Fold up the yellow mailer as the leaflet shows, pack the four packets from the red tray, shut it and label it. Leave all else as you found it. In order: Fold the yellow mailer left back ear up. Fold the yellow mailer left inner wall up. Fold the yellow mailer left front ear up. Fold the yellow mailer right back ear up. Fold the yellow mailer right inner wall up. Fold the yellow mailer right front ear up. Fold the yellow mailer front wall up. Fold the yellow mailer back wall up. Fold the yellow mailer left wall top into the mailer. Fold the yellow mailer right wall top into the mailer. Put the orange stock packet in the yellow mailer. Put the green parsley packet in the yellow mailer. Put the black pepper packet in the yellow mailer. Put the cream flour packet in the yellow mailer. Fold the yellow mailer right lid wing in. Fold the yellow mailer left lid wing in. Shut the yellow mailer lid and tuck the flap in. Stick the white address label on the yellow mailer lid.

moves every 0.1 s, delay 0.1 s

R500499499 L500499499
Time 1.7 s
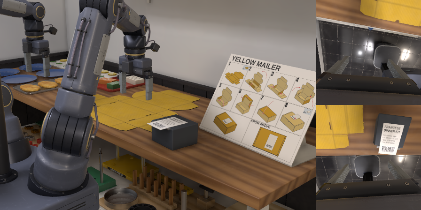C517 R479604613500600500574500432110e462520541 L383598669500600500574500432110e344519604

B501503499
B505511498
B510522496
B514534494
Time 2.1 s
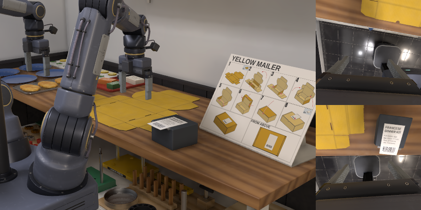C517 R478604615500600500573500432110e461520542 L383598671500600500573500432110e344519606

B518543492
B521550491
B523554490
B525559489
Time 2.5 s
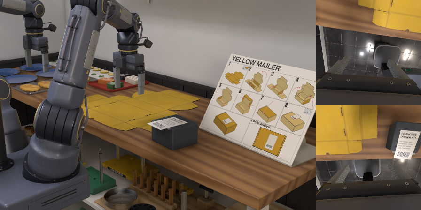C517 R470604635500600500571500430110e451520564 L376598694500600500571500430110e335519631

B526559489
B526560489
B524556489
B521551490
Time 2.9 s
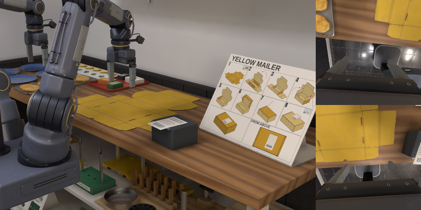C517 R462604659500600499569500428110e441520587 L370598720500600500569500428110e327519658

B518544492
B514534494
B510523496
B506513498
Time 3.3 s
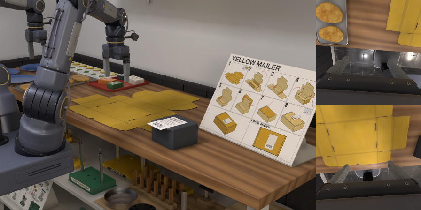C517 R457604672500600499568499426110e435520599 L367598735500600499568500426110e323519672

hold
hold
hold
hold
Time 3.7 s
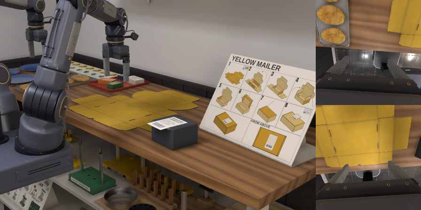C517 R457604673500600500568500426110e434520602 L367598736500600500567500426110e322519675

R499500500
hold
hold
R500500499
R500504499e500505501 L500504499e500505500
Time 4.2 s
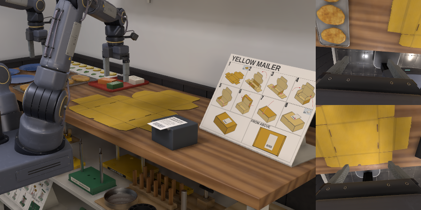C517 R457604673500600500568500426110e434520603 L367598737500600500568500426110e322519676

R500512499e500513500 L500512499e500513501
R499520499e500519500 L500520499e500519501
R499525499e501521501 L499524499e501521501
R500524498e501521501 L499524499e501521501
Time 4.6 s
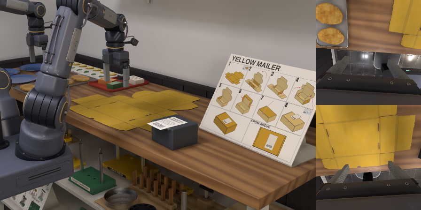C517 R457612673500600500568500426110e434527603 L367606737500600500567500426110e322526676

R500521498e500521501 L500521499e501521500
R500519499e500521500 L500519498e500521500
R500519499e500521500 L499519499e500521500
R500514499e500520499 L500513499e499520499
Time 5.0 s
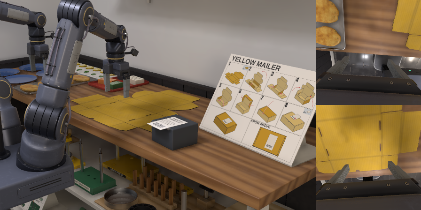C517 R457621673500600500568500426110e434534603 L367615737500600500567500426110e322533676

Re499512499 L499506499e499513499
hold
hold
hold
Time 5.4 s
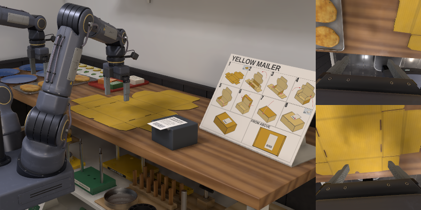C517 R457623673500600500568500426110e434540603 L366617737500600500567500426110e322539676

hold
R509509513500500500490 L528503501501500499465
R519518526 L555507504501500497500
R524522532500499500500 L566509506501500496500
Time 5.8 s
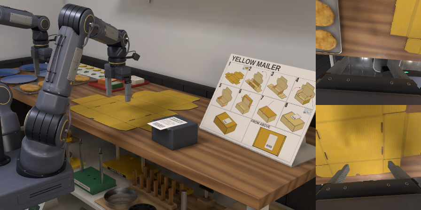C517 R461627679500600499568500426110e436542610 L378619738502600500567499426108e326539682

R522519530 L566508505501499496500
R512511518 L565507505502499496500
R504503505 L565507505502500496500
R500499499 L565507504502500496500
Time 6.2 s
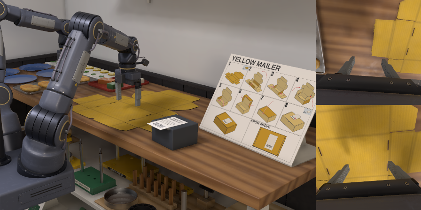C517 R467633688500600499568500427110e439548619 L403622741506600502568497427075e337542692

L566508505502500496500
L565508505501500495500e543520523
L566508505501500495500e545523521
L564507506502499496500
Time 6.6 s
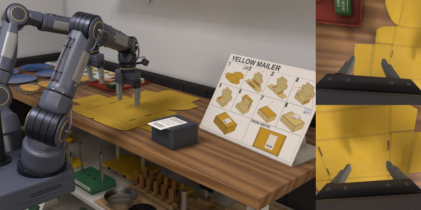C517 R467632688500600500568500427100e439548619 L432626744512599503568494427075e355549703

L561507505502499496500
L537504503
hold
L499498500
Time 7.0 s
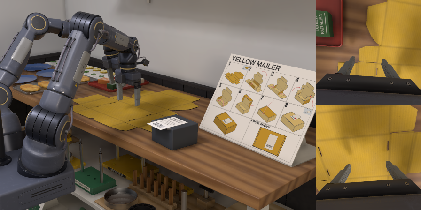C517 R467632688500600500568500427100e439547619 L452629746515599505568493427075e373558708

hold
hold
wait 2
R499499498 L499498499
hold
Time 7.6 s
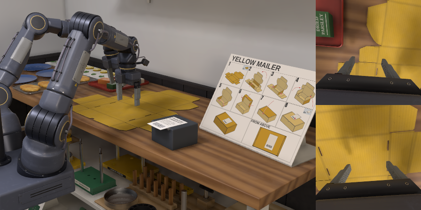C517 R467632688500600500568500427100e439547619 L452628746516599505568493427075e373558708

R500499499
hold
hold
R500518499 L499507499
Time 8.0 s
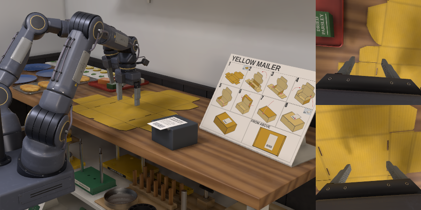C517 R467632687500600500568500427100e439547619 L452628746516599505568493427075e373558708

R501534500 L500515500
R501530500 L500519501
R500516500 L500518500
R499508499 L500517499
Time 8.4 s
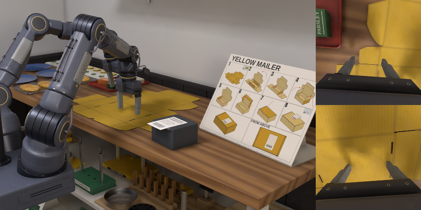C517 R468642688500600499568500427100e441550622 L452634746516599505568493427075e374559709

R499508498 L500516499
L500510499
hold
hold
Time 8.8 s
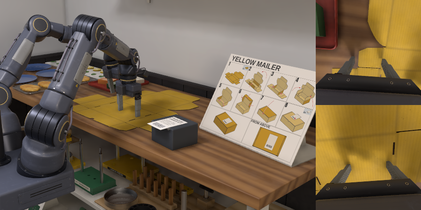C517 R467644688500600500568500427100e441550623 L452640746516599505568493427075e375561710

hold
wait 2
R499511499 L500506499
R499514499 L500512498
R499515499 L502509497
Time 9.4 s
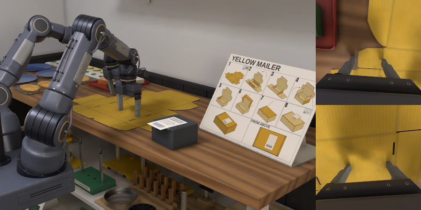C517 R467644688500600500568500427100e441550623 L452642746516599505568493427075e375561710

L503503497
L505500495
L506500493
hold
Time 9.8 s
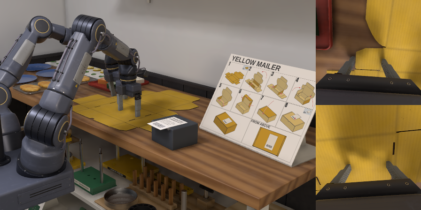C517 R467644688500600500568500427100e441550623 L453644744516599506569494427076e376562710

hold
R499515499 L503500497
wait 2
L503496496499501498500
L503491496498501497500
L504487495497500495500
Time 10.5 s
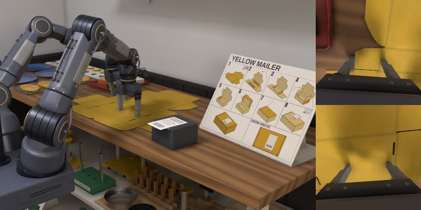C517 R467644688500600500568500427100e441550623 L453643744516599506568494427076e377562710

L505484494495500494500
L507481492493500492500
L509479490491500491500
L511478488489501490500
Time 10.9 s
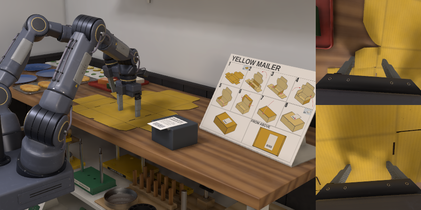C517 R467644688500600500568500427100e441550623 L454637744523597501568485428077e373560710

L514477485487501488500
L517479481487501488500
L520482478488500488500
L523489474488501490500
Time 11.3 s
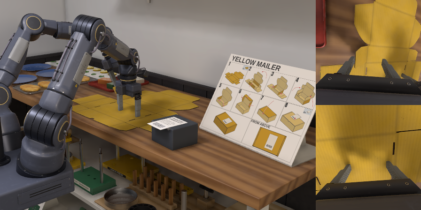C517 R467644688500600500568500427100e441550623 L458625739538591485564463432076e367560712

L524497473489502494500
L524510474491503499500
L523521475492504503500
L519531480493505507500
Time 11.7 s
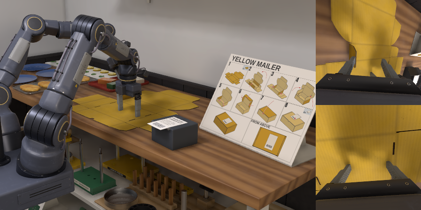C517 R467644688501600500568500427100e441551623 L468624729541587473560452436075e375564713

L516527483495505508500
L510528488498503506500
L506524494501501503500
L499500501503500502500
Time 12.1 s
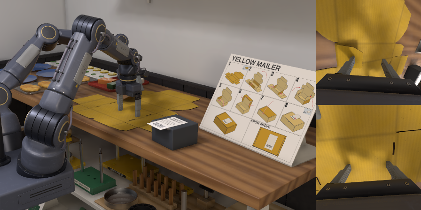C517 R467644688500600500568500427100e441550623 L474636722531589466561454435074e384571714

L492474509504500502500
L481464519504500503500
L471468526505500504500
L460477527507499504500
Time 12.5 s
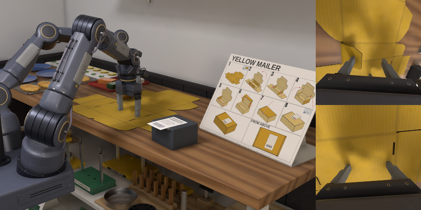C517 R467644688500600500568500427100e441550623 L468626728527592471563461433075e380566712

L454487522508499504500e464477499
L450492520509499503500
L450497517510499503500
L450507512510499503500
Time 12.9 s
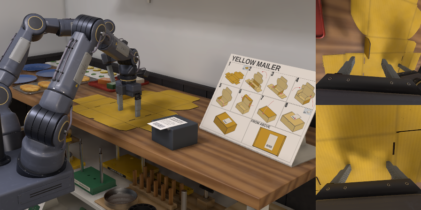C517 R467644688500600500568500427100e441550623 L451621737523596482565471430075e368558711

L450516508510499504500
L450522505510499504500
L455525503510500503500
L465533502508500502500
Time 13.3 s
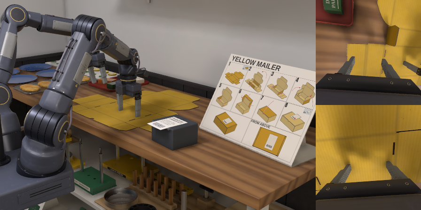C517 R467644688500600500568500427100e441550623 L429627741519598497567485428075e352549705

L476539500505499502500
L488532499
L497520498501500501500
L502509498
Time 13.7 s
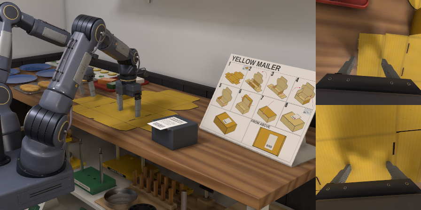C517 R467644688500600500568500427100e441550623 L418641741517598505568492427075e348548703

L505502496
L506500494
L506500494
L504500496
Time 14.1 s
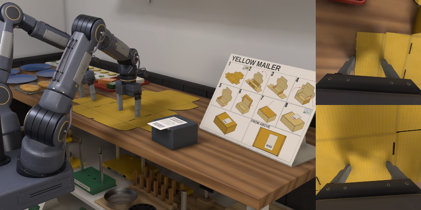C517 R467644688500600500568500427100e441550623 L419644739516599506568494427076e350548703

hold
hold
L503496496498500498500
L503491496496500496500
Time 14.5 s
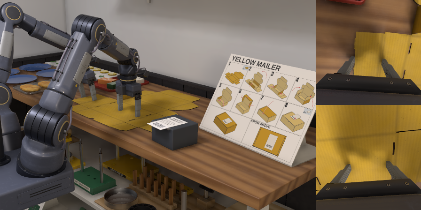C517 R467644688500600500568500427100e441550623 L419643739516599506568494427076e349548703

L504485495495500494500
L505482494493500492500
L507479492490500490500
L509476489488500489500
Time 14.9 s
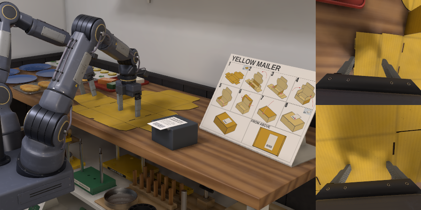C517 R467644688500600500568500427100e441550623 L419637739524597499567483428077e344547702

L513474485487500488500
L516475482487501488500
L520479478487501489500
L522485475489500491500
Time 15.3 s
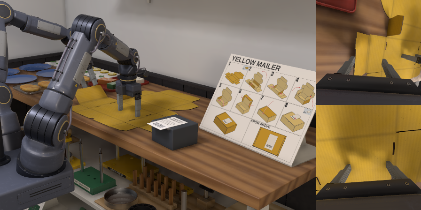C517 R467644688500600500568500427100e441550623 L423626735539591485563462433076e340547702

L524493473491501494500
L524503474492503499500
L522513476493504504500
L518522480495505508500
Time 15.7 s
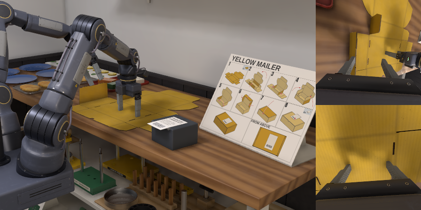C517 R467644688501600500568500427100e441550623 L432622726543587475560452436074e343547703

L515525485497504508500
L511524489498503507500
L507525493500502505500
L503520497
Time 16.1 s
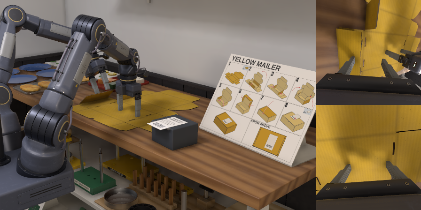C517 R467644688500600500568500427100e441550623 L438633719530590468562456434074e355553709

L495496505502500501500
L487475513503500502500
L480478522506500505500
L477496526509500509500e495498497
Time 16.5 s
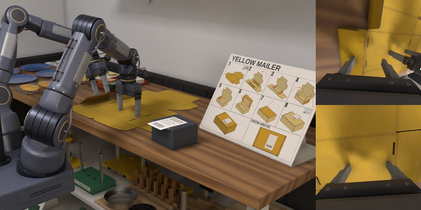C517 R467644688500600500568500427100e441550623 L436631721528592471562460433075e353551707

L484520518511500511500
L494534507512500511500
L500524501
L500509500503500502500
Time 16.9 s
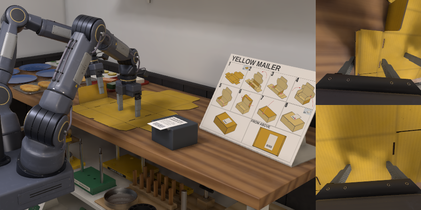C517 R467644688500600500568500427100e441550623 L429639728512598486567482428075e356552707

hold
hold
hold
hold
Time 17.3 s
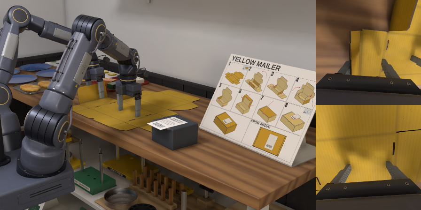C517 R467644688500600500568500427100e441550623 L429639729512599488567483428075e356551707

L501500499
hold
hold
L501500500
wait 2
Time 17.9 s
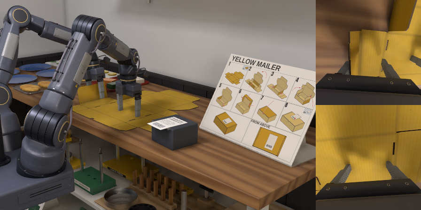C517 R467644688500600500568500427100e441550623 L430639728512598488567483428075e357551707

L500507499
L501512499
L502509498
L503503497
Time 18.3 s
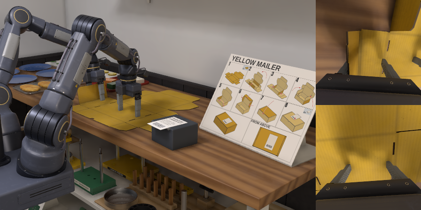C517 R467644688500600500568500427100e441550623 L430643728512599487567483428075e358552707

L505501494
L507499493499500499500
L505492494494500495500
L504483496490500491500
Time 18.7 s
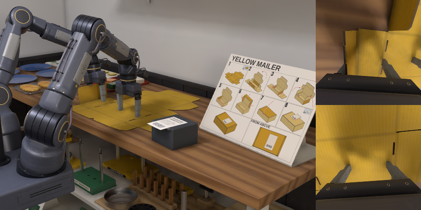C517 R467644688500600500568500427100e441550623 L431642727512598487567482428077e358552707

L505477495488500488500
R499515499 L506475494487500488500
L508475491487500489500
L510476489488501489500
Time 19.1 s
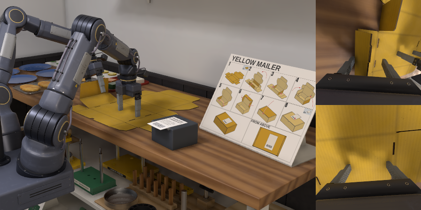C517 R467644688500600500568500427100e441550623 L432633726527592471563461433076e352552709

L512480487491501491500
L512486487494500493500
L499502499502499498500
L484516508509498502500
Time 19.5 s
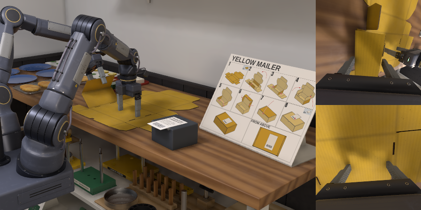C517 R467644688500600500568500427100e441550623 L434626724535587465559450437075e348552709

L472518498512497504500
L466512482512497504500
L465508471511498503500
L466508469511499503500
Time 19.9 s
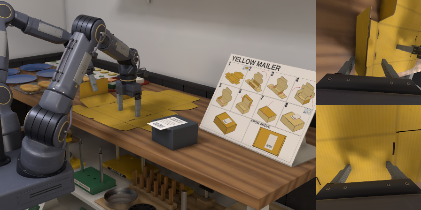C517 R467644688500600500568500427100e441550623 L422632720531593480564464432075e342547701

L470509470512499505500
L477511476512499507500
L487515484512499509500
L497518493511500510500
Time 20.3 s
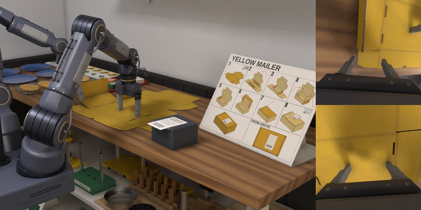C517 R467644688501600500568500427100e441551623 L410638707522598500568485428075e333540688

L502517497507500507500
L502515498
L502509498
L504503497
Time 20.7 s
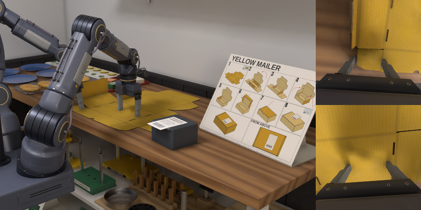C517 R467644688500600500568500427100e441550623 L411644707516599506568494427075e338541691

L506501495
L507501494
L505501496
hold
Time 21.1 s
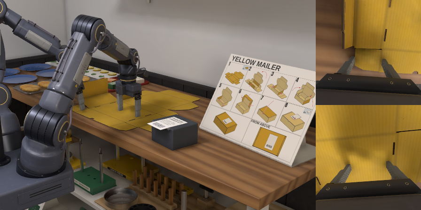C517 R467644688500600500568500427100e441550623 L412644705515599507569495427077e340541691

hold
L504496496498500498500
L504492496497500497500
L505487495496501495500
L506485494495500493500
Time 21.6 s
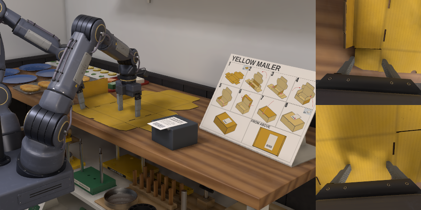C517 R467644688500600500568500427100e441550623 L412642705516599506569493427077e339541691

L508482493493500491500
L510480491491500491500
L512478489489500490500
L514477486487501488500
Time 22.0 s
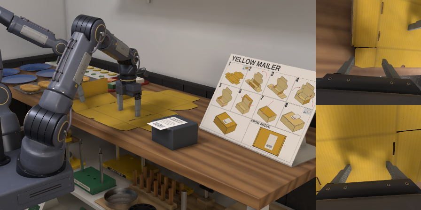C517 R467644688500600500568500427099e441551623 L413635704525597498568481429078e333540687

L518479482487501487500
L521482479488500488500
L524489476488501490500
L526497474488502492500
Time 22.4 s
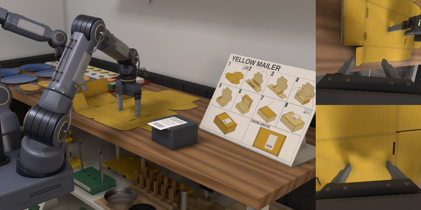C517 R467644688501600500568500427099e441550623 L418624699539591484563461433076e328539684

L526509473490503497500
L524521476492504502500
L520532480493505506500
L517528483495505507500
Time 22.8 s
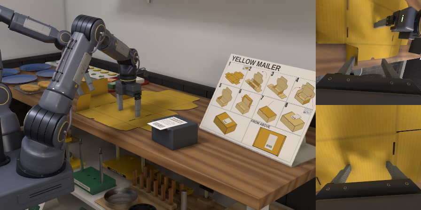C517 R467644688501600501568500427099e441551623 L427625689540587472560452436075e335541690

L511528488498504505500e528510521
L506523494501501503500e518507514
L499499502502500502500e501499499
L493474508503500502500e486493488
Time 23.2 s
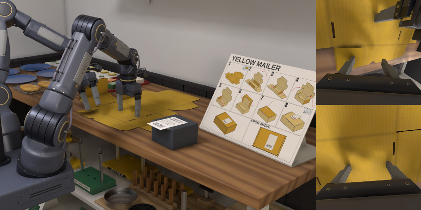C517 R467644688500600500568500427099e441550623 L432637684530590467561456435074e347544698

L485465517504500503500
L478469523505500504500
L476473523509499505500
L480478518512498505500
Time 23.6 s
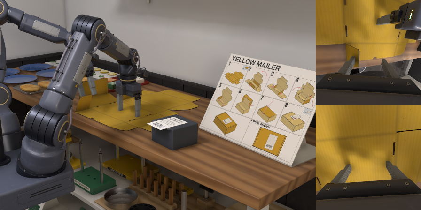C517 R467644688500600500568500427099e441550623 L426625690527592472563462432075e339542692

L488487510508499503500
L496496503503500501500
hold
hold
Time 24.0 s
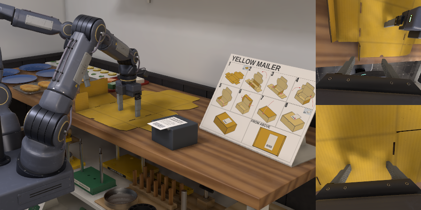C517 R467644688500600500568500427099e441550623 L420619695523596483566472430075e334540687

hold
hold
R507498498501500500476 L520502509502500505500
R516482497 L539506517504501510525
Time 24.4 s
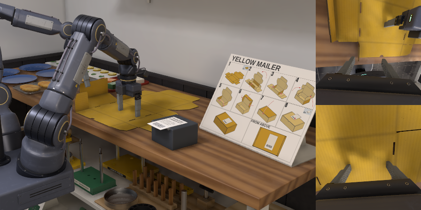C517 R467644688500600500568500427099e441550623 L420619695523596483565472430075e334540687

R534477496504501499500 L547514515506501511500
R544482495506500498500 L544520511508500509500
R550486494506500497500 L542526508508500508500
R551488495505500497500 L539531508508500506500
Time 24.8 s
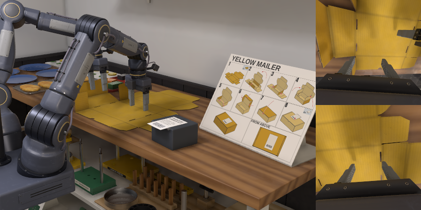C517 R480637687502600505568503427075e445550619 L438624702508599491568488428075e358546698

R551490495505500497500 L529538506506500504500
R548494495506500497500 L517543503504500502500
R536511497505501498500 L507538501502500501500
R522527500503501498500 L501527500
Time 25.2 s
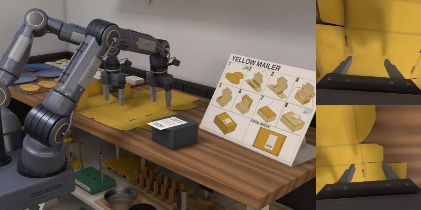C517 R503633685505599513568506427075e454554617 L451640705500600499568500427099e378555700

R509528501 L498515500
R502520501
R498510503 L498515500
R496503504500500500500
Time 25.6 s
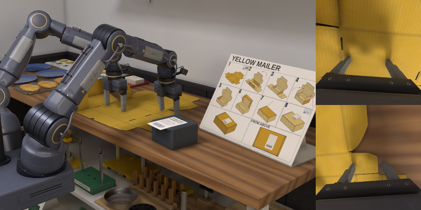C517 R508644685507599516568507427075e458558619 L452644705500600500568500427099e380556701

R495501506
R493501508
hold
hold
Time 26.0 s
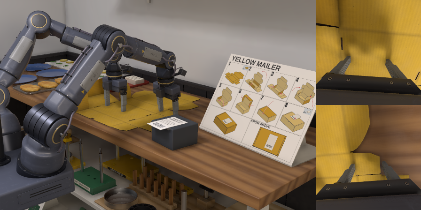C517 R507644687508599515568506427076e457559621 L452644705500600500568500427099e380556701

hold
R498497502502500502500
R497492502503500502500
R497487503505500503500
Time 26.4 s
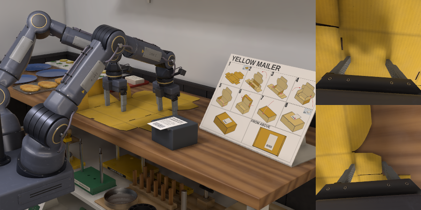C517 R507643687506598516568508427076e457558620 L452644705500600500568500427099e380556701

R496483504506500504500
R494480506508499505500
R493479508510499507500
R491478510511500510500
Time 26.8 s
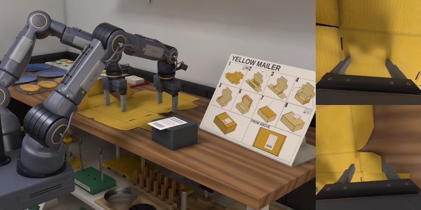C517 R506636688501597525567517428077e458557616 L452644705500600500568500427099e380556701

R488477513512500511500
R484477517513499511500
R480480521512499511500
R477488524509499511500
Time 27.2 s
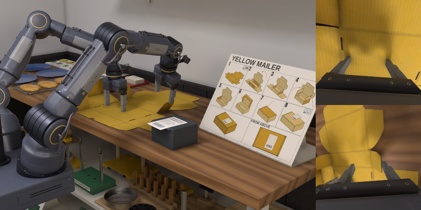C517 R502626692488591540563538432076e461556610 L452644705500600500568500427099e380556701

R475496527507499510500
R475509527503497509500
R477521525498495508500
R481533521493495507500
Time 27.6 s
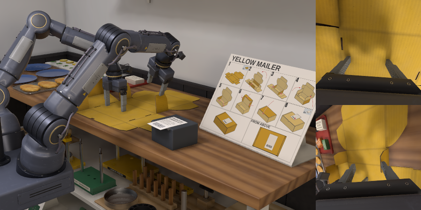C517 R492625703474587542560549436075e462560616 L452644705500600500568500427099e380556701

R484529519492495505500
R489529512494497502500
R494524506497499500500
R501498498498500498500
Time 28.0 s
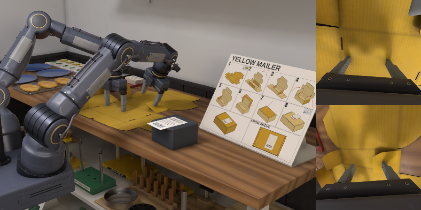C517 R487637709469589533561545435075e463568625 L452644705500600500568500427099e380556701

R508473491497500497500
R517464480497500496500
R523468468496500495500
R523478458495501493500
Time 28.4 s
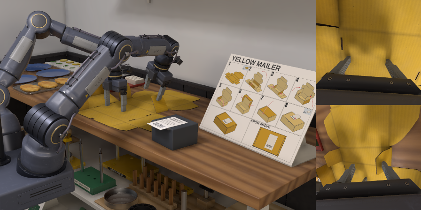C517 R492626702474592529563540433075e462565623 L452644705500600500568500427099e380556701

R518487452495501492500
R514493449496501492500
R513498448496501491500
R509507448496501490500
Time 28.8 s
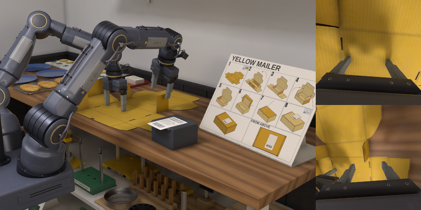C517 R500621682485596524565528430075e459555611 L452644705500600500568500427099e380556701

R504516450496501490500
R500522451496501490500
R499525455496500491500
R499533465496500493500
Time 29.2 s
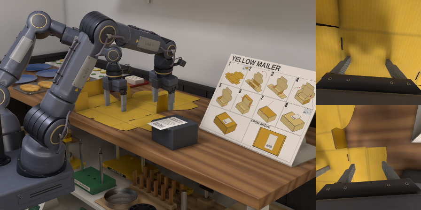C517 R502629660500598519568514428075e453546596 L452644705500600500568500427099e380556701

R498538476497501495500
R498532488
R498520497500500499500
R498509503
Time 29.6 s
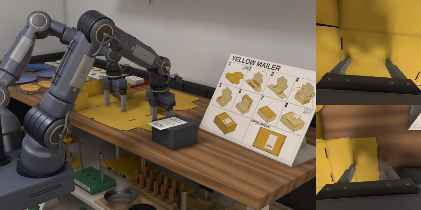C517 R501642651506599516568507427075e451545592 L452644705500600500568500427099e380556701

R497503504
R495501506
R493501508
hold
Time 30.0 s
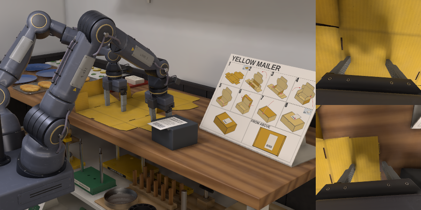C517 R500644652507599516568506427076e451545594 L452644705500600500568500427099e380556701

R497501504
hold
hold
R499497502502500502500
R498491503504500503500
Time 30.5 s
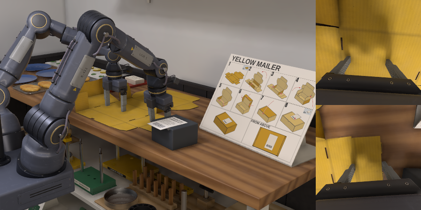C517 R499643653507599516568507427076e451545594 L452644705500600500568500427099e380556701

R498485503506500504500
R496482505508500506500
R494479507510500508500
R492475510512500510500
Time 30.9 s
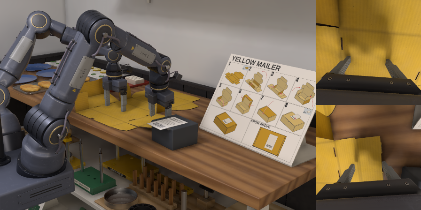C517 R499638653501597524567517428077e451544590 L452644705500600500568500427099e380556701

R488473514514500512500
R485474517514499512500
R481478521512499511500
R478483525510499510500
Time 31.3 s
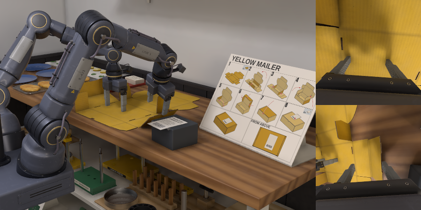C517 R495626657487591540563539432077e451544584 L452644705500600500568500427099e380556701

R476492528506498508500
R476502528502498507500
R478513526497496507500
R482522521493495506500
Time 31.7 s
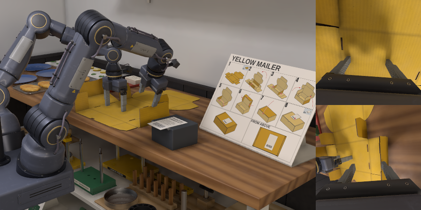C517 R485624668476587542560548435075e453545588 L452644705501600500568500427099e380556701

R486526517493495504500
R489524512494496502500
R493525507495498500500
R498519503
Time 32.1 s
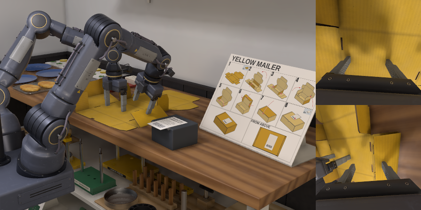C517 R481633673471590532562544434075e456548596 L452644705500600500568500427099e380556701

R504496496499500499500
R512475487498500498500
R520478478494500494500
R524497475491500491500
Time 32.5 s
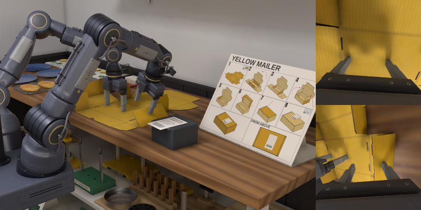C517 R485629668475593527564537432075e455547595 L452644705500600500568500427099e380556701

R517520482489500490500
R507533492488500490500e496502520
R500524500492500493500
R499509501
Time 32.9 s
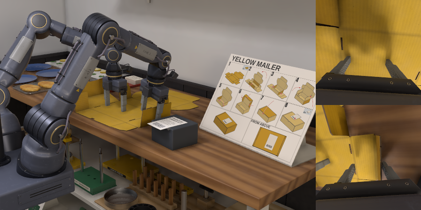C517 R490639663487598513567519428075e454547599 L452644705500600500568500427099e380556701

R500501500
hold
R500500500
hold
hold
R500500501
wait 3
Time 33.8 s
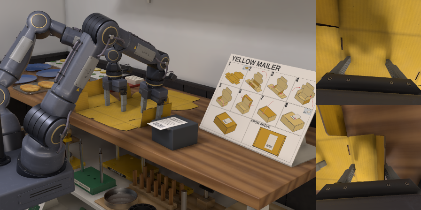C517 R490640664488598513567517428075e453547601 L452644705500600500568500427099e380556701

R500507501
R499512501
R498509502
R497503503
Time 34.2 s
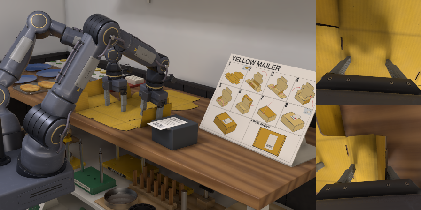C517 R489643664488599513567517428076e454548602 L452644705500600500568500427099e380556701

R495501506
R493500507501500501500
R495493505505500505500
R497484502510500509500
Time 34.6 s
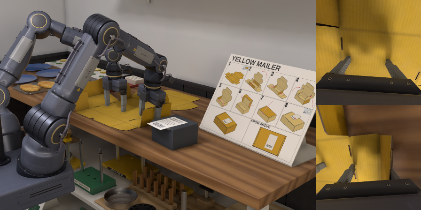C517 R488642666488598513567518428077e454548603 L452644705500600500568500427099e380556701

R497478503513500511500
R495476505513500512500
R493475507512500511500
R491475510511500510500
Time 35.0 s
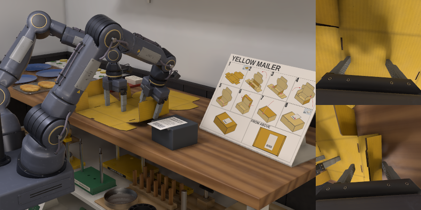C517 R487633666473592530562540433077e456548596 L452644705500600500568500427099e380556701

R488479512509500508500
R489486511506500505500
R499501498501501498500
R508516482497502491500
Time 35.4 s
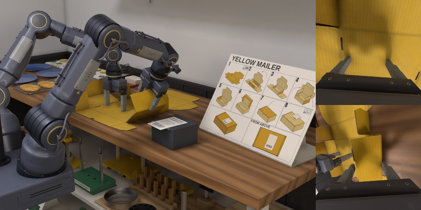C517 R485626669466586538559551437076e457548592 L452644705500600500568500427099e380556701

R497517471495503488500
R479511468495502489500
R468508468496502489500
R465508469496502489500
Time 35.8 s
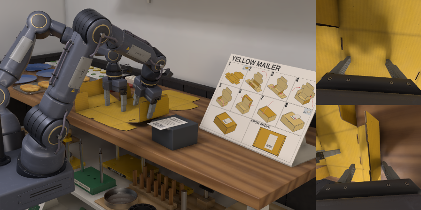C517 R478633655484593532564534432075e446541581 L452644705500600500568500427099e380556701

R468509473494502489500
R473512478492501489500
R483515489490500489500
R493517498489500490500
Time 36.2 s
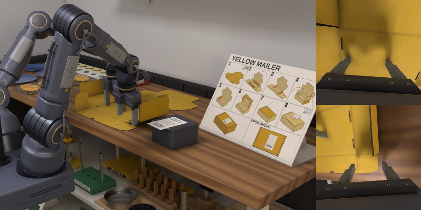C517 R468637646499597525567519428075e438539573 L452644705500600500568500427099e380556701

R498518502492500494500
R499515502
R498509502
R496503504500500500500
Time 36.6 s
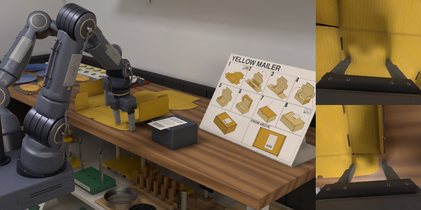C517 R467643647507599516568507427076e439539580 L452644705500600500568500427099e380556701

R495502506
R494502507
R495501506
hold
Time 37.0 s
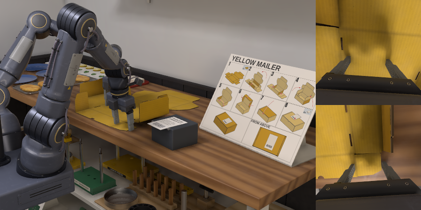C517 R465644648508599515568506427076e439539581 L452644705500600500568500427099e380556701

hold
R498497503502500502500
R497492503503500503500
R497487504505500503500
R496485505507500504500
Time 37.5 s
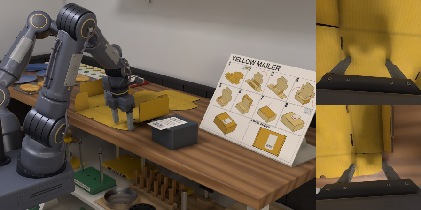C517 R465642648506598516568507427077e439539580 L452644705500600500568500427099e380556701

R494482507509500506500
R492479509510500508500
R490478511511500510500
R488478514513500512500
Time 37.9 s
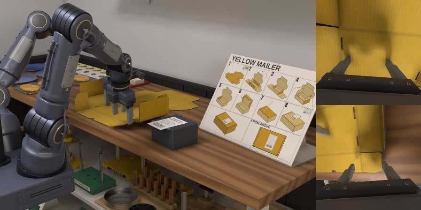C517 R464635649500597526567519428078e437538573 L452644705500600500568500427099e380556701

R484478518513500512500
R481481522512499511500
R477488526511499511500
R475496528509499511500
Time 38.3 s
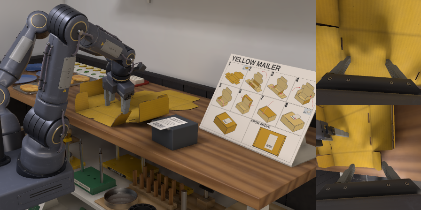C517 R460624654487591540563539432076e435538568 L452644705500600500568500427099e380556701

R475509528503497510500
R477521526498495509500
R481533522495494507500
R485528519494495505500
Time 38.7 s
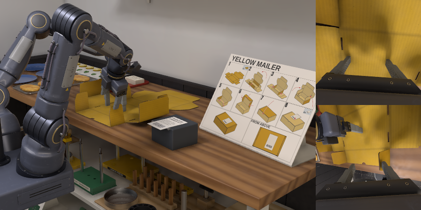C517 R450626664474587541559548435075e439539576 L452644705501600501568500427099e380556701

R490528512495497503500
R494524507497499500500
R501499499498500498500
R507474492497500497500
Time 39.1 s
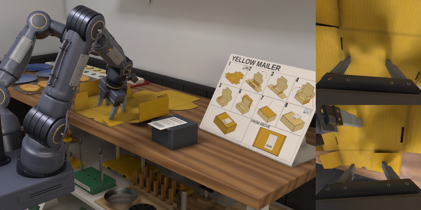C517 R445637670469589533561545434075e444541588 L452644705500600500568500427099e380556701

R516465483497500496500
R521468476496500495500
R521473474495501492500
R517478477494502489500
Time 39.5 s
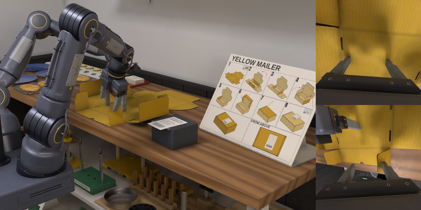C517 R451625663474592529563539433075e440539580 L452644705500600500568500427099e380556701

R509487487496501492500
hold
hold
hold
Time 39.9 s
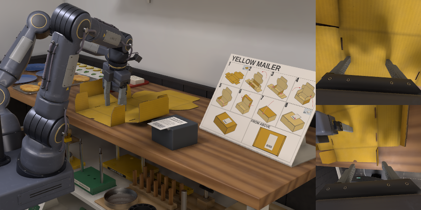C517 R456619657485596524566528430075e436538574 L452644705500600500568500427099e380556701

hold
R501501499499483496517
R503502498498465493500
R504502498498458492500
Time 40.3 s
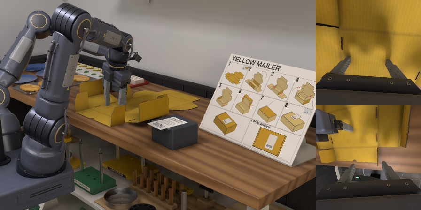C517 R456619656485597521578524442075e438538576 L452644705500600500568500427099e380556701

R505502497498458492500
R505502497498459492500
R505502498498458492500
R505502498498458491500
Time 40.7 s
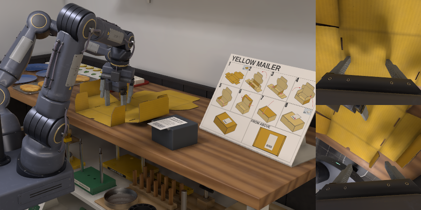C517 R458620655487599509599513500092e440539581 L452644705500600500568500427099e380556701

R505502498498459491500
R505502498498459492500
R505503499498462493500
R503511500499476495500
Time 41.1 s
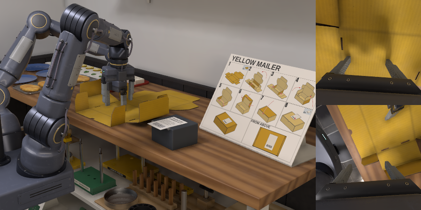C517 R460621654496600501586503551092e441539582 L452644705500600500568500427099e380556701

R501520500
R500525500
R500524500
R500524500
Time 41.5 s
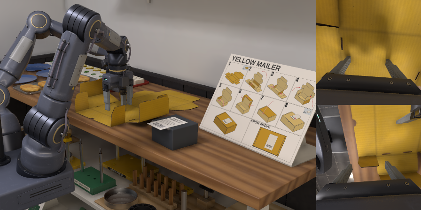C517 R461628654500600500573500568092e443540584 L452644705500600500568500427099e380556701

R500523500
R500514500
hold
hold
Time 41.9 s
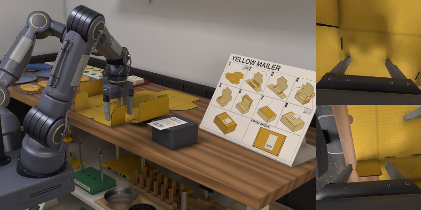C517 R461637654500600500573500568092e445541588 L452644705500600500568500427099e380556701

R504499504
R508498507
R508494507
R507489506
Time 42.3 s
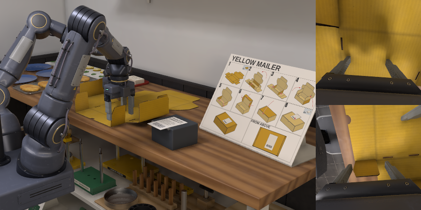C517 R463636656500600500573500568092e446541589 L452644705500600500568500427099e380556701

R507486507
R510486510
R514486513
R517487515
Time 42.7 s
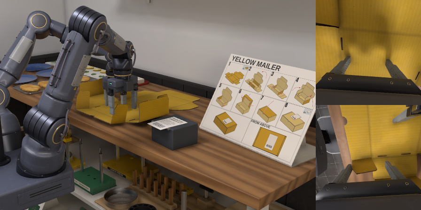C517 R465630659499600499573501568094e446542591 L452644705501600500568500427099e380556701

R520489518
R521493520
R522498520
R522502520
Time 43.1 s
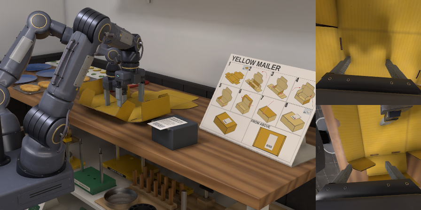C517 R472626665499600499573502568094e449544595 L452644705501600501569500427099e380556701

R521508519
R518512516
R512512510
hold
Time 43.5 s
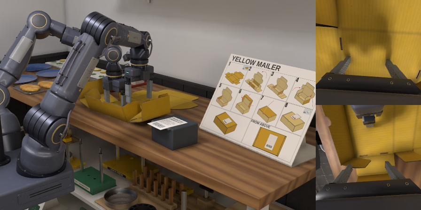C517 R480626673498600499573502568092e453548604 L452644705501600501569500427099e380556701

hold
hold
L498495499499502500500
L497478497499506499460
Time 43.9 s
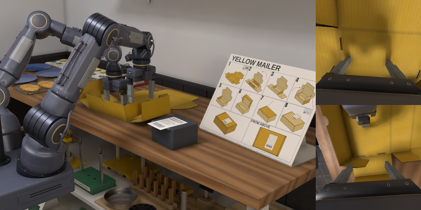C517 R481626674498600499573502568092e453548604 L452644705500600500568500427100e380556700

L494468494500518496460
L490473489500529494460
L488478487500536493500
L488482486500539493460
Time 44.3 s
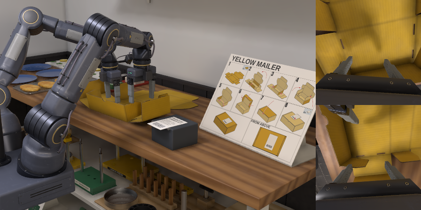C517 R481626674498600499573502568092e453548604 L449633702506600499543496410082e372552700

L487483485500541492469e473496508
L487484485500540493500
L487483485500541493500
L487483483500541493500
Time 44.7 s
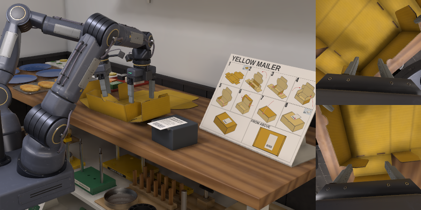C517 R481626674499600499573502568092e453548604 L443625695516598491475495403043e358549703

L486484484500541492500
L489486483500538493500
L505498477500524496500
L522513472499509499486
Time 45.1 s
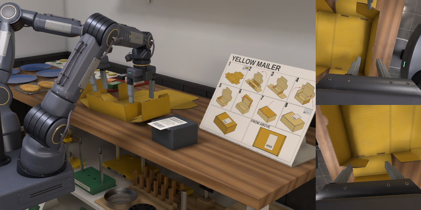C517 R481626674499600499573502568092e453548604 L440619688519597483432500427043e352548703

L525529475
L520540483
L515545488
L512543491
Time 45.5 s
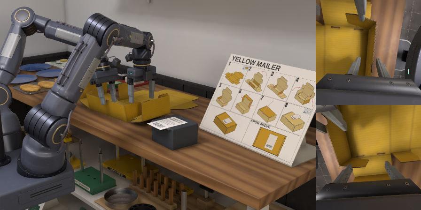C517 R481626674499600499573502568092e453548604 L450635679518597481429499429038e367554707

L507528495501500499461
hold
L500501501500499500500
L499500500
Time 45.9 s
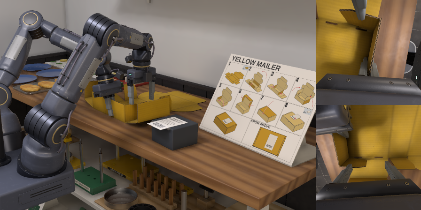C517 R481627673499600499573501568092e453548604 L452643677518597482429500430005e371557707

hold
R501501501501499499500 L500501500
R510490510501498499500 L500506500
R522478521501496499500 L499511500
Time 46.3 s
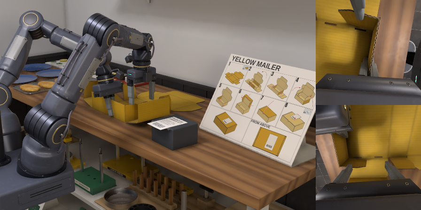C517 R482627674499600499573501569092e453548604 L452643677518597482429500430004e371557707

R531482531 L498512501
R536496535
R537508536
R531518530
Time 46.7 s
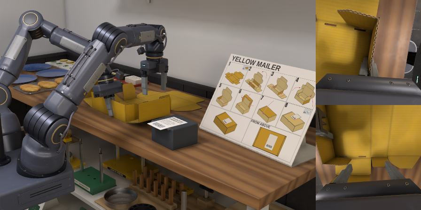C517 R497622689499600500571500571092e460561621 L452643677519597482428501430004e371557707

R519534518
R506543505
R500531500
R499510500
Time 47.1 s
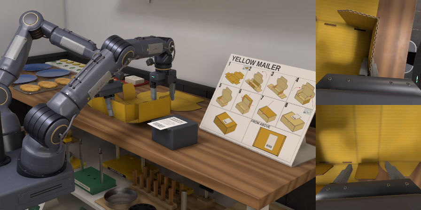C517 R502637694500600500570500571092e464569627 L452643677519597482428501430004e371557707

hold
hold
hold
R497499487500505500500
R494498475500510500500
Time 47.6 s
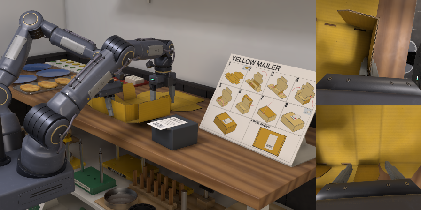C517 R502637694500600500571500571092e464569627 L452643677519597482428501430004e371557707

R493493478
R493489488
R489487492499500501500
R486487490
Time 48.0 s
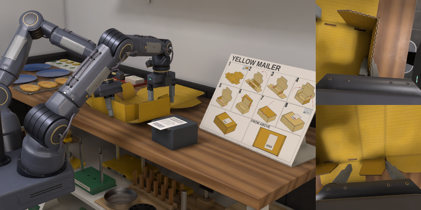C517 R500634687501600502577498564094e462562619 L452643677519597482428501430004e371557707

R483487487
R480489485
R477492482
R476496481e488485487
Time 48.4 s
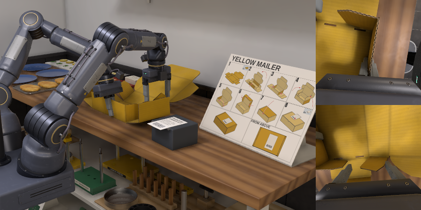C517 R495627683502600502577497564094e459556613 L452643677519597482428501430004e371557707

R475500481e488486486
R476504482
R479508483
R482510485498500502481
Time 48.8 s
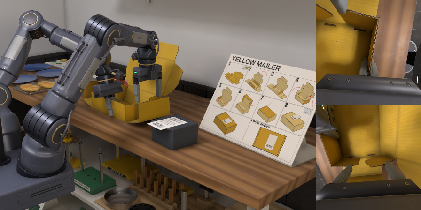C517 R486625676502600502577497564093e453549605 L452643677519597482428501430004e371557707

R487510490498500502500
R490510495
R490511498
R492511501
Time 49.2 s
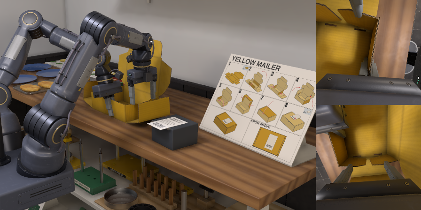C517 R482627672501600501577498564082e452547602 L452643677520596483429502430004e371556707

R495510502
hold
hold
hold
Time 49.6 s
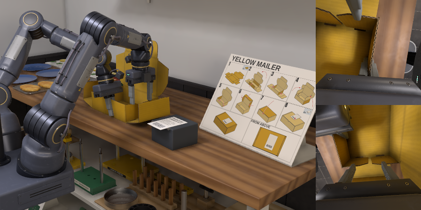C517 R480627672500600500577500564073e452547603 L452643677519597482428501430004e372557707

L498510501
L498506501
L498501501500498501520e499502503
L498500501
hold
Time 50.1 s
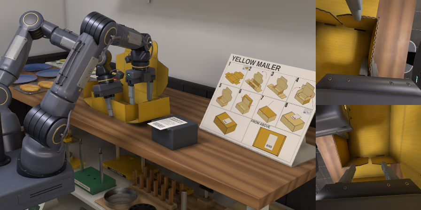C517 R480627672500600500577500564073e452547602 L452643677518597482428500430004e371557708

hold
L499498500
hold
L500495499
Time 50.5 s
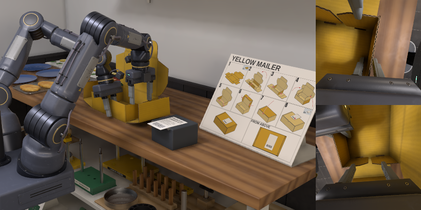C517 R480627672500600500577500564073e452547602 L452643678518597482429500429024e371557708

L500477500
L498457502500500500540
L491450510500503500540
L485453519498504500540
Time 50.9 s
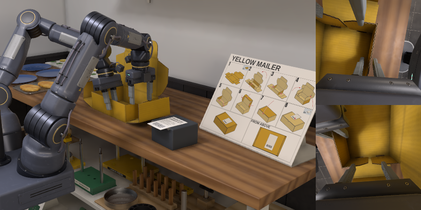C517 R480627672500600501577500564073e452547602 L452633678518597482430500429024e368555706

L482466528495492500540
L483477533491477500540
L484484537488467501540
L485486540487462501540
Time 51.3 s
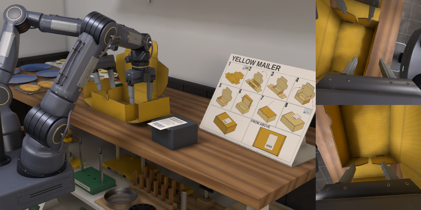C517 R480627672500600500577500564073e452547602 L445617689521595478439495421064e355550705

L486487540486460501539
L486487540486459501500
L485487542486458501500
L485487541487459501500
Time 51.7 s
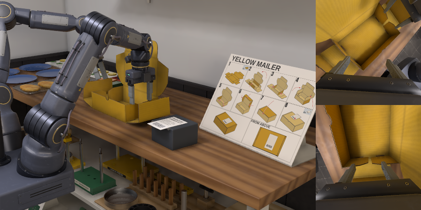C517 R480627672500600500577500564073e452547602 L439611707535590475494475403105e343547702

L485488541487460501500
L486493538487464500500
L492510530489474497500
L498529521492485494500
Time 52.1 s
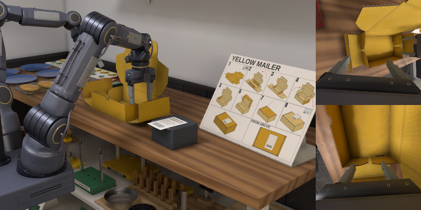C517 R480627672500600500577500564073e452547603 L432607726549585482552455427105e336545698

L502541512494493492500
L504546507495497492500e498515523
L504546501497499494500
L504542497498499497500
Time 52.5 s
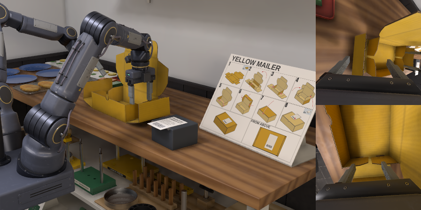C517 R480627672500600500577500564073e452547602 L433623731559578480553444437105e335549705

L503525495
L500509497
hold
hold
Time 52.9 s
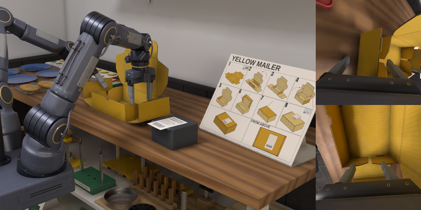C517 R480627672500600500577500564073e452547602 L434634730561576479552441438105e336553710

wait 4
L500499499
hold
hold
L507500490500500499485
L514499482499500498500
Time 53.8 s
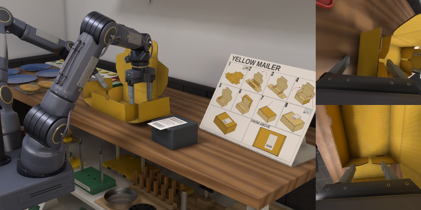C517 R480627672500600500577500564073e452547602 L435634729562576479552441438105e337553710

L515490485497500497500
L511481492495500496500
L509476493493500495500
L510478489493500494500
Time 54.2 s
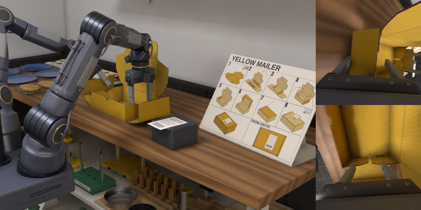C517 R480627673500600500577500564073e452547602 L440628724566571474549434443090e337553710

L511482486494500494500
L511488485495500495500
L511494485496501496500
L510499487497501498472
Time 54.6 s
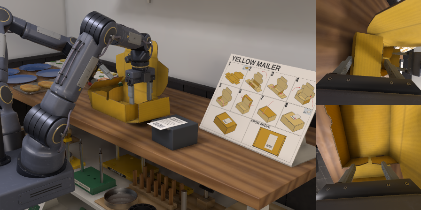C517 R480627673500600500577500564073e452547602 L444622720570565470544427447090e337553710

L506501492498500499500
hold
hold
hold
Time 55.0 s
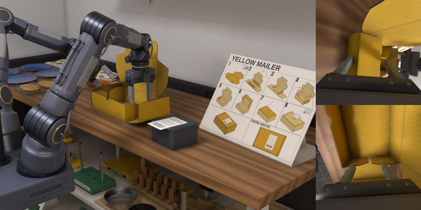C517 R480627672500600500577500564073e452547602 L446623717571563468543426449078e338553711

hold
hold
L501499498
L501500498502500501500
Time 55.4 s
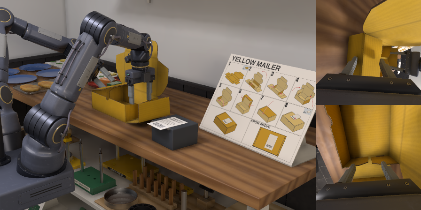C517 R480627673500600501577500564073e452547602 L446623717571563468543426449063e338553711

L503506497510500507500
L504511497519499514497
L505511497523498517500
L505510499524498516491
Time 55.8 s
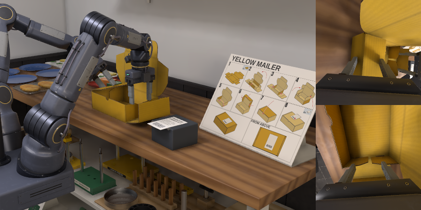C517 R480627673500600501577500564073e452547602 L447626717561577482553443437062e342550706

L504510501523499514500
L503510504521499511484
L504511504520498509500
L504513504519498507490
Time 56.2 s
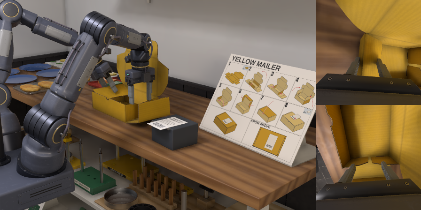C517 R480627673500600501577500564073e452547603 L449631718543589514563482425047e355544695

L503513507518499503490
L503513507515500500490
L501511508511500498490
L500509506507500496490
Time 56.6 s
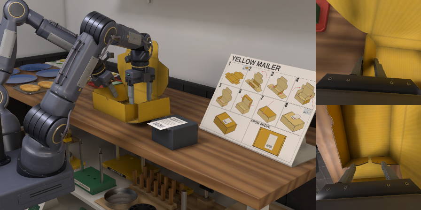C517 R480627673500600501577500564073e452547603 L449635721540586533564499423029e361542690

L498509508507500498490
L497508508510500502490
L496507508510499505500
L497507506508498505500
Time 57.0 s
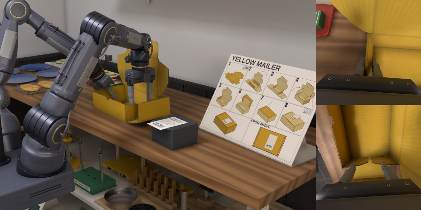C517 R480627673500600501577500564073e452547603 L449637723542581541563507422018e363541686

L498506505
L499505504502499502495
hold
hold
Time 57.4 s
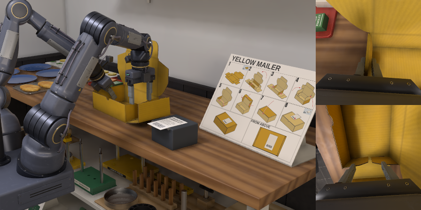C517 R480627673500600501577500564073e452547603 L448637724540580544563512423017e366541684

hold
L499504503
hold
hold
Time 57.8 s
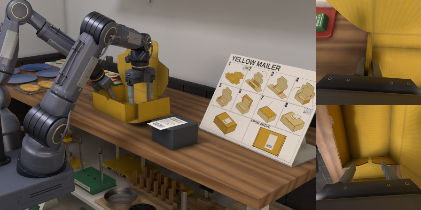C517 R480627673500600501577500564073e452547603 L448638724539580545563512423016e366541684

hold
L500505501502499501496
R499509499 L501507500502499501508
L501511500
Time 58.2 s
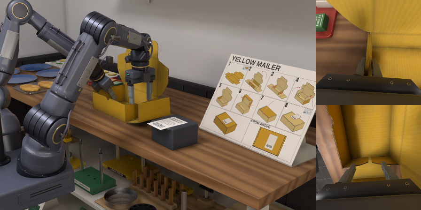C517 R480627673500600501577500564073e452547603 L448638724539580545563513423017e366541684

L501513500e511504501
L501515499501498501500
L501517500
L502518500
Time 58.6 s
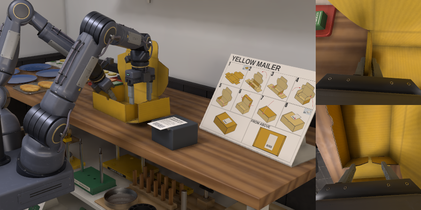C517 R480627673500600501577500564073e452547603 L448640724538582544562513423018e367542685

L502518501503499498505
L502519501
L502519501
R501500500500500500500 L501500500500500500500
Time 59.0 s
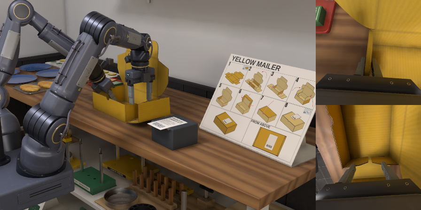C517 R480627673500600501577500564073e452547603 L448640724538582542565509424017e367543687

hold
hold
hold
hold
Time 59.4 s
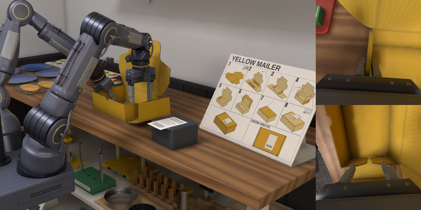C517 R481627673500600501577500564074e452547602 L448640724538583541564508424014e366543687

L502500500503500497511
L503499500504500495500
L503499500
hold
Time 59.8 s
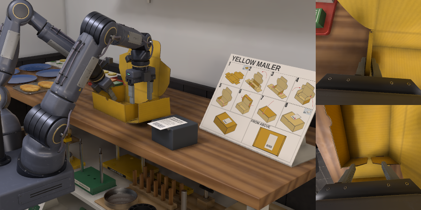C517 R480626673500600501577500564074e452547602 L449639724541581542564508424015e366542686

hold
hold
hold
hold
L500505500501500499496
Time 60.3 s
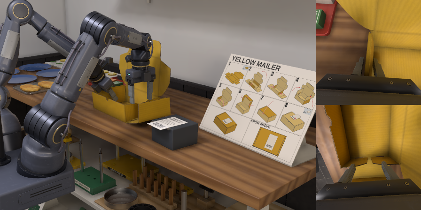C517 R480626673500600501577500564074e452547602 L449639724541581543564508424026e366542685

L500508500
hold
hold
L499507502502498499500
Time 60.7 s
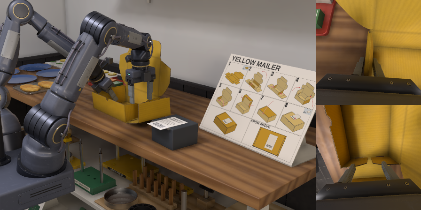C517 R480626673500600501577500564074e452547602 L449640723542581541563506422022e366542686

L499506502
hold
hold
R499494500 L499511502
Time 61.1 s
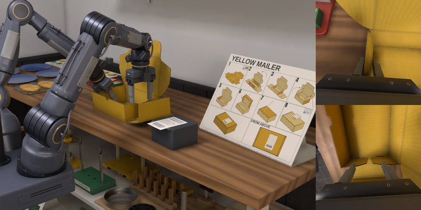C517 R480626673500600501577500563074e452547602 L449640723542581541563506423022e366542686

R498485498500500500531 L499515502
R493476490501502501500 L499516502
R489473481501506502500
R492479482502512503500
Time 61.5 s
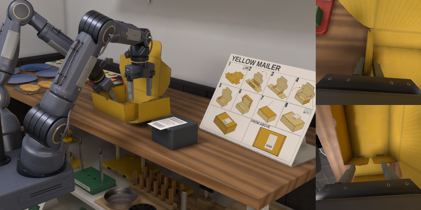C517 R479621671499600501578500563074e450545600 L449640723542582539565504424022e366542687

R498486488504518505500
R503490492506527509500
R507491493507534511500
R509491494508537512500
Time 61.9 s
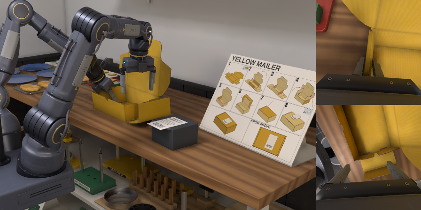C517 R478614665492599508592504539105e447542591 L449640723541582539565503424022e366543687

R510491494509537512500
R510492494508537512500
R510492494508537512500
R511492494508537511500
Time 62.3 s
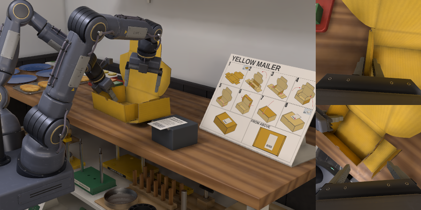C517 R482610662484595527597520485105e446541584 L449640723541582539565503424022e366543688

R511492494508537511500 L499514502506502500500
R511495495508533510500
R512501496509530510500
R511517498510520508500
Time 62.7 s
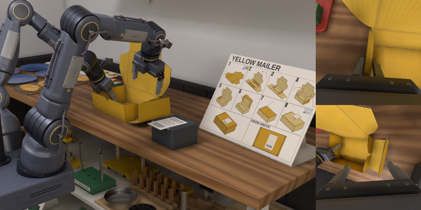C517 R487607659490587548567541439105e441540575 L449640723541582539565503424022e366543688

R510533500510510505500
R509542502509505503500
R507544503508503502500
R502544504505501502500
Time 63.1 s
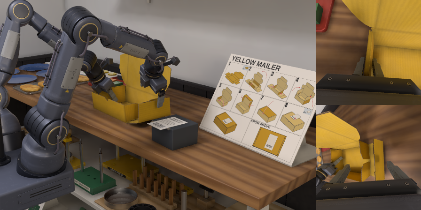C517 R491619660492580560554554435105e444541575 L449640723541582539565503424022e365543688

R498539504503500501500
R497524503
R498507501500500500500
R499500500
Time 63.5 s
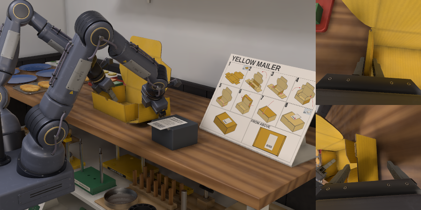C517 R492635661491576564552559438105e452544579 L449640723541582539565504424022e366543688

hold
R498500502500500500485
R492501510501500501500
R485500518502500502500
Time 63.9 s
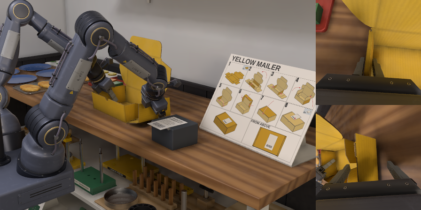C517 R491635661491576564552558438105e451544580 L449640723541582539565504424022e366543688

R488492519504500503500
R495482514506500504500
R495475512507500505500
R492476512507500506500
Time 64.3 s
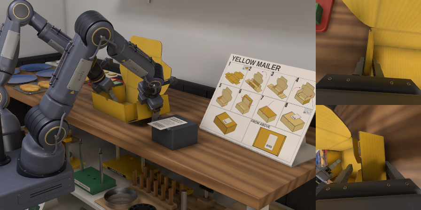C517 R487632667488573567550563440090e451544580 L449640723541582539565504424022e365543688

R489482513507499505500
R488488515506499504500
R488495514504500504500
R489499513503500503472
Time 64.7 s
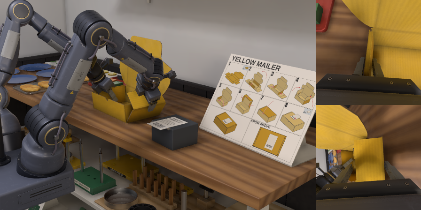C517 R483624673483565574545572447090e451544579 L449640723541582539565504424022e366543688

R493501508
R497501503
hold
hold
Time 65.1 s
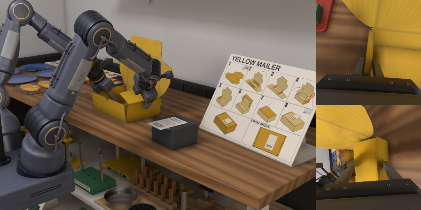C517 R481624676481563575543574448077e451544580 L449640723541582539565504424022e366543688

hold
R499501501499500498500 L500514503
R499506502491501492500
R499511503482501484500
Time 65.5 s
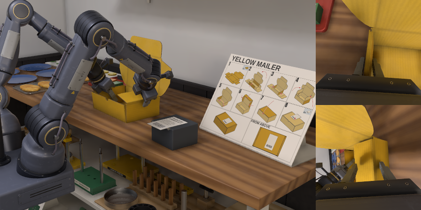C517 R480624676483565574545572447062e450543581 L449640723541582539565504424022e366543688

R499512505479501481497
R501511506480502481492
R503511505481502480500e477492531
R505511503484502480484e475494532
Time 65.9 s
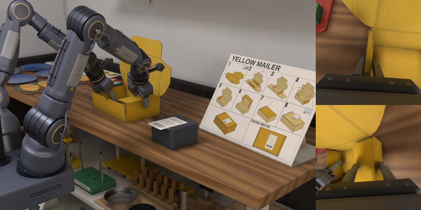C517 R480629678505585552559539429062e441540591 L449640723541582539565504424022e366543688

R506513502487502481500
R507513502490501483490
R509513501492501484487
R510513501496501485490
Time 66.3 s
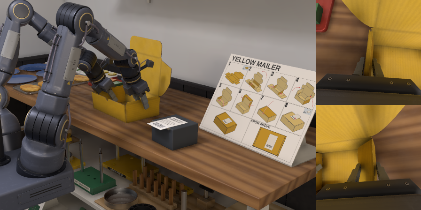C517 R483634678530589535564508424036e431539603 L449640723541583539565504424022e366543688

R508512500500500489490
R508512498502500493483
R509511497500500492500
R508510497496500491500
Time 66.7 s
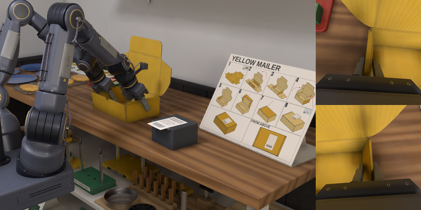C517 R486637677544583535564499423018e424539609 L449640723541583539565504424022e366543688

R507509497493500492500
R506508496493500494500
R505507497495500497496
hold
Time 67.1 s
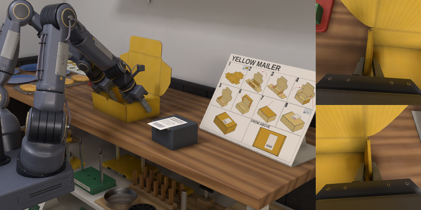C517 R487638677552580531564488424018e418540614 L449641723540583539565504424022e366543688

hold
hold
hold
hold
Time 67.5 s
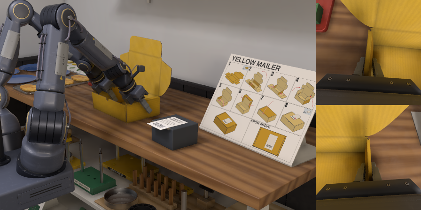C517 R487638677552580530564487424017e419540615 L449641723540583539565504424022e366543688

hold
hold
hold
R502505499
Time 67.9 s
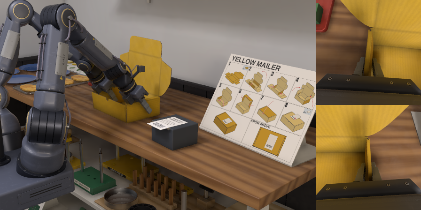C517 R488638677552580530564487424016e419540615 L449641723541583539565504424022e366543688

R501507500
R501511500
R500514500
R501517500
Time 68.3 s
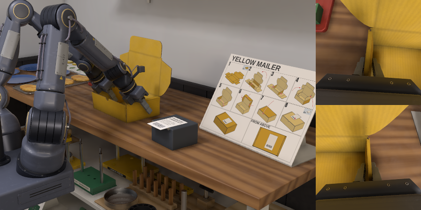C517 R488639677552580530564487424017e419541616 L449640723541582539565504424022e366543688

R501520500
R501521500
R502521501
R502521501
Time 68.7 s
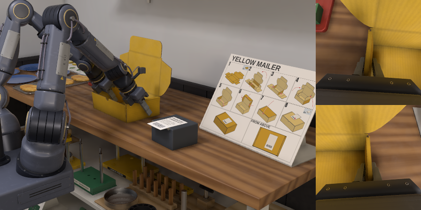C517 R487640676550582528564487424018e421541616 L449640723541582539565504424022e366543688

R502522501
R501501501500500500500 L501501501500500500500
hold
hold
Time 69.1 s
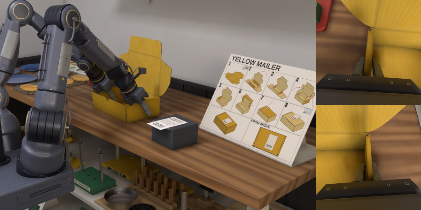C517 R487641676547584526564488424017e423541614 L449641722539585536565502424022e365543689

hold
hold
R501501502504500497510
R501498503508500497500
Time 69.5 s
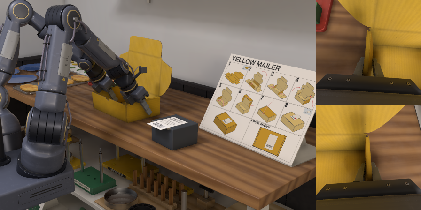C517 R487640677548583527564488424016e422541614 L449640723540583538565503424022e365543688

R500498503507500497500
R500500501
hold
hold
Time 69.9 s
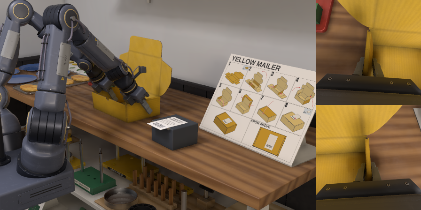C517 R488639678550580533564493423015e420540614 L449640723540583538565504424022e365543687

hold
hold
hold
hold
R500506500500501499496
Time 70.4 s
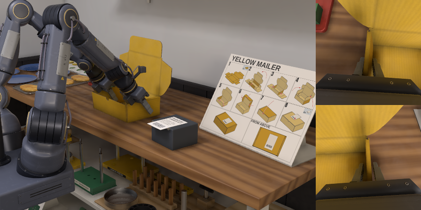C517 R488639678550580534564492424026e420540614 L449640723540583538565504424022e365543687

R500510500
hold
hold
R501508500501501498500
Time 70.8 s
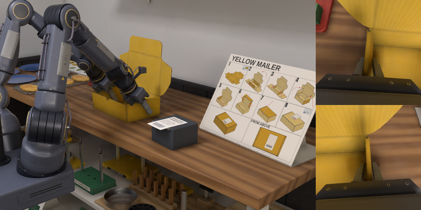C517 R488640678549581533564492424022e421540614 L449640723540583538565504424022e366543687

hold
hold
hold
R501507500
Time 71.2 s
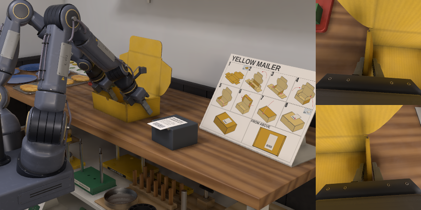C517 R487640678549581533564493424022e422540614 L449640723540583538565504424022e366543687

hold
R501508500 L501502502502500499500
R501511499500501497500 L501499504505500498500
R501513499499501497500 L502497505507501498490
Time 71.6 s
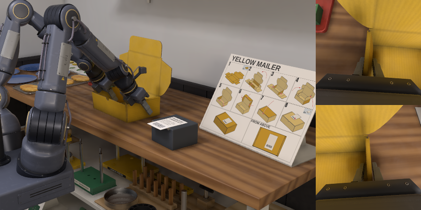C517 R487640678549581533564493424022e422540614 L449640723541582539565504424022e366543687

R501515499499501496500 L501498505507501499492
R502517499 L499500505506500501500
R502517500500501496500 L498501505505500502500
R502517500 L499502503504500502500
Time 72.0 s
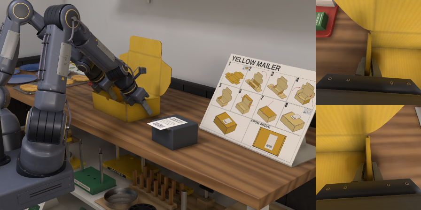C517 R488640677549581531565490424022e422541615 L449639724541579545564511424014e367542684

R502517500 L500502503
L500502503502499501500
hold
hold
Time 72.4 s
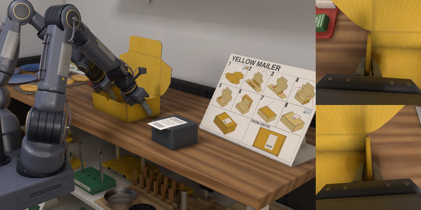C517 R487641677549582530565490425022e422541615 L449639725540579547563513424016e368542683

hold
hold
hold
hold
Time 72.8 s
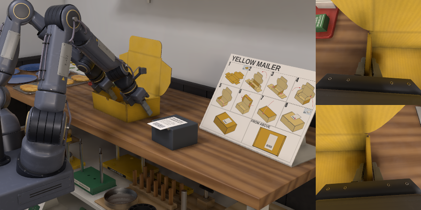C517 R487641677548582530565490425022e422541615 L449639725540579547563513424015e368542683

R502518500 L500504503
R502520500 L500507503
R501500500500500500500 L501500500500500500500
hold
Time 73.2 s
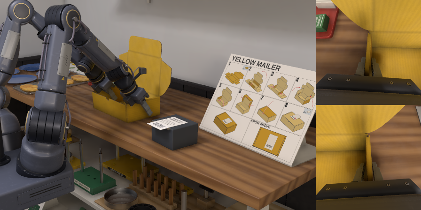C517 R487640677546584529566490425022e424540612 L449639724540579546563512423016e367542684

hold
L499500501
hold
hold
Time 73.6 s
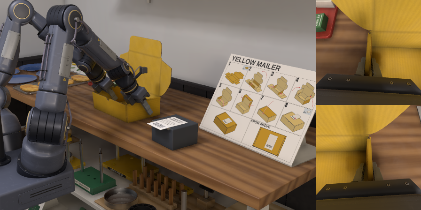C517 R488640678547583530565490425022e423541613 L449639724540580546563512423015e367542684

R500503500503502497500 L498502501502499501500
R501503500504503496500 L498504502502499502500
R501504500504502497500 L498506502
L498508501
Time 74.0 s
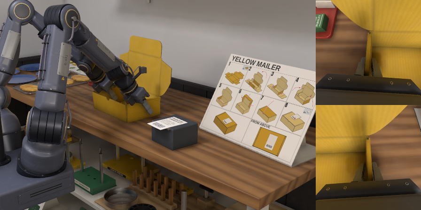C517 R488640678550581532564491424022e421541615 L449639724539580546563514423016e368542684

L498509501
hold
hold
hold
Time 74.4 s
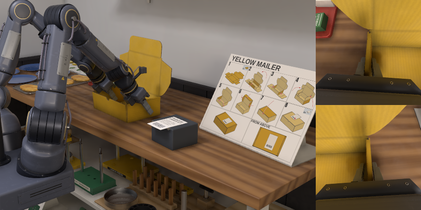C517 R488640678550580533564492424022e421541615 L449639724538580546563514423016e368542684

hold
hold
hold
hold
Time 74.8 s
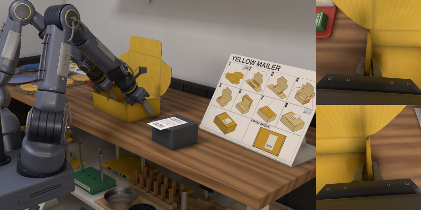C517 R488640678550580533564492424022e421541614 L449640724538581546563514424016e368542684

L499506502502499500504
hold
L499506502
hold
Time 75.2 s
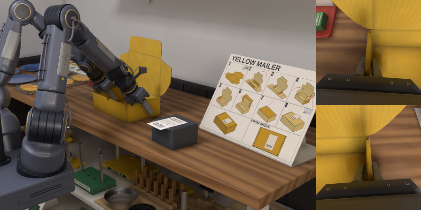C517 R488640678550581533564492424022e421541614 L449640724537581545563514424020e368542684

hold
L499508502501499498500
L500510501501499497500
L500512501
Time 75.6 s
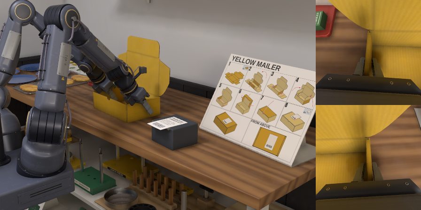C517 R488640678550580533564492424022e421541615 L449640724538581545563513424020e368542685

L499513502
L499513502
L499514503
L500514503505501499500
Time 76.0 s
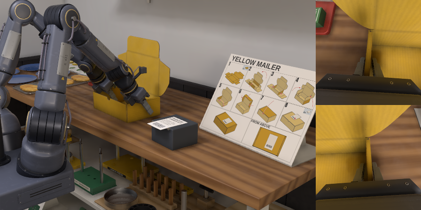C517 R488640678550580533564492424022e421541615 L449641724538582543565510424020e368543686

hold
hold
R500502499501501499504 L501504502504502498505
R499499500502501499500 L501495501502502496500
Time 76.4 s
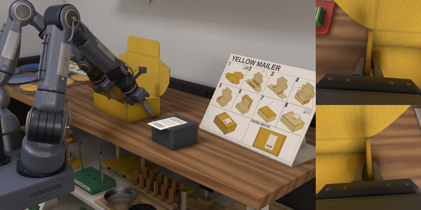C517 R488640678549581533564492424022e421541615 L449641724538583542565509424020e368543686

L501493502
R500499499
L501497501502499497500
hold
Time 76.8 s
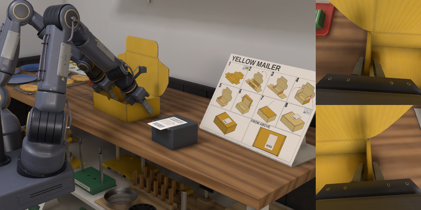C517 R488639678550580533564493423026e420540614 L449639724541581542564508423025e366542685

hold
hold
R501506498498500498500
R502510496495500495500
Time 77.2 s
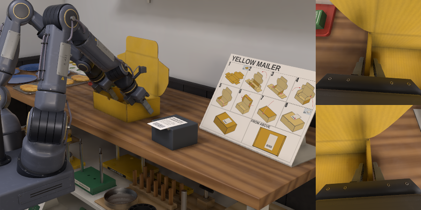C517 R488639678551580533564491423026e420541615 L449639724541580543564508424025e366542685

R502512496
R501515497499501498500
R501517498
R501518498
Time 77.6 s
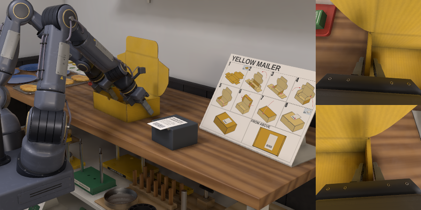C517 R488640678552581529564487424026e419541617 L449639724541580543564508424025e367542685

hold
R502518499
R502518499
hold
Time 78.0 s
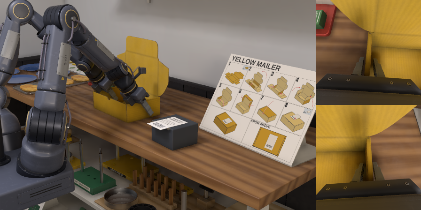C517 R488641677550582528564487424026e421541616 L449639724541580543564508424025e367542685

hold
R501507500505501498510 L500500500500500500510
R500498502508501500514 L500500500500500500515
R500494501509501499500 L499497499499500499500
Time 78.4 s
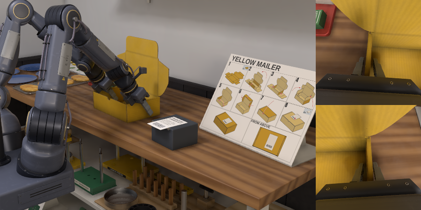C517 R488640678548582531564492424026e423540613 L449639724541580543564508424025e366542685

R497490498506501500524 L497492499497500498525
R493478492501501506500 L491478496492500502500
R487465486496501512540 L483465490488499508540
R476463471491500516530 L468464480486500513530
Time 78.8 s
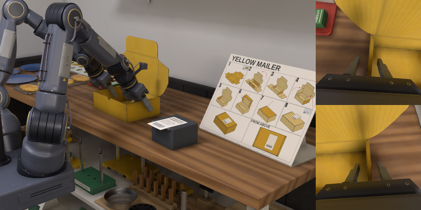C517 R486634676543584533563498423057e424538607 L447633724540584536565502424057e360541687

R464467458488500517500 L453469471485501516500
R458471452487500517500 L445473467486500517500
R460475455487500516500 L448476470487500516500
R474484471492500510500 L466485481492500511500
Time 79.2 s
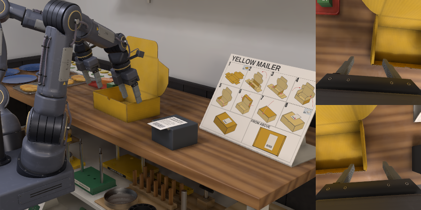C517 R469619657518597515563500423080e428535581 L425618710517597515564501423080e341539685

R491494489497500504500 L487495493
hold
hold
L499500500500500500500
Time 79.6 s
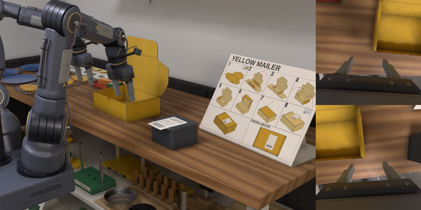C517 R467618654515598512563500423080e428535579 L422617708513598513564501423080e340538685

hold
R498499498
hold
hold
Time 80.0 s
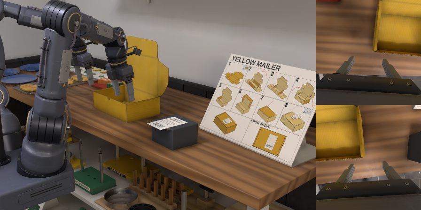C517 R466617654515598512563500423080e428535578 L422617708513598512564501423080e340538685

hold
R499499499
R499496499e500497501 L499497499e500497501
R499491499e499491502 L499491499e500491501
R499486500e500485502 L500485499e501485500
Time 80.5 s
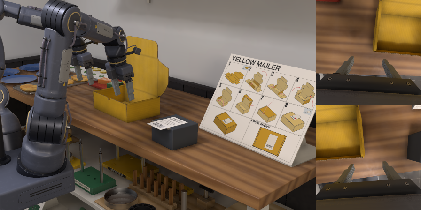C517 R466616654515598512563500423080e428535578 L422616708513598512564501423080e340538685

R499480499e500481501 L500479499e501481500
R500476499e500480500 L499476499e500479500
R499474499e500479500 L499474499e499479500
R500475499e500479500 L499475499e500479500
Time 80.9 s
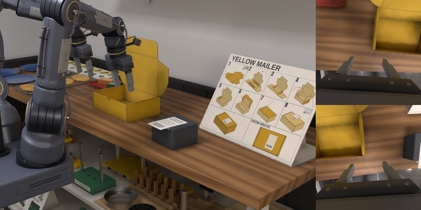C517 R466607654515598512563500423080e428527578 L422607708513598512564501423080e340530685

R500478499e501479501 L499478500e501479500
R499479499e501479501 L500479500e501479500
R499479499e500479501 L500479499e501479500
R499479500e500479501 L499479499e500479500
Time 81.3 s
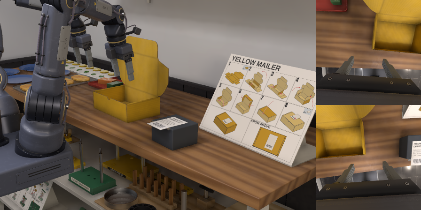C517 R466597654515598512563500423080e428518578 L422597708513598512564501423080e340521685

R499481500e500479502 L499480499e500479500
R499478499e500479501 L499478499e500479500
R499478499e500479501 L499479499e500479500
R500479499e500479501 L499480499e501479500
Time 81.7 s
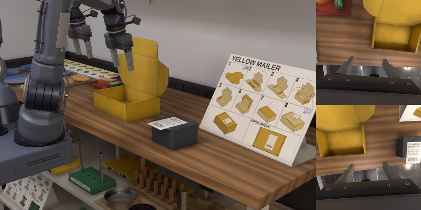C517 R466587654515598512563500423080e428507578 L422586708513598512564501423080e340510685

R500480499e500479501 L499479499e501479500
R499479499e500479501 L500478499e500479501
R499479499e500479501 L499479500e501479501
R499481499e501479502 L499481500e501479501
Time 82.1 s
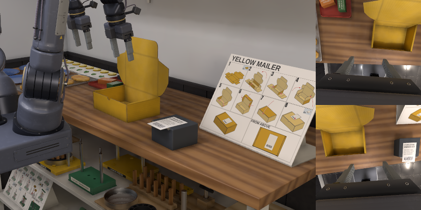C517 R466578654515598512563500423080e428498578 L422578708513598512564501423080e340501685

R499485499e501479503 L499485499e502479501
R499491499e500487503 L499492499e502487500
L500497499
hold
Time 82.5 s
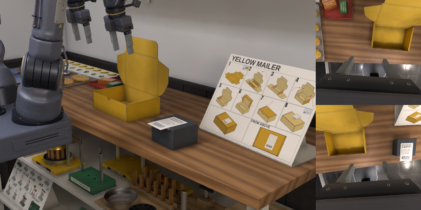C517 R466574654515598512563500423080e428492578 L422574708513598512564501423080e340495685

hold
hold
hold
B500501498
B498505491
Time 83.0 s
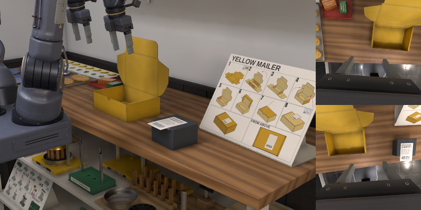C517 R466574654515598512563500423080e428492578 L422574708513598512564501423080e340495685

B495512479
B492520466
B490526456
B488532445
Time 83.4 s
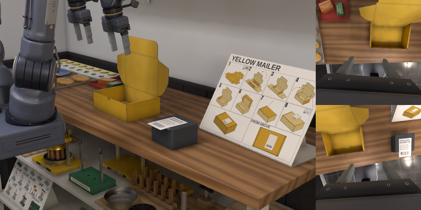C517 R464574649516598511557500418080e422492577 L423574706514598512558501418080e340495688

B487536438
B486541430
B486543427
B485545424
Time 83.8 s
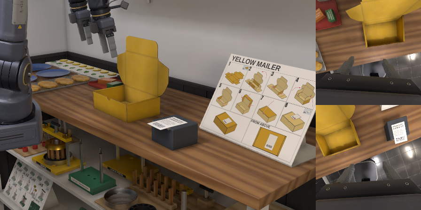C517 R453574637518598507538500407080e394492576 L426574702516598508538501408080e342495703

B485545422
B485543425
B486541430
B487538436
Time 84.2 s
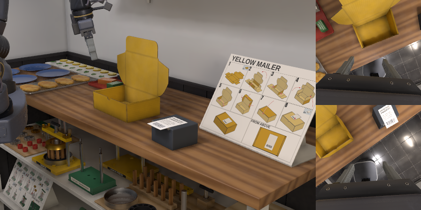C517 R440574627519598503516500401080e369492581 L428574696518598504517501401080e346495717

L499499500 B488533444
B490527453
B492520464
B495513476
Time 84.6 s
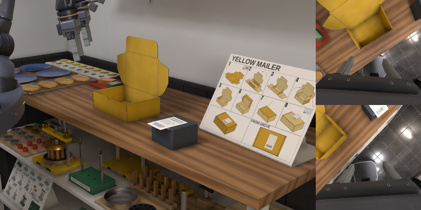C517 R430574623519598500502500400080e353492587 L429573693518598501502501400080e351495725

B498506489
hold
hold
hold
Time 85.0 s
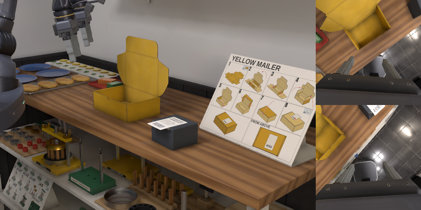C517 R429574622519598500500500400080e352492588 L430574692518598501500501400080e352495726

hold
hold
hold
hold
L500510524500503500496
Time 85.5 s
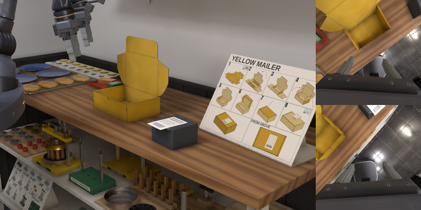C517 R429574622519598500500500400080e352492588 L429574692518598501500501400080e351495726

L500521549500506500500
L500525560500507500500
L500524559500508500500
L501524558500508500500
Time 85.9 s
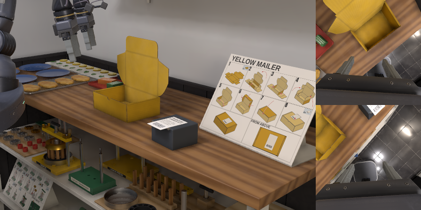C517 R429574622519598500500500400080e351492588 L430581709518598500493501400076e349495729

L501524558500507500500
L501525558500507500500
L500525558501508500500
L500524559501508500500
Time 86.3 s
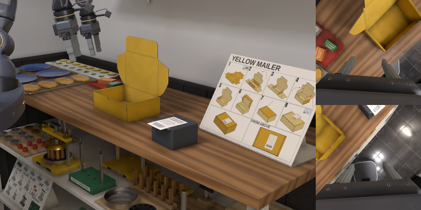C517 R429574622519598500500500400080e351492588 L430593738517598497481500402076e353498734

L501524559500508500500
L501525558500508500500
L501524557501507499500
L501524559501507499500
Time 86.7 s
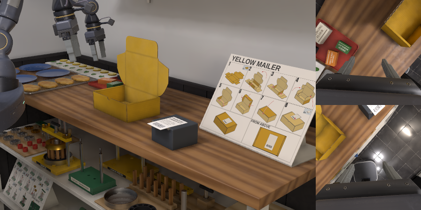C517 R429574622519598500500500400080e351492588 L431603760516598494471500404076e360502740

L501524557500508500500
L501524558500508500500
L501524557501508500500
L501524557501507500500
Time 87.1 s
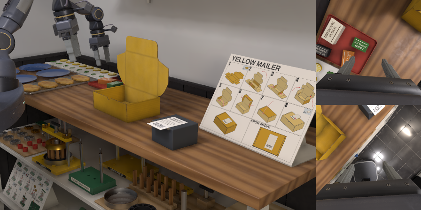C517 R429574622519598500500500400080e351492588 L431615789516598492459499409076e370518755

L500523554501507500500
L499514534
L500504511500502499500
hold
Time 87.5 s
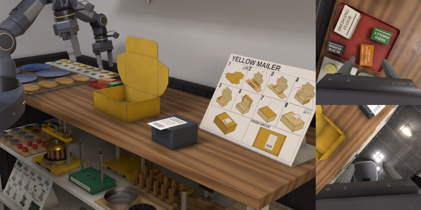C517 R429574622519598500500500400080e351492588 L431624807515599491452499413076e374529763

hold
hold
hold
L499519501
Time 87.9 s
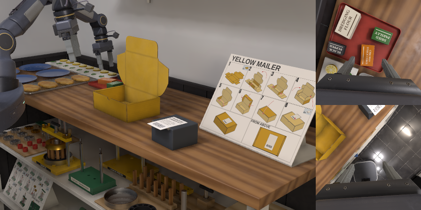C517 R429574622519598500500500400080e351492588 L432624807515598491451500413076e374529763

L500538502
L500541501
L500530500
L499515499
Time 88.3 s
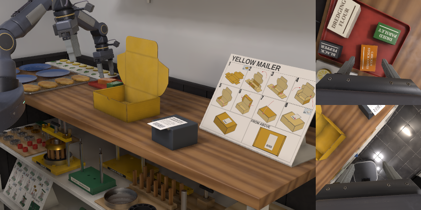C517 R429574622519598500500500400080e351492588 L432636808515598491451499413076e376537766

hold
hold
L499499499500500500471
L499499499
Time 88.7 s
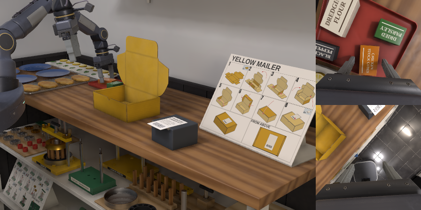C517 R429574622519598500500500400080e351492588 L432640808515598491451500413076e377539767

hold
hold
hold
hold
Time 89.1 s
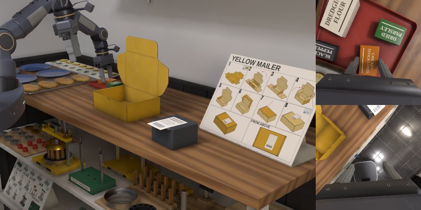C517 R429574622519598500500500400080e351492588 L432640808515598491451500413049e377539767

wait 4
L499498498
hold
hold
hold
L499471497501499500500
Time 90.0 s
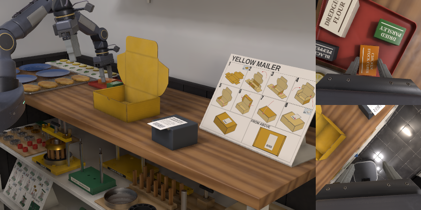C517 R429574622519598500500500400080e351492588 L432640808515598491451500413049e377539767

L499447492501498500500
L498446474500493500500
L496463454500488500500
L495475442500485500500
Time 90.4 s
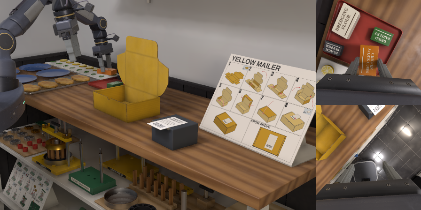C517 R429574622519598500500500400080e351492588 L432623800516598493458500409049e372521757

L494483439500483500500
L495486437500483500500
L495487437499483500500
L495486436499483500500
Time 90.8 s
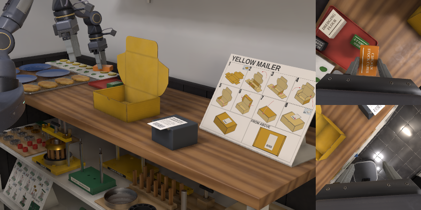C517 R429574622519598500500500400080e352492588 L430616774517598497481501402049e366507743

L495486436500482500500
L499488437500482500500
L504491437499482500500
L512494438499481500500
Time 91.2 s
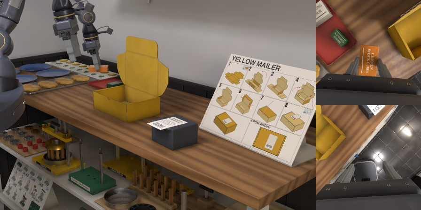C517 R429574622519598500500500400080e352492588 L429611750518598502505501400049e362501734

L519498439499481500500
L527502444500481500500
L534506448500481500500
L540509451499482500500
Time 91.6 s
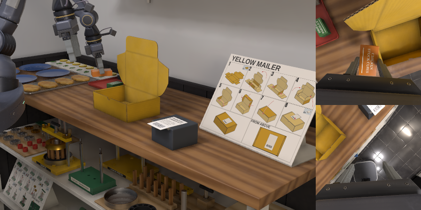C517 R429574622519598500500500400080e352492588 L437610725517598506532501405049e370500722

L543511455499482500500
L545513457500482500500
L542512460500484499500
L525507475500491499500
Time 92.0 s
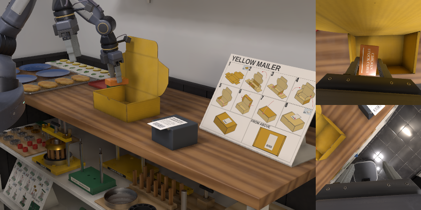C517 R429574622519598500500500400080e351492588 L456615705514599510556501417049e388508705

hold
hold
L498498502499500499500
hold
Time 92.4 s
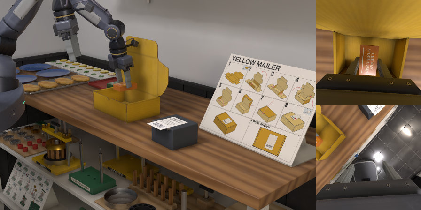C517 R429574622519598500500500400080e351492587 L463617698513598512563501422049e393512699

L499502500
L500517500
L500534501
L500541501
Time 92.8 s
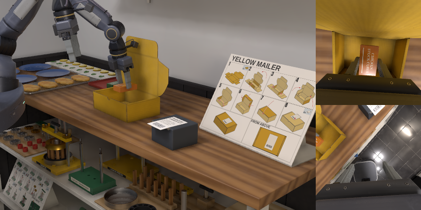C517 R429574622519598500500500400080e351492588 L463623698514598511563500422049e396516698

L499538500
L499530500
L499522500500500500508
L499512500
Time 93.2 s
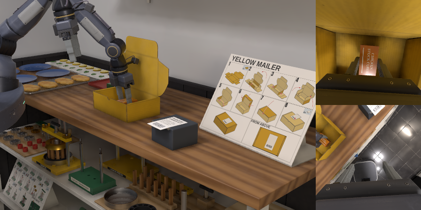C517 R429574622519598500500500400080e351492587 L463637698513598511563500422049e402522697

L499505500
hold
hold
hold
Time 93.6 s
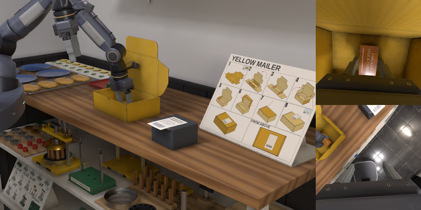C517 R429574622519598500500500400080e351492587 L463641698513598511563500422057e403524696

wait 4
L499500501
hold
hold
L499499501
hold
L499495500
L499475500
L498453501
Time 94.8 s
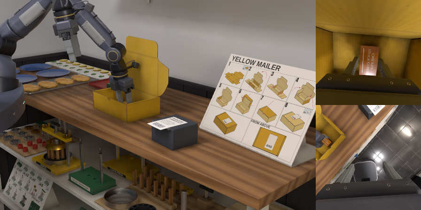C517 R429574622519598500500500400080e351492587 L464636699513598511563500422057e401522697

L494443506
L488444513500499500500
L476461529
L465480543500498500500
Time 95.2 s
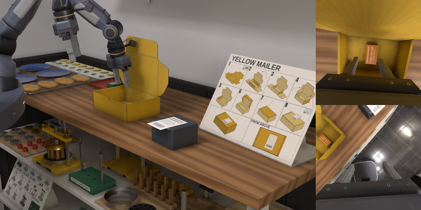C517 R429574622519598500500500400080e351492587 L460616703514598511564500423057e392511701

L460489551
L460490552500498500500
L462492553500498500500
L465494555500497501514
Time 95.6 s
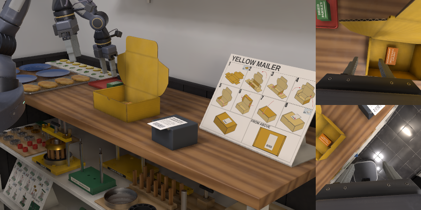C517 R429574622519598500500500400080e351492588 L443611724514598511566499425057e378502713

L473498557
L481502560501498500500
L492508562501497500500
L503512562500497500500
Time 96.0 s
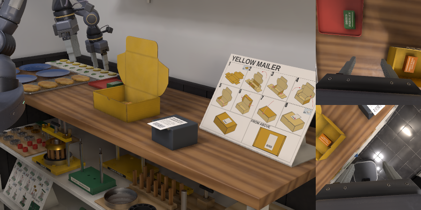C517 R429574622519598500500500400080e352492588 L433612754513598512569500427071e370501727

L513517559500498500500
L518520558501498500500
L521520556501498500500
L520519552500498500500
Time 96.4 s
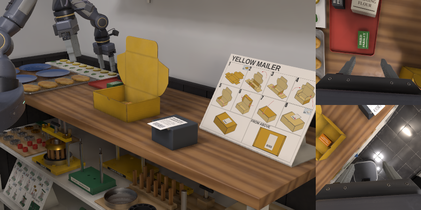C517 R429574622519598500500500400080e351492588 L440620779512599512571500429071e381513738

L513512532
L505503510
L500498499501500499500
hold
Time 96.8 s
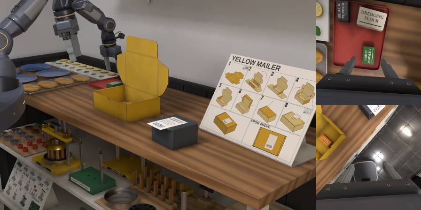C517 R429574622519598500500500400080e351492588 L443623788512599512572500430071e385519743

hold
hold
hold
hold
L500498498
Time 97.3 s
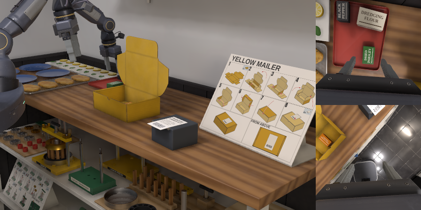C517 R429574622519598500500500400080e351492588 L443623788512598512572500430071e385519743

hold
L499499499
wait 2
L499519500
L500538500
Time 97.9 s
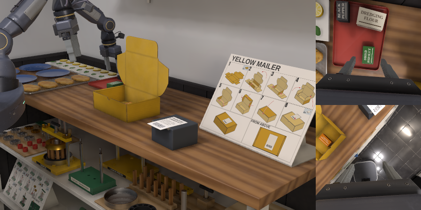C517 R429574622519598500500500400080e351492588 L443624788512598513572500430071e386520743

L500542500
L500530499
L499516499
hold
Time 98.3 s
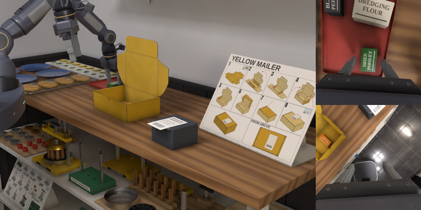C517 R429574622519598500500500400080e351492588 L443640788512599512572500430071e391528746

hold
L499498499500500500471
hold
hold
hold
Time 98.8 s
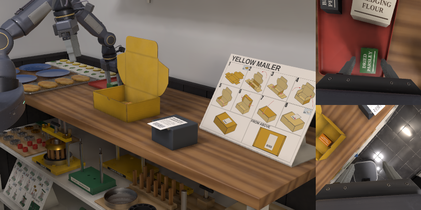C517 R429574622519598500500500400080e351492588 L443640788512599512572500430071e391528746

hold
hold
hold
hold
L499474498
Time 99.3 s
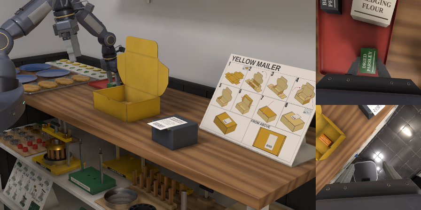C517 R429574622519598500500500400080e351492588 L443640788512599512572500430044e391528746

L497450494
L491447480
L485459464500501500500
L481469453500502500500
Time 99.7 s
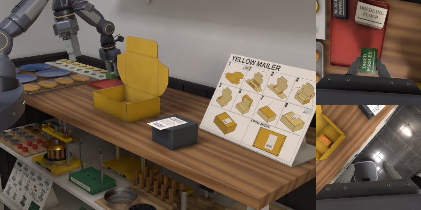C517 R429574622519598500500500400080e351492588 L442625784512598512572500430044e385518741

L479477448500502500500
L480481446500502500500
L483484444500503501500
L489488441500503501500
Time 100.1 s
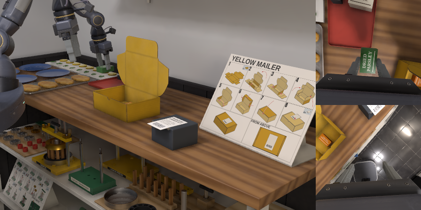C517 R429574622519598500500500400080e351492588 L433613760513598512569500428044e370502728

L496492440500502500500
L505498441500502500500
L512503441500503500500
L518509444
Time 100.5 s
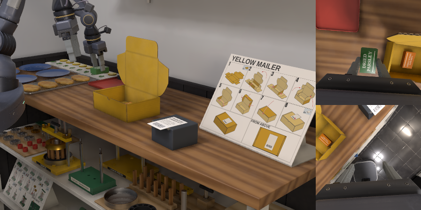C517 R429574622519598500500500400080e352492588 L433610737513598512567500425044e368499721

L523512445499502500500
L525513447499503500500
L523513451
L514508469500501500500
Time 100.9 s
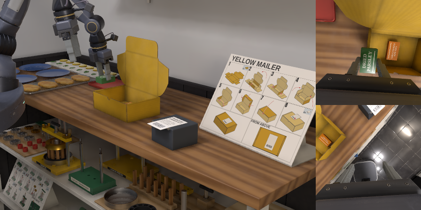C517 R429574622519598500500500400080e351492588 L443615713513598511564500423044e379502709

L505502489
hold
hold
hold
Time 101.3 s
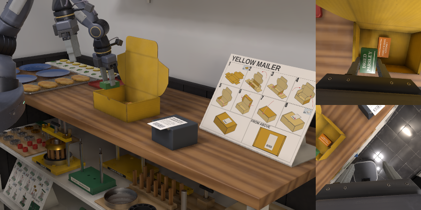C517 R429574622519598500500500400080e351492588 L447617705513598512563501423044e383505704

hold
hold
L499499501
hold
L499500501
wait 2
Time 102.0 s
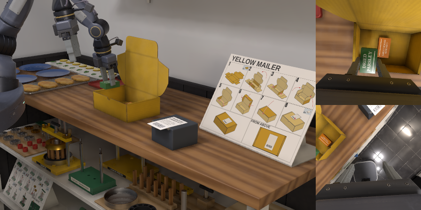C517 R429574622519598500500500400080e351492588 L447618706513598511563500423044e383505704

L499517500
L499535500
L499541501
L499538500
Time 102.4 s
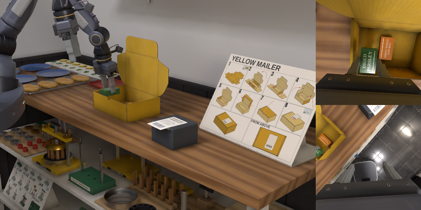C517 R429574622519598500500500400080e351492588 L447628706513598511563501423044e388508703

L498531500
L498523500500500499508
L499512500
L500504500
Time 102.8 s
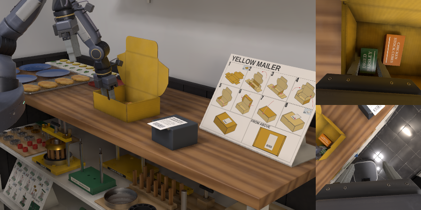C517 R429574622519598500500500400080e351492588 L446640706514598511563500423044e396515700

hold
L499500500
hold
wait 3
L499475500
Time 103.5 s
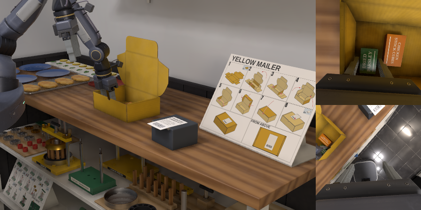C517 R429574622519598500500500400080e351492588 L446641706514598511563500423052e397516700

L499451501
L497441506
L494444515
L489460534500499501500
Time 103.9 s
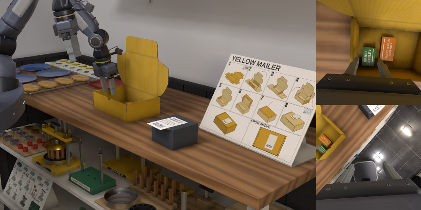C517 R429574622519598500500500400080e351492588 L446624707514598511563500423052e387507703

L484476551500498501500
L481486561500498500500
L482489561500498500500
L485492562500498500500
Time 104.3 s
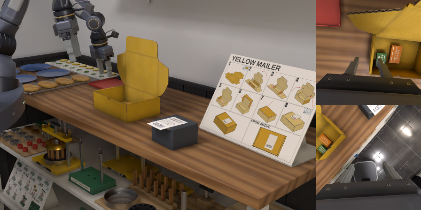C517 R429574622519598500500500400080e351492588 L440612726513598511565500424052e375501715

L490496563500498500514
L496499564500498500500
L500502564501497500500
L504506564
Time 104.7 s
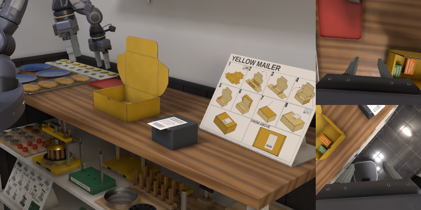C517 R429574622519598500500500400080e351492588 L436610757513599511567500426053e372503729

L507509562500498500500
L510510562500498500500
L511511561501498500500
L512511560501498499500
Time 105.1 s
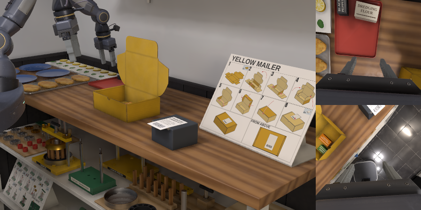C517 R429574622519598500500500400080e351492588 L439614784512599512570500428066e380514741

L512511560500497499500
L512511561
L512511558501498500500
L510509547
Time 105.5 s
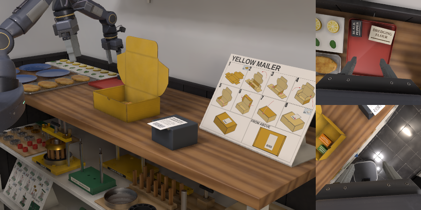C517 R429574622519598500500500400080e351492587 L444619811512599512572500430066e388533754

L508506536501499499500
L507504531501499499500
L506504528
L503502516
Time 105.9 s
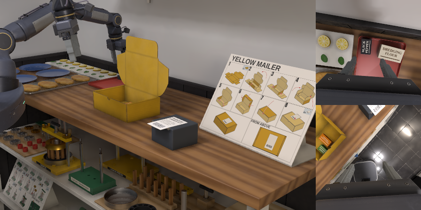C517 R429574622519598500500500400080e351492587 L448623826512599512573500432066e390547761

L501499505500499499500
hold
hold
L500498499501500500500
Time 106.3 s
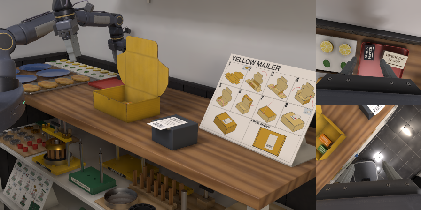C517 R429574622519598500500500400080e351492587 L448624830512599512574500432066e391556764

hold
L499510498
L499529498500501500500
L500539499
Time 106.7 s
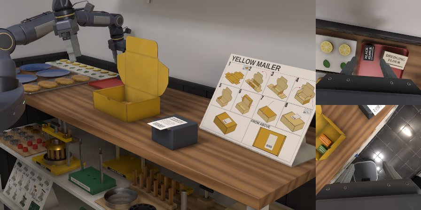C517 R429574622519598500500500400080e351492588 L449625830512598513574500432066e391556764

L500536499
L499523499
L498509499
L499500499
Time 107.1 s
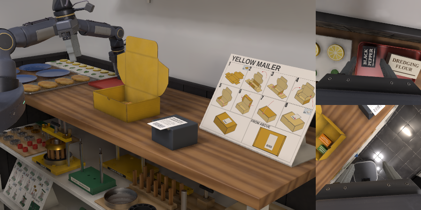C517 R429574622519598500500500400080e351492587 L449640830512599513573500432066e392565765

hold
L499498499500501500471
L499499499
hold
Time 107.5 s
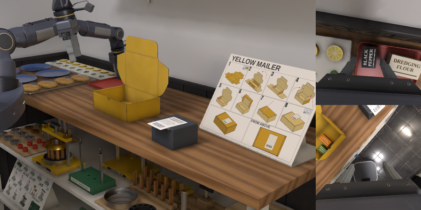C517 R429574622519598500500500400080e351492587 L449640830512599513573500431066e392565765

hold
hold
hold
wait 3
L499498498
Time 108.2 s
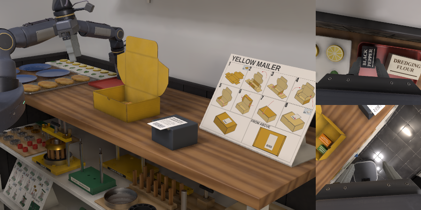C517 R429574622519598500500500400080e351492587 L449641830512599512573500431039e392565765

L499497497
hold
hold
L498499499
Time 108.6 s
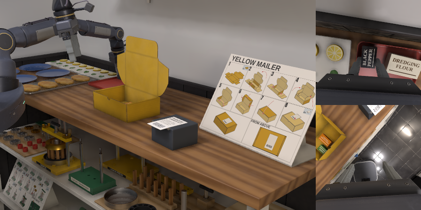C517 R429574622519598500500500400080e351492587 L449640830512599513572500431039e392564765

hold
L499494498
L499472497
L498451493
L495455481
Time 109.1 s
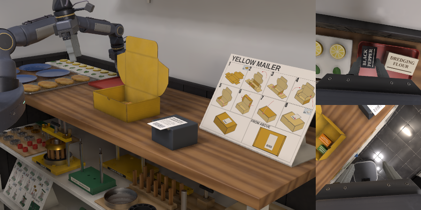C517 R429574622519598500500500400080e351492587 L449630829512598513573500431039e391556763

L493473468500501500500
L492483460
L490488450500501500500
L488491441500502500500
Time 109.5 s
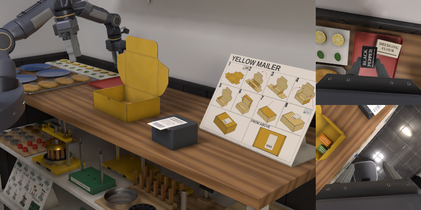C517 R429574622519598500500500400080e351492588 L446621812512598513572500430039e388532754

L487493437
L487494437500502501500
L487495436499502501500
L487494436499502500500
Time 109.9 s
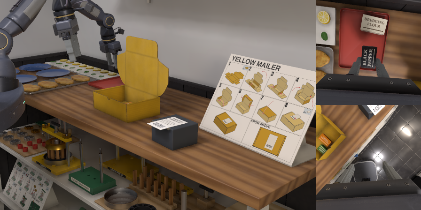C517 R429574622519598500500500400080e351492588 L442619789513598513570500428039e383518744

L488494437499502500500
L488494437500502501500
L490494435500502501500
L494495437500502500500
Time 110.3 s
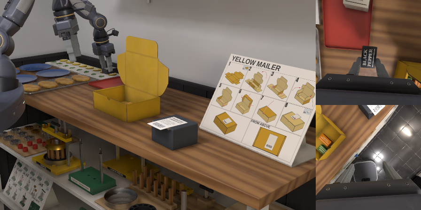C517 R429574622519598500500500400080e351492588 L437616761513598512567500426039e377507731

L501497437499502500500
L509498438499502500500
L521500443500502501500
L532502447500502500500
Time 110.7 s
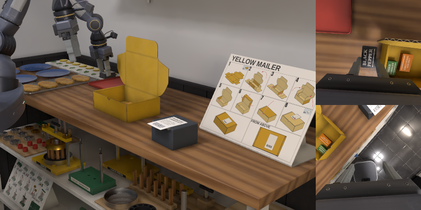C517 R429574622519598500500500400080e352492588 L442615731513598512565500424039e378503716

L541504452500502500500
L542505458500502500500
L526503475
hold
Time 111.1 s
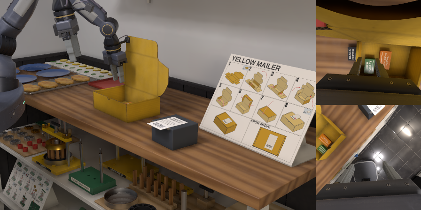C517 R429574622519598500500500400080e351492588 L457617715513598512563501423037e388508707

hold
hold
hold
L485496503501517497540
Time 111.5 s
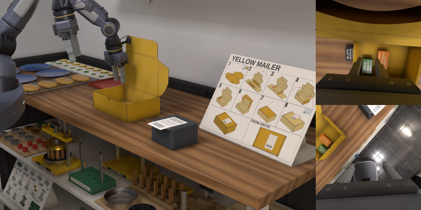C517 R429574622519598500500500400080e351492587 L457617715513598512563501423037e389509707

L470493506502534493540
L464492509501540491540
L467495510501539492539
L473499513502540492500
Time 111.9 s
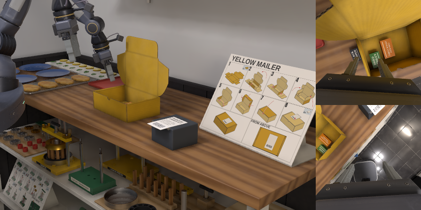C517 R429574622519598500500500400080e351492588 L444615718529596502514498401068e374501721

L479503516502539492500
L486506519502535493500
L491508521501532494500
L493511522501532494500
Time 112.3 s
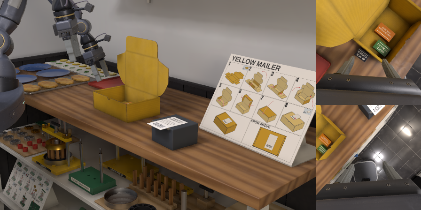C517 R429574622519598500500500400080e352492588 L438617725536593489467502406078e366503735

L493512524502532493500
L494512524502531493500
L496508517501522495500
L498503507500509498500
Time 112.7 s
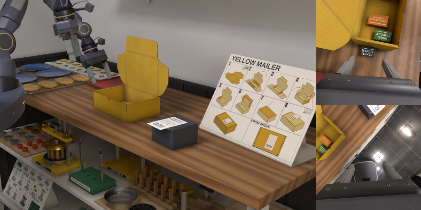C517 R429574622519598500500500400080e351492588 L436622735536589473428509432078e360513755

hold
L499499499
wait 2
L499500500
hold
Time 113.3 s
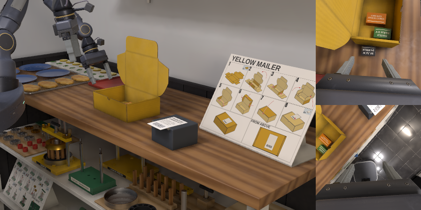C517 R429574622519598500500500400080e351492588 L436623735536589473426509433078e360514756

L499500500
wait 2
L506517495
L512533490
L513536489
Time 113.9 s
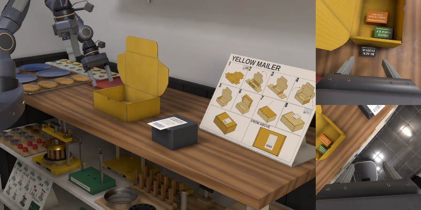C517 R429574622519598500500500400080e352492588 L437628734535589473426509433078e362516757

L510528491
L508522493
L507518494
L504510496
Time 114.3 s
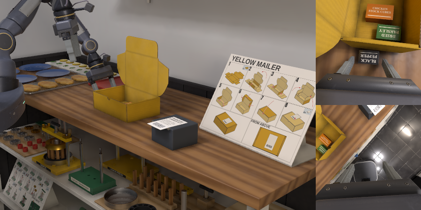C517 R429574622519598500500500400080e351492588 L443641731536589473426509433078e376526759

L500503498
hold
L499499499500500500479
hold
hold
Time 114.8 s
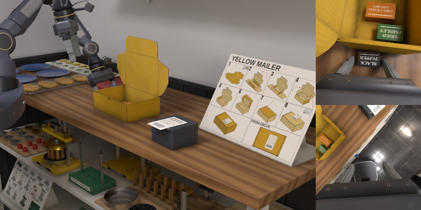C517 R429574622519598500500500400080e351492588 L443642730535589473426509433078e376527759

hold
hold
hold
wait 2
L493478501
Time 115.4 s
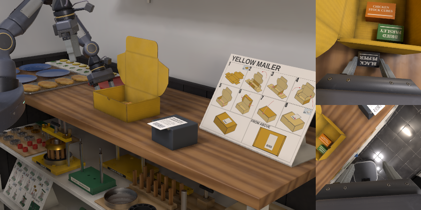C517 R429574622519598500500500400080e351492588 L443642730535589473426508433060e376527759

L487458501500501500500
L487450494501503500500
L494453483500504500500
L507460471500504500500
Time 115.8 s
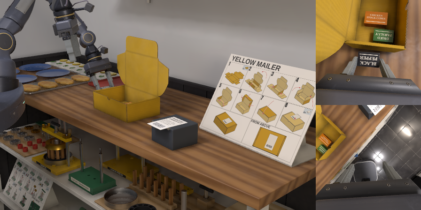C517 R429574622519598500500500400080e351492588 L439625729535590472425509435060e365514754

L517471463500503500500
L529485456
L536497454
L539503452
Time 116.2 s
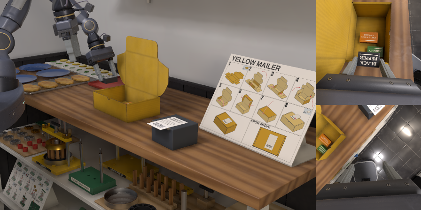C517 R429574622519598500500500400080e352492588 L447615715534590471423509437060e370511747

L540503451
L540503452
L537502455
L522501472
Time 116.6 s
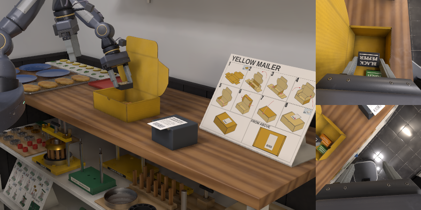C517 R429574622519598500500500400080e351492588 L467617692533590471422509437060e391518732

L507500490
hold
hold
hold
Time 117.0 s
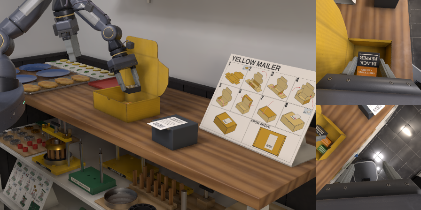C517 R429574622519598500500500400080e351492587 L471617687534590471423509437060e393519730

hold
L499519500
L499538500
L499543500
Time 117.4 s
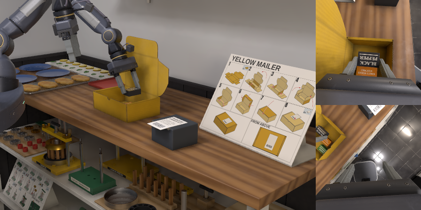C517 R429574622519598500500500400080e351492588 L471623687534590471423509437060e394520730

L499537500
L498530500
L498524500500500500510
L499513500
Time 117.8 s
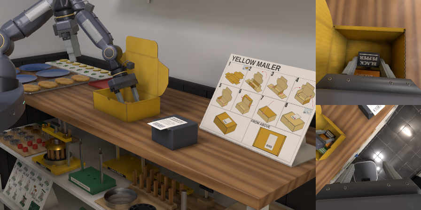C517 R429574622519598500500500400080e351492587 L470639687534590471423509437060e402529729

L499504500
hold
L499499500
hold
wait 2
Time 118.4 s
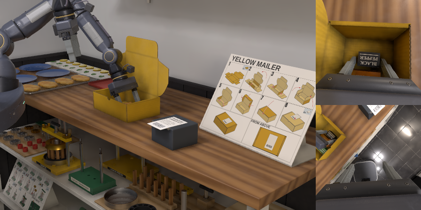C517 R429574622519598500500500400080e351492587 L471641687534590471423509437070e403531729

hold
L498476499
L497452499
L493440500500499500500
L487442506500497501500
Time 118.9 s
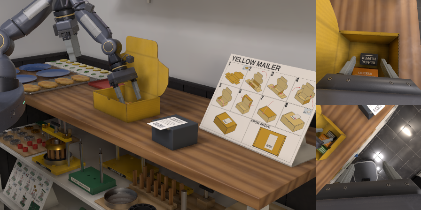C517 R429574622519598500500500400080e351492588 L470628687534590471423509437070e399525730

L478459524500490502500
L468478543499484503500
L463489553499481504500
L462492554499480505500
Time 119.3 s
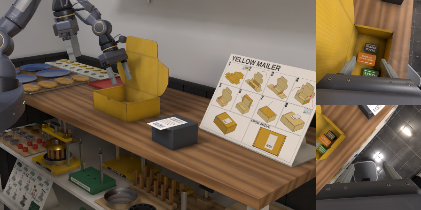C517 R429574622519598500500500400080e351492588 L459613700536590476435506425070e383511733

L463493553499480504500
L464493554499481504500
L467494557500480505500
L472496560500478505540
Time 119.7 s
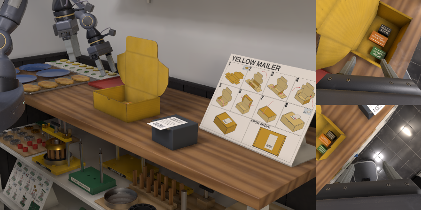C517 R429574622519598500500500400080e351492588 L442609726535593487463501407070e363503738

L482499563499477505500
L492502563499477505500
L503506564499477505500
L513508561500478505500
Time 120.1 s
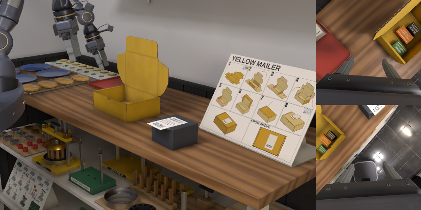C517 R429574622519598500500500400080e352492588 L437610750532595496493498400086e360503740

L521510560500478505500
L527512556500480504500
L530513555500480503500
L530512552500481503500
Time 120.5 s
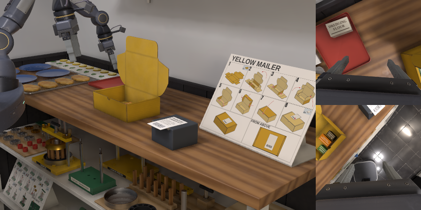C517 R429574622519598500500500400080e351492588 L449616779524597504528497404110e376515747

L531512552500481504500
L530512551500481504500
L524509540500485502500
L517506529500489501500
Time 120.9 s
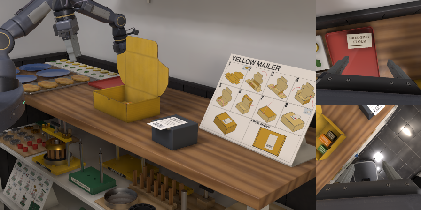C517 R429574622519598500500500400080e351492588 L460621799517598509551499414110e389530751

L514504524501492501500
L514504524501492501500
L511504518500493501500
L505501508
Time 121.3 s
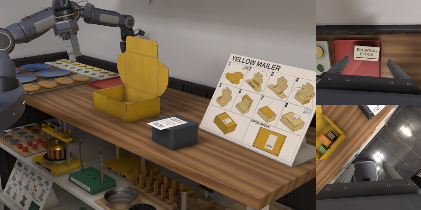C517 R429574622519598500500500400080e351492587 L466624810513599510562500422110e398553755

hold
hold
hold
hold
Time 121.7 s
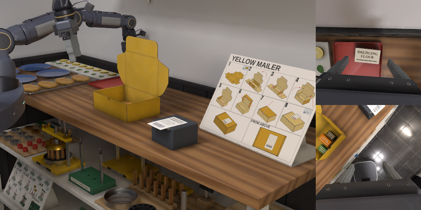C517 R429574622519598500500500400080e351492587 L467624811513599511563500422110e399555756

hold
hold
L499498499
hold
hold
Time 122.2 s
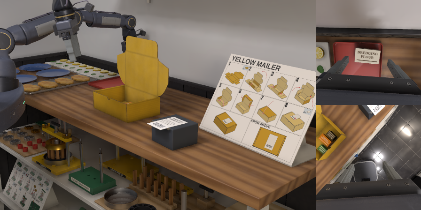C517 R429574622519598500500500400080e351492587 L467623811513599511563500422110e399555756

L498518500500501500500
L497537501500502500500
L497541500500502500500
L498530499
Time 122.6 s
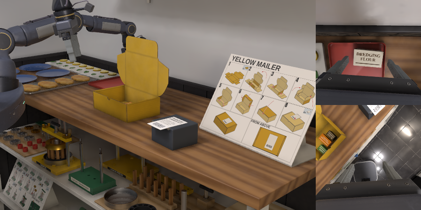C517 R429574622519598500500500400080e351492587 L466636812513599510561500421110e399561757

L498515499
L498504499
hold
L499498499500500500483
hold
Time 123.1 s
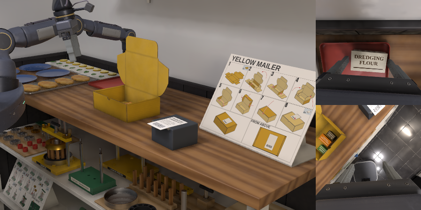C517 R429574622519598500500500400080e351492587 L466640811514599510561500421110e399563757

hold
hold
hold
hold
L498471497
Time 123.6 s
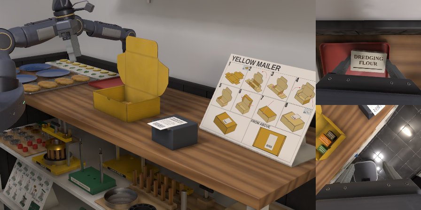C517 R429574622519598500500500400080e351492587 L466640812514599510561500421094e399563757

L495447494
L488450485
L481472475
L478480471
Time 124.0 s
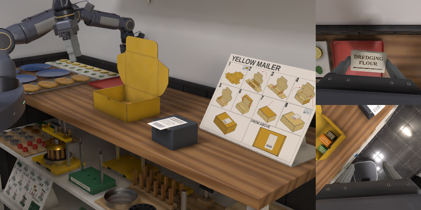C517 R429574622519598500500500400080e351492587 L464625809514599510561500421094e396548755

L472483465
L465485457
L461486451
L458486448
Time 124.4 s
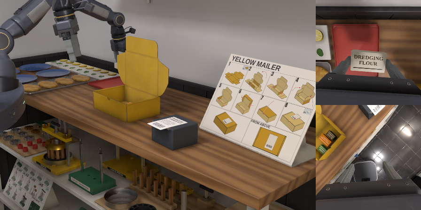C517 R429574622519598500500500400080e351492588 L453618794514598511561500421094e387524747

L459486446500499501500
L461487444
L468489443
L476491438
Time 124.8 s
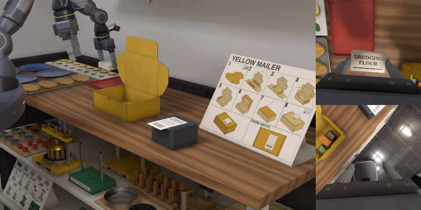C517 R429574622519598500500500400080e351492588 L436612771514598511562500421094e372506737

L489494435
L502498435
L516502436
L527505440499499500500
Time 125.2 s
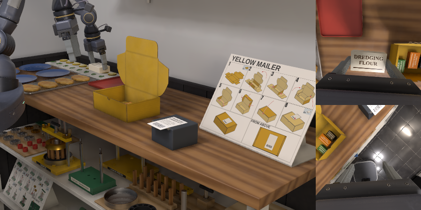C517 R429574622519598500500500400080e352492588 L432610744514598511562500421094e366500727

L534507444
L537508446
L538508447500500500500
L538508448
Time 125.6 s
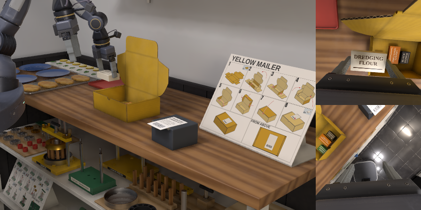C517 R429574622519598500500500400080e351492588 L446613720513599511563500422094e379503716

L538508448
L539509448
L527506462
L512502482
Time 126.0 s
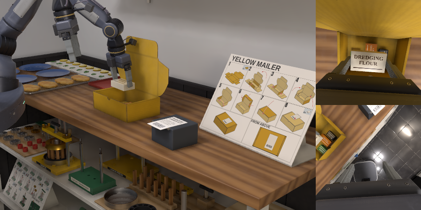C517 R429574622519598500500500400080e351492588 L463617697513599511563501422094e393512702

hold
hold
hold
hold
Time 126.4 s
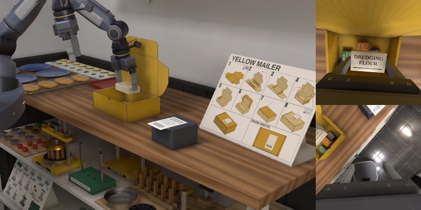C517 R429574622519598500500500400080e351492587 L466618693513599511563500422094e395515699

L499499501
L499499502
hold
hold
L499503501
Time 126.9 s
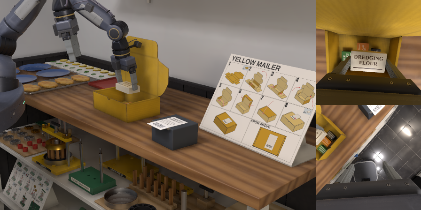C517 R429574622519598500500500400080e351492587 L466618693513599511563500422094e395515699

L499521500
L499538500
L499539500
L499528500500499500508
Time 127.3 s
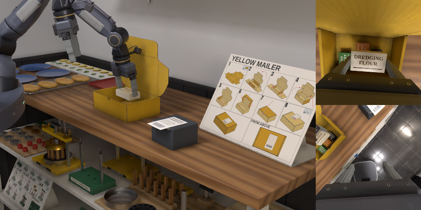C517 R429574622519598500500500400080e351492588 L466627693513599511563500422094e399519698

L498515500
L499505500
hold
L499500501
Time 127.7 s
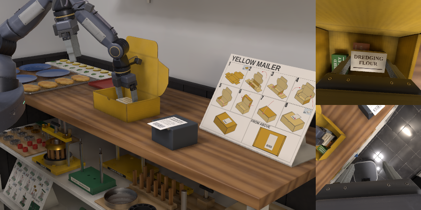C517 R429574622519598500500500400080e351492587 L466635693513599511563500423098e403523697

hold
hold
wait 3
L499477500
L497455501500500499478
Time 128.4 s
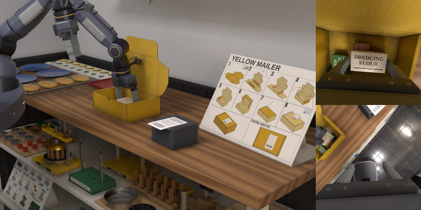C517 R429574622519598500500500400080e351492587 L466635693513599511563500423102e403523697

L485450505
L471460510
L458473516
L448485520
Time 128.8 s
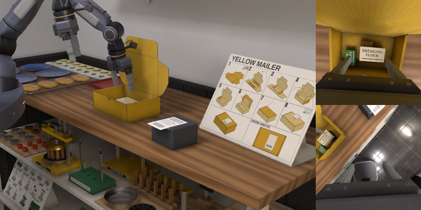C517 R429574622519598500500500400080e351492587 L461617695514598511563500422091e391511701

L444492522500500501500
L444492522
L444491521
L447492520
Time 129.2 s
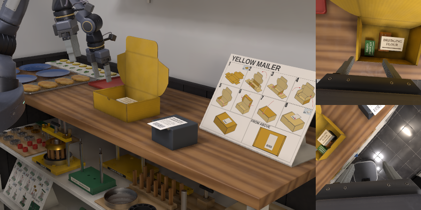C517 R429574622519598500500500400080e351492588 L438612704514598511563500422080e374499708

L467495512
L488498504
hold
hold
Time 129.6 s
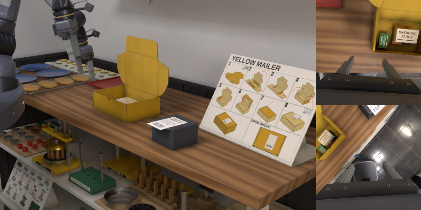C517 R429574622519598500500500400080e352492588 L423610709514598511563500422080e362495714

R498499500
hold
hold
hold
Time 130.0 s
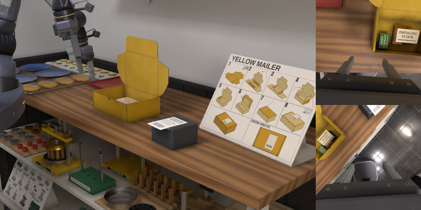C517 R429574622519598500500500400080e351492588 L423610709513598511563500422080e362495714

hold
B501498503
B503493512
L499499499 B507486525
B510479538
B514473549
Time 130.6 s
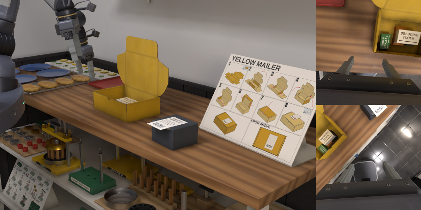C517 R431574623519598500504500400080e356492586 L422610711513599511566500425080e361495713

B517468560
B519465566
B521461573
B523459576
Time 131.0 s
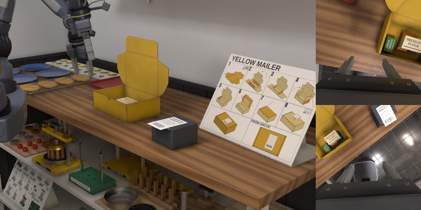C517 R443574629519598504520500402080e374492580 L419610714511599513578500437080e358495706

B523459576
B522461574
B519464568
B518466563
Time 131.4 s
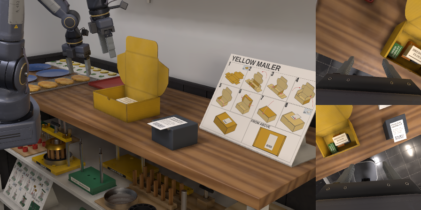C517 R457574640517598508542500409080e400492577 L414609717507598516590500456080e356495696

B515471553
B512477542
B508484529
B504491517
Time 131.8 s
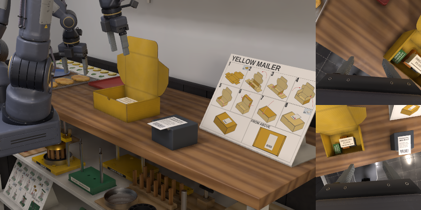C517 R465574650516598511556500417080e419492578 L410609718505598517596500472080e356495688

hold
hold
hold
hold
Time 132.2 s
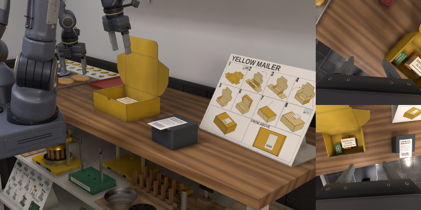C517 R465574652516598511559500419080e423492578 L408609719504598517597500475080e356495687

hold
hold
hold
R509500507502512512460 L507503496501517495460
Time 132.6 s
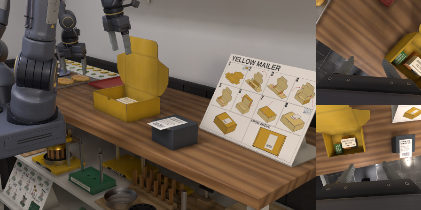C517 R465574652516598511559500419080e422492579 L409610719504598517597500475080e356495687

R520501516503524525500 L515506493502534490460
R526502521504528529500 L517508493502540488460
R525501522505528529500 L517507492502540488500
R524500520505528528500 L516506490503539488460
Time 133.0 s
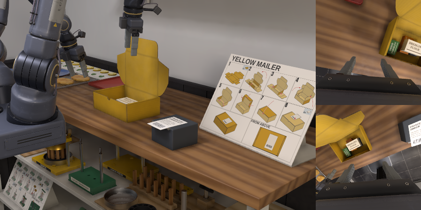C517 R475575660481597517519520404080e432496598 L416613716528595510568488428056e351497694

R522499519504526526500 L514505490503536489470
R521498519504525526500 L513506490502536489500
R522498520505525526500 L513506491502536489500
R524498521505525526500 L513506490502536489500
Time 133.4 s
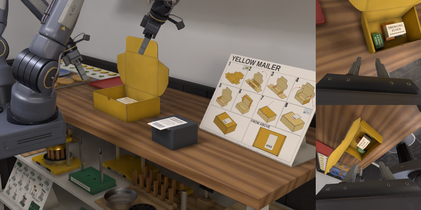C517 R485574669455582534472524407046e447505609 L422616712545589494519484403027e345504708

R527498522504527527500 L513506488502539489500
R528497523504528529500 L513506488502540488500
R530496523505530530500 L513506488503541487500
R525497518504524524500 L512506488503541487500
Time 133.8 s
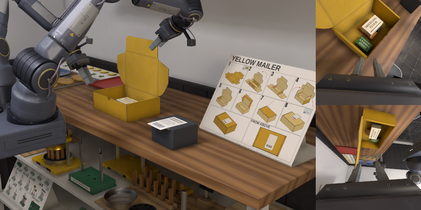C517 R498573679444557560430506429040e461518613 L428619708548582469460489409026e340520726

R513498509502513512500 L511507488502542487500
R502498503501504503500 L508506491502534490500
L503502495501517495500
hold
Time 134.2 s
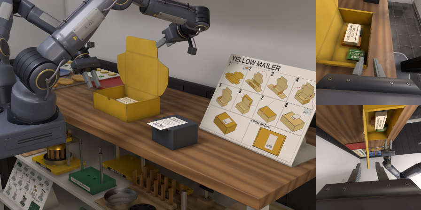C517 R501573682445550567422499437040e464521612 L432621704541577450423499436026e340534736

hold
L500500499
R494504505 L503506496
R484514518 L509517488
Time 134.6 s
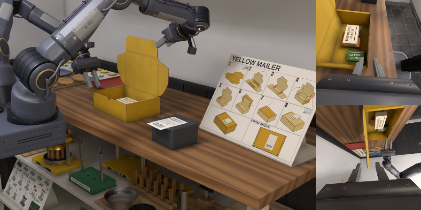C517 R501573682445550567422500437040e464520612 L432621704540577450422500437026e341535737

R477520527 L512524483
R476521529 L511522484
R482515521500500500460e494503515 L507515489501500499474
R491507509 L503507494
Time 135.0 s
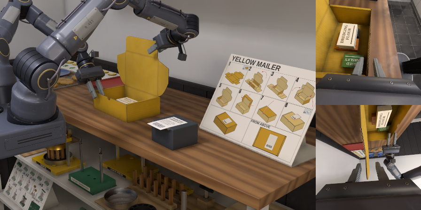C517 R491582694445550567422499437040e461521618 L437631698541576450422500437026e350541739

L500501497500500500500
R499499498
L500499500
hold
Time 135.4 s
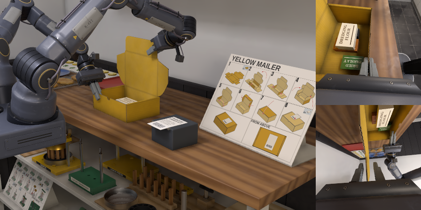C517 R491582694445550567422500437013e460521619 L437632697541576450422500437002e351541739

hold
hold
R499500499504500496500
R497500497511500487500
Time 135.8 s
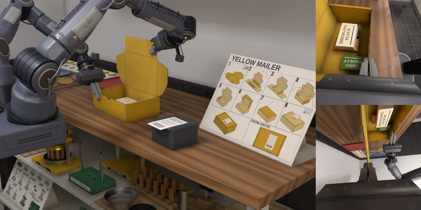C517 R491582694447550568422503437002e460520618 L437632697541576450422500437002e351541739

R495500496518500479500
R495501495523500471500
R495503495527500467500
R496504496527500466500e506493466
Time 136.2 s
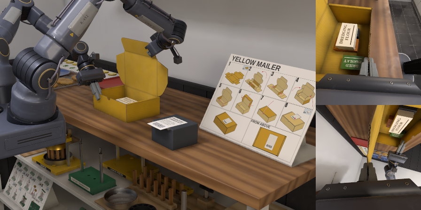C517 R489583693462545581430544443002e457513611 L437632697541577450422500437002e351541739

R496505496526500468500e516503466
R497505496527500468500
R497506497526499468500
R498507498527499467500
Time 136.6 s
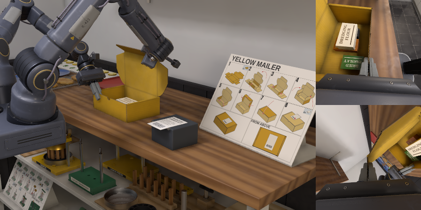C517 R487585692480524595463588470002e461512598 L437632697541577450422500437002e351541739

R499507499528499465500
R500507500529499463500
R501507501530499463500
R501504500518500478528e517528510
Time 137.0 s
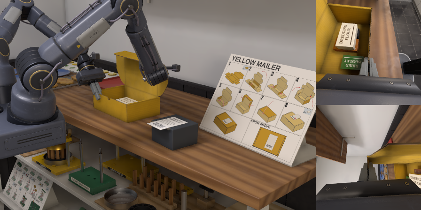C517 R487589692483487598520597516002e475529599 L438632697541577450423500437002e351541739

R500497498494500507500e493490502
R499493495479500526500
R501491490477500530500
R504490486478500528500
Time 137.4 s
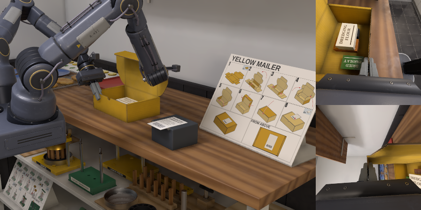C517 R487587690485503599495600497002e469520597 L438631697541577450422500437002e351541739

R506489484478499527500
R505488484480499525500
R507487482483500521500
R508485479485500519500
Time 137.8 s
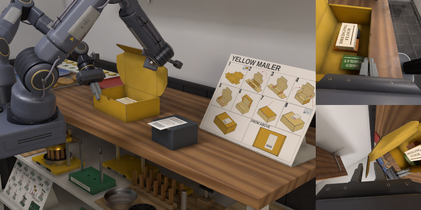C517 R489583684480524595464588470030e462512593 L437632697540576450422500437002e351542739

R508485479486500518500
R515492484482504519500
R525505492476510519500
R532514497471515518500
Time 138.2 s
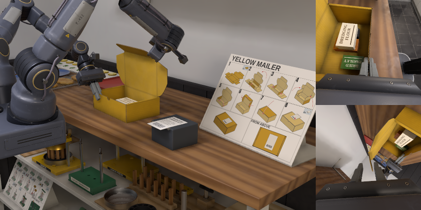C517 R497580676476545586437560451030e457508593 L437632697540577450422500437002e351542739

R534517499469518518500e499507536
R533518498469518518500
R532520498468518518500
R523530501474515515500
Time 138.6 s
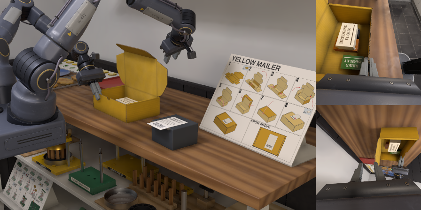C517 R510587676479572566416522450030e457511605 L437632697540577450422500437002e351542739

R510545506483510510500
R498556510491506505500
R491559512497503502500
R490544509
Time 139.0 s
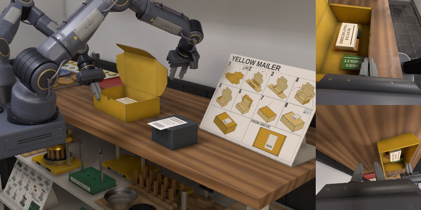C517 R513610680477583551409499459030e464525620 L437632697540577450422500437002e351541739

R494521503
hold
hold
hold
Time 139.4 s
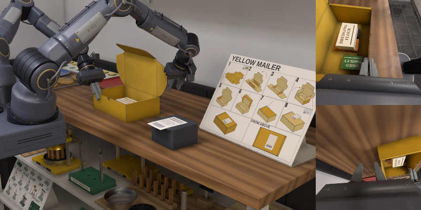C517 R512616681477583551409500459030e464527621 L437632697540577450422500437002e351541739

hold
R493499494501500500515
R487499489501499500525
R483499490502497501500
R481499495503494502500
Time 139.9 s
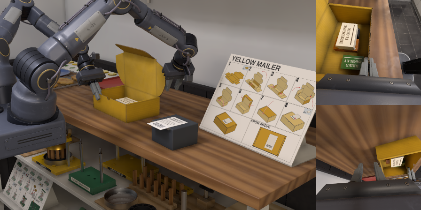C517 R509616679477582552409500459030e463525620 L437632697540577450422500438002e351541739

R478500501505490503500e502501500
R474500507507487504500
R474500514509486506500
R476500519510487507500
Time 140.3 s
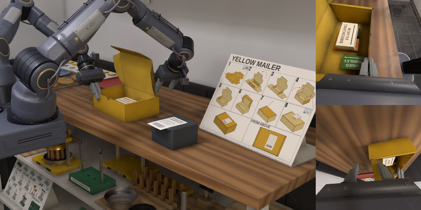C517 R501616679467578554415500447055e464524618 L437632697540577450422500438002e351542739

R482500524510492508500
R488499525509497507465
R493500519507499506500
R496500511504500503500
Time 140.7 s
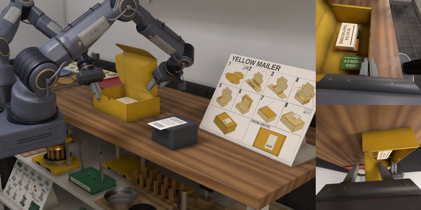C517 R493616690451564559423500436056e469532620 L437632697541577451423500436002e351541739

R498499505502501501500
hold
hold
R500500499500500500490
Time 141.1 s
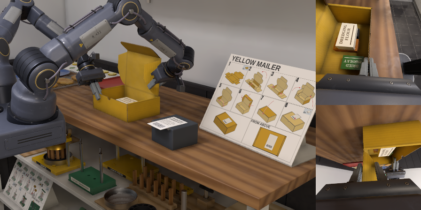C517 R492616692450562561423500437022e469533621 L437632697541577451423500436002e351541739

R499500499500500500490
R499500499500500500491
R499500499500501500495
hold
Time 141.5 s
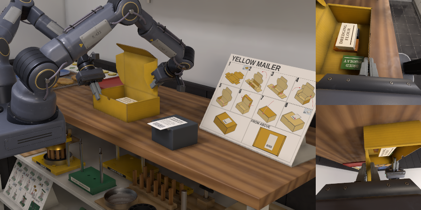C517 R492616692450562561423500436011e469533621 L437632697541577450423500436002e351541739

R499500499500500500500
R499500499500500500538
hold
R500500497499500499540
R504500491496500497540
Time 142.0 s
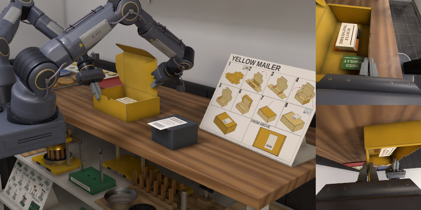C517 R492616692450562561422500437007e469533620 L437632697541577450423500437002e351541739

R509498485494500495532
R513498480492500494500
R516498477490500492500
R518498476490500491500
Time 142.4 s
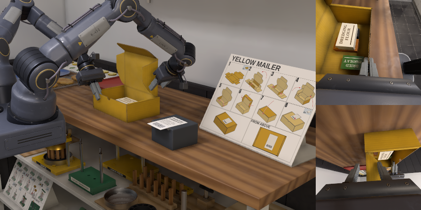C517 R496616686454569556423500437050e468530620 L437632697541577450423500437002e351541739

R517498477490500492500
R510499486494500495500
R503499495
hold
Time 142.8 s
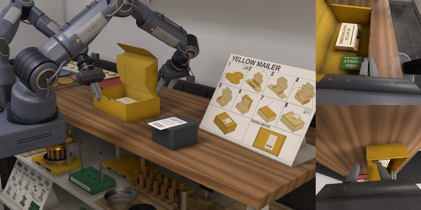C517 R503616678462580546422500437050e465527620 L437632697541577450422500437002e351541739

hold
R499499499500500500476 L499499499500500500523
hold
hold
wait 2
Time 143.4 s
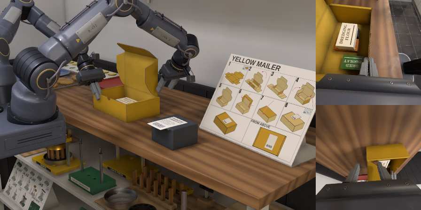C517 R503616678463581546423500437045e465527620 L437632697541577450423500437002e351541739

hold
hold
hold
hold
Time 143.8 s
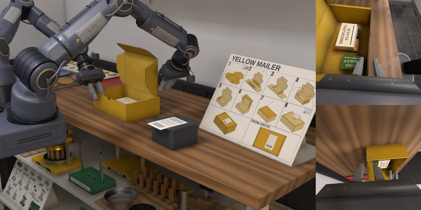C517 R503616678463581546423500437026e465527620 L437631697541577450422500437025e351541739

hold
R492500489499500500500 L495491505
R479500471498500499500e487479489 L487476515
R463499462e481469483 L484465526499500499504
R451501467501500500500 L489464534497500497500
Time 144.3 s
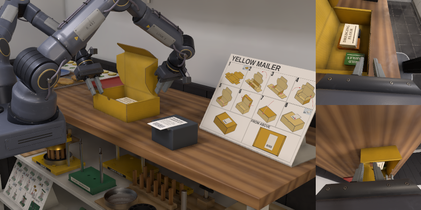C517 R495616668464582545422500437026e461519615 L433623703541576450423500437025e342537738

R442505479502500502500 L498467542494500495500
R437508493504500504500 L506472547491501494500
R441514505504500504500 L510474551490500493500
R454525514503499502500 L511474552490500492500
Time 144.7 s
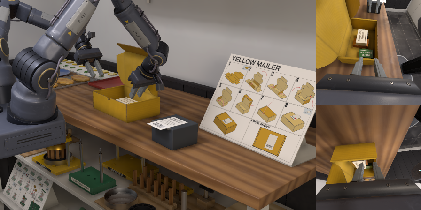C517 R472619663461578549422500437026e455511609 L434611721546568443422500437029e336541739

R467530518 L513473552491499492500
R480527516500500501500 L516473550491498492500
R489518511 L525472544493492493500
R496507504 L539473534496483496500
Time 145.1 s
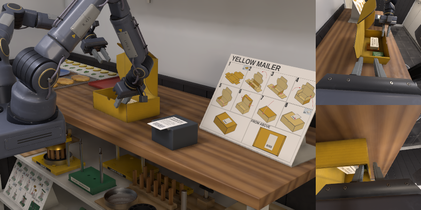C517 R459631670459577549423499437026e458515614 L440600744555553436424500435029e339551743

L543490519498481498500
L534522501499486499500e511516503
L523546491500492500500e507527505
L515556485e508531505
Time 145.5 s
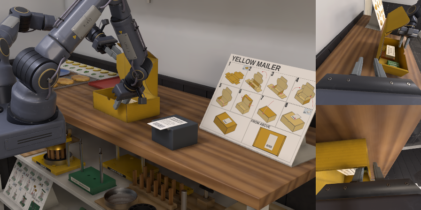C517 R459632671459577549422500437026e458517615 L456605750569550448440499420029e347559745

L508545487
L503522492
hold
hold
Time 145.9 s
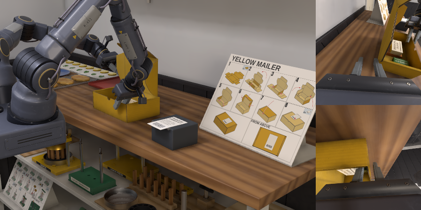C517 R459631671459577549422500437026e458516615 L459617747570550449441500419029e349565746

hold
R499500499500500500474
hold
R499499499
R500499499
hold
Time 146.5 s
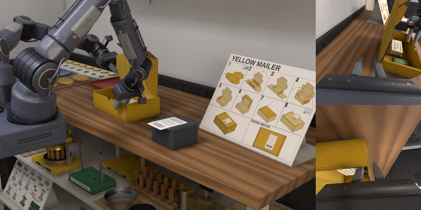C517 R459631671459577549422499437021e458516615 L459617747570550449441500419029e349565746

hold
hold
hold
L496499496500500499515
L490499492
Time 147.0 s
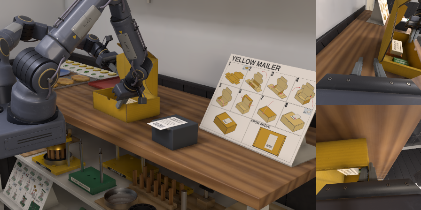C517 R459631671459577549423500437003e458516615 L459617747570550449441500419029e349565746

L488499487500501500525
L490498484500504500500
L494498479500508500500
L499499473500512500500
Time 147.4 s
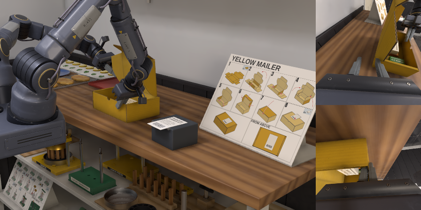C517 R459631671459577549423499436003e458517615 L455617743569550448440500420045e344563746

L505499470500514500500
L511499471500515500500
L517499474500512500500
L521499479
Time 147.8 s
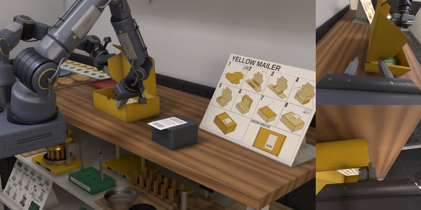C517 R459631671459577549422499437003e458516615 L457617731556550434424501435054e354565745

L519499485500501500465
L514499490
L508499495
hold
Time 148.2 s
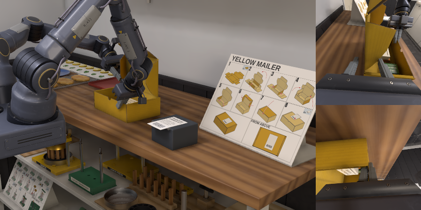C517 R459631671460577550422500438003e458516615 L464617726555550433422500437055e359566744

hold
L500499499500500500463
hold
hold
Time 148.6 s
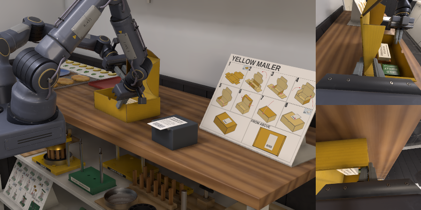C517 R459631671460577550422500438003e458516615 L465616726554550433422500437011e360566744

L500500498500500500497
hold
hold
L499500498500499500539
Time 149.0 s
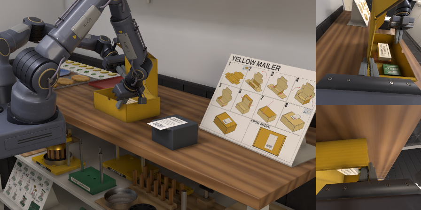C517 R459631671460577550422500437003e458516615 L465616726554550433422500437006e360566744

hold
L498500500500500500540
L493500505499500500540
L488500511500499500540
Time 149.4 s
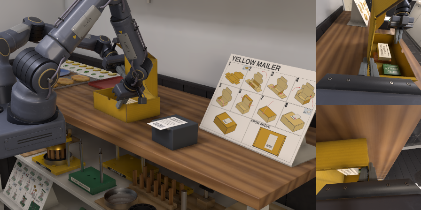C517 R459631671460577549422500437003e458516615 L464617726554550432422500438011e360566744

L484499517500499500532
L482499519
L481499521
L483499520
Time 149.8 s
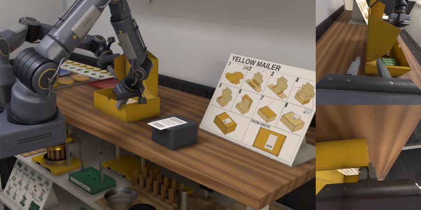C517 R459631671460577549422500437003e458516615 L457617734555550433422500437048e355566745

L489499513
hold
hold
hold
hold
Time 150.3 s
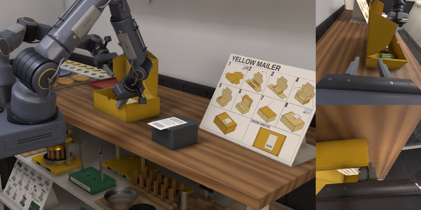C517 R459631671460577549422500437003e458516615 L453617738555550433422500437050e353566745

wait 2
R499499499501500500523 L500499499500500500460
L500499499500500500460
L499499498500500500460
L499499498500500500460
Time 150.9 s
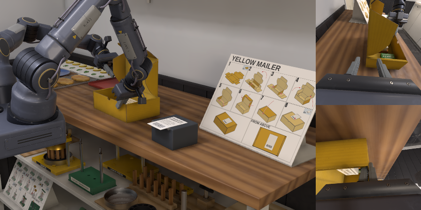C517 R459631671460577550422500437003e458516615 L454617739555550433422500437039e353566745

L499499499501500500468
R500500499
L500499499500500500500
hold
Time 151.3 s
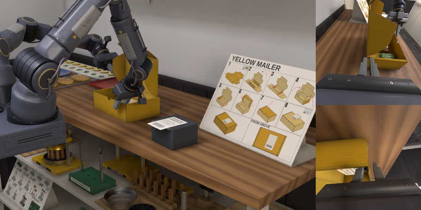C517 R459632671460577550422500437026e459516615 L453617738555550433422500437000e353566745

R501496498 L500499500
R508481489 L503500503504499503500
R514465482499500498538 L506500507508497506500
R509455493496501493500 L508499509509497507500
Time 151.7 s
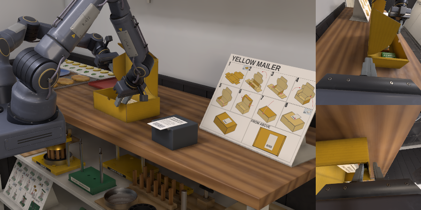C517 R461626668460577550422500437026e457514613 L455617740554554435423500436000e354565745

R500452511493502488500e452467495 L507500510509497508500
R492451525491502484500e443470501 L507500512509497508500
R488451532491503482500e441476505 L508501510508497507500
R486450535490503481500 L510509498506501505500
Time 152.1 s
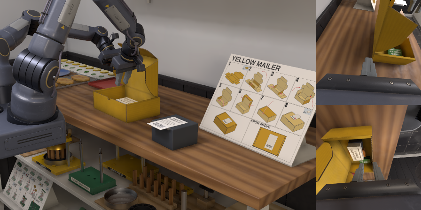C517 R461606674477588542422509439026e439501608 L458617745549568445426500433000e360559743

R486451535490503482500 L512517487504506502500
R486452535491503482500 L513522483502508501500
R487451535491503482500 L513522482501509501500
R491453535491503483500 L511520481501507501500
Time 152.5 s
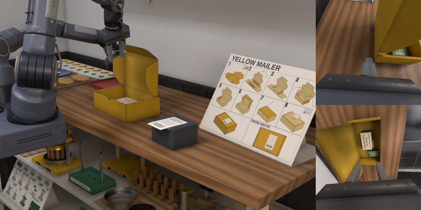C517 R455585689504595530423522440050e414495613 L463625740542572445421500439000e368561741

R499458536492503485500 L508519482501504500500
R515472535494502491500 L505517482501502500500
R530486534496501497500 L504514483
R539501531 L503509488
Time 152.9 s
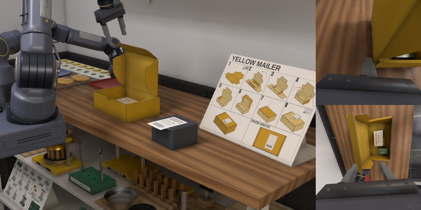C517 R458569705523596518426529440064e402501625 L466633733538573443417500444000e374566740

R535510527499500501500
R521509516500499501500
hold
hold
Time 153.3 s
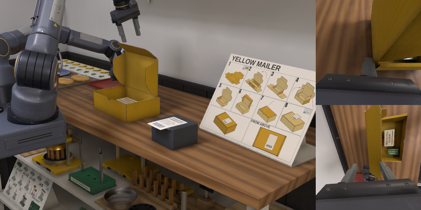C517 R470572715521596517426527439064e414511639 L467635732538573443417500444000e374566740

hold
hold
hold
R501500498
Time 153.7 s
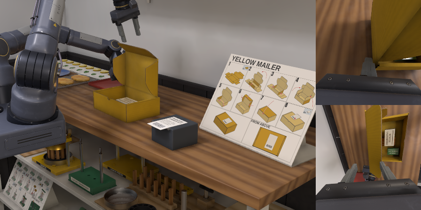C517 R470572715521596517426527439064e414511639 L467635732538573443417500444000e374566740

R501499498 L501499498
R501499498
hold
hold
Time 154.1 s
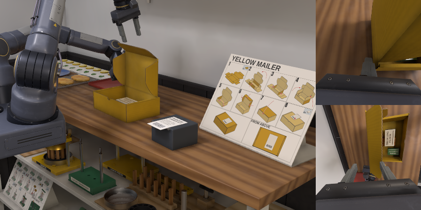C517 R470572715521596517426527439064e414511639 L467635731538573443417500444000e375566740

hold
R498516496500502501500 L498499498
R495532494499502502500 L497499496500501500500
R491534491497501503500 L497499496
R487527489496501504500 L498499496500501500500
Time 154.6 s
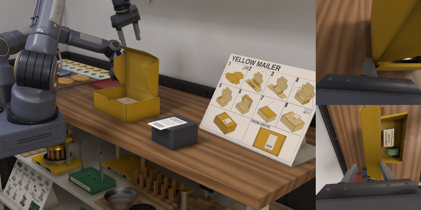C517 R469579714520597516424526440064e413512640 L467635731538573443417500444000e374566740

R486524488497501505500
R487523489498500504494 L499499497500501500500
R486522488500500501500
R483523486501500499500 L500500498
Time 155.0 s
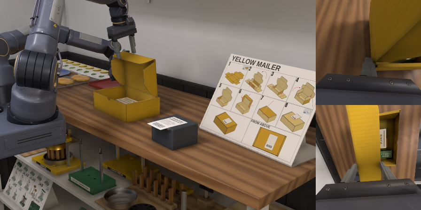C517 R464589710514598511422518440064e412512640 L466635730537573443416500445000e374566740

R482530485500500499500e483499499
R483536486499500499497
R485544488499500500500
R505498504499500501500 L500501500
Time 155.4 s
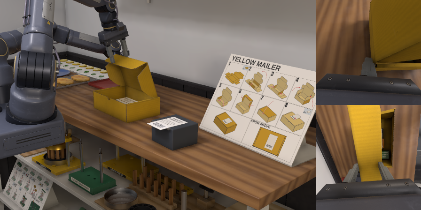C517 R457592704521596517424527441056e403507635 L466634730538573443416501445000e375567740

R513490510498500503503
hold
hold
hold
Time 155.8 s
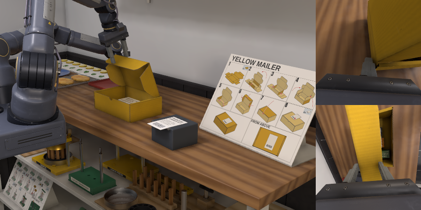C517 R458592706521596516424526441056e404508635 L467635731537573442416500446000e375567740

hold
hold
R500500499
R499503497500498500500 L500499498501499500500
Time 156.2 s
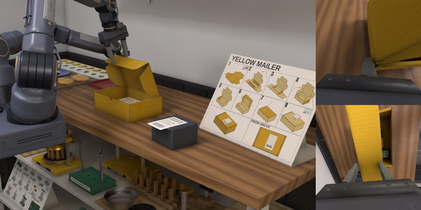C517 R458592705520597516423526441057e404507635 L466635731537573442416500446000e374567740

R498509495499495501500 L499498498501497500500
R497515493499495501500 L498497498500497500500
R497518493 L498497497500497500500
R496521493 L499497497501497500500
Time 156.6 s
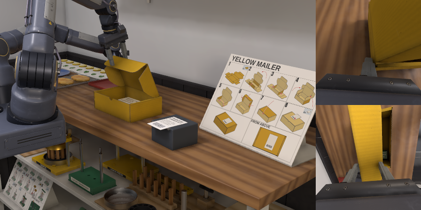C517 R457595704518597516426524437057e405507635 L466634731539573444418500443000e373565740

R494525492502500498500 L499498498
R493525492503500497500 L499500498500500500500
R494525493502500497500
R496519495501500498500
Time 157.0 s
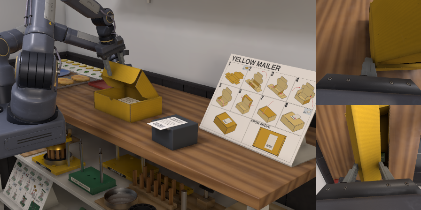C517 R454605701519596518427527437057e404508636 L466634730540573446419501441000e372564740

R498511497501500499497
hold
R501502499500500500500
hold
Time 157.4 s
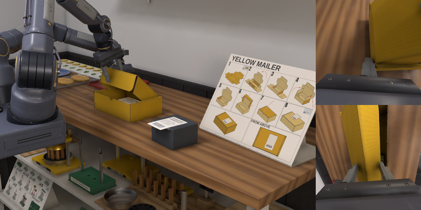C517 R453610700521596520428529437058e402509637 L466634730540573445419501441000e372564740

hold
hold
R500508498498499502500 L499499499500499500500
R500516497497499503500
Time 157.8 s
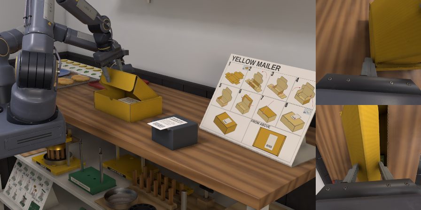C517 R453610700521596519428529437057e402509637 L466634730540573445419501441000e372564740

R499518496496499504500
R497515495496500505500
R494512493495500507500
R493511492494500507500
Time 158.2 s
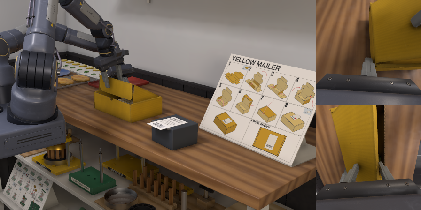C517 R452617698514598513427520434057e406512640 L466634730541573446420500440000e371564741

hold
R497503496
R498501497499501502500
L500499498
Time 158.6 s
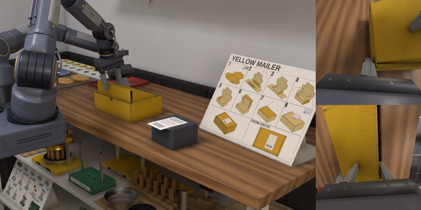C517 R451619697511599510427515434058e408512641 L466634730541573446420500440000e371564741

hold
hold
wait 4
R491503491497500503524
R485506486496500505500
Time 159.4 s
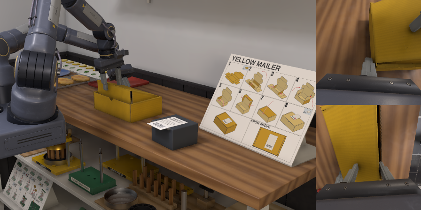C517 R451619697511599510426514434058e408513641 L466634730541573446420500440000e371564741

R486510487495500507500
R492514492495501507500
R497514496495501505500
R498513497496500504500
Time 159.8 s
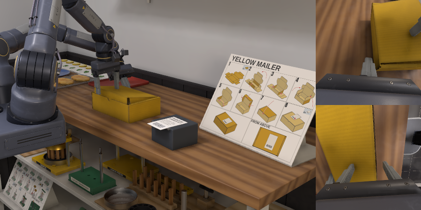C517 R446623693503600504426505433082e409513642 L466634730541573446420500440000e371564741

R498508498
hold
R499501498500500501500
hold
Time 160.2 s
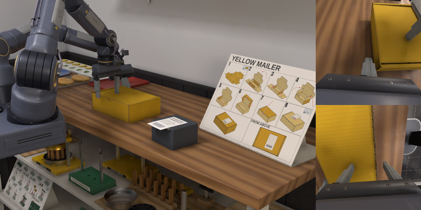C517 R446626693500600501425501433082e411516644 L466634730541573446420500440000e371564741

hold
R503479497 L495495499500499500500
R510459496499500501460 L490489500
R524455494500500500460 L485474505500499499500
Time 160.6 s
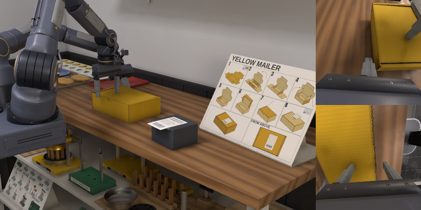C517 R446624692500600500425500433082e411514643 L465634730541573446420500440000e370563741

R537464491500500500460 L482460510499500499500
R544470490 L479454513498500499500
R545471490500499500500 L477454511498500499500
R544471489500499500461 L473455508
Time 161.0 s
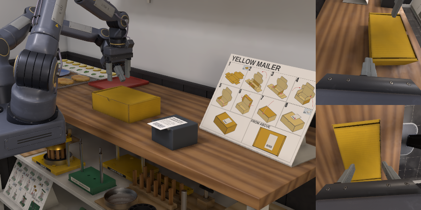C517 R460607690499600500425499433069e418510636 L458619734543572445421501439000e361554742

R540473489 L470456504
R526482493 L468456502
R508494497 L470461501
L480475500
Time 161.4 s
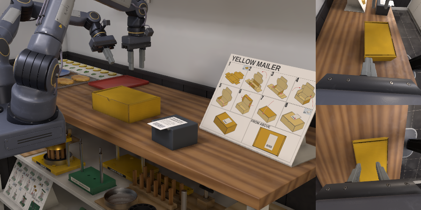C517 R476597686499600500426499433042e426509634 L445600737543571445421501439000e349541739

hold
hold
hold
hold
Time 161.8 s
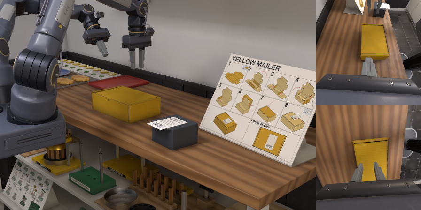C517 R477597687499600500426499433030e426509634 L440594738543571445421501439000e345537738

hold
hold
hold
R501500498500499499500
R503501497501497499500
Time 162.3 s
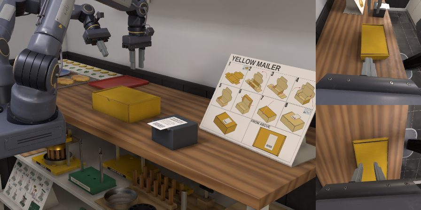C517 R476597687499600500426499433030e426509634 L440594738543571444421500439000e345537738

R506502495501495498500
R510503493501492497500
R514504491502489495500
R516505489502486494500
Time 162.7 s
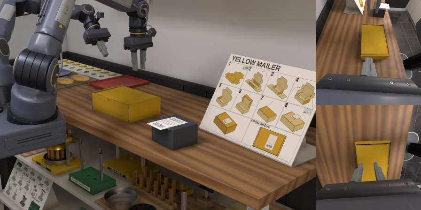C517 R479598685502600501431502427030e427509633 L440594738543571444421500439000e345537738

R518506487501483493500
R520507486501480492500
R522508484501477491500
R523507483500474490500
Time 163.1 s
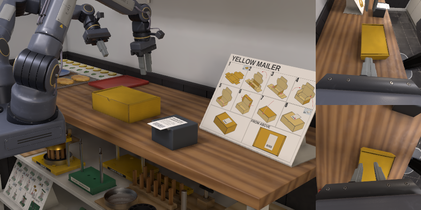C517 R488601680513599506456511411030e431507627 L440594738543571444421500439000e345537738

R522507482499472488500e507495488
R521506482499470487500e506494487
R519505483498468486500
R518505483497466485500
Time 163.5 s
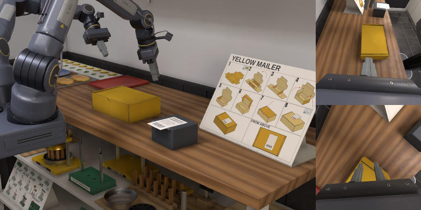C517 R497604674525596512494514401030e433505623 L440594738543571444421500439000e345537738

R516503485496463483500
R513501486495462482500e506495482
R508500489494462481500e504495484
R503499494495462479500e506495483
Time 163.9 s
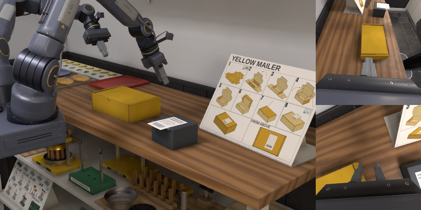C517 R504606668538589524549503413030e437502614 L440594738543571444421500439000e345537738

R500497498497462477500e508496482
R498495499497464476500
R494493500497465475500
R489490501498467474500e507499481
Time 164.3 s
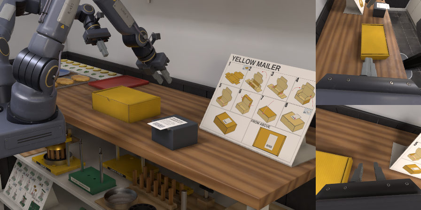C517 R504605666548575546586471458030e440500605 L440594738543571444421500439000e345537738

R486487502499469473500e506499481
R484485501499472473500e505499483
R480483502499474474500e504499484
R479481502500477474500e503499485
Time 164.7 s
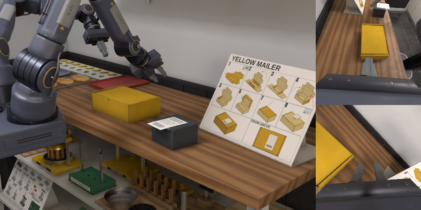C517 R499600667549559564581441493030e442499598 L440594738543571444421500439000e345537738

R479481501502480476500e503499487
R478480500502482477500e502500488
R479481499502486479500e502499489
R481482498503488481500e502500491
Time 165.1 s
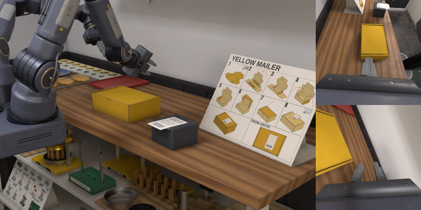C517 R490592668544541580553416513030e442499592 L440594738543571444421500439000e345537738

R483485498503490484500e501500493
R486487498502493487500e500500494
R489489498502495490500e500500496
R492492498502496493500e501500498
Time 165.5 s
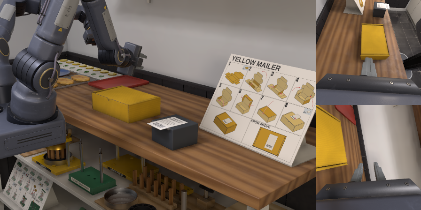C517 R483585668541527587529406516030e442498588 L440594738543571444421500439000e345537738

R495495498501498496500e501501499
hold
hold
hold
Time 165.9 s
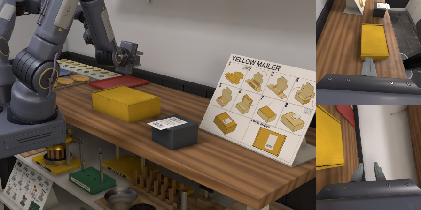C517 R480583667539523589521403515030e442498587 L440594738543571444421500439000e345537738

R500508475
R500516451
R501518440
R501519440
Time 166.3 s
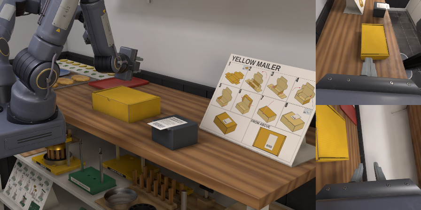C517 R481588654539523589521404515030e444499584 L440594738543571444421500439000e345537738

R500520441
R500520442
R500520440
R500519442500499499500
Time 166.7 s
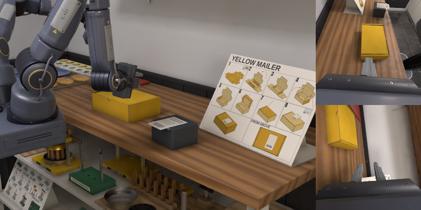C517 R481596629539523589522404515030e452504578 L440594738543571444421500439000e345537738

R501519442
R501520441
R500520442e527531482
R500518445
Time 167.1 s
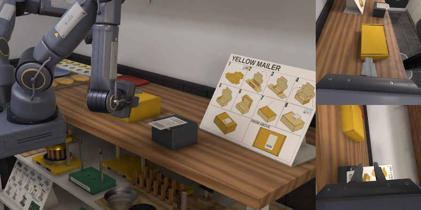C517 R482605601539522589521403515030e466517568 L440594737543571444421500439000e345537738

R500511465
R499504488501500500500
hold
R499500501500500500500
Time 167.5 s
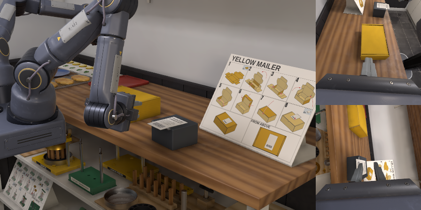C517 R482608592539522590521403514030e470522564 L440594737543571445421500439000e345537738

hold
hold
R499499500
hold
R499499500
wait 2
R507519502501493501500
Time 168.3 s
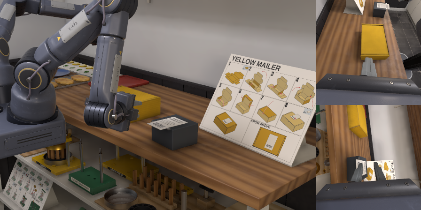C517 R482608592539522590521403515030e469522565 L440594737543571445421500439000e345537738

R515537506503486502500
R523538512503487502500
R526528516501492501500
R524516517500496500500
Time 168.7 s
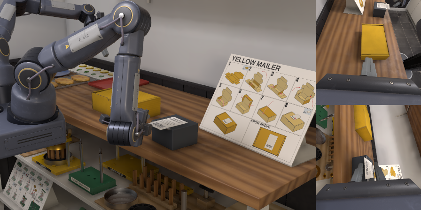C517 R490622596523519595521403515030e478535566 L441594737543571445421500439000e345537738

R519505514500499500470e505505513
R511498508
R503496502
R499495499
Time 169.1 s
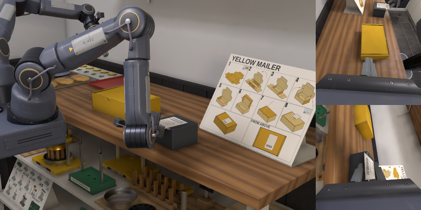C517 R497624601521519596521403515030e481539571 L440594737543571445421500439000e345537738

R499496499
R499496500
R499496500
hold
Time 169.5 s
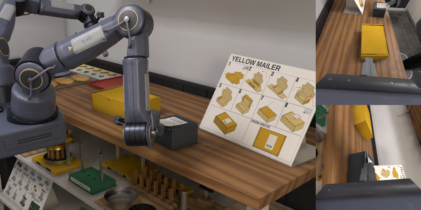C517 R496623601521520596521403515000e481538571 L440594737543571445421500439000e345537738

hold
hold
R502488502
R505477504
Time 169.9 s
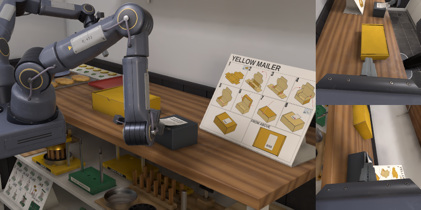C517 R497622601521520596521403515000e480537571 L440594737543571445421500439000e345537738

R507471506
R506468507
R501466510
R494467516
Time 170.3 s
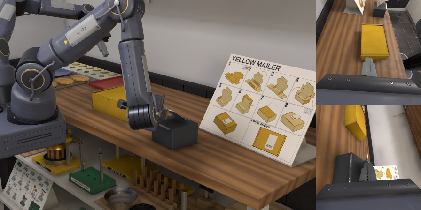C517 R500609604521520596521403515000e474527572 L440594737543571445421500439000e345537738

R482481533501499500500
R473495550501498500500e491487519
R469502558500497500500e496492524
R467504560e497495525
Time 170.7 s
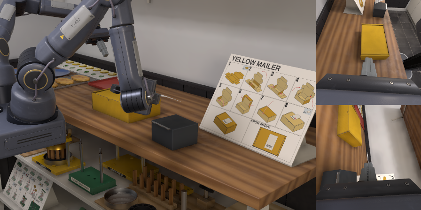C517 R491603621519519596521403515000e467516577 L440594737543571445421500439000e345537738

R467504559500498500500
R467504558500498500500
R468503557500498500500
R468503557500498500500
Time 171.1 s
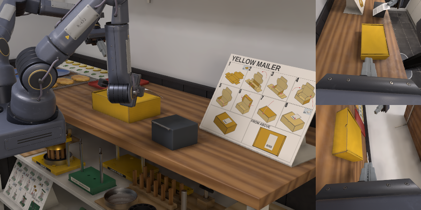C517 R477605647516519597520403516000e466515588 L440594737543571445421500439000e345537738

R468503558500498500500e497505541
R468503558500498500500e494506545
R468503558500498500500e491507545
R471503554500498500500
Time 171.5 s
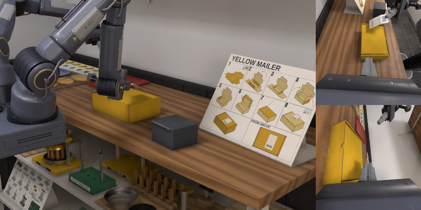C517 R461607676513520597520403517000e463518610 L440594738543571445421500439000e345537738

R482502533
R493500511
hold
hold
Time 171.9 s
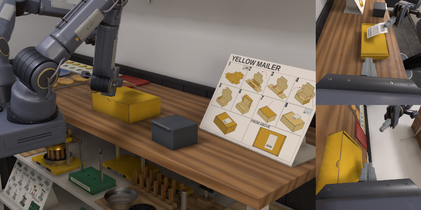C517 R456607685512520597519403517000e461519616 L440594738543571444421500439000e345537738

hold
hold
R501499499
R502499498
hold
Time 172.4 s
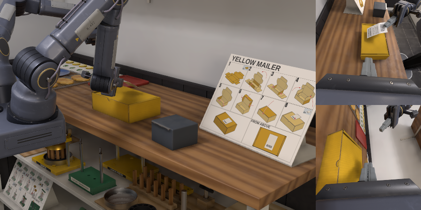C517 R457607685512520597520403517000e461519616 L440594738543571444421500439000e345537738

hold
hold
R501513498 L513508484507499505500
R502526496 L526517468513498511500
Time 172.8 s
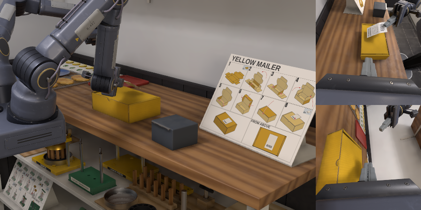C517 R457610684512520597519403517000e462521617 L442596735541574448421500439000e347536737

R503526496 L532520461516498513500e540484485
R501520497 L532520461517498513500
R500516499 L530520462516498513500
R499515499 L530519463516498513500
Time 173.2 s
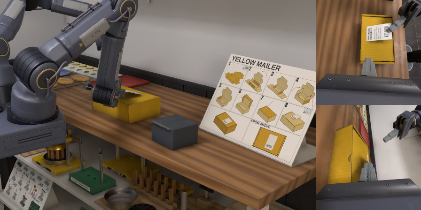C517 R458619684512520597520403517000e467531622 L456605719526591468423499436000e366529729

R499509499 L530519464516498513500
L530519463516498513500
L529518463516498513500
L528519464516498512500
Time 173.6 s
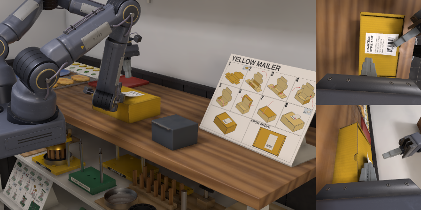C517 R458622684512520597519403517000e468534624 L468612706509599488425499434000e385528719

L517525477510499507500
L505530492
L499526501500499500500
L498517501
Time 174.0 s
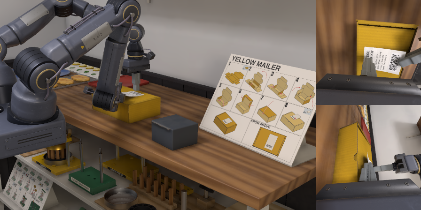C517 R458622684512520597520403517000e468534624 L474625698500600500426500433000e402536707

L499507500
hold
hold
R499500499500499500514
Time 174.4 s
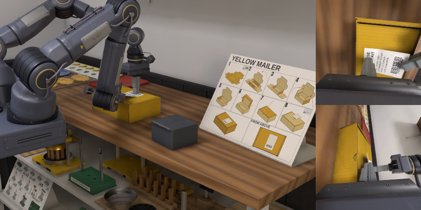C517 R458622684512520597519403517000e468534624 L474626699500600500426500433000e403536707

hold
hold
L499504499500501500500
hold
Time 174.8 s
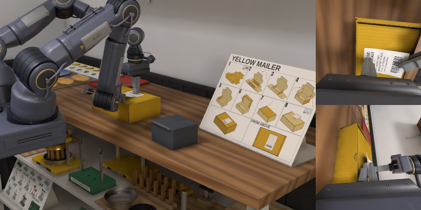C517 R458622684511520597519403517014e468534624 L475626699500600500426500433000e403536707

hold
hold
hold
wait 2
R499498494
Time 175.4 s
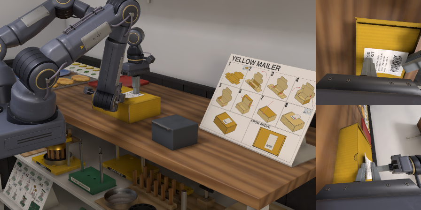C517 R458622683511520597519403517014e468534624 L475626699500600500426500433000e403536707

R497495483
R495495475
R492497474499499502500
R488506479498496504500
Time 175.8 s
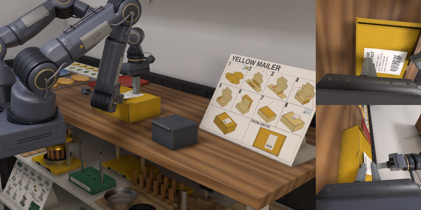C517 R456620675510521597520404518014e470533619 L475626699500600500426500433000e403536707

R482519486497493507500
R486525495497494507500
R497522503498497504500
R503514505 L495504496
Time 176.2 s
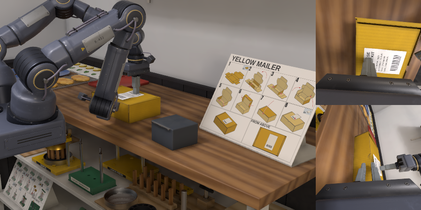C517 R451628671501524597526406523014e473539620 L475626699500600500426500433000e403536707

R502506503 L489504491
R500500500 L482504485
L479504482
L479504482e493494503
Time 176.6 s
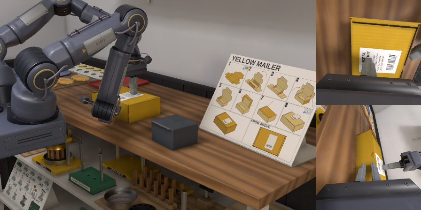C517 R452631672501525597527407523014e474542621 L471626695501600501426502433000e401533707

L479504482
L479504482
L479504482
L479504482
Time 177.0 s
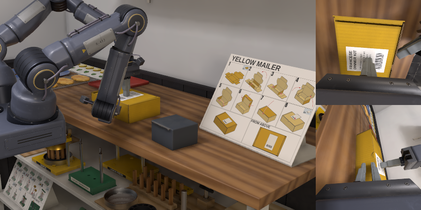C517 R452631672501525597527407523014e474542621 L464626689502600501426502433000e398529707

L479504482
L483504486
L489503491
hold
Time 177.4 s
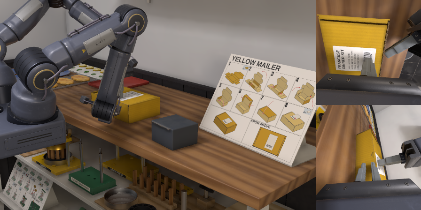C517 R452631672501525597527407523014e474542621 L459626684501600501426502433000e396525705

hold
hold
R500482492499498502536 L495485499
R503464482498496505540 L493468503498500501540
R513457477498494507540e480443463 L488460516499500500540
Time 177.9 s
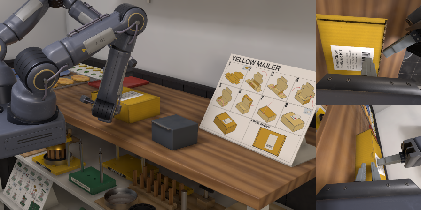C517 R453626670499526597528407525015e472532615 L458622684500600500426500433000e392522706

R525462478497493507540 L483465529500500500540
R539465478496494507540 L480466537500500500540
R545470479496497506529 L479467538500500501540
R528483487498499504500 L480468537500500501540
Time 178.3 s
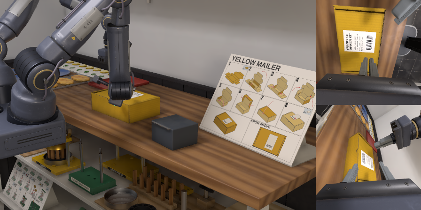C517 R464611661488529595534411531066e464516602 L451608695501600500426500433011e381516709

R509495496 L482470534500500500540
L487481522500500500540
L495494507
hold
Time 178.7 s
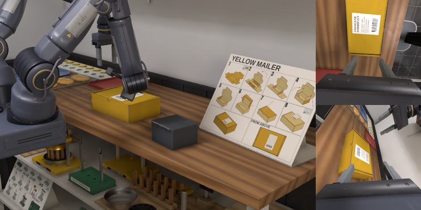C517 R471607658486531594537413533080e462513597 L444597708500600500426500433076e370512711

hold
hold
R499499500
L498500500
L498500501
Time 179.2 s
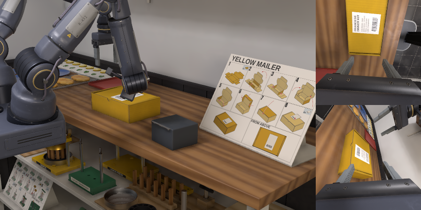C517 R471607658487530594537413533080e462513597 L444597708500600500426500433080e370512711

hold
hold
hold
hold
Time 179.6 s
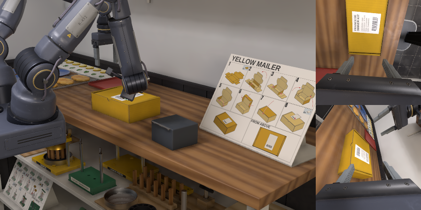C517 R471607658487530594537413533080e462513597 L444597709500600500426500433080e370512711

hold
hold
hold
hold
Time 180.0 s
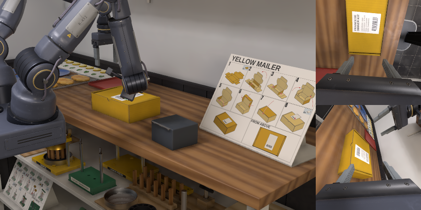C517 R471607658487530594537413533080e462513597 L444597709500600500426500433080e370512711

hold
hold
hold
hold
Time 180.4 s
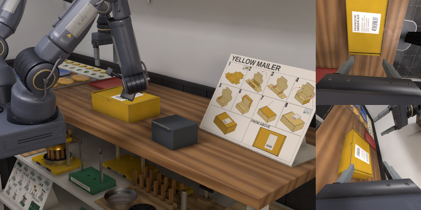C517 R471607658487530594537413533080e462513597 L444597709500600500426500433080e370512711

done
